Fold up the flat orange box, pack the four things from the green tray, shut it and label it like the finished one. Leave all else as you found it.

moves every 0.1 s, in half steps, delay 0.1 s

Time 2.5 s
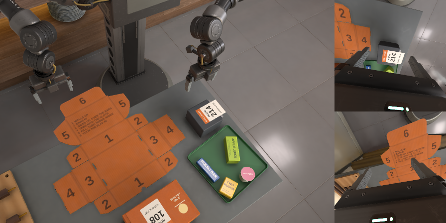C560 R414749406500600500586500552110e373659448 L553751428500600500586500552110e575673486

hold
B500500497
B500500488
B500500475
R496500501 B500500462
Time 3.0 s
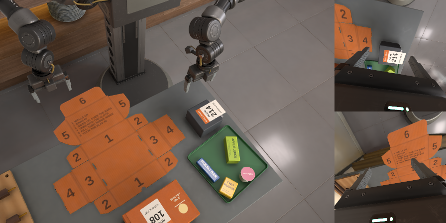C560 R411749407500600500587500550110e372659449 L551751427500600500587500550110e574673485

L496498499 B500500450
B500500441
R499500502 L496500501 B500500434
R499498502 L498500501 B500500428
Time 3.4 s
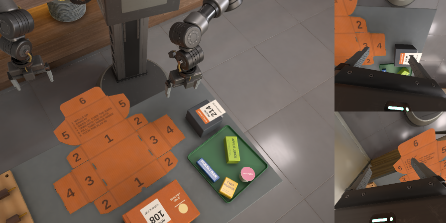C560 R390749420500600500593500536110e359659465 L531751418500600500593500536110e564673472

B500500423
B500500420
B500500421
R501500502 B500500422
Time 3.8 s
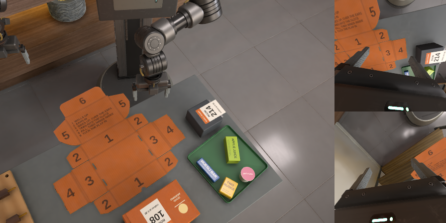C560 R363749443500600500599500514110e344659494 L499751410500600500599500514110e545673456

B500500428
B500500433
B500500441
B500500450
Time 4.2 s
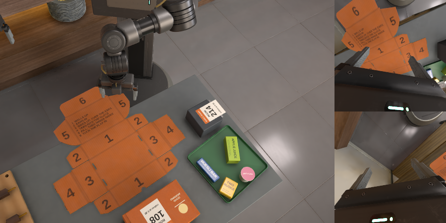C560 R343749470500600500600500494110e335659525 L470751409500600500600500494110e523673444

R501500498 B500500462
R503500497 L504500499 B500500474
B500500487
R505498495 L506500498
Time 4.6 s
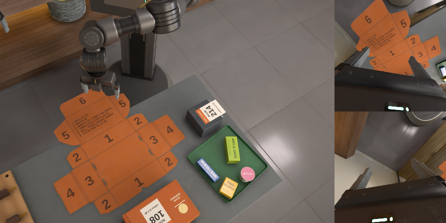C560 R336749485500600500599500483110e333659542 L456751411500600500599500483110e510673440

hold
hold
hold
R499500502
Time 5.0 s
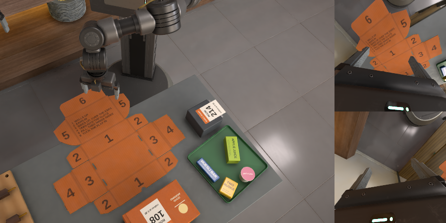C560 R336749484500600500599500483110e333659543 L456751411500600500599500483110e510673439

hold
hold
R503502497498498499460 L502500499500504500460
R509510489490486495460 L505502505498520501460e509484504
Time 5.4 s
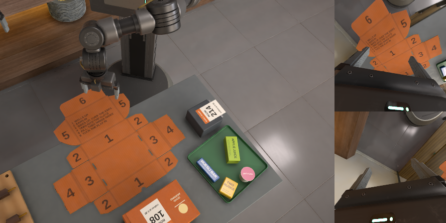C560 R336749484500600500599500483110e333659543 L456751411500600500599500483110e510673440

R519522480479474491460 L509504510496538501460
R527532471471464487460 L515504515496552501471e528476502
R534536465467460487460 L515504516496558501500e525480501
R538538460466456489460 L517504516496562499500e523478502
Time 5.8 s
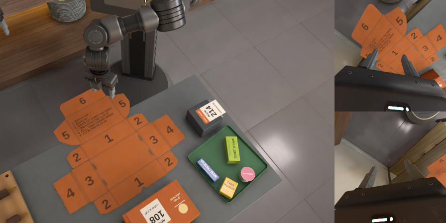C560 R340754480508599486600492503070e329667548 L458752413499600498590500457064e513670440

R546542456464454490461 L519506515495566497500
R553542452460452493500 L520506517495568495500
R559540450459452493500 L520506517495572495500
R563534451458452498500 L518506518494574493500
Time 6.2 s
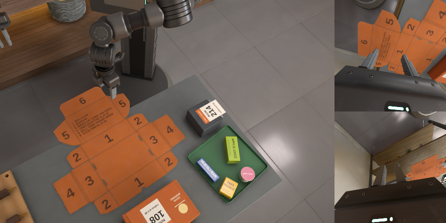C560 R350763471523591466592491538024e322685554 L462753416500600494561496421064e518666440

R564532455456452500500 L520506517494578493500
R565526459453456503500 L519506515494580493500
R566522462451460504500 L519508515494582493500
R566520469451464504500 L516508514494584493500
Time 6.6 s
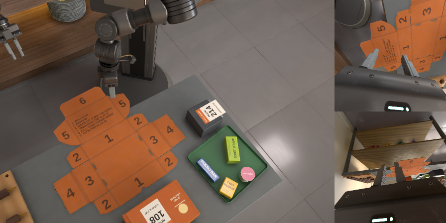C560 R363769461536578449575508566024e320697555 L465754419500599490509490401064e521662441

R565518473451468502500 L514508513493584491500
R562518476451474502500 L512508511493582491500
R559516481451480502500 L512510511493582491500e505484511
R560512485451484504500 L511510509495584491500e505484511
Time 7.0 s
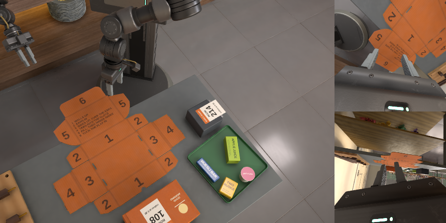C560 R376773456548558434560533573024e319704554 L468756422498599486452487413064e524659442

R559510489449488504500 L510510507495584491500e503486510
R557508490451492504500 L508510506495582491500
R558510492454496505500 L505512505495582489500
R556510492456500506500 L503512503495580489500
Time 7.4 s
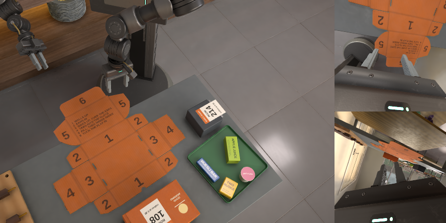C560 R388775453552535422553558562024e319717552 L470758424496599484411489455064e525656444

R555514497456504506500 L502514501495580489500
R554518499460508507500 L504514501497578488500e495494505
R554526501463512509500 L502514501497578490500e491494507
R554528501466514512500 L500512500497576490500e498502499
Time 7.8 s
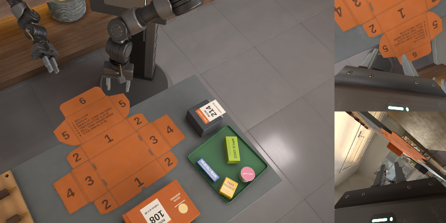C560 R399778453548513413551576540024e324739552 L470761424495599484401496509064e524656445

R555532505470516513500 L498512499497574490500e500512492
R557532504475518513500 L497514497497572488500e504522484
R558532506478522517500 L497516497497570488500e500520485
R558530506480522518500 L496516495497568490500e494512493
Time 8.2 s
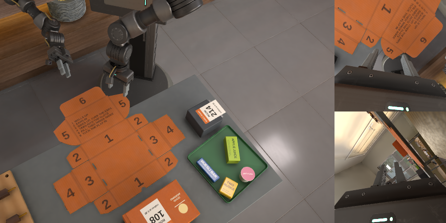C560 R410785453537499407547586518024e337764555 L470764424494599485418504558064e524657444

R558528506483522520500 L495514495497568490500e496514493
R558528506487524520500 L495514495499566490500e497520488
R559528508491524521500 L494514493499564490500
R559528508494524523500 L493514491500560492500
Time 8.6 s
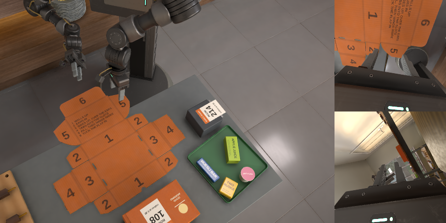C560 R422790455522493403537593501024e356783560 L469767422494599486454509588064e523661442

R557526509496524524500 L492516494500558492500e493522490
R555526511500524523500 L491514492500556492500e493524490
R553526510505522524500 L491514490500554492500
R550524509507520523500 L491514492500552492500
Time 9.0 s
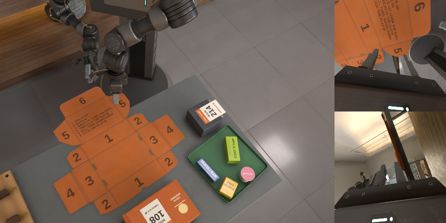C560 R434796457507493400521598495024e378795564 L467770421495599489493511599064e521665440

R549522511507520523500 L492512494500548494500e491520492
R545520512509520523500 L491510492500544494500e493522490
R542520509508516521500 L493510491501540496500e488514495
R526512505506510513500 L496508495501526496500
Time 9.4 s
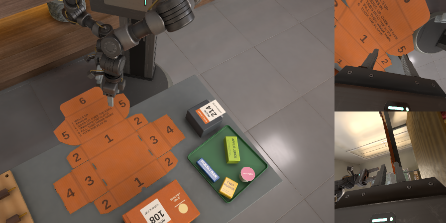C560 R443800459493499400504600498024e398800567 L465773419496599490527510596064e519668439

hold
L498500501500500500500
hold
L500500500
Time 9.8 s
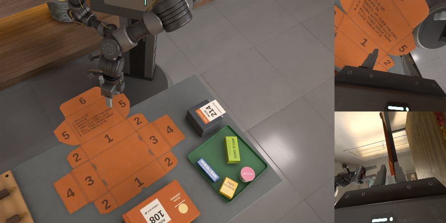C560 R445801459491500400500600500024e405800568 L465773419497600491534510594064e517668439

R501500496
R499500488
R497500474
R494500458
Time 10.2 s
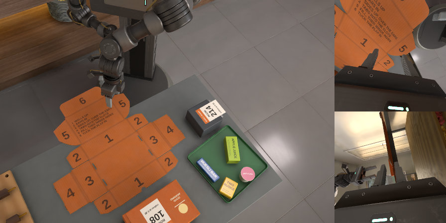C560 R445801458491500400500600500024e405800567 L465773419497600491534510594064e517668439

R493500448
R495500445501500502500
R497498453
R497500468
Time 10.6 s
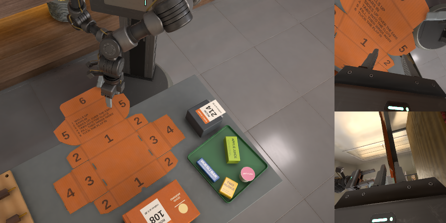C560 R444801447491500400500600500024e406802560 L465773419497600491534510594064e517668439

R497500482
R498500492
hold
hold
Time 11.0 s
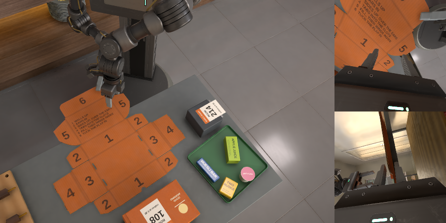C560 R444802444491500400500600500024e406803556 L465773419497600491534510594064e517668439

R500500500500500500496
hold
hold
R501500502500500500496
hold
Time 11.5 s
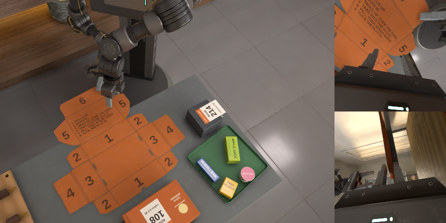C560 R444802444491500400500600500016e406803556 L465773419497600491534510594064e517668439

R500500500500500500496
R500498500
R500498500500500500497
hold
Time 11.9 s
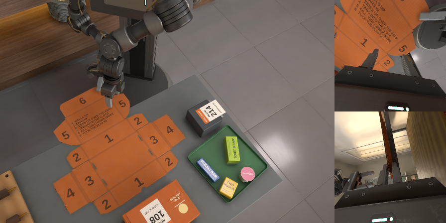C560 R444801444491500400500600500007e406803556 L465773419497600491534510594064e517668439

R500500500500500500497
hold
hold
hold
R500500500500500500497
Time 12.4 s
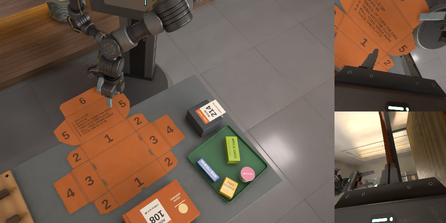C560 R444801444491500400500600500002e406803556 L465773419497600491534510594064e517668439

hold
hold
R484500496500494500505
R464500491500486500500
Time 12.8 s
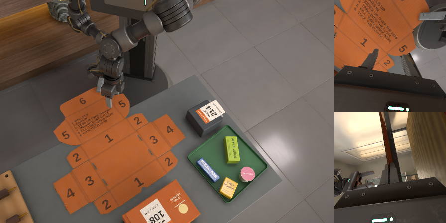C560 R444801444491500400500600500002e406803556 L465773419497600491534510594064e517668439

R435500483500476500500
R415500479500468500500
R402500470500464500500
R402500463500462500500
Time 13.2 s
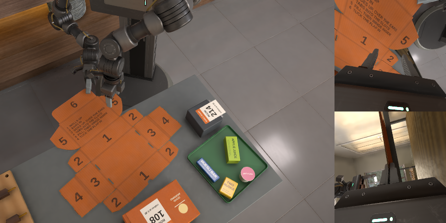C560 R430801440510500401500600500002e383798553 L465773419497600491534510594064e517668439

R406500456498462501500
R407500452498464501500
R410500447500464500500
R413498442501464502500
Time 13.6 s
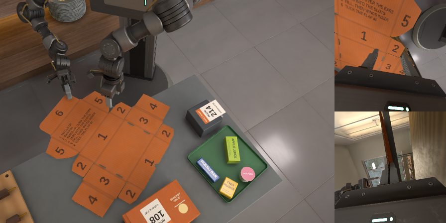C560 R411802431538499407500600500002e352781544 L465773419497600491534510594064e517668439

R417498436501464502500
R425500434500466500500
R432500428500466500500
R441500423501466502500
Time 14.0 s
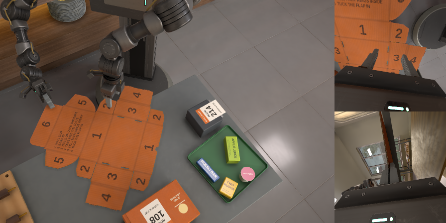C560 R395802419562500422500600500002e341769531 L465773419497600491534510594064e517668439

R452500420501466502500
R461502422501468502500
R473500433500476500500
R484500451501486502500
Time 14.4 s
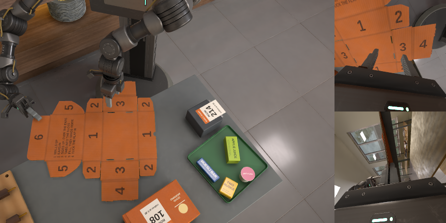C560 R385801403581500441500600500002e345763506 L465773419497600491534510594064e517668439

R493500475500494500500
R497500490500498500500
hold
hold
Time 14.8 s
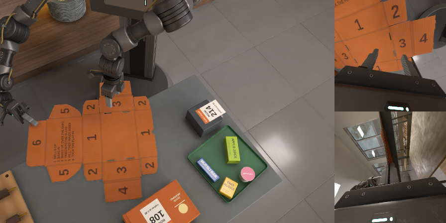C560 R384801398584500445500600500002e351760493 L465773419497600491534510594064e517668439

hold
R500500500500500500520
hold
hold
hold
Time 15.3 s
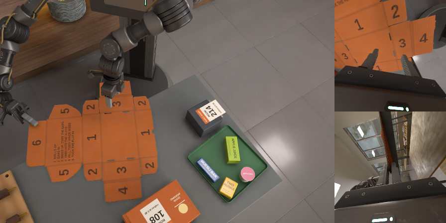C560 R384801398584500445500600500016e351760493 L465773419497600491534510594064e517668439

hold
hold
R495500504
R486500510
R473500522500502500500
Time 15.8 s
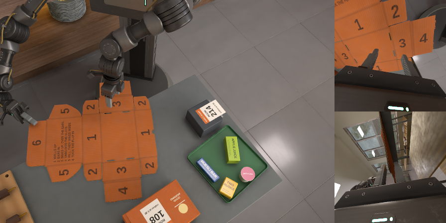C560 R383801399583500445500600500022e351760493 L465773419497600491534510594064e517668439

R459498539
R465500554500508500500
R494500566500516500500
R524502576500522500500
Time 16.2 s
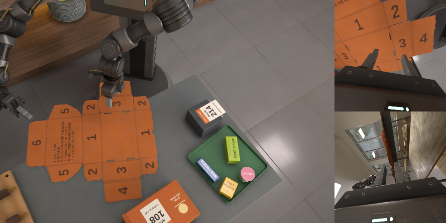C560 R377802407581500442500600501022e345760501 L465774419497600491534510594064e517668439

R542498588498528501500e460516643
R555496597498532501500
R570496599499536498500
R583498593499536498500
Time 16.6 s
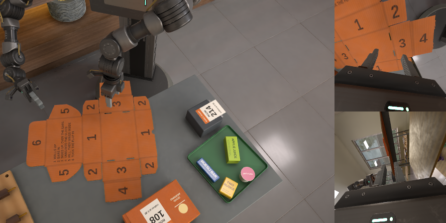C560 R386802425568501426499600500022e337763529 L465773419497600491534510594064e517668439

R591498584498534499500
R597498578498534501500
R600500573500534500500
R604500572499534498500
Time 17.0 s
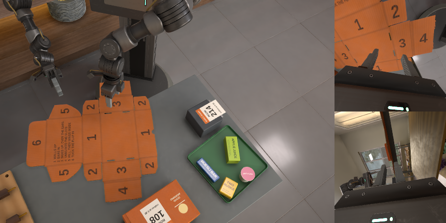C560 R404801442548501412499600500022e339768548 L465773419497600491534510594064e517668439

R607500567499532498500
R607500563500530500500
R612500557500530500500
R613500555498528501500
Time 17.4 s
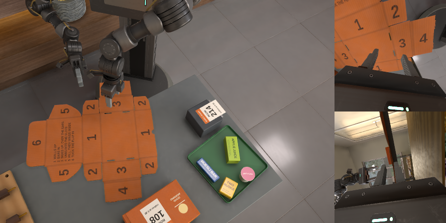C560 R425801455527501404500600501022e358784561 L465773419497600491534510594064e517668439

R617500546498524501500
R618500533500520500500e655544533
R602500521500514500500
R574500510500510500500
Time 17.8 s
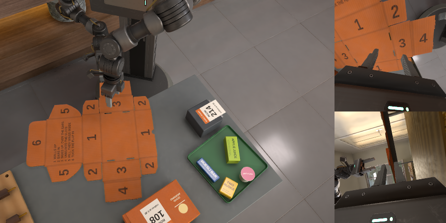C560 R449801464511501401500600501022e390796572 L465773419497600491534510594064e517668439

R541500505
R518500503
R502500501
hold
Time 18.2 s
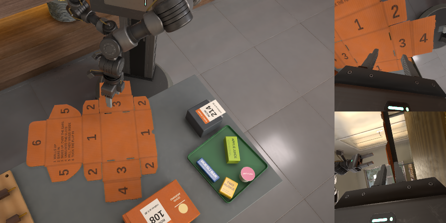C560 R456801465508500400500600500022e403798573 L465773419497600491534510594064e517668439

hold
R500500492
R501500481
R502500462
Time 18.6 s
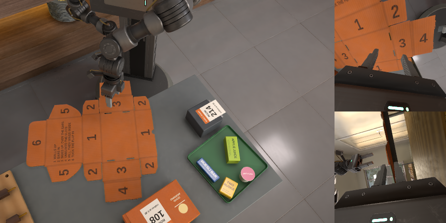C560 R456801464508500400500600500022e403799573 L465773419497600491534510594064e517668439

R503500451498500501500
R504500457
R502500472
R501500487
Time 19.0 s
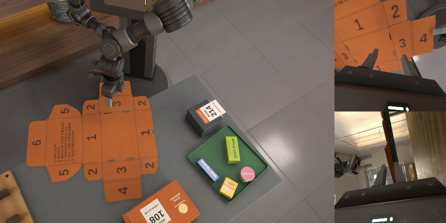C560 R457802455508500400500600500022e405801566 L465774419497600491534510594064e517668439

hold
hold
R499500498500500500496
hold
R500500500
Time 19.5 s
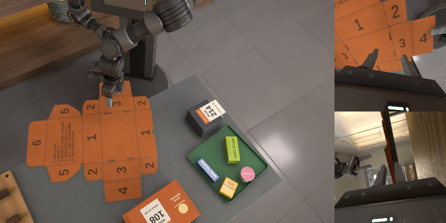C560 R457802454508500400500600500022e405801565 L465773419497600491534510594064e517668439

R501500502500500500496
hold
R500500500500500500496
hold
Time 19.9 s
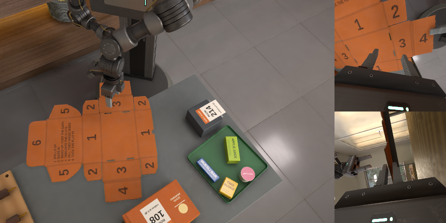C560 R457802454508500400500600500014e405801565 L465773419497600491534510594064e517668439

R500500500500500500497
hold
R500500500500500500497
hold
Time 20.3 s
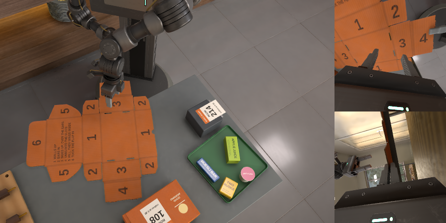C560 R457802454508500400500600500004e405801565 L465773419497600491534510594064e517668439

hold
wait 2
R489500497500494500505
R474500495500488500500
R449500490500478500500
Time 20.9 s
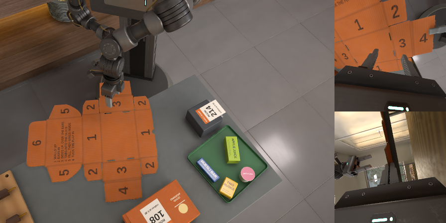C560 R456802454509499400500600499002e404801565 L465773419497600491534510594064e517668439

R429500483500470500500
R417498472500466500500
R417498463500464500500
R419500457500464500500
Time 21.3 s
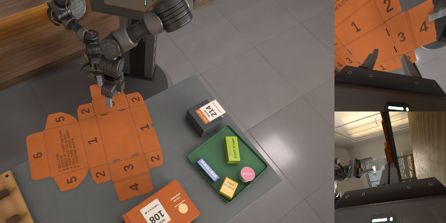C560 R444802451529500404500600500002e377795558 L465773419497600491534510594064e517668439

R421500450500464500500
R424500445500466500500
R429500441501466502500
R434500438501466502500
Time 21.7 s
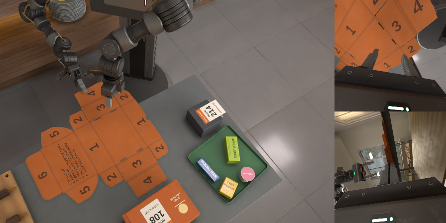C560 R428802441553499415501600500002e351781545 L465773419497600491534510594064e517668439

R438500435501466502500
R438500428500466500500
R439500424500468500500
R441500419501470502500
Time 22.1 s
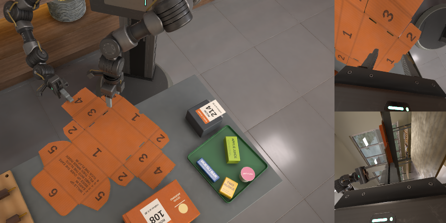C560 R414802428574500432500600500002e343771529 L465773419497600491534510594064e517668439

R443500416501472502500
R445500416501474502500
R448500419500476500500
R459498435500482500500
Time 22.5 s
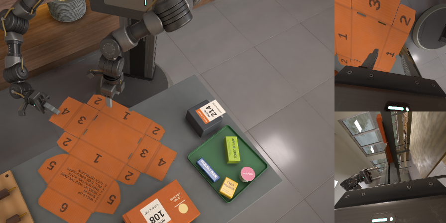C560 R403802412587500451500600500002e346764506 L465773419497600491534510594064e517668439

R472498454499490502500
R488502479
hold
R500500500500500500500
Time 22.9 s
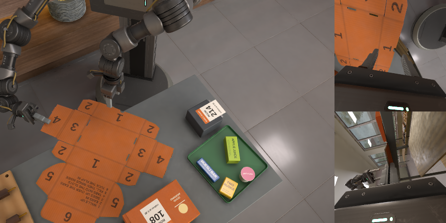C560 R397801402592500460500600500002e354759488 L465774419497600491534510594064e517668439

R500500500
hold
hold
R501500496
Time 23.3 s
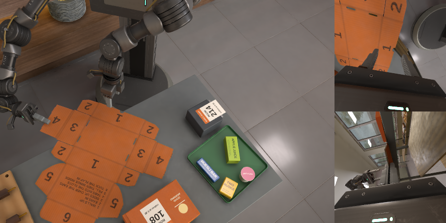C560 R396801402592500460500600500002e355759487 L465773419497600491534510594064e517668439

R500500485
R501500473
R502500464
R501500468
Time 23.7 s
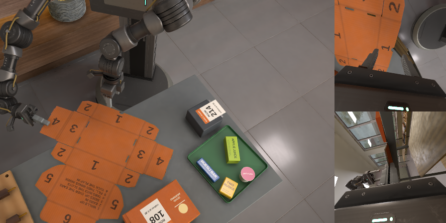C560 R396801399592500460500600500002e358758484 L465773419497600491534510594064e517668439

R500498477
R499500488
R499500496500502500520
hold
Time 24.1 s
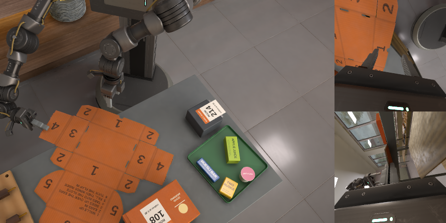C560 R396801394592500460500600500002e366758477 L465773419497600491534510594064e517668439

R500500500
hold
hold
hold
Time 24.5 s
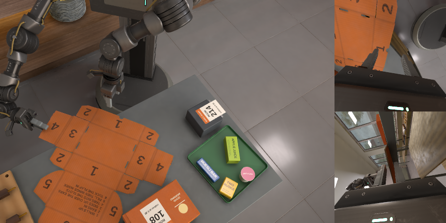C560 R396801394591500460500600500022e365758477 L465773419497600491534510594064e517668439

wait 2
R498498501
R489500505
R476498511
R454496521498498501500 L501500502499500502500
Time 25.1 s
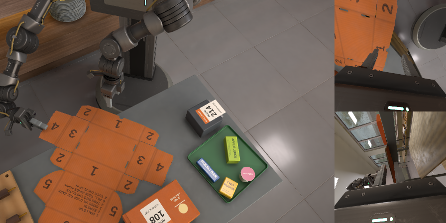C560 R395801395591500460500600500022e365758477 L465773419497600491534510594064e517668439

R441486527495496505540 L500504506495502505500
R460452520487488518540 L501510512490502509500
R493420510476480534540 L501514518485502515500
R534422501469472544540 L502516522482504518500
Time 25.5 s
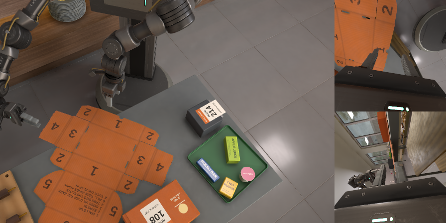C560 R386795398593505464492599493032e358754480 L465775420492599486534516593064e519668439

R561448495465468552540 L505518524483504520500
R580468488463466552526 L502518522483504520500e530522483
R581476485463468552500 L502520522481504520500e533536478
R587484485465468554500 L501520525481504520500e526538480
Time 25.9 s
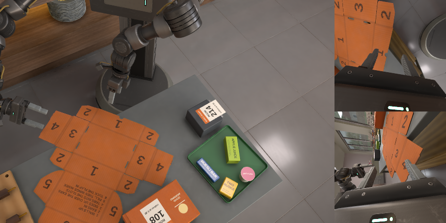C560 R399785397593531480463586465080e350734477 L465778425478594474533532589064e525670436

R588492487465468554500e538418450 L503518524481504520500
R596500485463466554500e554424447 L501518525481504520500
R602510485463466554500e566426446 L502520522479504521500
R606516484463468552500 L502520522481504520500
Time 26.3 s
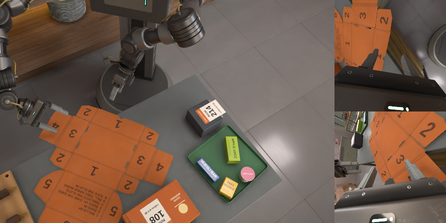C560 R417784394579560489448556436080e356717468 L465782430465586463530548582064e529678433

R610516485463468552500 L500518523481504520500e513562480
R606520486465468552500 L502518522483502520500e521580477
R604518485464470550500 L502516520484502517500
R580514490474478539500 L502510514487502512500
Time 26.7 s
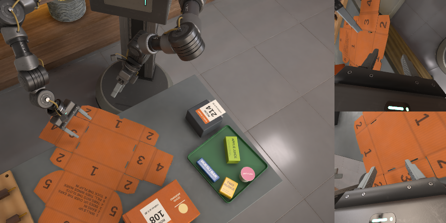C560 R439788391556582486452518414080e374704457 L466786434453575453524562575064e531690429

R556508492480484526500 L500506508491502507500
R524504497490492515500 L497502505
L497500503499500502500
R500500500 L498500501
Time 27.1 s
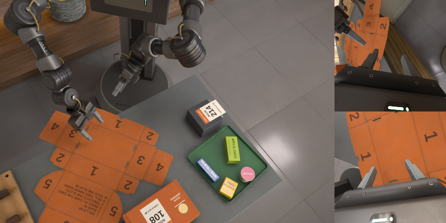C560 R449790390542588480459499409080e389698452 L466787436449570450522567571064e533697428

hold
hold
hold
B504500498
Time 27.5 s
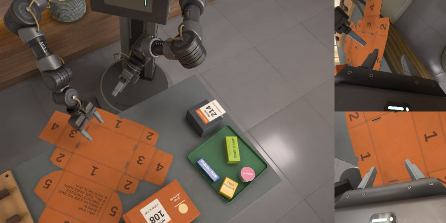C560 R449790390542588480459499409080e389698452 L466787436449570450521567571064e533698427

B517500494
B533500488
B543499483
B542499483
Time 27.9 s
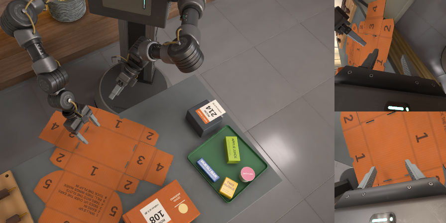C560 R444789382542588479457499410080e387698447 L462787428447569451523567570064e530698420

B533500488
B517500495
hold
hold
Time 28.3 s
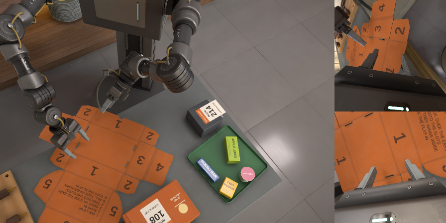C560 R436791370542588479454500411080e380698437 L455788415446570453525566571064e523698405

hold
hold
hold
hold
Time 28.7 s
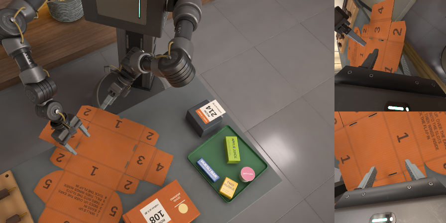C560 R436789372541588478454499411080e380698437 L456787417446570453525567570064e523698405

hold
hold
hold
hold
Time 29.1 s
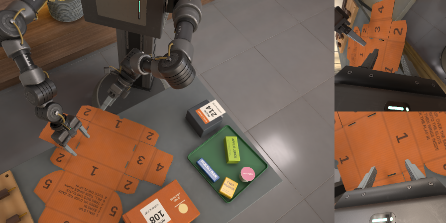C560 R436789372541588478454499411080e380698437 L456787417446570453525567570064e523698405

R501512498500496500500 L499508496
R502520501500492500500e501522498 L502516499
R505536503502486499500e509542493 L502532501
R504548501502484499500 L501544498
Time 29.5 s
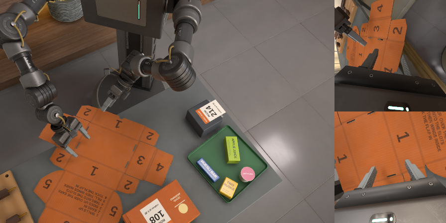C560 R437792372542588479457499410080e381700437 L456789417446570453525567570064e524700405

R504550499 L499548490
R500542500500496500500 L498542484500502500500
R500528500 L497526482
R499524502 L495508483
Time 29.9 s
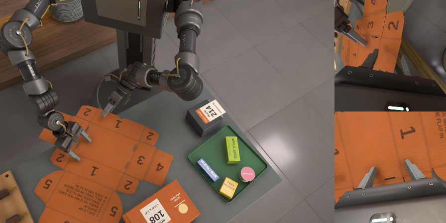C560 R437800372544588483463500407079e383708436 L456798414446570453526567570064e532714404

R499526502 L493496481504500499500
L491488477506500498500
L490466478513500496500
L490448474517500493500
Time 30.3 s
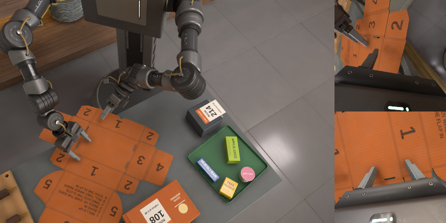C560 R437800372545588482463500407079e383708436 L455797412447572455527565571064e535713403

L484438459513498494500
L478442446510498497500e506428507
L474452432510500499500e514446506
L475464426515502502500
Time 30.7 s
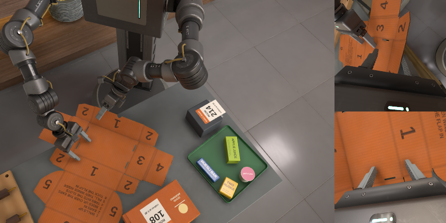C560 R437800371545588482463500407079e383709436 L452785405449578463529556578064e534698404

L479484425524508510500
L482500422530514518500
L482518424531516520500
L482528428527512515500
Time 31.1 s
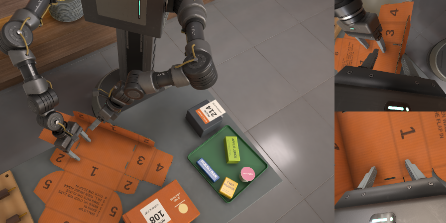C560 R437800371545588482463500407079e383709436 L448782392441579481531543585064e542697404

L485530446519506507500
L491522467508502500500
L499506496501498496500
L510486520495496495500
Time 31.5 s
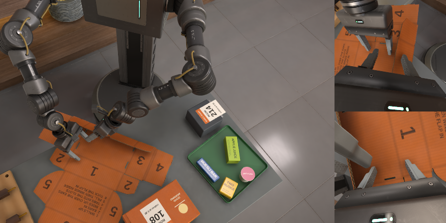C560 R437800371545588482463500407079e383709436 L445786384438578493533534588064e543705404

L527466551493498496500
L547454570493498498460
L575454566496498499460e578452517
L599466549499500498460e596460524
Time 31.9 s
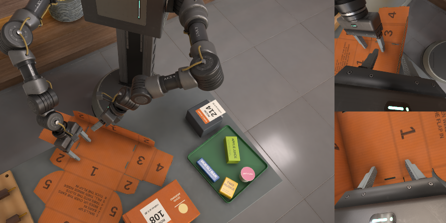C560 R437800371545588482463500407079e383709436 L452779395439579488532538587064e549699405

L618482527501500498460e616478534
L626496512502500499460e627496543
L627508499502500499469e624506550
L626514489e620512557
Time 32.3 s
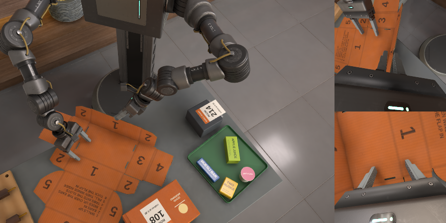C560 R437800371545588482463500407079e383709436 L476775401440579488532538587009e571694411

L623520479e611518562
L621526474e602520565
L618530470504498501500e594534567
L609536473511494503500e575540560
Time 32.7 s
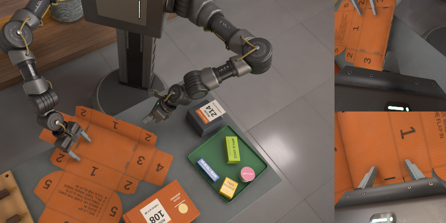C560 R437800371545588482463500407079e383709436 L501779397440579488532537587000e593697423

L571544478527486509500
L524552483543478513500
L489554484550474515500
L478550488548474513500
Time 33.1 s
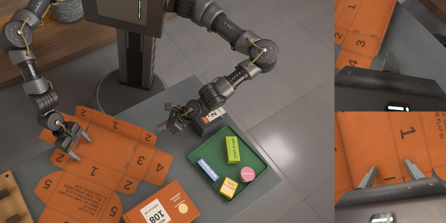C560 R437800371544588482463500407079e383709436 L513788393435576498520519596000e602705430

L481540491539478512500
L488526493527484507500
L494512493514492504500
hold
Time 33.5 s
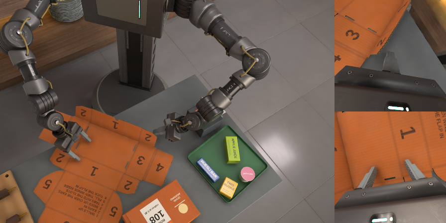C560 R437800371545588482463500407079e383708436 L510795392430571507506496600000e598712426

hold
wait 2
L499504496
L496504495
L496504495
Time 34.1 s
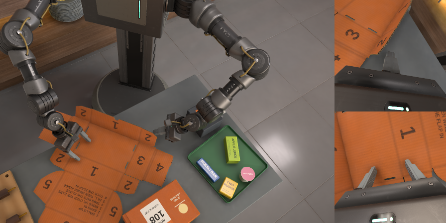C560 R437800371545588482463500407079e383708436 L510795392429570507505496600000e598713426

hold
hold
L500496485
L498488471498502499500
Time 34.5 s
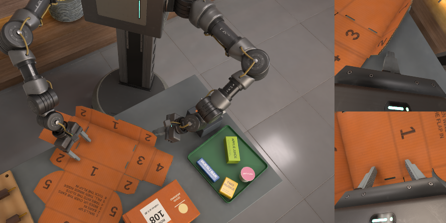C560 R437800371545588482463500407079e383708436 L509795392429570507505496600000e597713426

L490478451491510498500
L481474441487518498500
L466472439482526497500
L454476449480530495500
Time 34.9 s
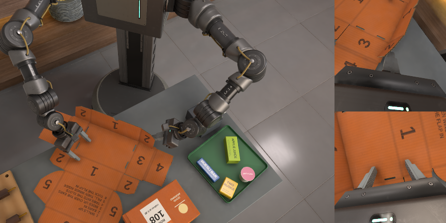C560 R437800371545588482463500407079e383708436 L507790383430571508514502599000e593710422

L436476466484526494500
L425480486491520492500
L420488512499512490500e435476469
L425498536505506490500e450484477
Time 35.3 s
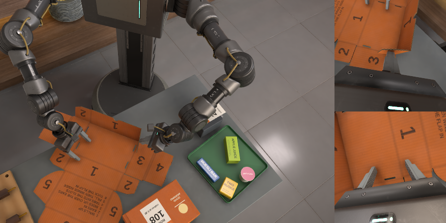C560 R437800371545588482463500407079e383708436 L494785378436576513531510595000e579705414

L441514556507502490500e465492485
L457522562506502492500e479502491
L473526551504502493500e488506493
L485520535505502495500
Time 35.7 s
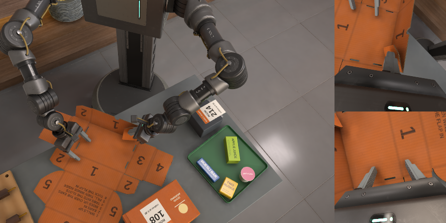C560 R437800371545588482463500407079e383709436 L483787389441579517534504594000e571703410

L494492516
L501464504502498499540
L510436478505484495540
L520424455509466487540
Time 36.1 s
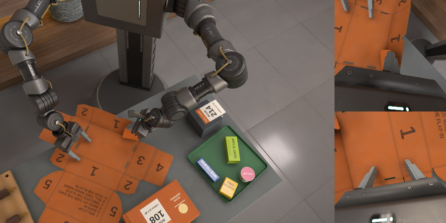C560 R437800371545588482463500407079e383708436 L483784392443580518533502594000e571702410

L528442423513446480540
L535472405516434475540
L538494393518430474529
L538498391516428475500
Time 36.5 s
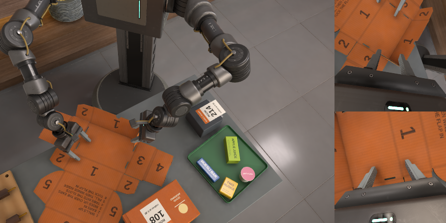C560 R437800371545588482463500407079e383709436 L489774377450587505494491599057e571694411

L530506394514426477500
L520516395511422480500
L503536401506422486500
L490552407501422489500
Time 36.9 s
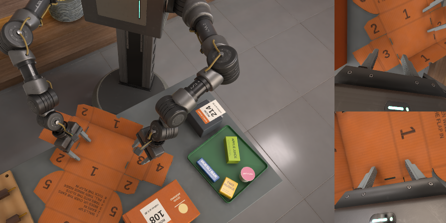C560 R437800371545588482463500407079e383709436 L495775357465593491443486581064e561693408

L482566409498422492500
L480572414496426495500
L479578440495448497500
L482582468498470499500
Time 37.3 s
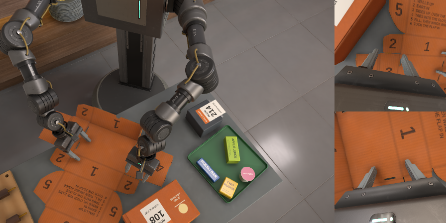C560 R437800371545588482463500407079e383708436 L492787340478594476410489542064e545702404

L488570487
L493552496
L491532498
L492522500
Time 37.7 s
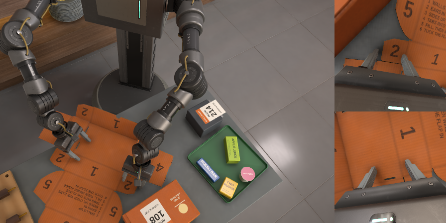C560 R437800371545588482463500407079e383708436 L489799338480594473407490535064e537712403

L482512503
L473510508500500500500
L471508508
L478506504
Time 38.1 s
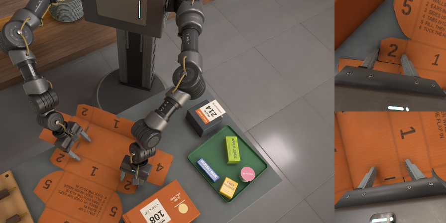C560 R437800371544588482463500407079e383709436 L487800339481594472406492534065e535713404

L482498503
L482486503e501484502
L481474505e504476499
L475468507e500474500
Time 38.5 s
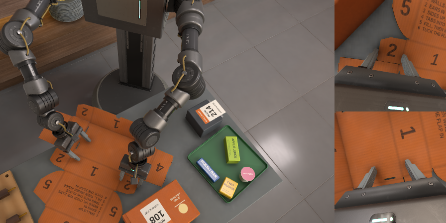C560 R437800372544588482463500407079e383708436 L487798339482594472406492534065e535712404

L474470510
L470470511
L470478513
L470484513
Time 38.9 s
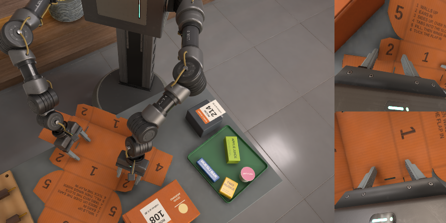C560 R437800372544588482463500407080e383708436 L484790340482594471406492534065e535707403

L476496511
L485508506504502505500
L506520498508502514500
L524526489514500527500
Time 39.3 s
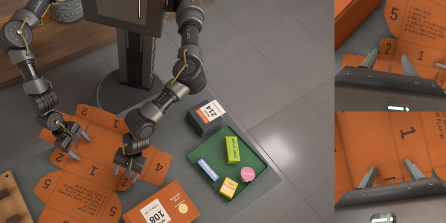C560 R437800372544588482463500407080e383708436 L482788341481594471407492535065e535704403

L533526484520500540500
L533522484519500545500
L520528488513500540500
L502538493510500528500
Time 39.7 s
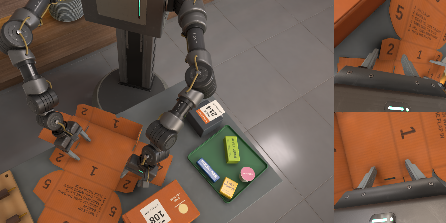C560 R437800372544588482463500407080e383708436 L488792338457588481412464533064e545711404

L495530497506500515500
hold
L499504496501500502500
L499504496
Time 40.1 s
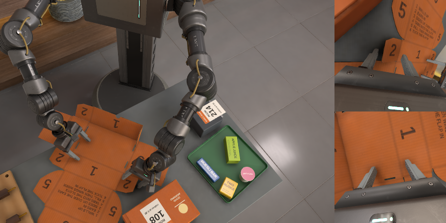C560 R437800372544588482463500407080e383708436 L488796338449584484416455531064e548718405

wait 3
L498506494
hold
L499506496
hold
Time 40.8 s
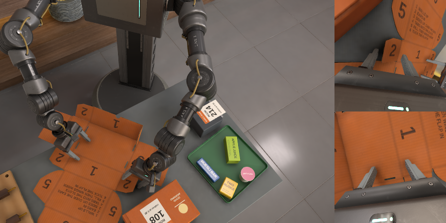C560 R437800372544588482463500407080e383708436 L488796338449584484416455531064e548718405

hold
L492500500
L482492503
L473472508502500508500
L468454511506500513500
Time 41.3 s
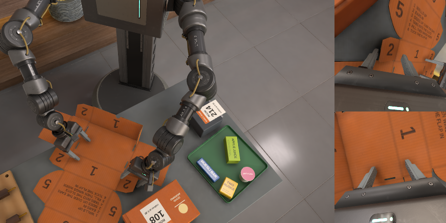C560 R437800372544588482463500407080e383708436 L486795339448584484417455531064e548717404

L459450516505502511500
L447458517
L437474520498500494500
L431490520497500488462
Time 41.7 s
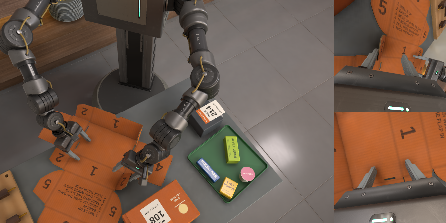C560 R437800372544588482463500407080e383708436 L477785343444582486419450531064e549713404

L434518517497500488500
L443542512498500492500
L459560508499500498500
L471564506501500502500
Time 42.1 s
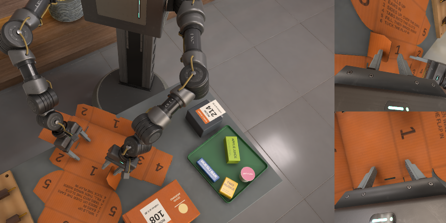C560 R437800372544588482463500407080e383708436 L465788347450585484416456532034e540713404

L482552503
L488534501501500502500
L493502498
R502522501 L496476499502500501540
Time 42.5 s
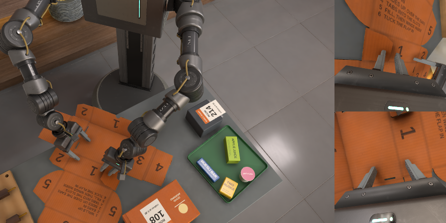C560 R437800372544588482463500407080e383708436 L462796348449584484416455532026e537719404

R502506501 L496440501500506500540
R502482506501500502460 L501414504497514497540
R495444524500500500460 L502420520490536493540
R485408548500500500460 L503442541482558487535
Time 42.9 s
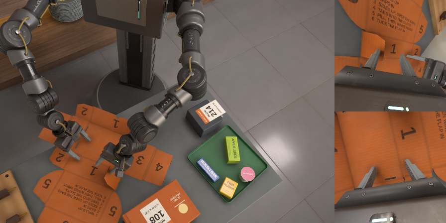C560 R437798372544588483463500407075e382707436 L461784349449585486418457538062e538712403

R470404577500500500460 L504468551479568483500
R467418595500500500460 L502480549479570483500
R467442609498504494460 L501494548477572486500e487456504
R473464618499510488500 L501504548476574488500e491460505
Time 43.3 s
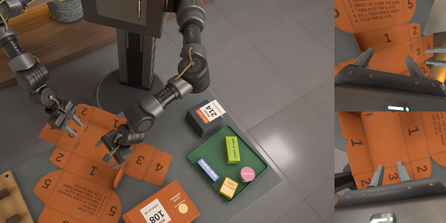C560 R432780388544588482463499407030e368692443 L462777358454589496442474577090e538701404

R480488626497516482500 L501518548476572496500
R486504627496520480500e401524574 L499528548478572502500
R494526624496520480500e417540565 L500540544479570506500
R503542612495516483500 L499544540482568509500
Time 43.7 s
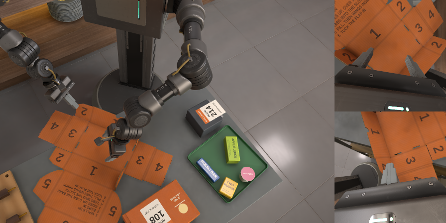C560 R428778413551582473452502412000e347691458 L462781368456590504488490599090e538696404

R517566574493516483500 L499540532486554508500
R528580534491518482500 L498528521491536507500
R528572504493516483500 L499514511497518503500
R519548495495512489500 L501506504
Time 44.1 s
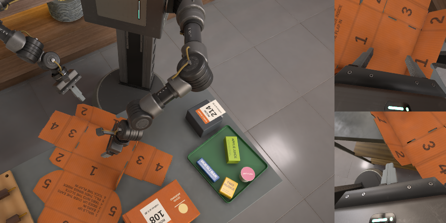C560 R431792426557574463442504419000e338708465 L462788374454588511522499598090e539699404

R511522495496506493500
hold
hold
hold
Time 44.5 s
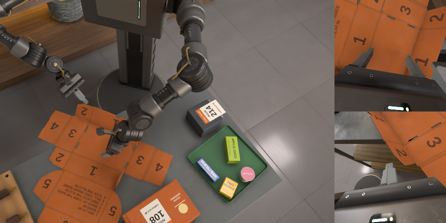C560 R433796425558570459439504421000e337718466 L462788374454588511523499597090e539699404

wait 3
L501496502
L501496504
hold
hold
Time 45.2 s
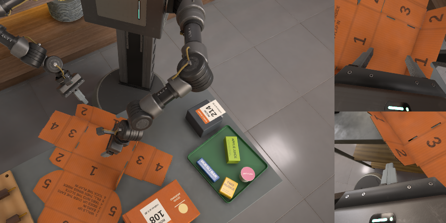C560 R433796425558570459439505421000e337718466 L462788374454588511523499597090e539699404

hold
L500510500
R501500498 L500524500498500501500
L499544502
R499500496501502502500 L499554502498502501500
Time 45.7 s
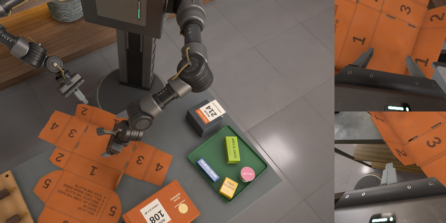C560 R433796425558570459439505421000e337718465 L462790374454588511523500597090e539700404

R499500496 L500556500
R499500496 L500546500
R493498490e499488498 L500532500
R483494478498498501500 L501524502
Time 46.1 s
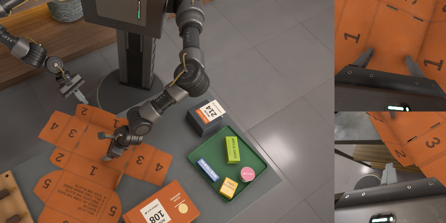C560 R433796424557571459438504421000e338717465 L462800374454588511524500597090e537707403

R475482457495490505500 L501526502
R475470443493482510500
R486460435489476513500
R503460437488472516500
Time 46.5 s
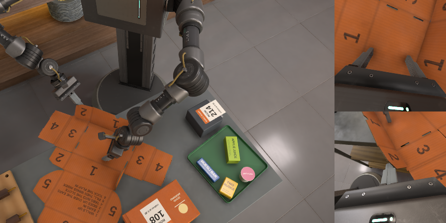C560 R429792418558571460443500418000e338711464 L462800374454588511524500597090e537707403

R527464440492474515500
R550468442497480511500e566454441
R570482453504486507500
R578498467510492505500
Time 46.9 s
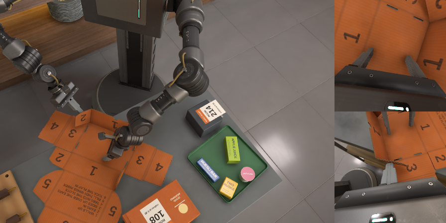C560 R434785406557575466459490409000e346702456 L462800374454588511524500597090e537707403

R579518486514496504500
R573530500511498503500
R555532509509498502500
R532522512
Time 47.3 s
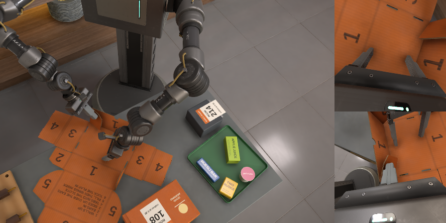C560 R449787403556579474463495407000e362701445 L462800374453588511524500597090e537708403

R515496508504500501500
R503470503502502501540
R488438493507510502540
R469424486515522502540e488426518
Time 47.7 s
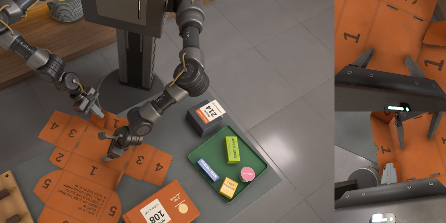C560 R454786405555580476463497407000e365700443 L462800374454588511524500597090e537708403

R443438468524540505540e492432517
R423470457534554509540e499456511
R412488448538560510529e502474506
R412494446538562508500e507478502
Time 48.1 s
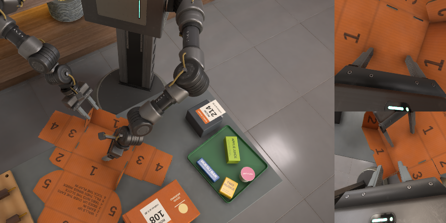C560 R444774400546586476441509419049e364688446 L462800374453588511524500597090e537708403

R414496446536562509500
R416502445534564509500
R425516440528564511500
R436530435522568512500
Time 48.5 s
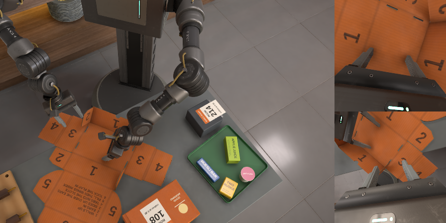C560 R426773390532593482413521456064e365685446 L462800374453588511524500597090e537708403

R449546429514570513500
R458556427508570514500
R463566427506568515500
R468570432504562513500
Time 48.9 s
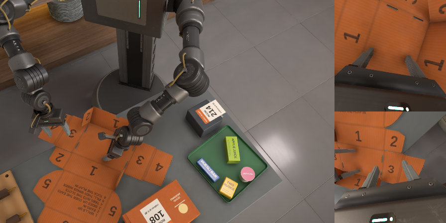C560 R415780377515597482401516505064e375692440 L462800374453588511524500597090e537707403

R484574452501542510500
R501574473500518506500
R506560486499504502500
R504542493
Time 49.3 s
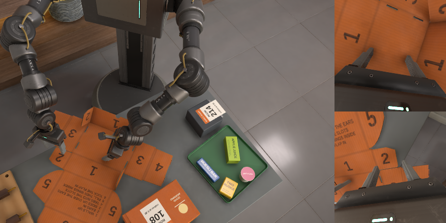C560 R411794368503598482407509535064e388704434 L462800374453588511524500597090e537707403

R505528495
R507522494500500500500
R516512489
R523506487
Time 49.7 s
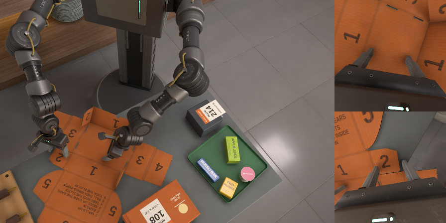C560 R412800367503598481407509535064e391709434 L462800374454588511524500597090e537708403

R524504489
R518502491
R517494493
R515482494
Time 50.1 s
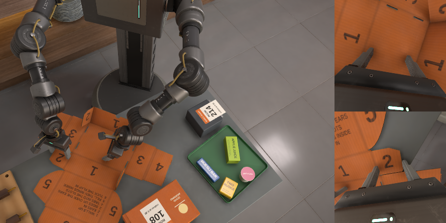C560 R414800366501598481407508536065e395709433 L462800374454588511523501597090e537707403

R519472493
R523468491
R527468492
R531472491
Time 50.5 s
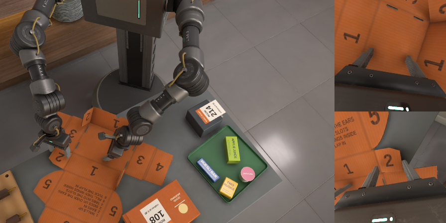C560 R415795366501598481407508536065e395706433 L462800374454588511523500597090e537707403

R533478493
R531484493
R526494495
R515506496500500494500
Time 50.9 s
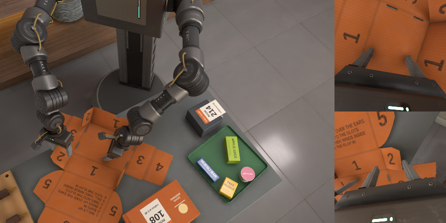C560 R418789365500598481407507536065e398702433 L462800374454588511523500597090e537707403

R495518504498500484500
R476526509492498471500
R466526512488498458500e352518536
R467520509485500454500
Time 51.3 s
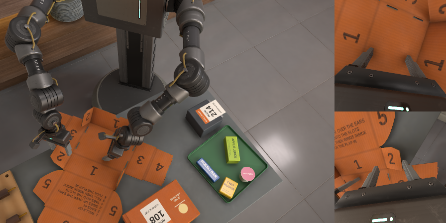C560 R417790366508597478407515535064e388703434 L462800374453588511523500597090e537708403

R480524502487502460500
R496534495489500470500
R500528494493500483500 L499526502
R499514496
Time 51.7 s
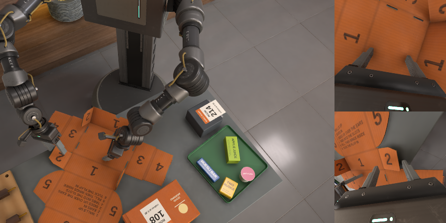C560 R413795367533589470415542532064e368710441 L462800374454588511523500597090e537707403

hold
hold
R501504496 L499526502
R504502493
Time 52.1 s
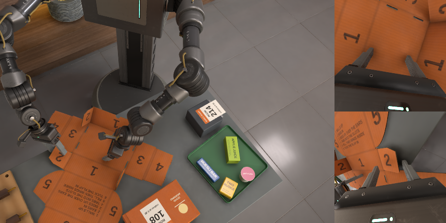C560 R413796367535588468416545531064e366712442 L462800374454588511523500597090e537707403

R511498488
R519482486499498496500
R527462486497498488500
R537450483496500487500
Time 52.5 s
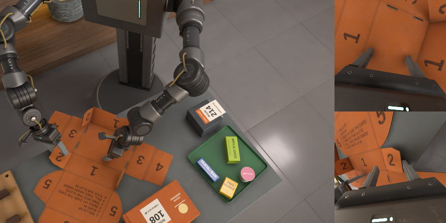C560 R416793365537587468417546531064e368711442 L462800374454588511523500597090e537707403

R548452480
R559464475501500502500
R565482471505500509500
R565506471505500511462
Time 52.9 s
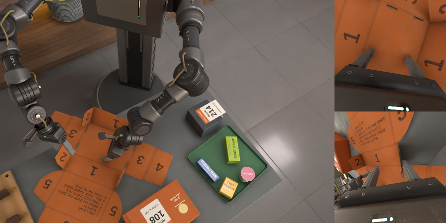C560 R426784362539586467418549530064e371707440 L462800374454588511523500597090e537707403

R556530471503500510500
R543552477
R532562482500500500500
R523560487
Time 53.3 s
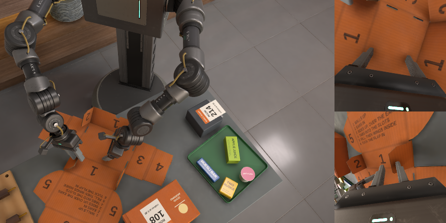C560 R437790357535588469416544531026e388709434 L462800374454588511523500597090e537707403

R512546490499500498500
R506518492
R501490496
R501458496498498499500
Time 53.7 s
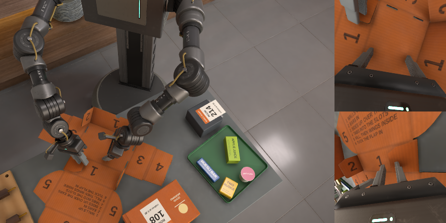C560 R439796356536588469416545531026e393715434 L462800374454588511523500597090e537707403

R497426497494492500500
R493424496484478501540
R487448498468458503540
R483482499457444504540
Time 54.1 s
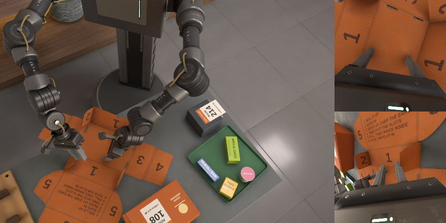C560 R439783356539585465413547518033e387707435 L462800374454588511523500597090e537707403

R481494499452440505540e430500524
R481502499452438505540e437506520
R484506501451438504540e449514519
R484508501453438503540
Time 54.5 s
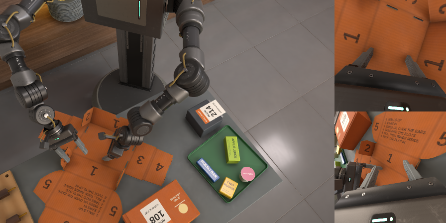C560 R436781357552574457415540465077e374706439 L462800374454588511523500597090e537708403

R484510501451438504500
R483508499452440505500
R483510499452440505500
R485508498459448503500
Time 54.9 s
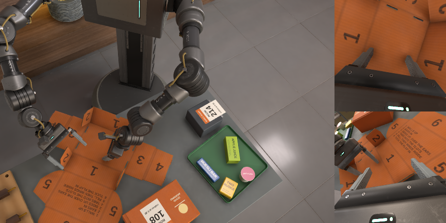C560 R432782358568562460439518423110e368711442 L462800374454588511523500597090e537707403

R489508499471462502500
R495506497484478501500
R497504497492490500500
hold
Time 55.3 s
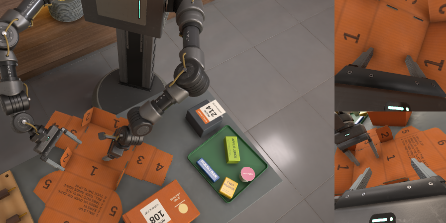C560 R431782358576556467460501409110e368716442 L462800374454588511523500597090e537707403

hold
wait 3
R498506494
R498506492
R500506492
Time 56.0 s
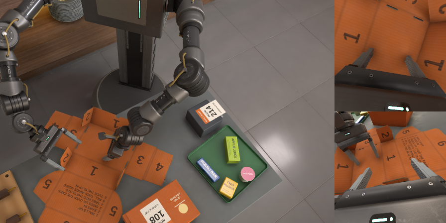C560 R430782358576556467460500408110e368716442 L462800374454588511523500597090e537707403

hold
hold
hold
R499514498
R500526500
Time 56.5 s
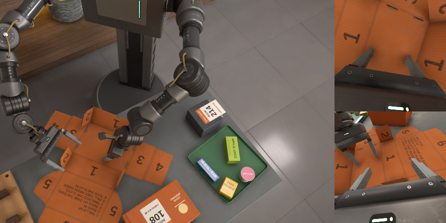C560 R431783357576556467460500408110e369717441 L462800374454588511523500597090e537707403

R501546504
R501556504
R499554504502500501500
R501538502
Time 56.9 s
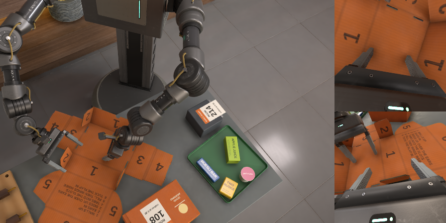C560 R431790359576556467460500408110e370722441 L462800374454588511523500597090e537707403

R502520506500500500500
R506508515499500496500
R509486523494500485500
R512468528490498474500
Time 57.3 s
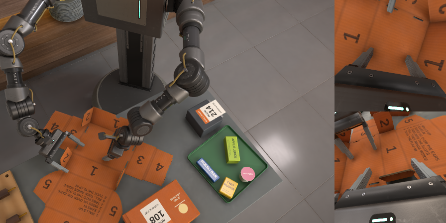C560 R432795361576556467460500408110e370724442 L462800374454588511523500597090e537707403

R516462533490498465500
R519460536491498461500 L498526501
R519460538494498458500
R518464541499496459500
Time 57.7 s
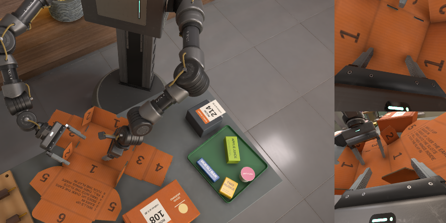C560 R434786366586536463460501408110e360729448 L462800375454588511524500597090e537707403

R520470546503496460500
R521478550506496463500
R522488554511498472500
R522500554513498482500
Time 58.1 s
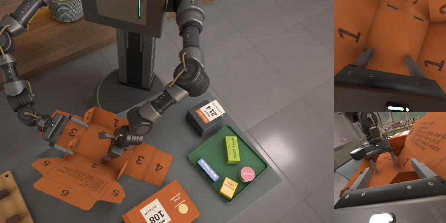C560 R437778375593511464463510408110e355737455 L462800375454588511524500597090e537707403

R517510545514498490500
R512516534
R512516534508498498500
R513518540
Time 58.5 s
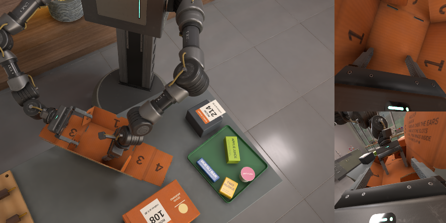C560 R440777384593505465464517408110e350739459 L462800375454588511524500597090e537708403

R508518527500498500500
R503518510492498502489e501498498
R498516494e507500494
R496512487502500501476
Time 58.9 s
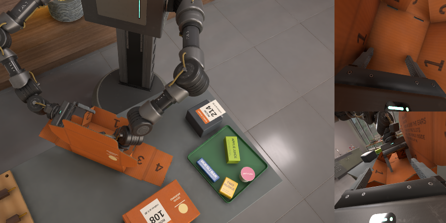C560 R442779390594505465465513407110e349739460 L462800375454588511524500597090e537708403

R495514483
R495514483504500499486
R493514481
R493514481502498499487
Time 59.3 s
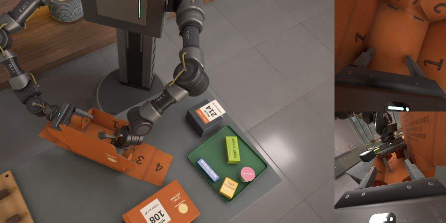C560 R441779388594505465465513407072e350739460 L462800375454588511524500597090e537708403

R492516479499498502500
R494516479493500504491
R495520481488500508500
R496520485485500506488
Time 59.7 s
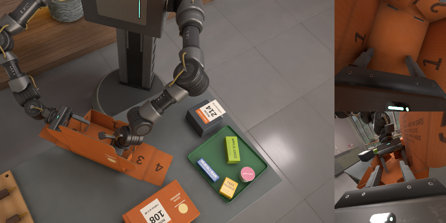C560 R440780385594505466465509407049e352740458 L462800375454588511524500597090e537708403

R495520489491498505500
R498514492495500504500
R498516494501500502500
hold
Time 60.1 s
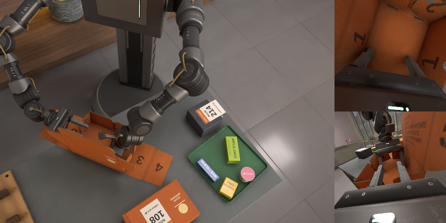C560 R440780383594505465465498406037e353740457 L462800375454588511524500597090e537708403

hold
R499514496 L499508498499498498460
L500484500499498498460
L503444503500498500460
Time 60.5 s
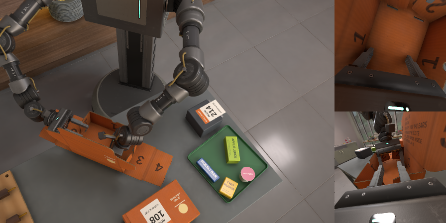C560 R440780383594505465465498406037e353740458 L462800375454588511524500597084e537707403

L510404505498496501500
L523396508500486500500
L534414509501472498500
L540446501501454498500
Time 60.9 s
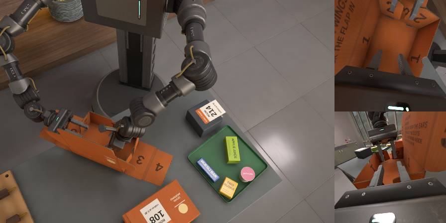C560 R440780383594505465466498406037e353740457 L464784376454588509520501598044e543696404

L541474492501440498500
L540494488502432499500e551496510
L537500485502430499500e536494509
L537502485503432497500
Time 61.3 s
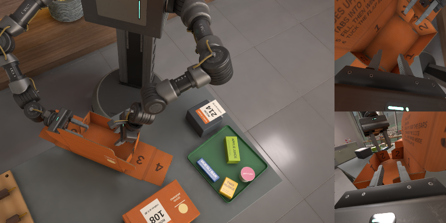C560 R440780383594505465465498406037e353740457 L472776376455589491481500598044e556692407

L540502487503432497500
L540504487501432498500
L538504487501430498500
L537502485501430498500
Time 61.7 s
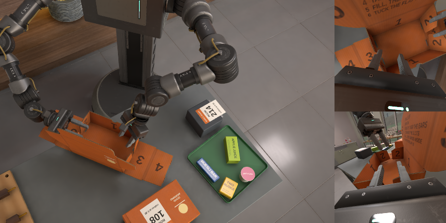C560 R440780383594505465465498406037e353740457 L481776374465590473438499578044e560691408

L535502486501434498500
L528502490501450498500e474488497
L519504493501466498500e477488498
L511502495501482498500
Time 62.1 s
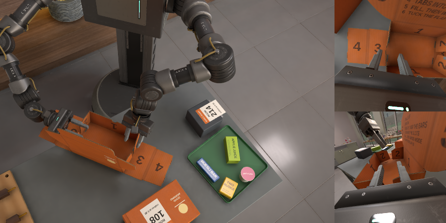C560 R440780383594505465465498406037e353740457 L488776371480590461410499544044e556689408

hold
L501502498500498500500
hold
hold
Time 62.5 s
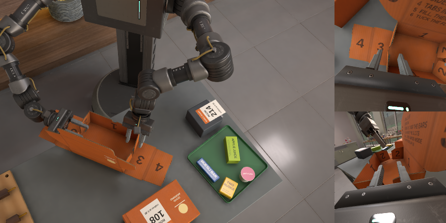C560 R440780383594505465465498406037e353740457 L489776371484590460407500536044e554688408

L496516495
L495532489
L493558483498500501500
L490576480494500502496
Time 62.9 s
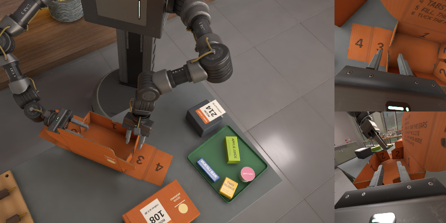C560 R440780383594505465465498406037e353740457 L489779370484590460407500536044e554690407

L490586478494500502500
L490578478495500504500
L492556479497500503496
L493532481
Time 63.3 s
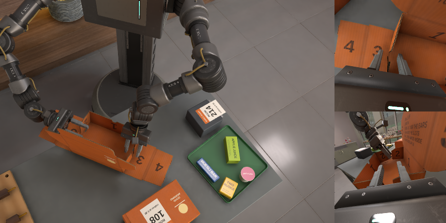C560 R440780383594505465465498406037e353740457 L487795366483589457407500536040e551702405

L494516485500500500496
L495516489
L495516491498500501496
L496514495
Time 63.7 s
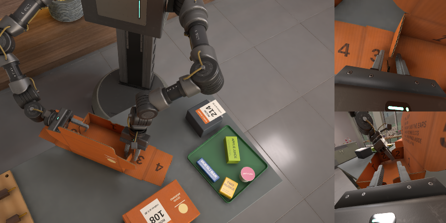C560 R440781383594505466466498406037e353741457 L486797364483589458407500536032e550705404

L496512499496498501496
L496512499
L495512497496500501496
hold
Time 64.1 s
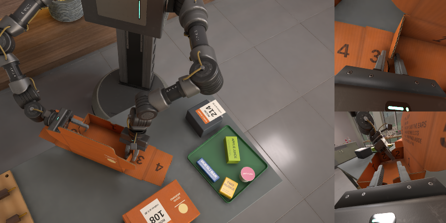C560 R440781383594505465465498406037e353741457 L486798364483589458407499536024e549705404

L497512497494498500496
hold
L498512499496498501496
L498512499496498501500
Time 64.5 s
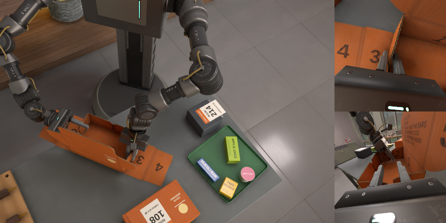C560 R440781383594505465465498406037e353741457 L485798364483589458407500537016e549705404

L497512497496498501497
hold
L497512497494498502497
hold
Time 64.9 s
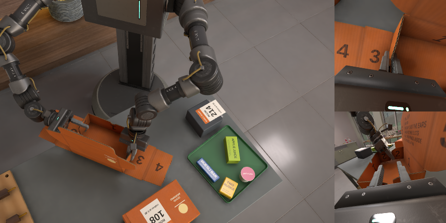C560 R440781383594505465465498406037e353741457 L485798364483590459407499537008e549705404

hold
R503512495 L498512499496498501497
R505506495504500501496 Le498502501
R497490503513504502500
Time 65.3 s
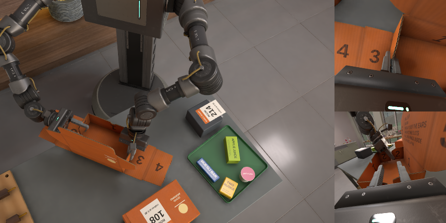C560 R440781383594505465465498406037e353741457 L485798364484589458407500536003e549705404

R482474518524512504500 L499512496496500501506
R465472537538522504496
R458488556552528506500 L499512498
R454500563559532508496
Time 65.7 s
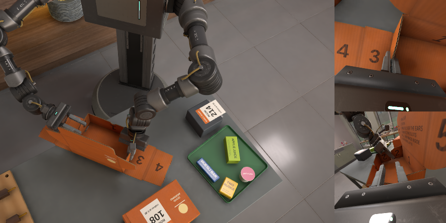C560 R437777387590513459458511410029e345733461 L485798364484589458407500536002e548704404

R455504563561534510500e443430549
R460512563559538510496 L499510498
R466522562557540509500
R474540562552546508496 L499508498
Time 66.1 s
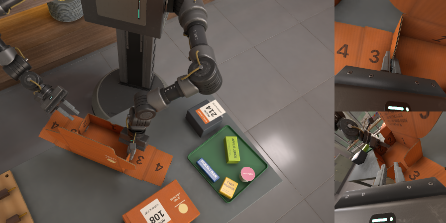C560 R428777400577537448437541434021e333720472 L485798364484589458407500537003e548704404

R482554559546552508500
R490562559544556508496
R493568554540556509500e528498459
R497584540532558512497
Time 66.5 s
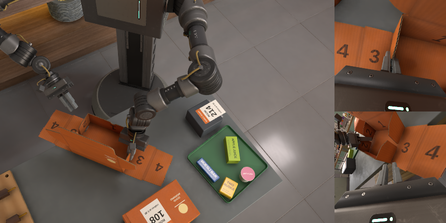C560 R424787413555559441418553476013e331718474 L485798364484589458407500537003e548704404

R502598520520556513500
R504596493501542512497e556586457
R499584467483526513500e538612495
R487568446473516514497e528614517 L499508498
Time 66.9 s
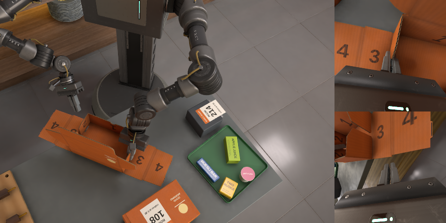C560 R424804418528571435413548515005e342727463 L485798364484589458407500536003e548704404

R479548435471512515500e529590513
R477510440474510512500e520546503
R482474457481506507500
R488446474
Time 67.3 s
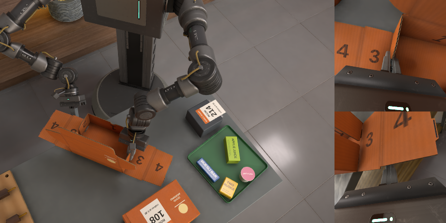C560 R421814407515561422411542516000e347744464 L485798364484590458407500537003e548704404

R494436487
R504430491498498499500 L499508498494500502500
R512432492498496494500
R526438488503490482500
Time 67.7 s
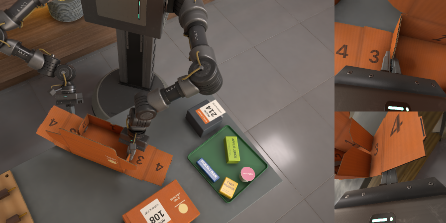C560 R420802404514557419410542514000e344738464 L485798363483589459407499536003e549704404

R535448484508484469500e483444499
R533466484515478456500e476448509
R526482488522472452500e473462520
R517492493522476460500
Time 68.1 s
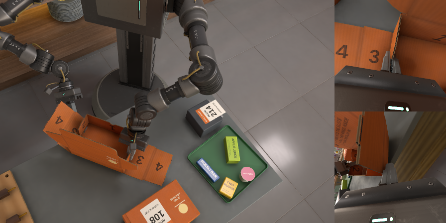C560 R426791401532556424419558508000e341728464 L485797363483589458406499535003e549704404

R511494495515482471500
R507498496506490486500
hold
hold
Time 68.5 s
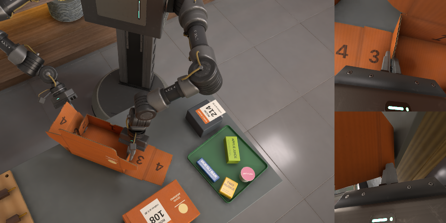C560 R428790401553555436432573505000e337725467 L485797363483589459406499535003e548704404

hold
R503498495500498494537
R502496493501496487500
R502492491500490477500
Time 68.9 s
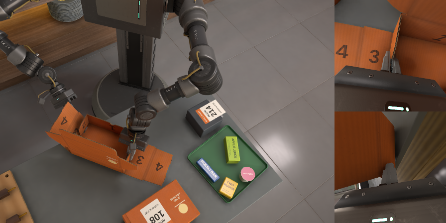C560 R429790400556554437434575505002e337725468 L485797363483589458406499535003e549704404

R502488491500486471500
R501486487501484466500
R504486486502484464518
R508482485502484464500
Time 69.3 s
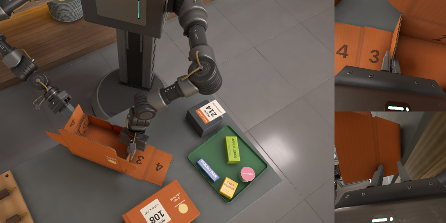C560 R429787398571541443450587499044e335729471 L485797363484589458406500535003e548704404

R512478484501484468506
R520476484505490488500
R529480485510498512500e515456465
R532484489513502530500e522434452
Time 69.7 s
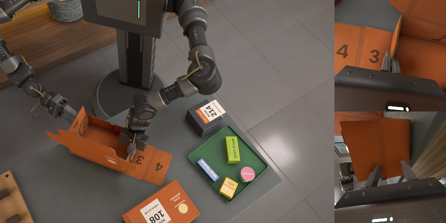C560 R432783395581531450464593498057e336732471 L485798363484589458407500536003e548704404

R524494491514504535500
R521502494517504537500
R517504493517504537500
R517506493515504539500
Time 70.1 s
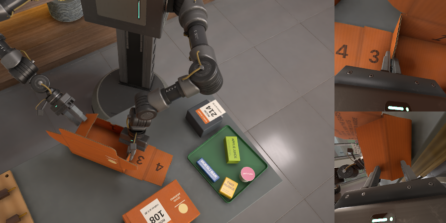C560 R436781394570553453444582508057e341719462 L485797363483589458407499536003e549704404

R515508494513506540503
R512512497513506540500
R510514497515504539497
R507518496515504539500
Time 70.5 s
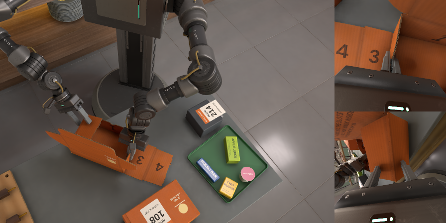C560 R438782393552573457425564517060e350707453 L485797363484589458407500536003e548704404

R505520496515506539500e591444449
R501522498515506539500e593450455
R501524498513506540494e600462457
R499528498513504540500e600470463
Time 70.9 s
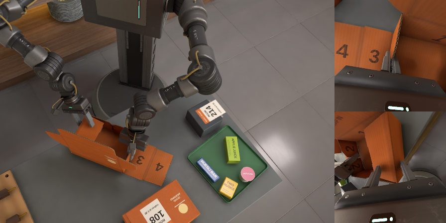C560 R439786393530588464412540526048e367696443 L485797363484589458407500536003e548704404

R499530498513504540492
R498532499515506539500
R499538498513506538500
R496540499513504538500
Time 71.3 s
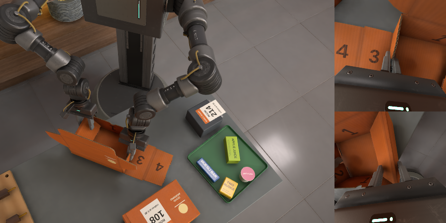C560 R439790393504596472406513532040e387691436 L485797363484589458407500536003e548704404

R494536500512504534500
R494528502510504526500
R494520502505502519468
R496514501502500508500
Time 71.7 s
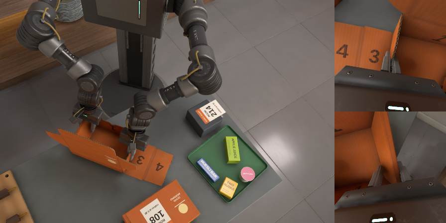C560 R438795393483596479407491534041e405694433 L485797363484589458407500535003e548704404

R496510501499500496500
R490506501496498487500
R484502502495498481500
R482498503495498483500
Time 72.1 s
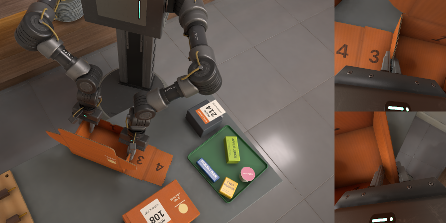C560 R437796394487597478406495534030e404695433 L485798363484589458406500535003e548704404

R487500504497498488500
hold
hold
hold
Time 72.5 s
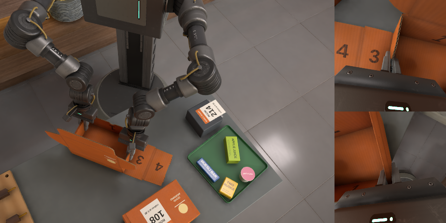C560 R435796395493597476406501534009e395694434 L485797364484589458406500535003e548704404

hold
hold
R501498502
hold
hold
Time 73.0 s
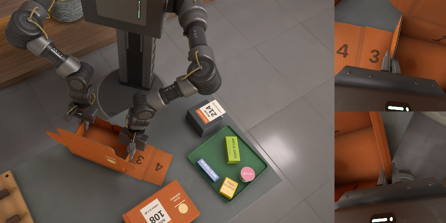C560 R435796395492597476406501534009e396694434 L485797364484589458406500535003e547704404

hold
R500500500500498500504
R498502501502498506500
R498504499503500510500
R498506499503500510500
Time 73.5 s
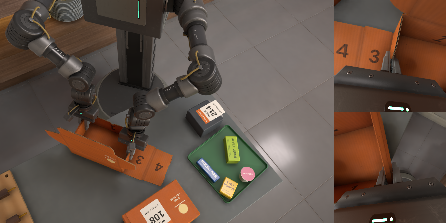C560 R435796395489597477406498533013e397694434 L485797364484589458406500535003e548704404

R498508499
R498510499
R497514497
R497516497502500501497
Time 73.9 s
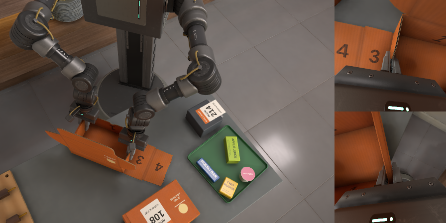C560 R435797395487597477406495534014e400694434 L485798364484589458406500535003e547704404

R499512496499500496500
R501508498497498490500
R501502498497498490497
hold
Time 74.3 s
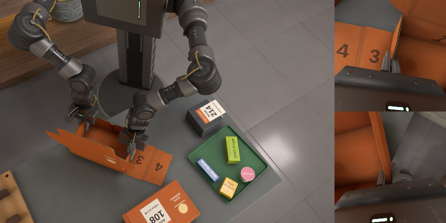C560 R435798394491597476406499533010e397696434 L485797364484589458406500535003e547704404

hold
hold
hold
R500500500500500500497 L501508498497502503521
hold
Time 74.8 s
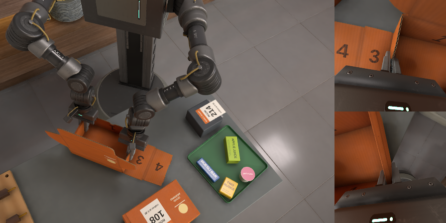C560 R435798394492597476406500533009e396696434 L485797364484589458406500535003e547704404

hold
R499500498 L504506499496502501500
L505492503
L507472509
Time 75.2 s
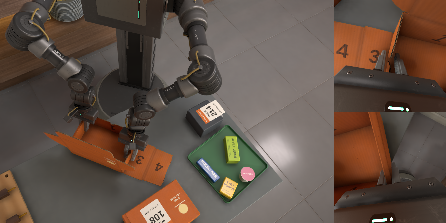C560 R435798394491597476406500533009e396696434 L485797363484589458406500535024e548704404

L507436519
L512406528499500502496
L526400538502502508500
R501498502 L545418548509504516500e597446533
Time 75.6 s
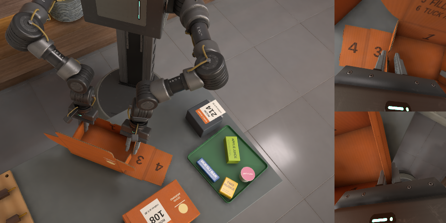C560 R434798394492597476406500533009e396696434 L487784368483589457407499536020e552696406

R502490499 L570448555516506527496e643482549
R502480499 L588476560521508536500e671518568
R502462499e502464506 L592500561520508540496
R502446499e500456508 L584520555516510543500
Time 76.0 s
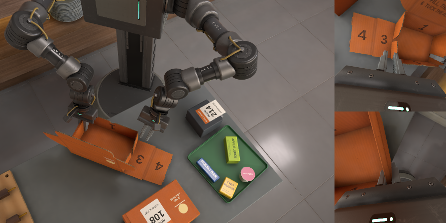C560 R434796394491597477406500533009e396694434 L501775379464587467411477539012e578692415

R500436500e499450511 L558552535504508543497
R498440501e493460510 L534582511490504538500
R499454498e498466509 L506590484477498527497
R499472498e495482505 L490582465470492519500
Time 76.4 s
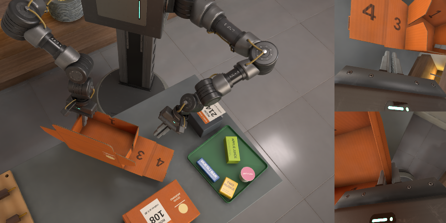C560 R435784394491597476406500533009e395685436 L512786384440574469422455543000e603707431

R498486499e499492502 L477562450468490513500
R498498501 L473542443470490511500
R500512500 L473524449477492507500
R500530500 L481514464485494504500
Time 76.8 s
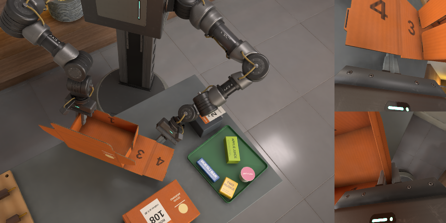C560 R435781394491597476406500533009e395683437 L507798374437560452423457547000e602722431

R500554500 L490504480490498503500
R501570502 L498502492
R501562502
R499546502
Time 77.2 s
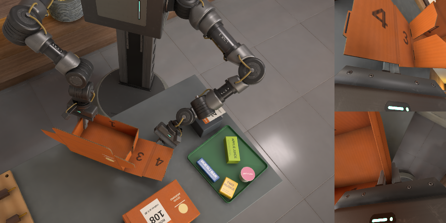C560 R435792394492597476406501534009e395690435 L506799371437557447423459548000e599726429

R496526501 L494492502502500501500
R496514501 L488480503505504505500
R499508502 L475466507514510513500
R499512502 L468458511524516520500
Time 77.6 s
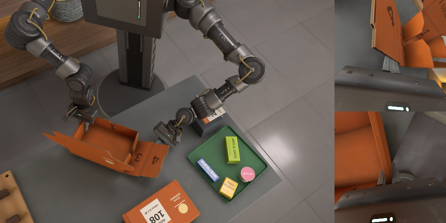C560 R435797394493597476406502534009e395695434 L504797371434557450425456549000e599725429

R499512502 L466466512538522523500
R500508500 L472480510548528522500
L479490506542524517500
L487494504530518512500
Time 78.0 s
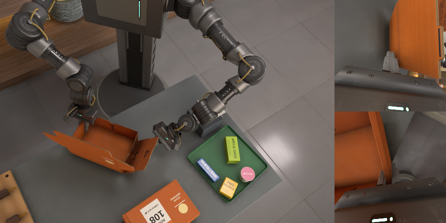C560 R435798394492597476406501534009e395696434 L499791373420556477440433544000e597721426

L492498502516510506500
hold
hold
hold
L496498499505502505537
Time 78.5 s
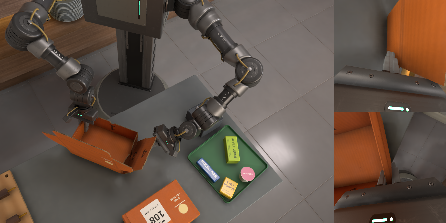C560 R435798394492597476406501535009e395696434 L498790374417554486445427541000e594721424

L493494498509506510500
L491490496515512516500
L486486496521516521500
L488486495526516524500
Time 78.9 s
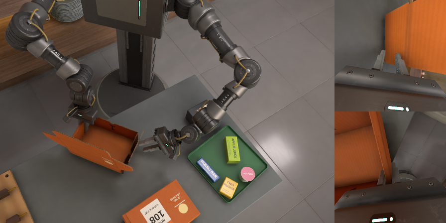C560 R435798394493597475406502534009e395696434 L496789373412548494454420538035e593723423

L488484495526516526518
L485482498524516526500
L479478500521516523507
L472476504512508505500
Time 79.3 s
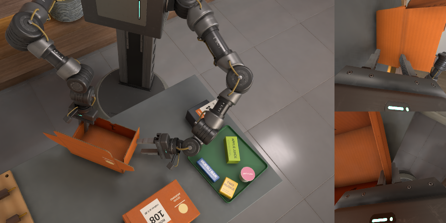C560 R435798394492597476406501534009e396696434 L494786372406531511473408527058e587729420

L467478507499502484500
L470482511491498469500
L476494511488496464500e496430487
L479504508487496462500e487432485
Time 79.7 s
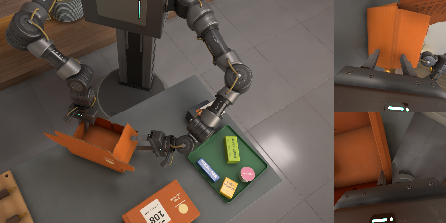C560 R435798394492597476406501533009e396696434 L489782374410541513463411528058e584724418

L481506505487496462500
L483508507487496460500
L487510506487494460500
L489512505487494460500
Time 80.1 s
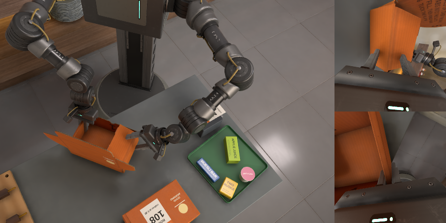C560 R434798394492597476406500533009e396696434 L486782375423564505441426534058e581712415

L490514503487496460496
L492516502487496460500
L494518502487496460500
L499522502487494460500
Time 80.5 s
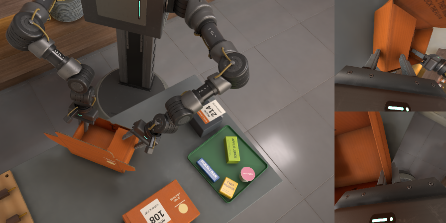C560 R435798394491597476406500533009e396696434 L484784375442581496424447537054e573703411

L500524500485494461494
L500532500485496461500e420466481
L500538500487496460492e416474482
L502542501487494460500e410486484
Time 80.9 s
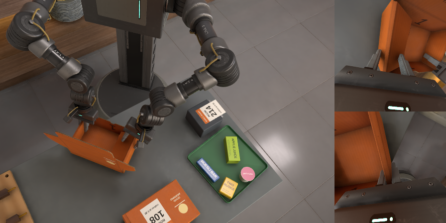C560 R434798394491597476406500534009e396696434 L484787375465593486412473538042e561695408

L501542502487494462500
L502540499487496462500
L503536497488496466500e412514492
L506532498490498474500e434524494
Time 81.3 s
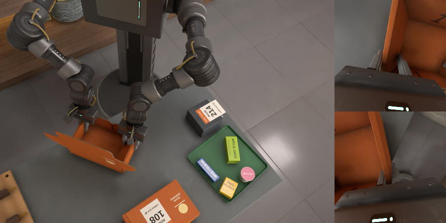C560 R434798394491597476406500534009e396696434 L485794375491597476407500536040e543692405

L504524499493498483490e462524496
L502518499498500494490e487518498
L504510499503502503490e514512498
L504510499506504513490
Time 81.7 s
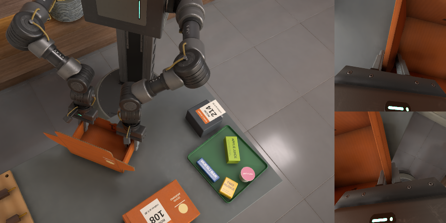C560 R434798395491597476406499534009e396696434 L486796375500596472406510534032e535695404

L512508497507504517490
L513504494507502517479
L511504495505502511500
hold
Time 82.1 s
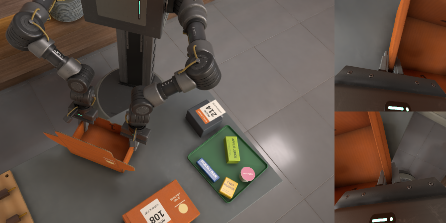C560 R434798394491597476406500534009e396696434 L488796374489597477407498536010e545697405

L500504500
hold
hold
L502506499500502500504
L502508499499502496500
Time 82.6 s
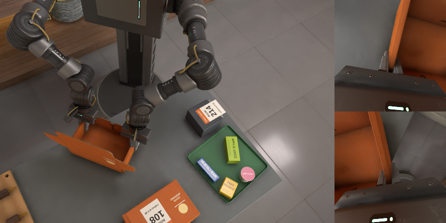C560 R435798394491597476406500534009e396696434 L488796374490597476407499536009e545697405

L503508497498500492500
L505508496495498489500
L505510495
L503512495499500496500
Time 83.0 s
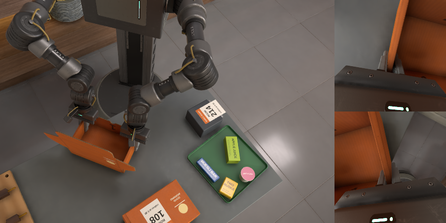C560 R435798394491597476406500534009e396696434 L488797374495597474407504535014e542697404

L503516495
L503516495500500500497
L501514496503502503500
L499508498505502509500
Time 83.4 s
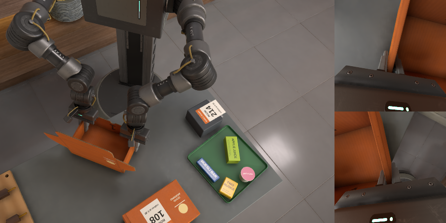C560 R435798394491597476406500534009e396696434 L488798374495596474406505535014e541698404

L498508499502502508497
L499504498
hold
hold
hold
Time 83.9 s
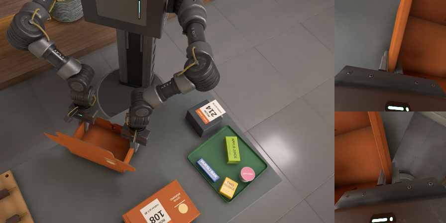C560 R435798394491597476406500534009e396696434 L488799374491597476407500536009e544699404

hold
R503492497 L504494499500500500500
R513482494502496499500 L514484498500496500500
R534480482500488500500 L541484499500490500500
R555488474500482500500e551492496 L563492503500484500500
R552500477500484500500e548504495 L561502503500486500500
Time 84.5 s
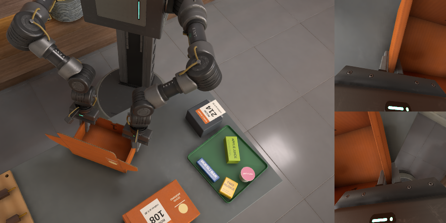C560 R437796393492597477405500531009e399694434 L491797373492597476405500532009e547697405

R535510484500490500500e532508497 L540512501500492500500
R512516492e516512498 L515516500499496498500
R499516498e506510498 L500516500
R498508501499498498500e498508499
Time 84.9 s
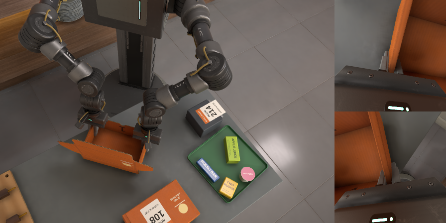C560 R445797389493597477403499524009e406696433 L501798374493597476403499525009e554698406

hold
hold
hold
R502502499502498501508 L502506499500500500508
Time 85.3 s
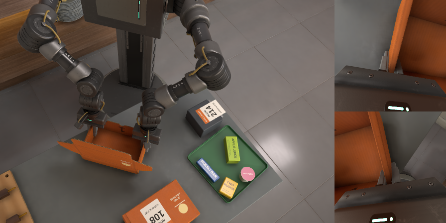C560 R445798389494597476403500524009e406697433 L500799374494597475403500525009e554698406

hold
hold
hold
R498498501 L498498501
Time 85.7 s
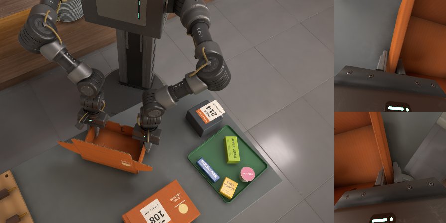C560 R445799389494597476403499523017e407697433 L501799374494597475403500525017e554699406

hold
R496496495498500499500 L496496495
R495496481496500499500 L495496481496500501500
R490494459490502503500e500508500 L489494462490500503500
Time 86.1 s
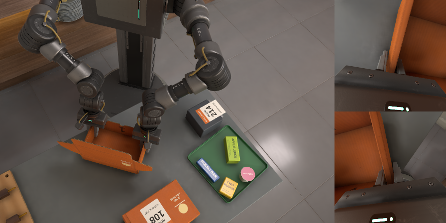C560 R445798389494597476403499523017e406696433 L500799374494597475403500525017e554699406

R484494442483502505500e501520498 L485492446483500505500
R482494438476502505500e499522496 L484492442477500507500
R485498448473500506500 L486496452473498506500
R493506469477500507500 L492506471476498505500
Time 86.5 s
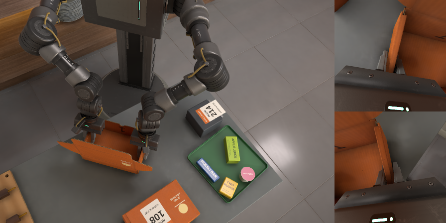C560 R442797379491594466403500524017e406699433 L498798364491593465403500525017e553700405

R498514486487500504500 L496518487487500504500
R500524492494500502500 L500530492
R498534494 L502538491
R498540492e496536499 L502544491
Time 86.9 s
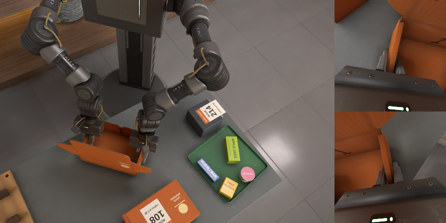C560 R441797375489589457403500524017e406701432 L496797361489590457403500524017e553701405

R498546492e497544497 L501550489494500500500
R497550490493500504500e499544498 L501554487
R497550488e504534499 L500556485e498530501
R496550487 L500556485488500503500
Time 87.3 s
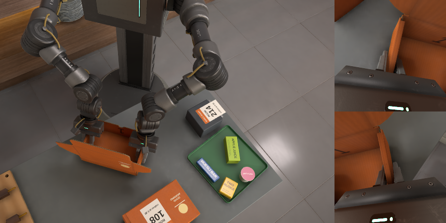C560 R441798375490591459403501524017e405704432 L496798361489591459403500525017e552702405

hold
hold
hold
hold
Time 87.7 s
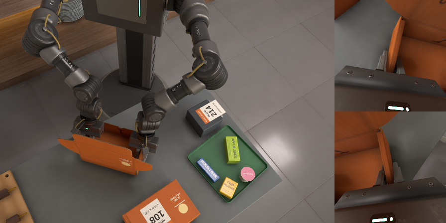C560 R441798376491591461403500524017e405705432 L496798361489591461403499525017e552702405

hold
R494536485487502506505 L501540483486500502505
R494524487491502505500 L499524484490500501500
R497496490495502504500 L501492487494502500500
R499464496496502501500 L502452493498502499540
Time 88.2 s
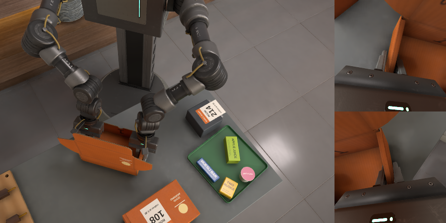C560 R441798376491592462403500524017e405704432 L496798362490592462403499525022e551701405

R503428510500502500500 L513408515502502499540e523426514
R505402532504500499513 L529380542502500499532
R498398544508488500500 L571400544494494502500
R486410539508472500500 L611446531487490504500
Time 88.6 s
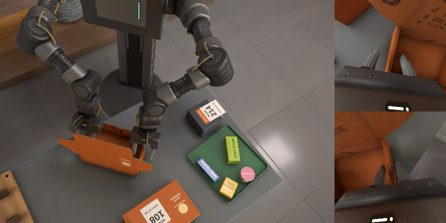C560 R441786377491593465403500525030e403695433 L499783364490593465403500526065e556689408

R473436522509454502500 L640488516490488503500
R463458515509442502500e430452524 L645508511498488501500
R454470513507436504500 L647514512504488499500e624534562
R450470514507436502500 L646512515506488498500
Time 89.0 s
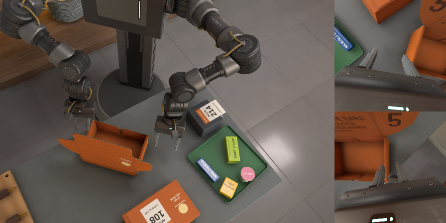C560 R437772383499595468400498497030e391682438 L524776368492591458402499519068e581686418

R452472514507436502500 L648514516508488498500
R453472511507436502500 L647514512508488498500
R455474511505436503500 L646516510508488500500e582538574
R453474511505436503500 L645514513508488500500
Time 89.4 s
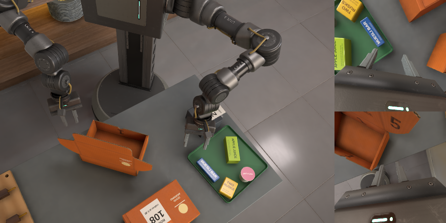C560 R427766386510596475412497453030e378677443 L554779371496592462401500510068e603693432

R453472511507434502500 L646514515508488498500
R453472511507436502500 L639512512506488498500
R453472511505436503500 L609510509506490498500
R455476511505440503500 L574506506504492499500
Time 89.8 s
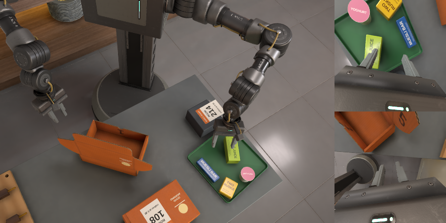C560 R418760388518597485441499419030e372672448 L583781374499594467400499502068e615700447

R467480507504452501500 L536502502
R476488505504468501500
R488494503502484501500
hold
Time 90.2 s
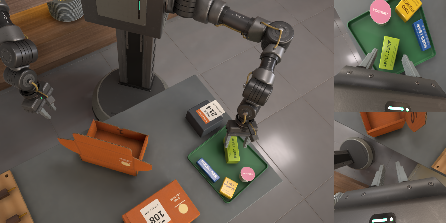C560 R411755390521598495472501404030e371668450 L594782375500595468400500499068e618702450

hold
hold
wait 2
L498500499
R501500502
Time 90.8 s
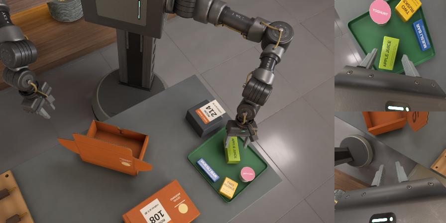C560 R410755390520598496474501403030e372668450 L593782375500595468400500499068e618702450

hold
hold
hold
L501510504500500500503
L504522505
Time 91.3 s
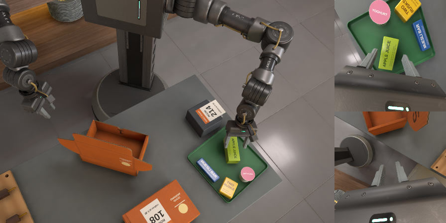C560 R410755390520598496474501403030e371668450 L593782374500595468400500499068e618701450

L504536507500498500500
L504546505
L503550503498498499500
L501546502
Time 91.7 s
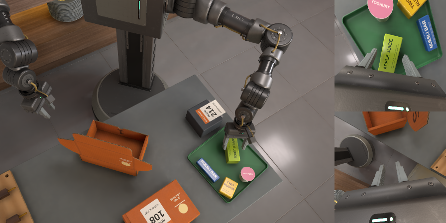C560 R410755390520598496474501403030e371668450 L594790376501595468400500498071e618704450

L501532502500500500500
L501520502
L500508500
hold
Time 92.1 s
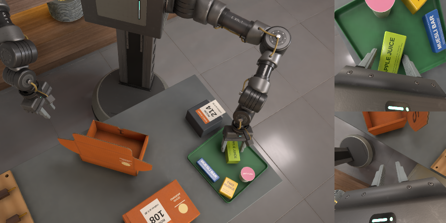C560 R410755390520598496474501403030e371668450 L594796376501595468400500498071e617706449

hold
L500500500500500500497
L500500500500500500496
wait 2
L500500500500500500497
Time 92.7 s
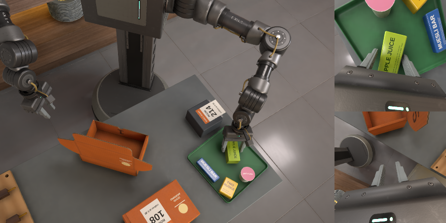C560 R410755390520598496474501403030e371668450 L594796376501595468400500498067e617706449

hold
L498500501500500500497
hold
L500500500500500500497
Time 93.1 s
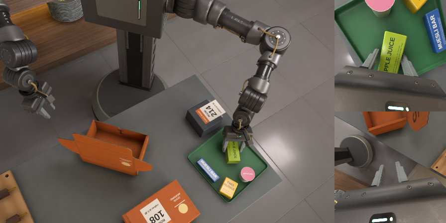C560 R410755390520598496474501403030e371668450 L594797376501595468400500498061e617706449

hold
L501500502500500500497
hold
L500498500500500500497
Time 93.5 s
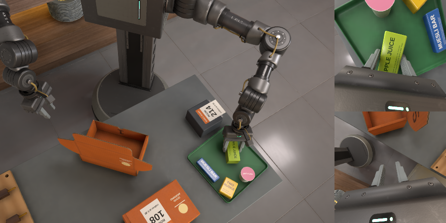C560 R410755390520598496474501403030e371668450 L594797376501595468400500498055e617706449

hold
L500500500500500500497
hold
hold
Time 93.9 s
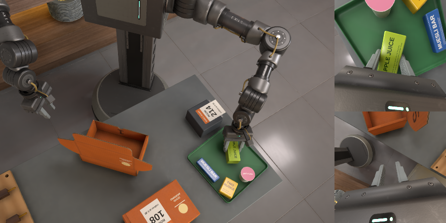C560 R410755390520598496474501403030e371668450 L594796376501595468400500498050e617706449

hold
L500478500
L494454500
L470422496498504501500
L440406494498508501500
L404418490500512500500
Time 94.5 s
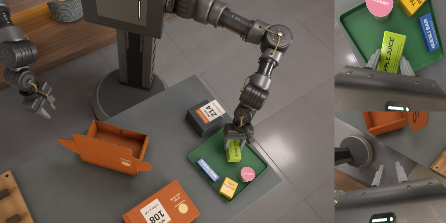C560 R411755390520598496474501403030e371668450 L592789376500595468400500498050e618704450

L375442486499516498500
L363458485500520500500
L363464485500520500500e439462432
L363466487500518500500e428458429
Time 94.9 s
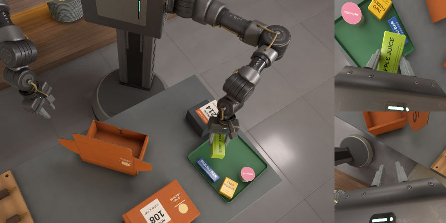C560 R410755390520598496474501403030e371668450 L570776373498595468400500509050e611698440

L363472485500514500500
L363482485500510500500
L360490482500508500500
L360496482500508500500
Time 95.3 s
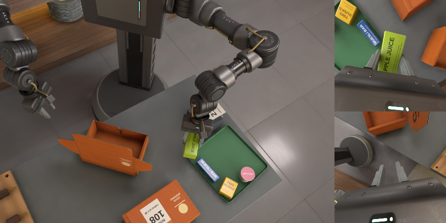C560 R410755390520598496474501403030e371668450 L542771370494595468402501519050e594691425

L360498482501506502500e387486439
L362500483501504502500e381488447
L362498483500504500500
L363502485498506501500
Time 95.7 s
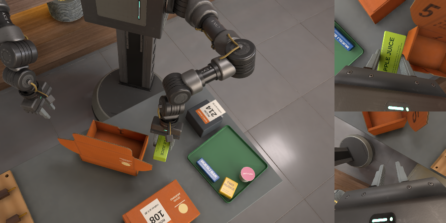C560 R410755390520598496474501403030e371668450 L514771366493595469403500523050e571688412

L370508487498506501500
L401514497
L435518506
L473512508
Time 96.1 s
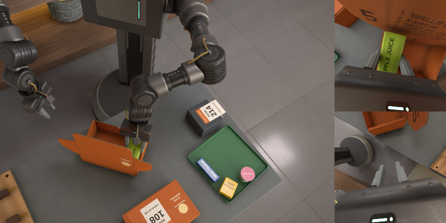C560 R410756390520598496474501403030e371668450 L488773364492595469404501526050e548690406

L493502504
hold
hold
L500498500
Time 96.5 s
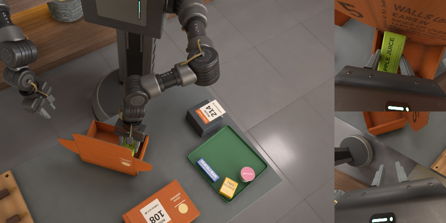C560 R410755390520598496474501403030e371668450 L484774365492595469403500526050e544691405

L500506500
L502522499
L502548501
R500500500 L501574502e494542493
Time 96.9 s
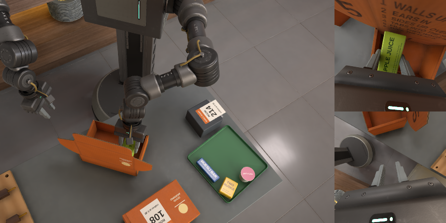C560 R410755390520598496474501403030e371668450 L484776365492595469403500526050e544692405

L500584500
L500574500
L502554501
L501530502
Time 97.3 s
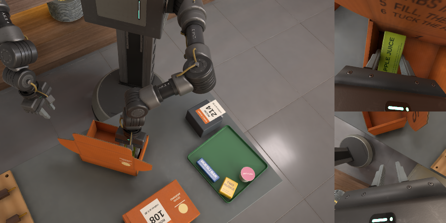C560 R410756390520598496474501403030e371668450 L484792364492595469404500526050e543702404

L501514502
hold
L500500500500500500510
hold
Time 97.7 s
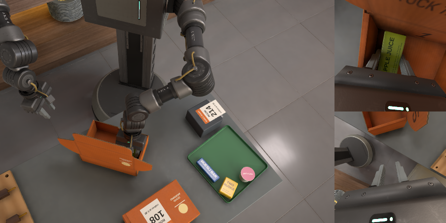C560 R410755390520598496474501403030e371668450 L484797365492595469403500526050e542705404

hold
hold
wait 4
L502500501
hold
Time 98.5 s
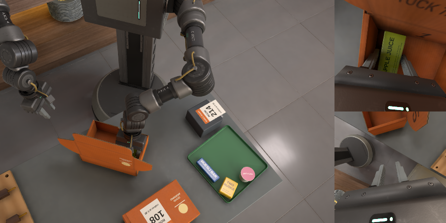C560 R410756390520598496474501403030e371668450 L484796364492595469403500526060e542705404

hold
hold
L500486500
L500468500
L500438500
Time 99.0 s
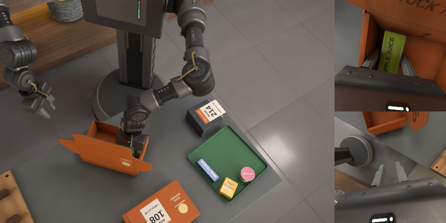C560 R410756390520598496474501403030e371668450 L485796365492595469403500526060e543705404

L504414501500500500517
L524400495500498500500
L549408490500496500500e548438515
L591444482500492500500e574460518
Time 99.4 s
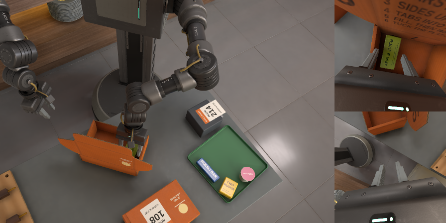C560 R410756390520598496474501403030e371668450 L486780364492595469403500526070e546695405

L621484478498488499500e593488521
L638506473498488499500e601502525
L638506473498488499500e600510530
L638504473498488499500e597512535
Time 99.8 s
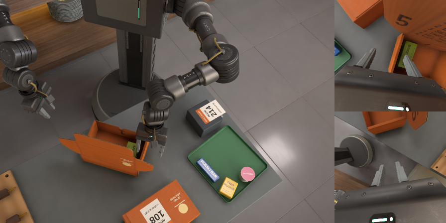C560 R410756390520598496474501403030e371668450 L508774360494594467402501519077e563690409

L638504475498486499500e590508539
L637506476496480499500
L639510477493472498500
L638512481491462498500
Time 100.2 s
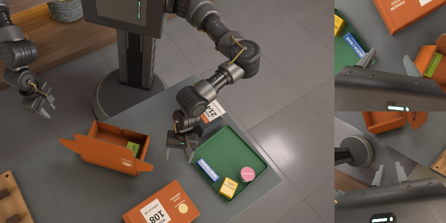C560 R410756390520598496474501403030e371668450 L536775355498594465400501509077e582692417

L639514483491454496500
L637514486491450496500
L637514486491448496500e534512524
L639514485489448497500e529510521
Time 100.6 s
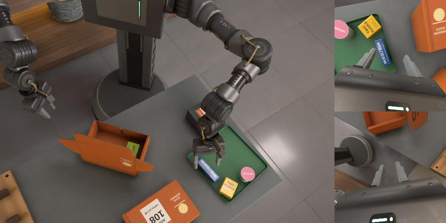C560 R410755390520598496474501403030e371668450 L564777351511591461402502479077e593696423

L639514483488448495500
L635514486488450495500
L627514487491452496500
L601510490491462496500
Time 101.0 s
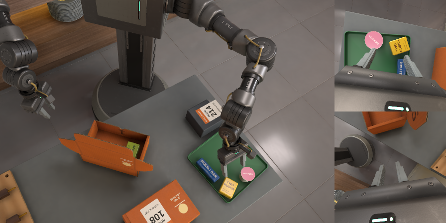C560 R410755390520598496474501403030e371668450 L592781348527588461416502445077e598700427

L569506493493474498500
L532502495
L510500497499496498500
hold
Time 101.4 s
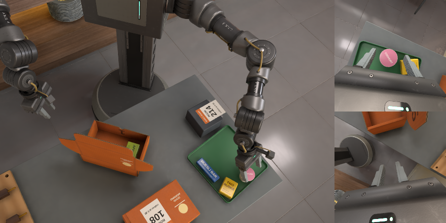C560 R410755390520598496474501403030e371668450 L608782346536586463429500430077e599702427

hold
hold
hold
L502512499
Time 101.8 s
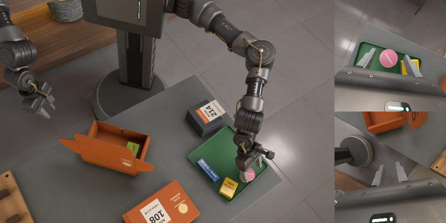C560 R410756390520598496474501403030e371668450 L608782346537586464429500429077e598702427

L503528497
L501546498
L500554500
L501548502
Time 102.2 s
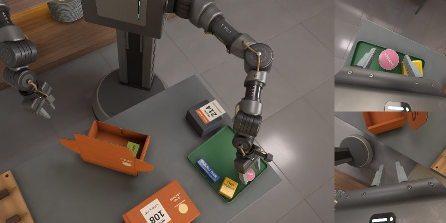C560 R410755390520598496474501403030e371668450 L609789346537586464429500430077e597705426

L502532499498500501500
L500514500
hold
hold
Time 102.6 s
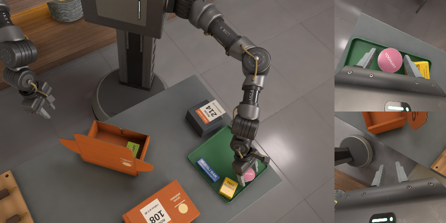C560 R410755390520598496474501403030e371668450 L609795346536586463429500429077e597709425

L500500500
L500500500500500500497
hold
L500500500500500500496
hold
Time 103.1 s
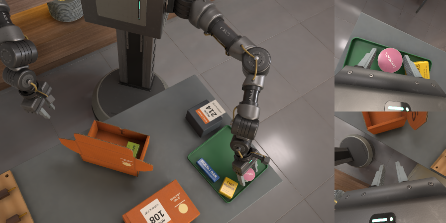C560 R410756390520598496474501403030e371668450 L609795346536586463429500430074e597709425

L500500500500500500497
hold
L500498500500500500497
hold
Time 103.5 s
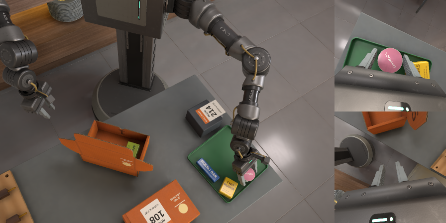C560 R410755390520598496474501403030e371668450 L609795346536586463429500430070e597709425

L498498501500500500497
hold
L500500500500500500497
hold
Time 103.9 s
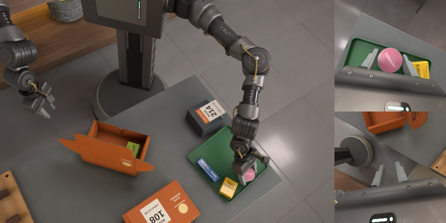C560 R410755390520598496474501403030e371668450 L609795346536586463429500430064e597709425

L501500502500500500497
hold
L500500500500500500497
L500500500
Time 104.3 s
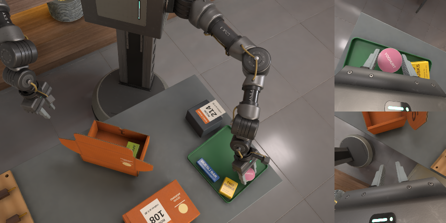C560 R410755390520598496474501403030e371668450 L609795346536586463429500430059e597709425

hold
hold
L500480500
L496456501
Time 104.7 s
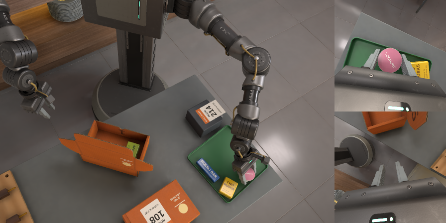C560 R410756390520598496474501403030e371668450 L609795346536586463429500430057e597709425

L474426503500508500500e510452512
L446412507500518500500e513446515
L409426509500530500500
L385452512500540500500
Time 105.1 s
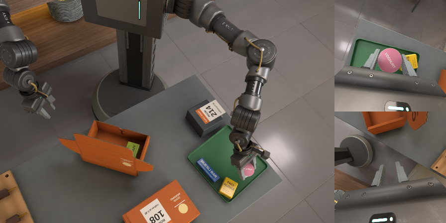C560 R410755390520598496474501403030e371668450 L602780347533586460424500436057e599701427

L371472514500544500500
L368476513500546500500
L366476513500546500500e482480487
L365474514501546502500e477478484
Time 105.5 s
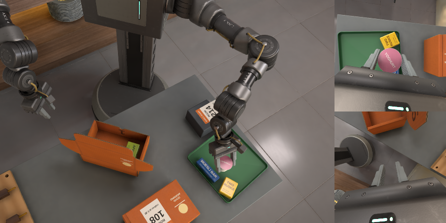C560 R410756390520598496474501403030e371668450 L576774349520585452408500462057e599697428

L363474516501546502500e469478478
L366478518502544499500
L368482517500538500500
L366488520501530502500
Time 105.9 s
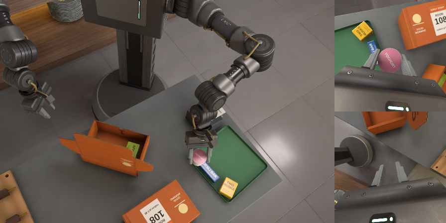C560 R410755390520598496474501403030e371668450 L549769352505586448400500492057e593693424

L368494525501522502500
L365496528500516500500e416482455
L366498528500514500500e406482456
L366498528500512500500e401484460
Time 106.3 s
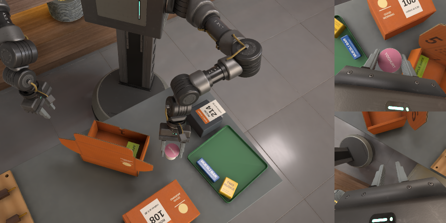C560 R410755390520598496474501403030e371668450 L522768357497585448400500507057e580691416

L369500529500512500500e398490465
L369500529500512500500e393494468
L368500527501512502500e391494475
L370500527501512502500
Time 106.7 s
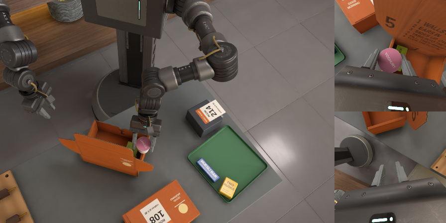C560 R410755390520598496474501403030e371668450 L495768363492586449401500515057e559688409

L368498527500512500500
L370500525500512500500
L373506507500510500500
L380514488500508500500
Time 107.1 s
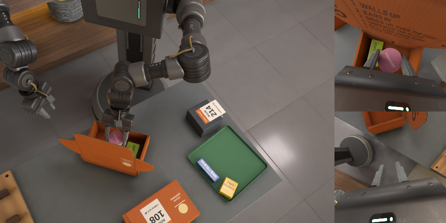C560 R410756390520598496474501403030e371668450 L468769368488586450403500523057e536688406

L414516475
L448514471
L479506479499502502500
hold
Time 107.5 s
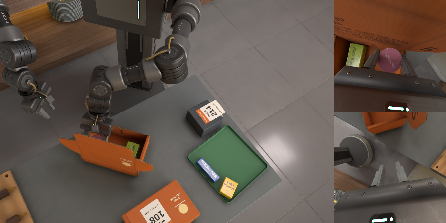C560 R410756390520598496474501403030e371668450 L452772363487586450403500526057e519692407

hold
hold
hold
L506514498499500498500
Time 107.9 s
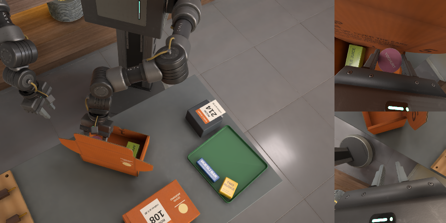C560 R410755390520598496474501403030e371668450 L452772363486586450404499527057e518693407

L512534497e497516497
L510566499e496536495
L504584499
L501588502
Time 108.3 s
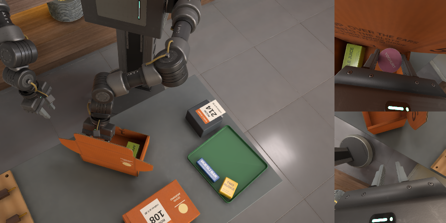C560 R410755390520598496474501403030e371668450 L453781362486586450404500527057e518696406

L500572500
L501546502
L501524502
L501508502
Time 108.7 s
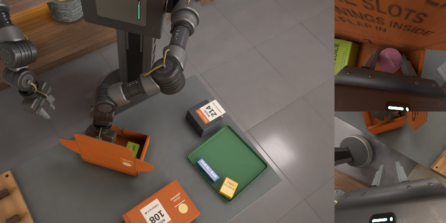C560 R410756390520598496474501403030e371668450 L453794362486586450404500526057e517707405

L500502500500500500510
hold
hold
hold
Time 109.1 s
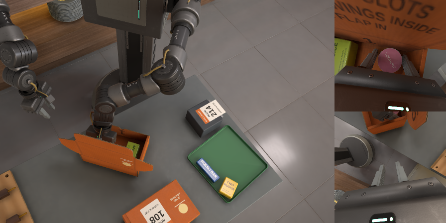C560 R410755390520598496474501403030e371668450 L453795362486586450404500526067e517708405

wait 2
L500486500
L501468502
L503440510
L509418523
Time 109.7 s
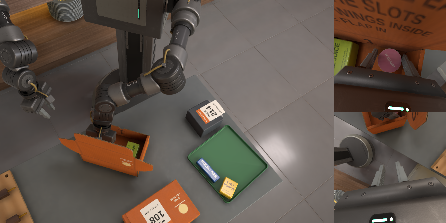C560 R410756390520598496474501403030e371668450 L453792362486586450404500526067e517706405

L527406538502500499500
L554418545e552430502
L591452522503502497500
L621484494507504496500
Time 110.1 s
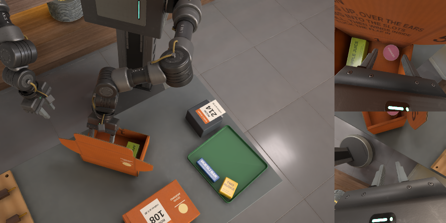C560 R410756390520598496474501403030e371668450 L459775369486586450404500527067e525693405

L641504476509506495500
L642506474508506498500
L639506477508506498500e635502522
L637504477508506498500e627502530
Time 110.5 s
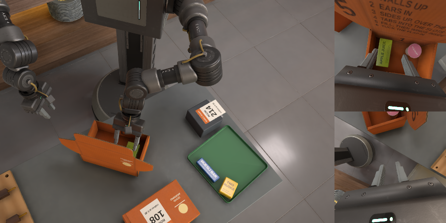C560 R410756390520598496474501403030e371668450 L485774366487588455405501530067e550691406

L636504474507506496500e616504535
L635506472507506496500e605508539
L634510468507508496500e593510540
L636512465509508495500e580510540
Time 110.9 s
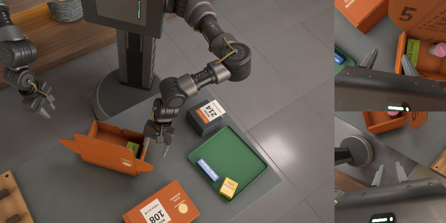C560 R410755390520598496474501403030e371668450 L512775361487591460406501535067e574692413

L633510462510508497500
L635510462510508497500
L633510462507508496500
L633510462507508496500
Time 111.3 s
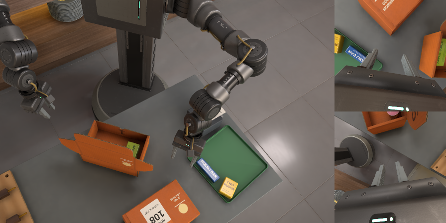C560 R410755390520598496474501403030e371668450 L540777354486593467408501540067e588695420

L633510464509508495500
L633512464509508495500
L629512463509508495500
L625512464509508495500
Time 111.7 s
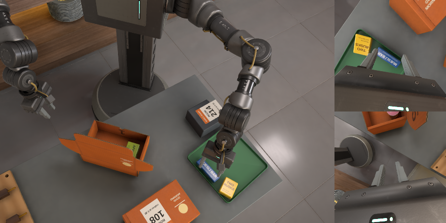C560 R410755390520598496474501403030e371668450 L567779346487596474411500545067e592697422

L598506470505506496500
L567504481503504495500
L531500491
L510500497
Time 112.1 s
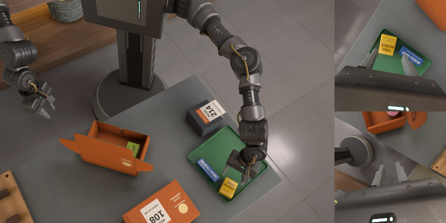C560 R410756390520598496474501403030e371668450 L588781340488597479413500550067e583701416

hold
hold
hold
hold
L499510498
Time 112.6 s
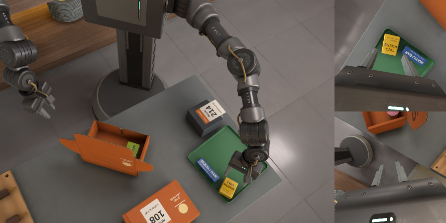C560 R410756390520598496474501403030e371668450 L589781340489597479413501550067e582701416

L497524497
L496546493501500502500
L495558491
L498562494
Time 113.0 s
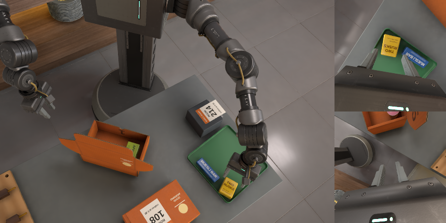C560 R410755390520598496474501403030e371668450 L589786339488597479413500550067e580705414

L499554498
L501538502500500500500
L500524500
L500512500
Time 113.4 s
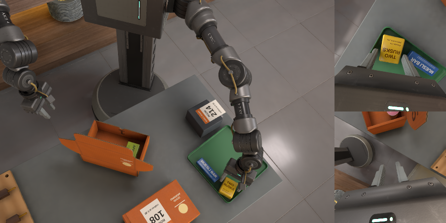C560 R410756390520598496474501403030e371668450 L588797338488597479413500550067e577713413

hold
hold
hold
L500498500500500500497
L500498500500500500496
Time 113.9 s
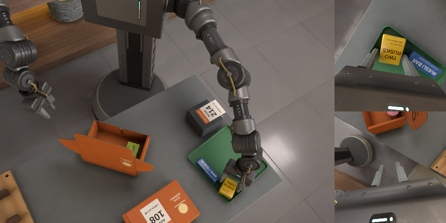C560 R410755390520598496474501403030e371668450 L588799338488597479413500550067e577714413

hold
L500500500500500500497
hold
L500500500500500500497
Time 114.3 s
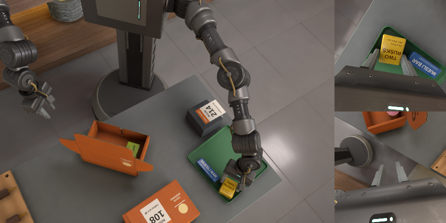C560 R410756390520598496474501403030e371668450 L588798338488597479413500550060e577714413

hold
L498500501500500500497
hold
hold
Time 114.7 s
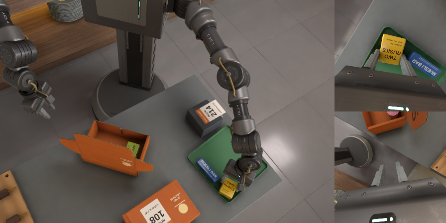C560 R410755390520598496474501403030e371668450 L588798338488597479413500550056e576714412

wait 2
L501478502
L497454503
L474426510500498500500
L446414522500494500500
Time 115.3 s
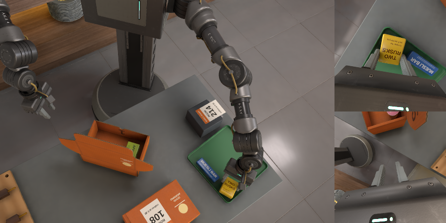C560 R410756390520598496474501403030e371668450 L588794338488597479413500550056e578711413

L412424534500492500500
L387450543500490500500
L374468546500488500500
L372472547502486499500
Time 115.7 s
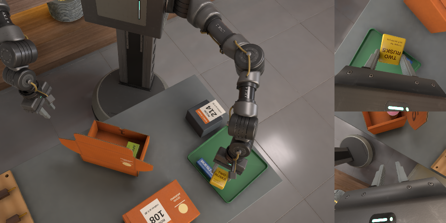C560 R410755390520598496474501403030e371668450 L572780344489597478411500545056e587698419

L372472547502486501500
L372472547501488502500
L371476549501490502500
L371482549502492499500
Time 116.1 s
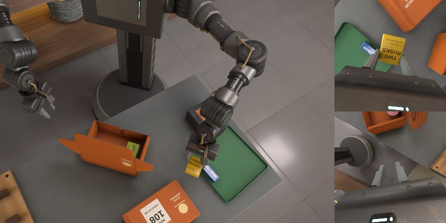C560 R410756390520598496474501403030e371668450 L547774354491597477407500536056e586695419

L371492549502494499500e435484469
L368498548500494500500e429486468
L371500549e420488469
L369500552501496502500e406478471
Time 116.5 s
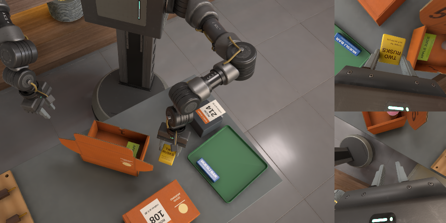C560 R410756390520598496474501403030e371668450 L520772363493597477405501531056e574692413

L371500549e399474475
L371500549502496501500e394482478
L369500550e382492482
L371502549500496500500e377480491
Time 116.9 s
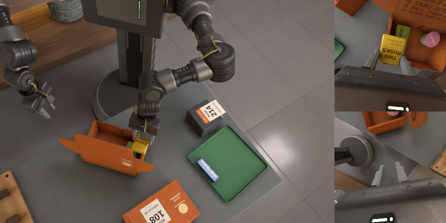C560 R410755390520598496474501403030e371668450 L494772374493597477404500529056e554688407

L374504546e375480500
L378506545500498500500
L404514536
L440520521
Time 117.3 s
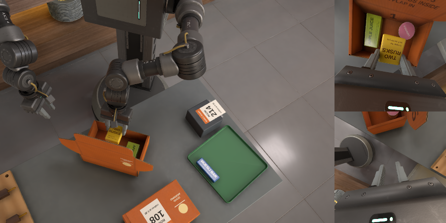C560 R410756390520598496474501403030e371668450 L468773383494597477404500527056e529685407

L471516508
hold
hold
hold
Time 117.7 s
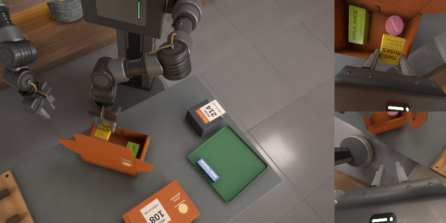C560 R410756390520598496474501403030e371668450 L460776386494597477404500527056e520688407

hold
L500516500
L502536499
L502564499
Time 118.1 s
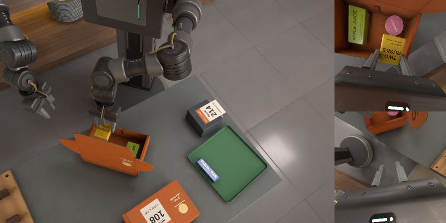C560 R410755390520598496474501403030e371668450 L459777386494597477404500527056e520688407

L500584500498500501500
L498586501
L500568500
L500544500
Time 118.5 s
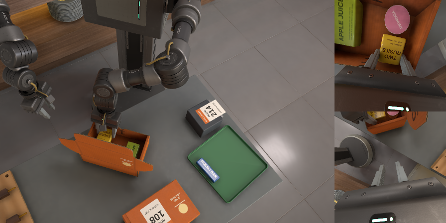C560 R410756390520598496474501403030e371668450 L460792386494597477404500527056e519699406

L502524499
L500510500
L500502500500500500510
hold
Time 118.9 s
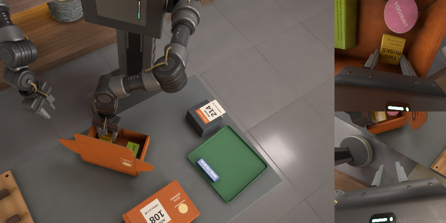C560 R410755390520598496474501403030e371668450 L460798386493597477404500527056e518704405

hold
hold
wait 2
L501486502
L501468502e501470502
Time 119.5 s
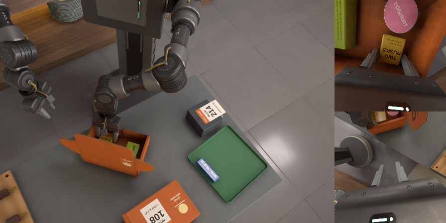C560 R410756390520598496474501403030e371668450 L460798386494597477404500527066e518704405

L500436500
L504410499500498500486
L519394495500496500500
L540396488500492500500
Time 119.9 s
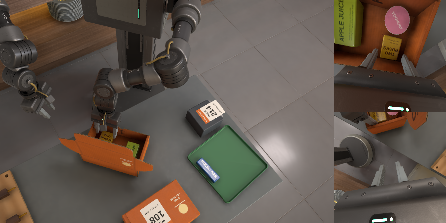C560 R410756390520598496474501403030e371668450 L460787386493597476404500527064e520695406

L581434477498484501500
L617480465498476499500
L638504459498472499500e606498499
L640508458500470500500e607500505
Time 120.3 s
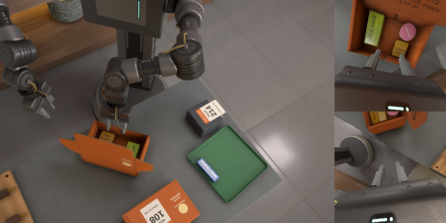C560 R410755391520598496474501403030e371668450 L474773382496597474401500516052e534686406

L636506459498472501500e607502511
L638506459498470499500
L638506459498468499500
L636510459498466499500
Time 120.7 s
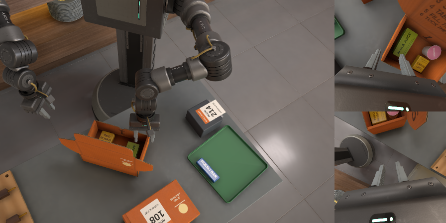C560 R410756390520598496474501403030e371668450 L503774373501596473400500496052e556687408

L638516459498462499500
L638518459495460497500e569512524
L638518460495458497500
L634516460496458499500
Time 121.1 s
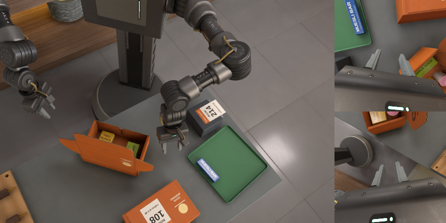C560 R410756390520598496474501403030e371668450 L530777365509596473405500470052e572690413

L634516460498458499500
L628518461498460499500
L601514469496468499500
L567508479496478499500
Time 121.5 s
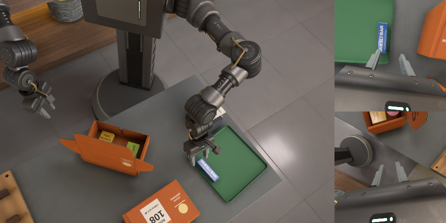C560 R410755390520598496474501403030e371668450 L558781356517595475417500444052e582694417

L533502491
hold
hold
hold
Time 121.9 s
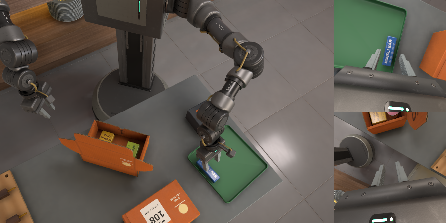C560 R410755390520598496474501403030e371668450 L567782354520595475423499436052e585696418

hold
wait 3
L498498499
hold
hold
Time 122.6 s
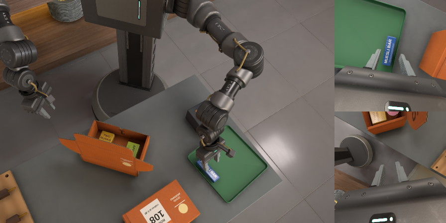C560 R410755390520598496474501403030e371668450 L567782354520595475423499436052e585696418

hold
L503514503502500501493
L504528505505498503500
L504546505505498503500
L503554503505500503500e494524493
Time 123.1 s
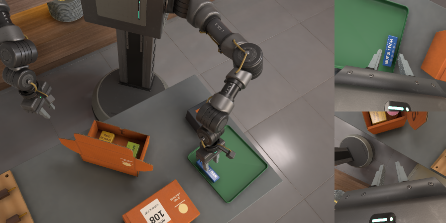C560 R410755390520598496474501403030e371668450 L567785354519595477424500436045e584697417

L502548501e491522492
L501530502e495512495
L501514502
hold
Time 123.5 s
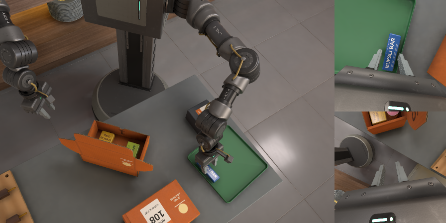C560 R410756390520598496474501403030e371668450 L567794354518596479423501436045e583701416

hold
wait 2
L498502501
L498508501
L500516500
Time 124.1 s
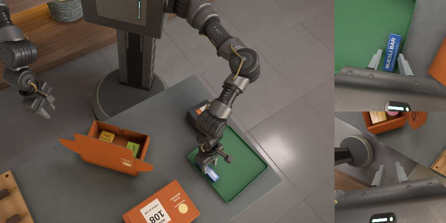C560 R410755390520598496474501403030e371668450 L567794354518596479423500436045e583702416

L500522500
L500520500
L500514500
hold
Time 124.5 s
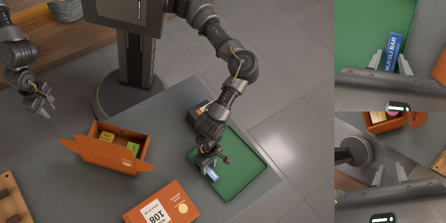C560 R410756390520598496474501403030e371668450 L567798354518596479423500436045e583704416

hold
L500498500500500500497
hold
hold
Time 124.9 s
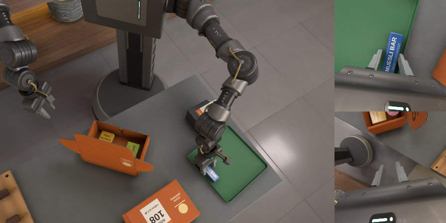C560 R410755390520598496474501403030e371668450 L567799354518596479423500436045e583704416

L498500501500500500497
hold
L500500500500500500497
hold
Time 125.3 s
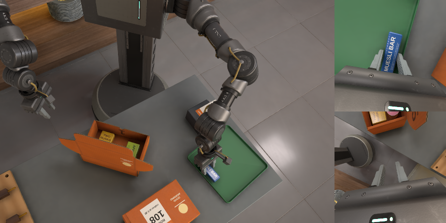C560 R410755390520598496474501403030e371668450 L567799354518596479423500436039e582704416

L501500502500500500497
hold
hold
hold
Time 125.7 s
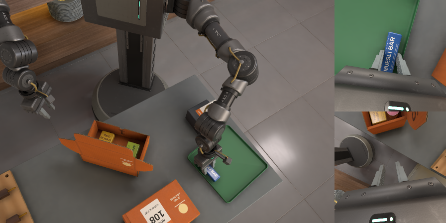C560 R410755390520598496474501403030e371668450 L567799355518596479423500436034e583704416

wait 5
L502482499
L498458501500502500500
L480428504500512500500
L456410506500524500500
L426420511500540500500
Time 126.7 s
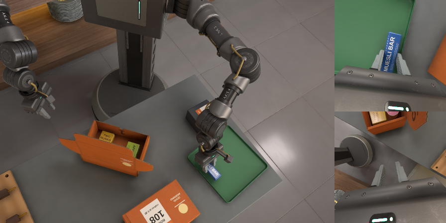C560 R410756390520598496474501403030e371668450 L566791355518596478422500438034e584700417

L404442515500554500500
L393458518500562500500e480466495
L389464519501562502500e473468491
L383470521502558501500e463474486
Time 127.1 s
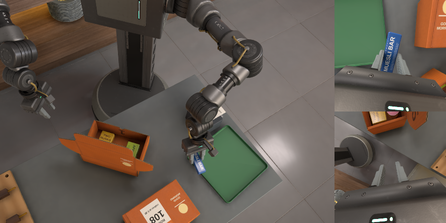C560 R410756390520598496474501403030e371668450 L549778357509596473405500468034e582692417

L379474520501552502500e451478481
L373484520500540500500
L371492520500528500500
L369498521500520500500
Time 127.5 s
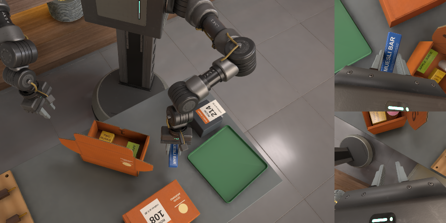C560 R410756390520598496474501403030e371668450 L525773362499596472400500504034e573687413

L373502520500518500500
L373502520501516502500
L373502522501516502500e399496483
L375506521500514500500
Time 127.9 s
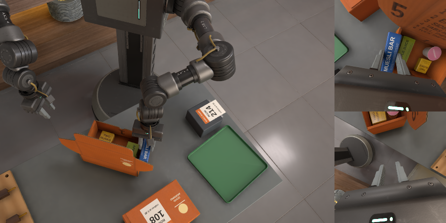C560 R410756390520598496474501403030e371668450 L498773366495596472402500518034e554687408

L381510521500514500500
L409516518
L443518512
L477512507
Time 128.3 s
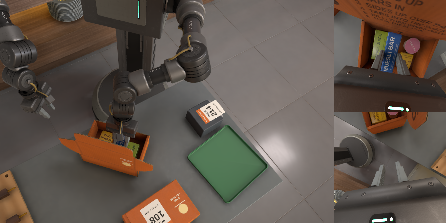C560 R410756390520598496474501403030e371668450 L475775370493596473404500526034e534688406

hold
hold
hold
hold
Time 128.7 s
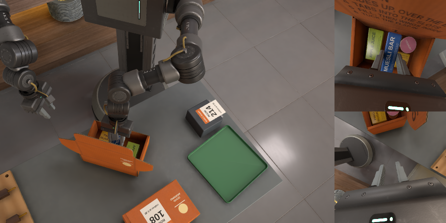C560 R410755390520598496474501403030e371668450 L472777371493596473403500526034e531689406

L500514500
L500534500
L500566500
L498584501
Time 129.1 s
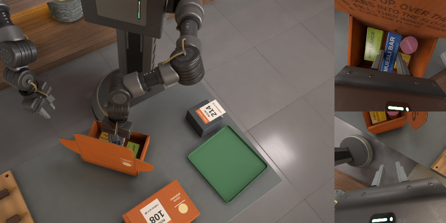C560 R410755390520598496474501403030e371668450 L472781370493596473403500526034e531691405

L498586501
L498568501498502501500
L501542502
L501522502
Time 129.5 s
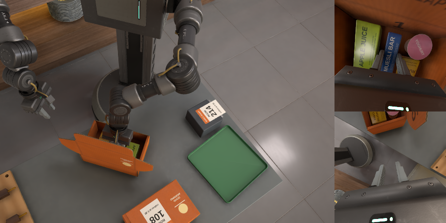C560 R410756390520598496474501403030e371668450 L471797370493596473404500527034e529702404

L500510500
L500502500500500500505
L500500500
hold
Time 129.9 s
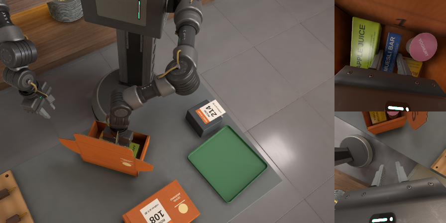C560 R410756390520598496474501403030e371668450 L471799371492596473404500527039e529705404

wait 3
R503498497498500501500 L500484500
R507496494 L500466500e501470502
R514492490496500501500 L500434500
R519488486496500501500 L502408501500500500491
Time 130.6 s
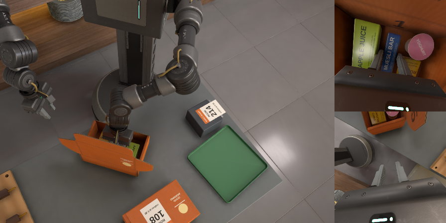C560 R411755390520598495474500403030e372668450 L471796370492596473404500527039e529702404

R526484480494500502500 L510386499500508500500
R532482474492500502500 L524382497501520498500
R537480469492500502500 L555402495501540498500
R538478466492500502500 L579428492501560496500
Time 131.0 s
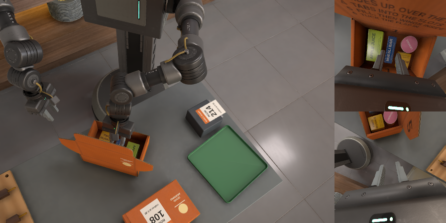C560 R415752386519598491474496404030e376667448 L473775370491596473406501533030e534688406

R538476466490500503500 L595446490503570495500
R541476468490500503500 L592448486503574495500e593460527
R539478468490500503500 L577448480498574494500e570462528
R534478467492500502500 L557450473495574495500e544466523
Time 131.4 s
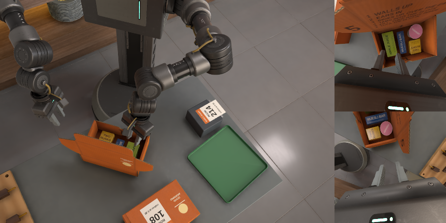C560 R423748379517597486474490404030e384666446 L491762368483597480430503571030e554679410

R528480461492500500500 L540454464492572494500
R520484455492500500500 L529456456490572495500
R509492452 L524458452490572493500
R499496452 L521458448488572493500
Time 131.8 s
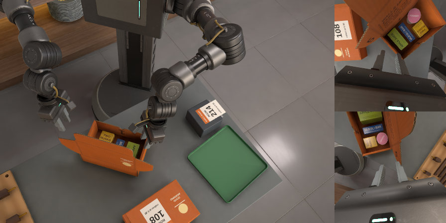C560 R430744371516597480474485405030e393666444 L500752361478596485474509596030e560672414

R493500460 L514460434488568495500
R491500469 L507468421490558495500e422504483
R493500477 L495480424495536495500
R494500485 L485492442498516499500
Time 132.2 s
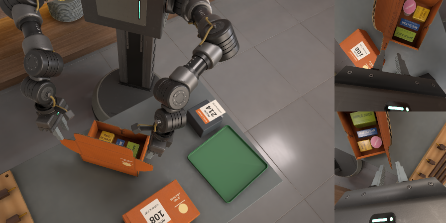C560 R429743363516597480474484405030e401670441 L504744348476596489520516597030e550669413

R498500494 L489498468
hold
hold
hold
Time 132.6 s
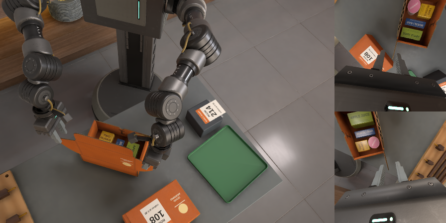C560 R428743361516597479474484405030e403671440 L502743340475596490527517595030e539673411

hold
R499512498 L496512499
R502524499498502501500 L494524502
R508542500 L493542504
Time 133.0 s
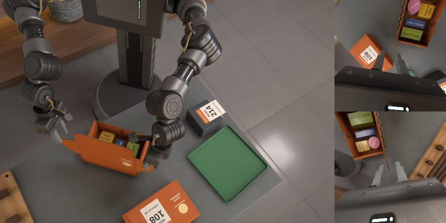C560 R429744361516597479474484405030e403671440 L502744341475596490527517595030e539673411

R510550499 L493554504
R510548499 L493550504500498500500
R507532504498500501497 L493534506500498500497
R511518524e476500503 L503518526
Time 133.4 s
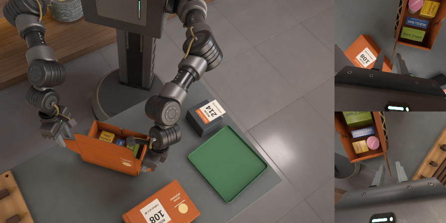C560 R430753361515596479473483405030e402676438 L500753341475596490526517595030e541678409

R513506544e463490509 L511506545
R509498537500500500497 L511498538498500501500
R505498517 L503496518498502501497
R501500502502500499497
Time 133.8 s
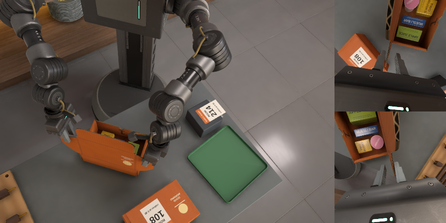C560 R432755367515596477473482405024e396675439 L501755347476596489526518595027e549677410

L499502496502500499497
R498502501500500500497
R501500502 L501500502500500500497
R501498502500500500497
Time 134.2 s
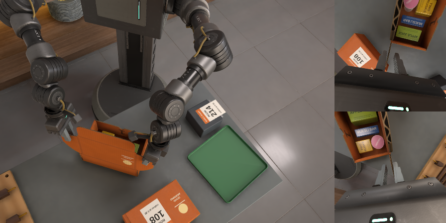C560 R432756367515596478473483405018e396675439 L501756347476596489526517595021e549677410

L501498502500500500497
R500500500500500500497
L500500500500500500497
R501500502500500500497
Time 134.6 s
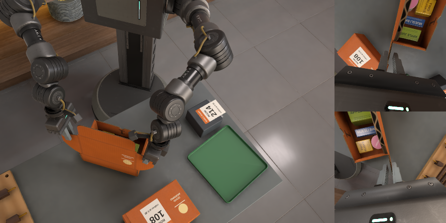C560 R432755367515596478473482405012e396675439 L501755348476596489526517595015e550677410

L498500501500500500497
R501500502500500500497
L500500500500500500497
R500500500500500500497
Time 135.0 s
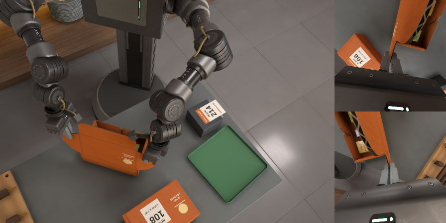C560 R432756367515596478473483405003e396675439 L501755348476596489526517595008e549677410

hold
hold
R500500500498504501507 L500498500500496500500
R501500502498512499500 L501500504501488502500
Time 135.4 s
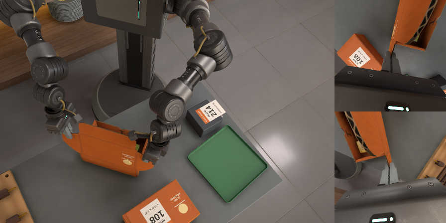C560 R432756367515596479473483405001e396675439 L501756348476596489526517595002e549677410

R504500505497524497500 L500500508499476504500
R505502511496542493500 L500502515500458506500
R510502514497554490500 L499502519503446510500
R513502515497562488500 L497502520503438512500
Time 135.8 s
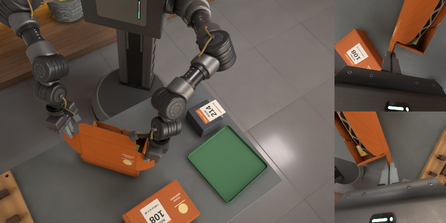C560 R433756368514596475457483411002e393675440 L501756349475596485510518598002e554677411

R515502515497566488500 L495502520503434512500
R516502514497566488500 L493502521503434512500
R518502513497564488500 L491502521503434512500
R520502511497564488500 L489502520503436512500
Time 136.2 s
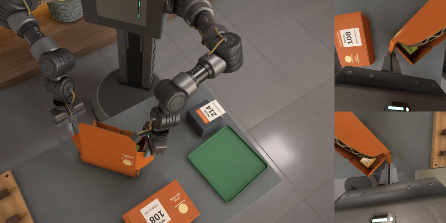C560 R435756371508594467422486439002e391677440 L501756353477594476465515592002e561680411

R521502509497564488500 L488502516503436512500
R521500507497564488500 L485500515503436512500
R522500504497566488500 L484500515503436512500
R521500502497566488500e550502492 L483500513503436512500
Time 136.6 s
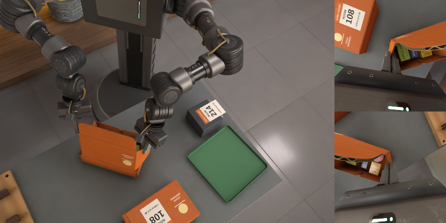C560 R439757373500593463402492480002e395679438 L499757356482593469427509568002e562682411

R521502502495564489500e555492497 L483502513501436512500
R522504504489562491500e557482502 L484504515496438514500
R520512513477552494500e544488502 L490510522484446517500
R518524528461532503500e525496501 L499524532466468518500e525516501
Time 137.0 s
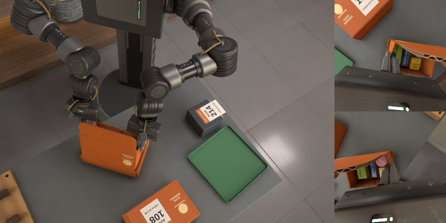C560 R443757373490592462403499525002e406678437 L495757359489592462404501530002e557683409

R513530538453510509500 L507530540454490515500
R510528535460500512500 L510528537460500512500
R507520523473498508500 L507520523473502508500
R503510510487500504500
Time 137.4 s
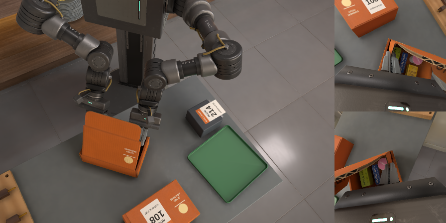C560 R446762379481577439407505536002e410678437 L496762366486577438402495517002e563687410

hold
L498500501500500500500
hold
hold
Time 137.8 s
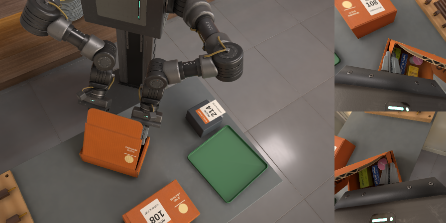C560 R447764380479573435407506536002e412679437 L496764366484573433402495518002e564689410

hold
hold
L501500502500500500516
hold
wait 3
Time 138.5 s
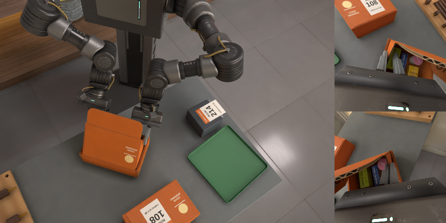C560 R447764380480573435407506536002e412679437 L496764367484573433402495518018e564689410

hold
L499496502
L500490506
L504478513502500501518
L514464521509502508500
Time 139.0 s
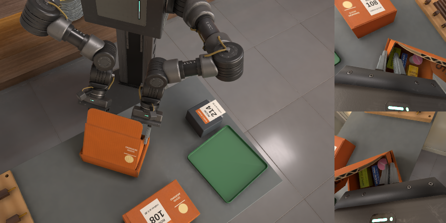C560 R447764380480573435407506536002e412679437 L496763367484573434402495518018e564689410

L527460521519504515500
L540472509535508527500
L546484495546512539500
L542486488552510545500
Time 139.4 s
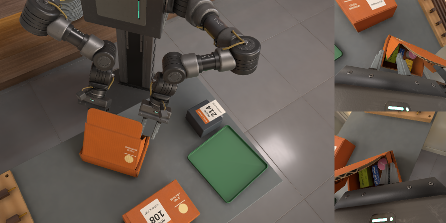C560 R446764381480573435407506536002e412679437 L502756370471580448404478519036e578687416

L530482489552508545500
L519480493554504545500
L512478497556502542500
L506478500556500542500
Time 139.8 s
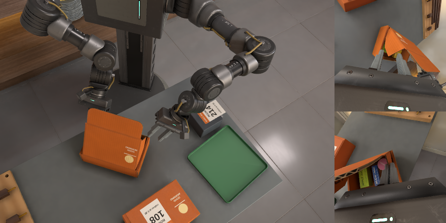C560 R447764380480573435407505536002e412679437 L508753368444580480417444508036e593694424

L501478502555498540500
L497478503557496540500
L495476504559496539500
L495474504557494540500
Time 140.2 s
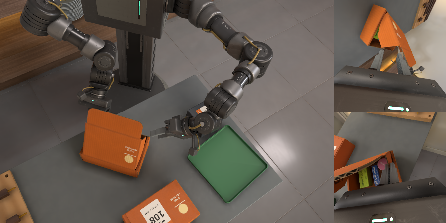C560 R447763381480573435407505536002e412679437 L509748369423563508437425480036e592700422

L495476504557494538500
L495476504557496538500
L492476502557496540500
L488476503555494540500
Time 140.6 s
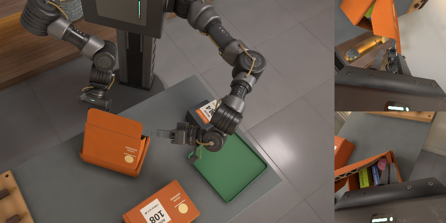C560 R447763381480573435407505536002e412679437 L508743369409533524459426448036e589708419

L481478507552494537500
L468482511539496528500
L454488515524498518500
L444494516511500509500
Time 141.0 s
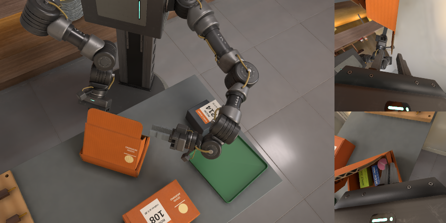C560 R447763381479573435407505536002e412679437 L503739370404503527476439424036e587724420

L448498515
L460500512
L475500507500500500497
L488500503
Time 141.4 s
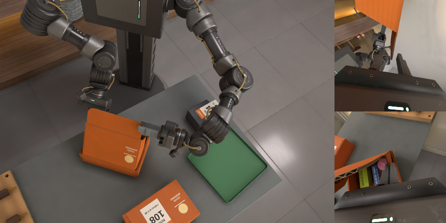C560 R447763381480573435407505536002e412679437 L494739373404500527478441423036e584732420

hold
L500500500500500500497
hold
L500500500500500500497
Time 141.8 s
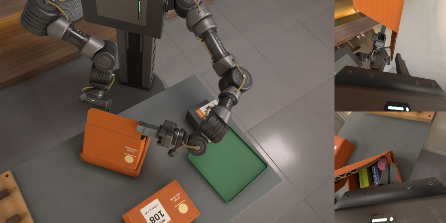C560 R447763381480573435407505536002e412679437 L493738373404500527478441423030e584732420

hold
L500500500500500500497
hold
L500500500500500500497
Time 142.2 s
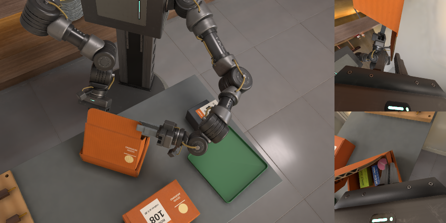C560 R447763381480573435407505536002e412679437 L493738373404500528478441423024e584732420

hold
L498500501500500500497
hold
L498500501500500500497
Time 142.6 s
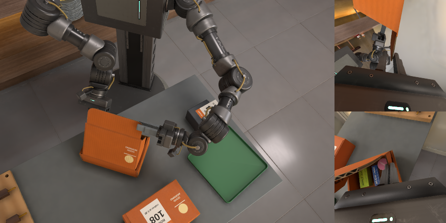C560 R447763381480573435407505536002e412679437 L493738373404500528478441423018e584733420

hold
L500500500500500500497
hold
L499500498499500498497
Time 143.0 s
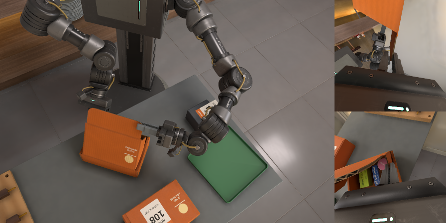C560 R447763381480573435407505536002e412679437 L493738373404500528478441423012e584733420

hold
L500500500500500500497
hold
hold
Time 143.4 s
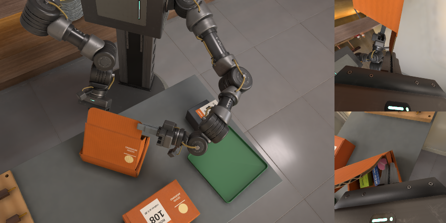C560 R447764381479573435407505536002e412679437 L493739373404500527478441423003e584732420

hold
hold
R500500500500500500516
hold
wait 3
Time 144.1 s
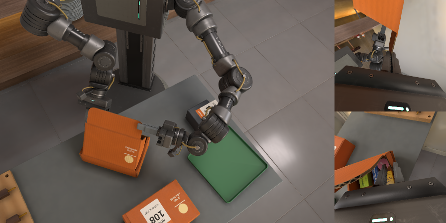C560 R446763380479573435407505536018e412679437 L493739373404500527478441423002e584732420

hold
R501498502
R504490507e508484506
R503478518498500501540e514466513
R492466531498502501540e513442523
R469462538500500500540e484440525
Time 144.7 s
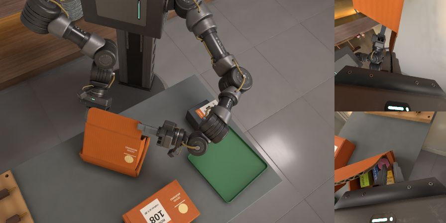C560 R447762382479573435407505536018e414676438 L493738373404500528478441423002e584732420

R435476533501494496540e426458519
R416496518501484487540e364492512
R433520490499468473540e306538512
R463534467498452463539 L496502501498500501500
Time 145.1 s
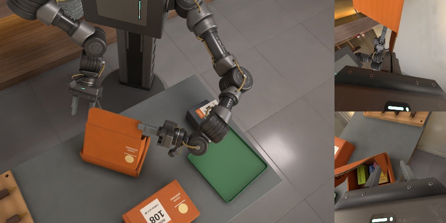C560 R437757388485573434405509531061e401667442 L493738373404500527478441423002e584732420

R484536452497446459500 L499506504490500503500
R491532448494444458500 L501512512477500507500
R495534447494444456500 L506522521462500511500
R497534447492444457500 L508530527450500514500
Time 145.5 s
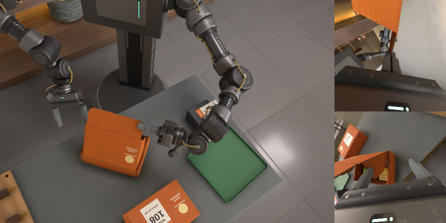C560 R432764381527571435406534498099e361687448 L493739374404501527479435427002e585733421

R497534445492444457500e459602518 L508536529442502516500
R497532447492446459500 L507538525438502518500e524504520
R496532449492446459500 L508538521438500518500
R496532455493450462500 L505536519438500518500
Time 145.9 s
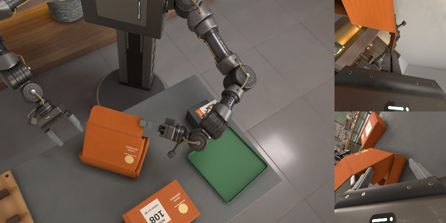C560 R431770370568554451427558464100e350707453 L495746380404500527488411456003e590736425

R495528468496460470500 L505538517438500516500
R500518477496472480500 L504540513438500516500
L503540510438500518500
R501502498499496496500 L502540506440500517500
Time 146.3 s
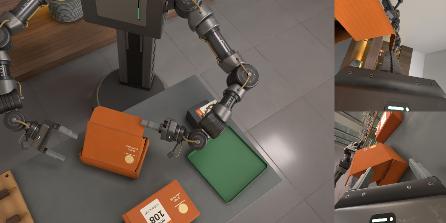C560 R430776363589536472454569444100e361724447 L495753383404500527499400497003e593736427

L501540502438500516500
L500540500438500516500
L499536496438500518500
L498534492440500517500
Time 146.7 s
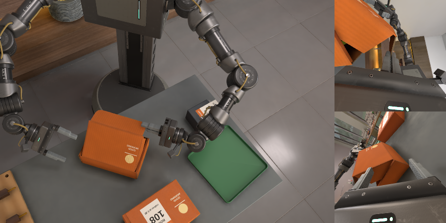C560 R430776363590534474457570443100e362726446 L496761384404500527511409539002e593737427

L497534490440500517500
L497532490444500516500
L498524492456500513500
L498514494473500508500
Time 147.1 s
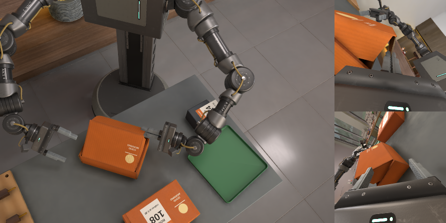C560 R430776363590534474457570443100e362726446 L495768382404500527521434572003e590738426

L499508496487500504500
hold
hold
R502500499 L500500500
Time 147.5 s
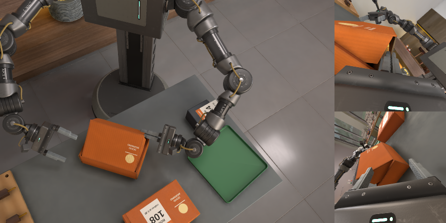C560 R430776363590534474457570443100e362726446 L495770382404500527523444580002e589739425

R510500497504502499500
R521498494506502498500
R540498488506502498500
R555498482504502499500
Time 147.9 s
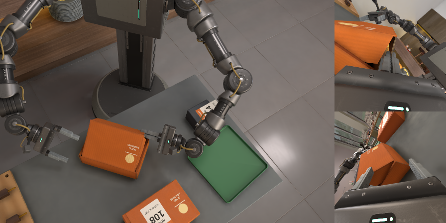C560 R433776362590534474457572445100e363726445 L495770382404500527522444580002e589739425

R567500479
R571500478
R571500480
R565500481
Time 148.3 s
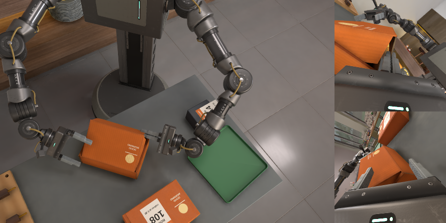C560 R446776358590534474457573447100e373727441 L495770382404500527522444580002e589739425

R548500486
R531500491
R516500504498500501500
R510500514496498501500
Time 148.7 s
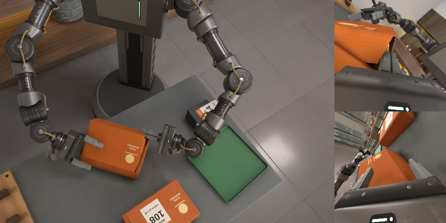C560 R455776355590535473456572446100e381729438 L495770382404500527522444580002e589739425

R506500521496498501500
R504500520496498501500
R502500514
hold
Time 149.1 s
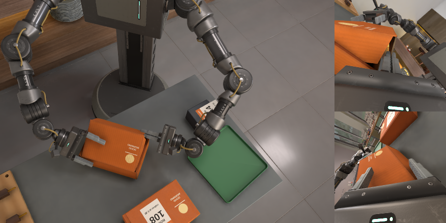C560 R457776359590535474457571444100e378728439 L495770382404500527522444580002e589739425

hold
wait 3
R499500498
hold
hold
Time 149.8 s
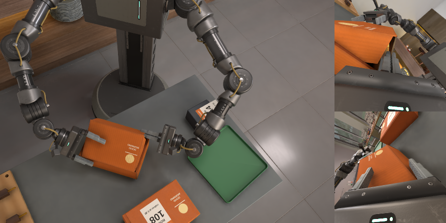C560 R457776359590535474457570444100e378727439 L495770382404500527522444580002e589739425

hold
L501496502510500497520
L503492503521500494500
L504484507540500488500
L503478510556500484500
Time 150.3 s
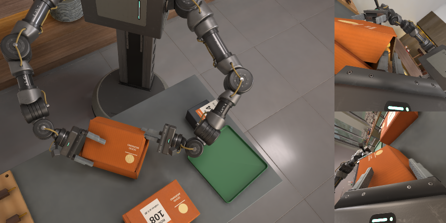C560 R457776359590535474457571444100e378728439 L495769382404500527521438576020e589739425

L503474512565500481500
L505470511567500481500
L509468510567500481500
L519470507562500482500
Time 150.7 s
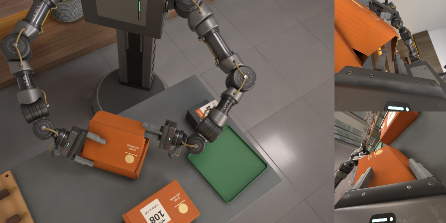C560 R457776359590534474457571444100e378728439 L496764384404500527512410542022e592738427

R500500500498500501500 L541480497540500488500
L559484487519500495478
L547470491
L515450502501500496500
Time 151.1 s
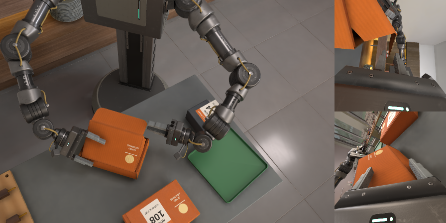C560 R457776359590534473457570443100e378728439 L504760384404500527503401513022e596736430

R501500502 L463452515490492480500
L421468523481484464500
L395490526474478451500
L389504526472476446500
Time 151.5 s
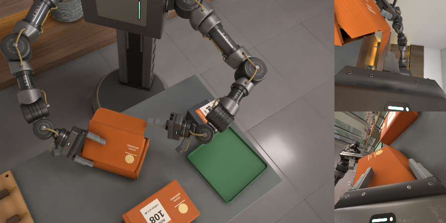C560 R457776359590534473457570444100e378728439 L499752386403514522490402518000e600730431

L387512526470474444500
L391514525470474446500e425452434
L408522520474478453500e415456435
L429528514479482464500
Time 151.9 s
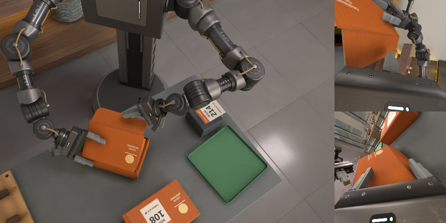C560 R457776359590534473457570444100e378728439 L476753391414551499451418531000e591721422

L459540510488490479500
L486546502
L499550490
L499550482
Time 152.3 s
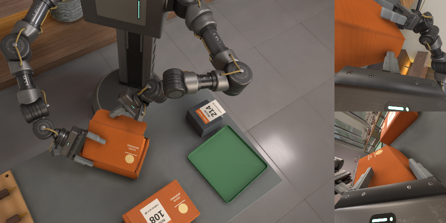C560 R457776359590534473457570444100e378727439 L466760393425564487435431534000e579719414

L494546473
L491536467
L491524469
L493514475
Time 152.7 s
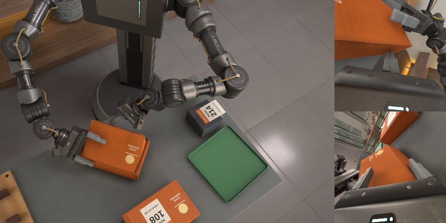C560 R457776359590534473457570443100e378727439 L465769389424564487436431534000e577725414

R501500502498498501500 L496510485
R501502504492496502500 L498512494
R502506508485494504500 L500516500
R503510512479492506500 L501520504
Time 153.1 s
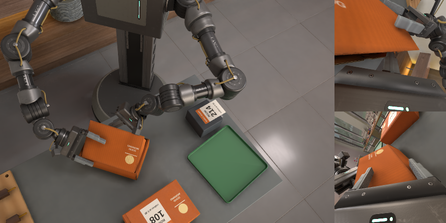C560 R457776359590534474457568441100e378727439 L464772386425564487436431534000e576726414

R502510514475490507500 L502522508
R501510512476490509500 L503520510
R503510510481492507500 L503516510
R502508508487494506500 L502508506
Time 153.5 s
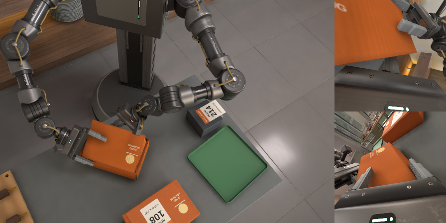C560 R457777361590534473458556429100e376727440 L465776388425565487435431534000e576729415

L501502502
hold
hold
L501498498
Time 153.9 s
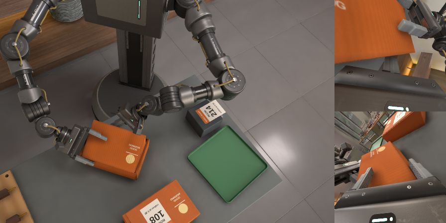C560 R457777362590534473458551425100e376727440 L465778389425565487435431534000e577730415

R501504504498498501500 L505490503
R501506504494496502500 L512478511
R502510506487494504500 L533462522500498500534
R505512509477492509500 L563452532e564462527
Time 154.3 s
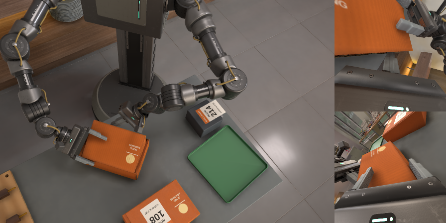C560 R458777362590534474459549423100e376727440 L467775391425565487435431533000e578729416

R505514511472490510500 L595454535e588460548
R503514512470488511500 L615466532e605468568
R503516510470488511500 L624478525e604474580
R504518507469488509500 L627484522e601472590
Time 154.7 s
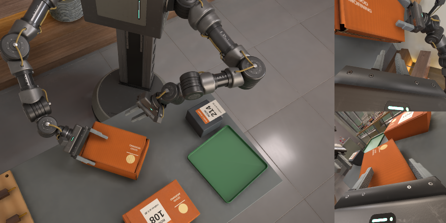C560 R458780363590534473462531413100e376727440 L486767397425565486435432533034e594722424

R504514507473490508500 L627486522
R502512506481492507500 L624484521
L625484523
R501504502496498501500 L625484523501502502500
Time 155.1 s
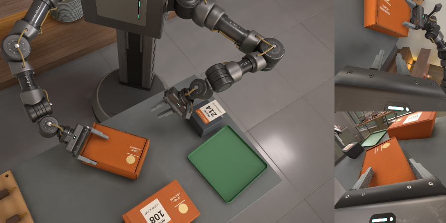C560 R459782364590534473467514407100e377727440 L512764401425565486435432533034e614717444

R500498500 L625490523506500507500
R499484496 L624498525512496513500
R500466492501498510460 L622506527520494519500
R501450487503498526460 L623508529524494524500
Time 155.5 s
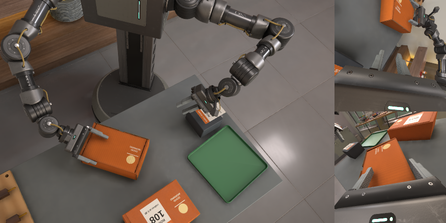C560 R459780364590534474467514407100e377727440 L537763406421560488439426528034e625711465

R504450486504496543460 L620510528525494528500
R507462488507494554460 L620512528525492528500
R509474489509492560460 L621512530527492528500
R507480490509494560465e598414485 L621512530527494528500e502500516
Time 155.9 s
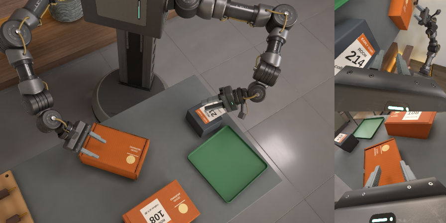C560 R459771361576561478467507406046e383707436 L562765412411546493454412511034e629707479

R507482490507494560500e609436490 L621512530527494528500e498508501
R507486494508494558500e625458493 L618510529527492528500
R507486496508494550500e627474499 L600528523524494524500
R505490496506496536500e601490502 L570562520518496518500
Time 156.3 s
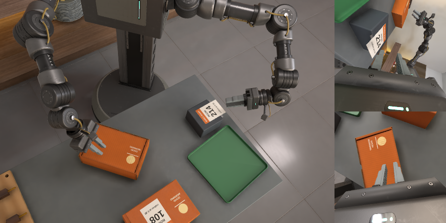C560 R461768360547587485470500405019e404693433 L587767418404529495471405492034e630707481

R503494497502498522500e563498503 L534580511512498511500e480556429
L507566502e476552430
L489544499
L487518499
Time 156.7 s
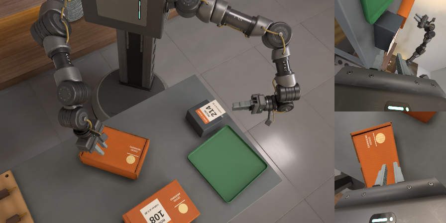C560 R462767359535593487471497404019e418691434 L594781420403522495479403486034e626716469

L492506502
hold
R502500499
hold
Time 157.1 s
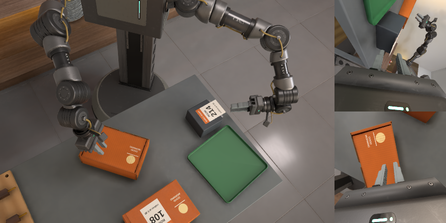C560 R461767359535593487471497404019e418691434 L593782420403523495478403486034e625718466

hold
hold
hold
hold
R499500502
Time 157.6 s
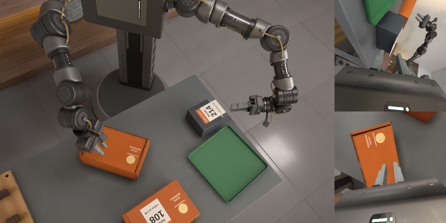C560 R461767359535593487471497404019e418692434 L593782420403523496478403486034e625718466

hold
hold
hold
L494500500
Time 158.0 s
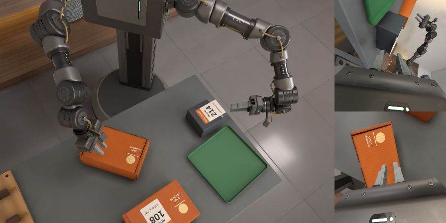C560 R461767359535593487471497404019e418691434 L593782420403523496478403486034e625718466

L487500498
L474500495
L463500494
L463502496e493538491
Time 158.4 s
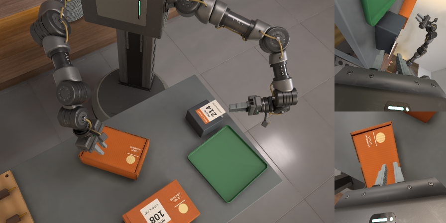C560 R461767359535593487471497404019e418691434 L591782419403523495478404486034e624720464

L468500499501502502500e498530509
L475500499e504524522
L477498498e505524526
L480498497e505520524
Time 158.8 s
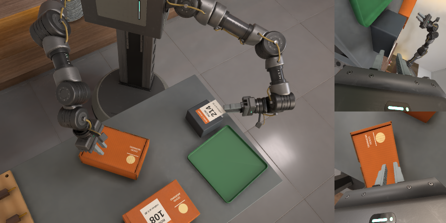C560 R461767359535593487471497404019e418691434 L584783418403522496478403486034e623727465

L487496498e502514516
L493498498498500501500e498508507
R500500500 Le501502502
hold
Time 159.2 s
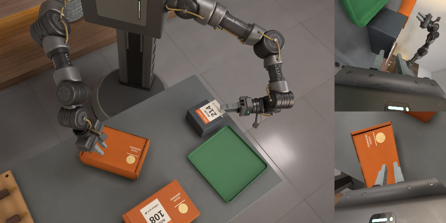C560 R461767359535593487471497404019e418691434 L581783418403522496478403486034e624730468

L500498500500500500497
hold
hold
L500500500500500500497
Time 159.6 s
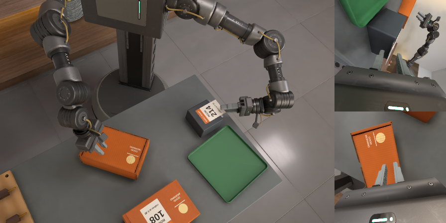C560 R461767359535593487471497404019e418691434 L581782418403522496478403486031e624730468

hold
L500500500500500500497
hold
L498498501500500500497
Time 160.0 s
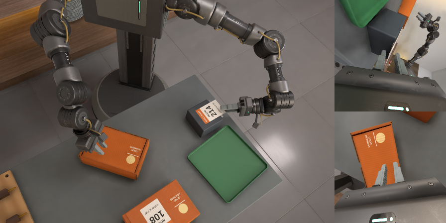C560 R461767359535593487471497404019e418691434 L582783418403522496478403486025e624729468

hold
L500500500500500500497
L500500500
L500500500500500500497
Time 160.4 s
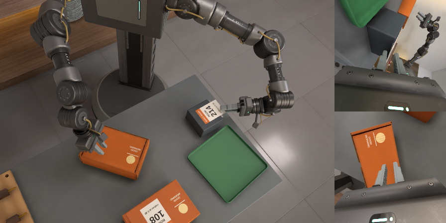C560 R461767359535593487471497404019e418691434 L581782418403522496479403486019e624729468

hold
L500500500500500500497
hold
L500498500500500500497
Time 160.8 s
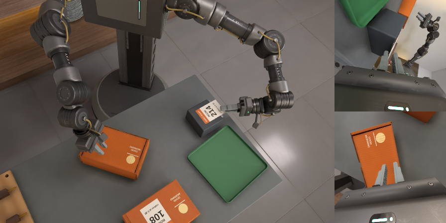C560 R461767359535593487471497404019e418691434 L581783418403522496479403486013e624729468

hold
L498500501500500500497
L498500501
L500500500500500500497
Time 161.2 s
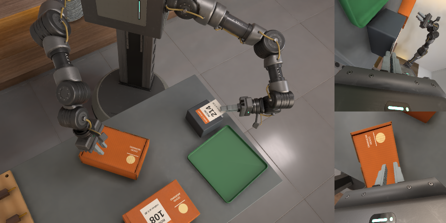C560 R461767359535593487471497404019e418691434 L581782418403522496479403486004e624729468

hold
L501508502
hold
hold
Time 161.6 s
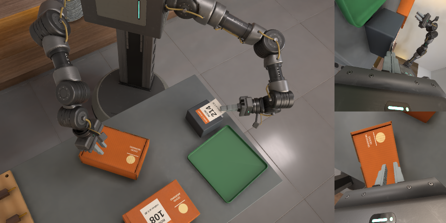C560 R461767359535593487471497404019e418691434 L581781418402521496480403487000e624729468

hold
R504488505 L501502502
R507478510 L500494500
R508470514 L498478499
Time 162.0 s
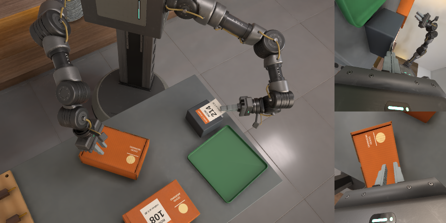C560 R462766360535593487471497404019e418691434 L581781418402521496480403486000e624729468

R508472514 L495460497
R503480510500502500500 L490448495
L485442492
R501500502 L471444487500498500500
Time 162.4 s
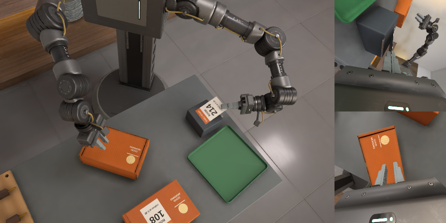C560 R463761362535593487471497404019e416685435 L580775417403522496479403486000e625729472

L458448483500494500500e501542546
L435462475500488500500e491574550
L411480465498482501500e482588545
L390490459498480501500e471592535
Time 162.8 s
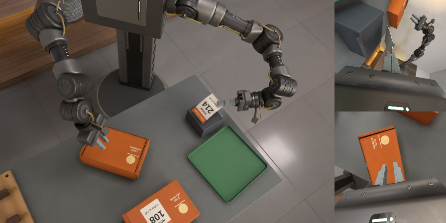C560 R463761362535593487471497404019e416685435 L572765414403523493478404485000e625736480

L385492456499478502500e464588519
L386494458501478502500e457588502
L386496458501478502500
L384496458498478501500
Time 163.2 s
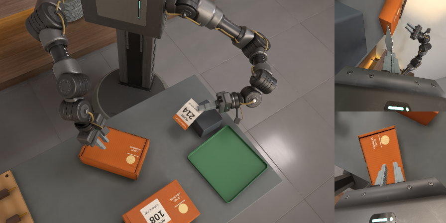C560 R463761362535593487471497404019e416685435 L550764406405523479481403482000e619754484

L386494458498478501500
L385496460498478501500
L384496458500478500500
L384496458500478500500
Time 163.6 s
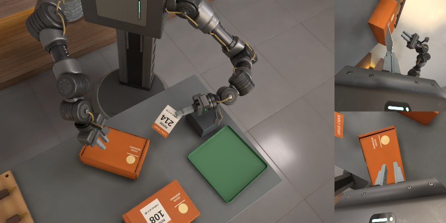C560 R463761362535593487471497404019e416685435 L527763397409522465484403480000e608767478

L387496460500480500500e416556441
L385498460498480501500
L385498460499480498500
L383498461499480498500
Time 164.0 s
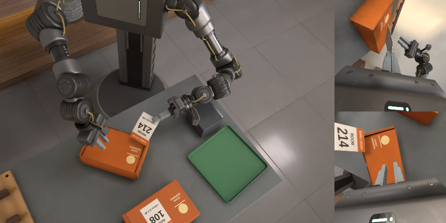C560 R463761362535593487471497404019e416685435 L504762389415522452488403477000e592779467

L383496461499480498500
L385500460499480498500
L385502462499480498500
L503502497500500500500
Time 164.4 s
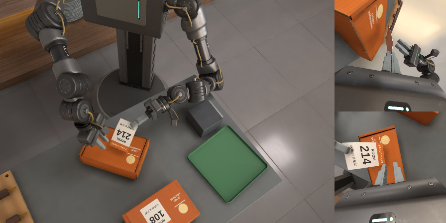C560 R463761363535593487471497404019e416685435 L487762383421522442490403476000e575785458

hold
hold
hold
hold
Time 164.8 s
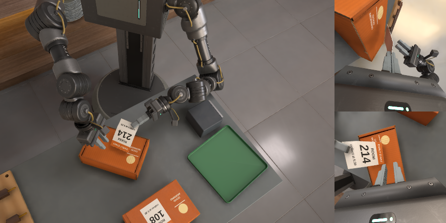C560 R463761363535593487471497404019e416685435 L487762382421522442491403476000e575785458

L500500500e512492497
Le524484495
Le531478493
L500500500500500500500e526482495
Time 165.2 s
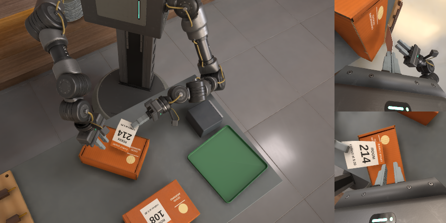C560 R463761362535593487471497404019e416685435 L487762382421522442491403476000e577784457

hold
hold
hold
hold
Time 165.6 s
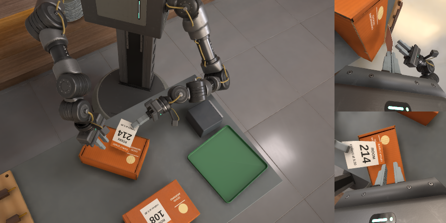C560 R463761362535593487471497404019e416685435 L487762382421522442491403476000e581782457

Le512490497
Le537470490
Le555452482
Le559442479
Le552440479
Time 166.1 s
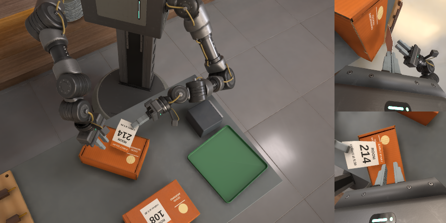C560 R463761362535593487471497404019e416685435 L487762382421522442490403476000e587776455

Le548438478
Le541438476
Le535440476
Le528442475
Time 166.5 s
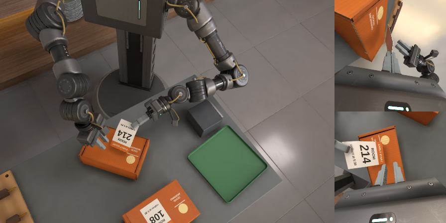C560 R463761362535593487471497404019e416685435 L487762382421522442491403476000e596764450

Le524444474
Le520444476
Le516446475
Le511456480
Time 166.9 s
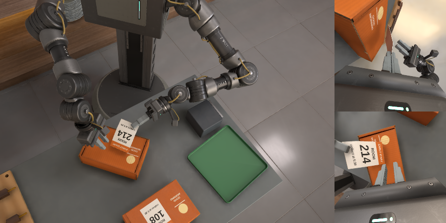C560 R463761362535593487471497404019e416685435 L487762382421522442491403476000e601753445

hold
hold
hold
hold
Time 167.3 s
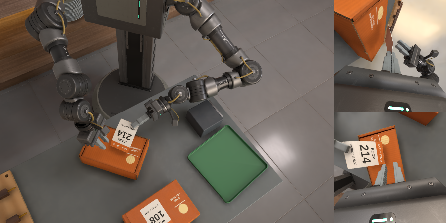C560 R463761362535593487471497404019e416685435 L487762382421522442491403476000e603747442

L489500497500498500500
L475500493500496500500
L454502486499492498500
L438504480499490498500
L427508479500488500500
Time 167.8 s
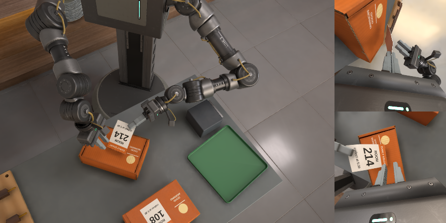C560 R463761362535593487471497404019e416685435 L483762381423522440491403476000e598750439

L432514480500488500500
L457522487
L484524494
L500518500
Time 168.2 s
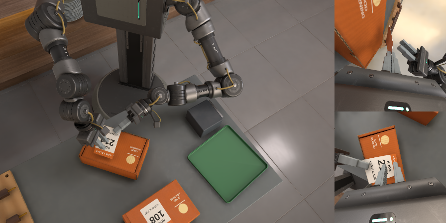C560 R463761362535593487471497404019e416685435 L470765377428523435492403475000e584759434

hold
hold
hold
hold
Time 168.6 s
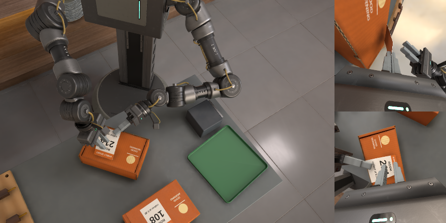C560 R463761362535593487471497404019e416685435 L470767376428522435492403475000e584761435

hold
L501500498504500499500
R500502500 L503504497512500497500
R498512501 L506518498521500492500
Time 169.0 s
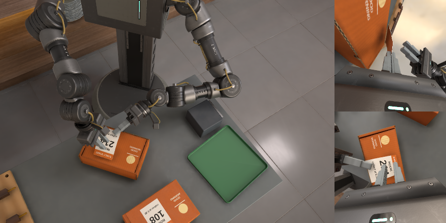C560 R463761362535593487471497404019e416685435 L470767376428523435492404474000e584760434

R500526500 L509532504526500490500
R501546502 L509542508525500493500
R501562502 L506544513517500495500e503494497
R501570502 L504536513e504504505
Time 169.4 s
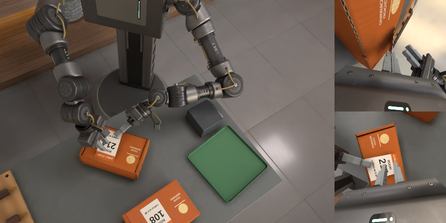C560 R463766362535593487471497404019e416688434 L471773377429536440488409460000e585755431

R500566500e502552491 L502524508e502508508
R500552500e502546493 L501512504e502506506
R500536500e503534495
R498522501e501520498
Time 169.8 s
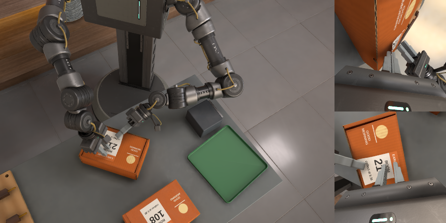C560 R463779363535593487471498404019e416698433 L472778378430539441487411457000e585756432

R501516502e501514498
Re502510499
L501502502
hold
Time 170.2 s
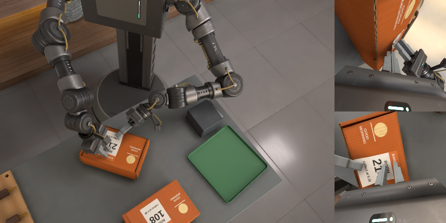C560 R463781363535593486471497404019e416700433 L472778378430539441487411457000e585756432

L501500502
hold
hold
L501500502500500500510
hold
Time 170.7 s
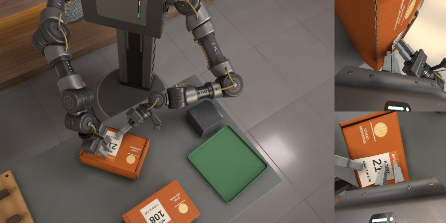C560 R463781363535593486471497404019e416700433 L472778378430539441487411457000e585756432

hold
hold
hold
hold
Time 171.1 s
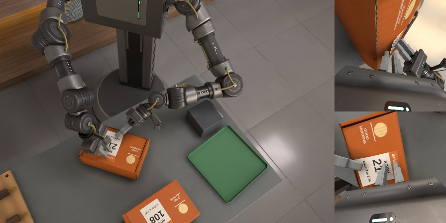C560 R463781363535593486471497404019e416700433 L472778378430539440487411457010e585757432

hold
hold
L500498500
L504492505502504499500
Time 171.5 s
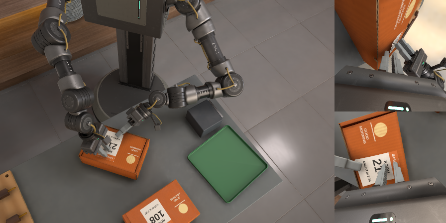C560 R463781363535593486471497404019e417700433 L472778379430539441487411457010e585757432

L513484515502510499500
L522474527500518500500
L530468533500522500500
L535462529500522500500
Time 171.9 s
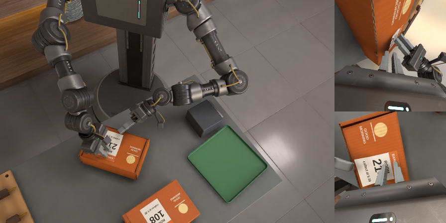C560 R463781363535593486471497404019e417700433 L475774383425539447483411458010e589753433

R501510502 L533464520500518500500
R501502502 L523472514500514500500
R502492508 L512484507500508500500
R506480521
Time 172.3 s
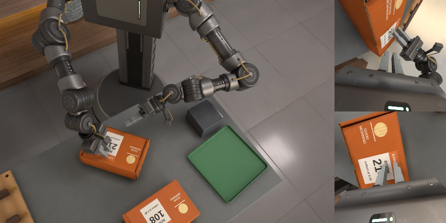C560 R463781363535593487471497404019e416700433 L481768387419539456478411460010e598744435

R510476537
R515486552
R515500554
R514508548
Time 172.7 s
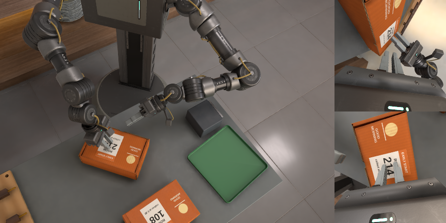C560 R466778371535593486471497404019e411694433 L481767388419539456478411461010e598743435

R510516535
R505524519
R502524506 L500500500
R500518500
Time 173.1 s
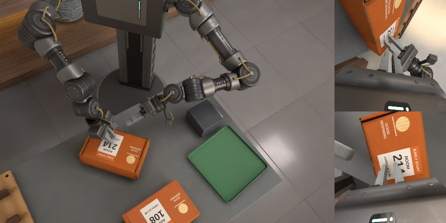C560 R468781377535593486471497404019e406693433 L481767388419539456478411461010e598743435

R500514500
hold
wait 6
L498502494
hold
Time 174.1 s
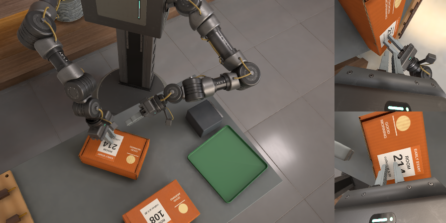C560 R468781377535593486471497404019e406693433 L481767388419539456478411461010e598743435

hold
L501500498
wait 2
R500498500 L499502498502500499540
R496476499500500500540 L499502498502500499540
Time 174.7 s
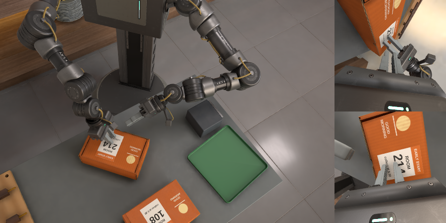C560 R468781377535593486471497404019e406693433 L481767387419539456478411461010e598743435

R483442499500500500540 L499500498500500500540
R463414500500500500540 L499498502498502501533
R445406503500500500540
R434416502500500500540 L501500502500500500500
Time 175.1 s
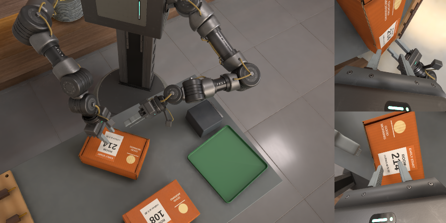C560 R464772376535593486471497404049e403686435 L481767387419539457478411460056e598743435

R444438499500498500540 L499502498
R460458499502498499532
R482480501
hold
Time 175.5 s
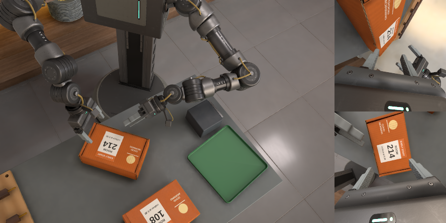C560 R453758377535593486471497404106e394677439 L481767387419539457478411460060e598743435

R500500500
hold
hold
hold
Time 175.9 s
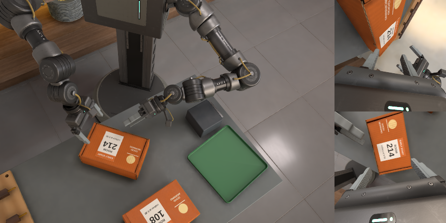C560 R452757377535593487471497404110e394676439 L481767387419539457478411460060e598743435

L501500502
L501498504
hold
L499500502
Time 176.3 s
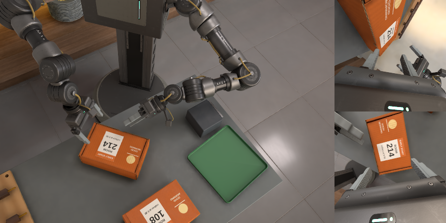C560 R452757377535593487471497404110e394676439 L481767387419539457478411460060e598743435

hold
hold
hold
L508486500500500500540
L516470498500500500540
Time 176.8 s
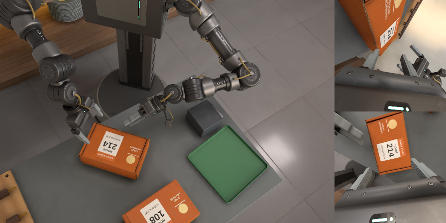C560 R452757377535593487471497404110e394676439 L481767388419539457478411460060e598743435

L530446496500500500540
L540432493500500500540
L536438494500500500540
L526456497500500500540
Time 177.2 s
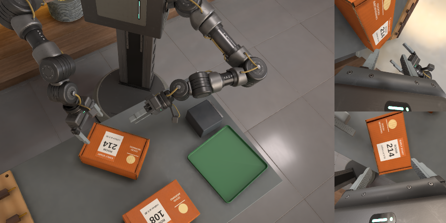C560 R452757377535593487471497404110e394676439 L488756387419539456478411461060e603736436

L512480499500500500540
L504492499500500500533
hold
hold
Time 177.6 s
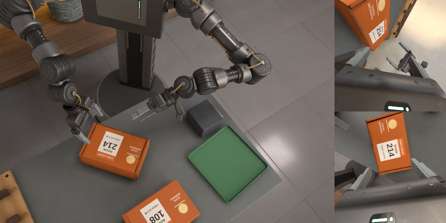C560 R452757377535593487471497404110e394676439 L490752386419539456478411460110e605732437

hold
hold
hold
hold
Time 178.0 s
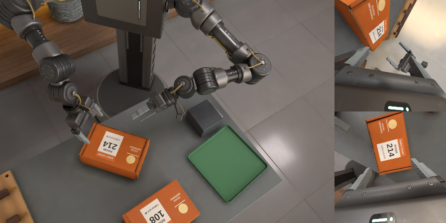C560 R452757377535593487471497404110e394676439 L490752386419539456478411460110e605732437

hold
hold
hold
hold
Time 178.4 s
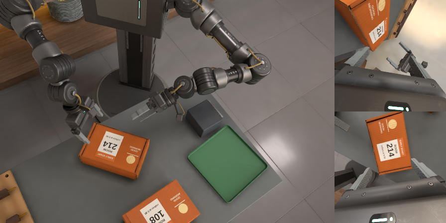C560 R452757377535593487471497404110e394676439 L490752386419539456478411460110e605732437

done
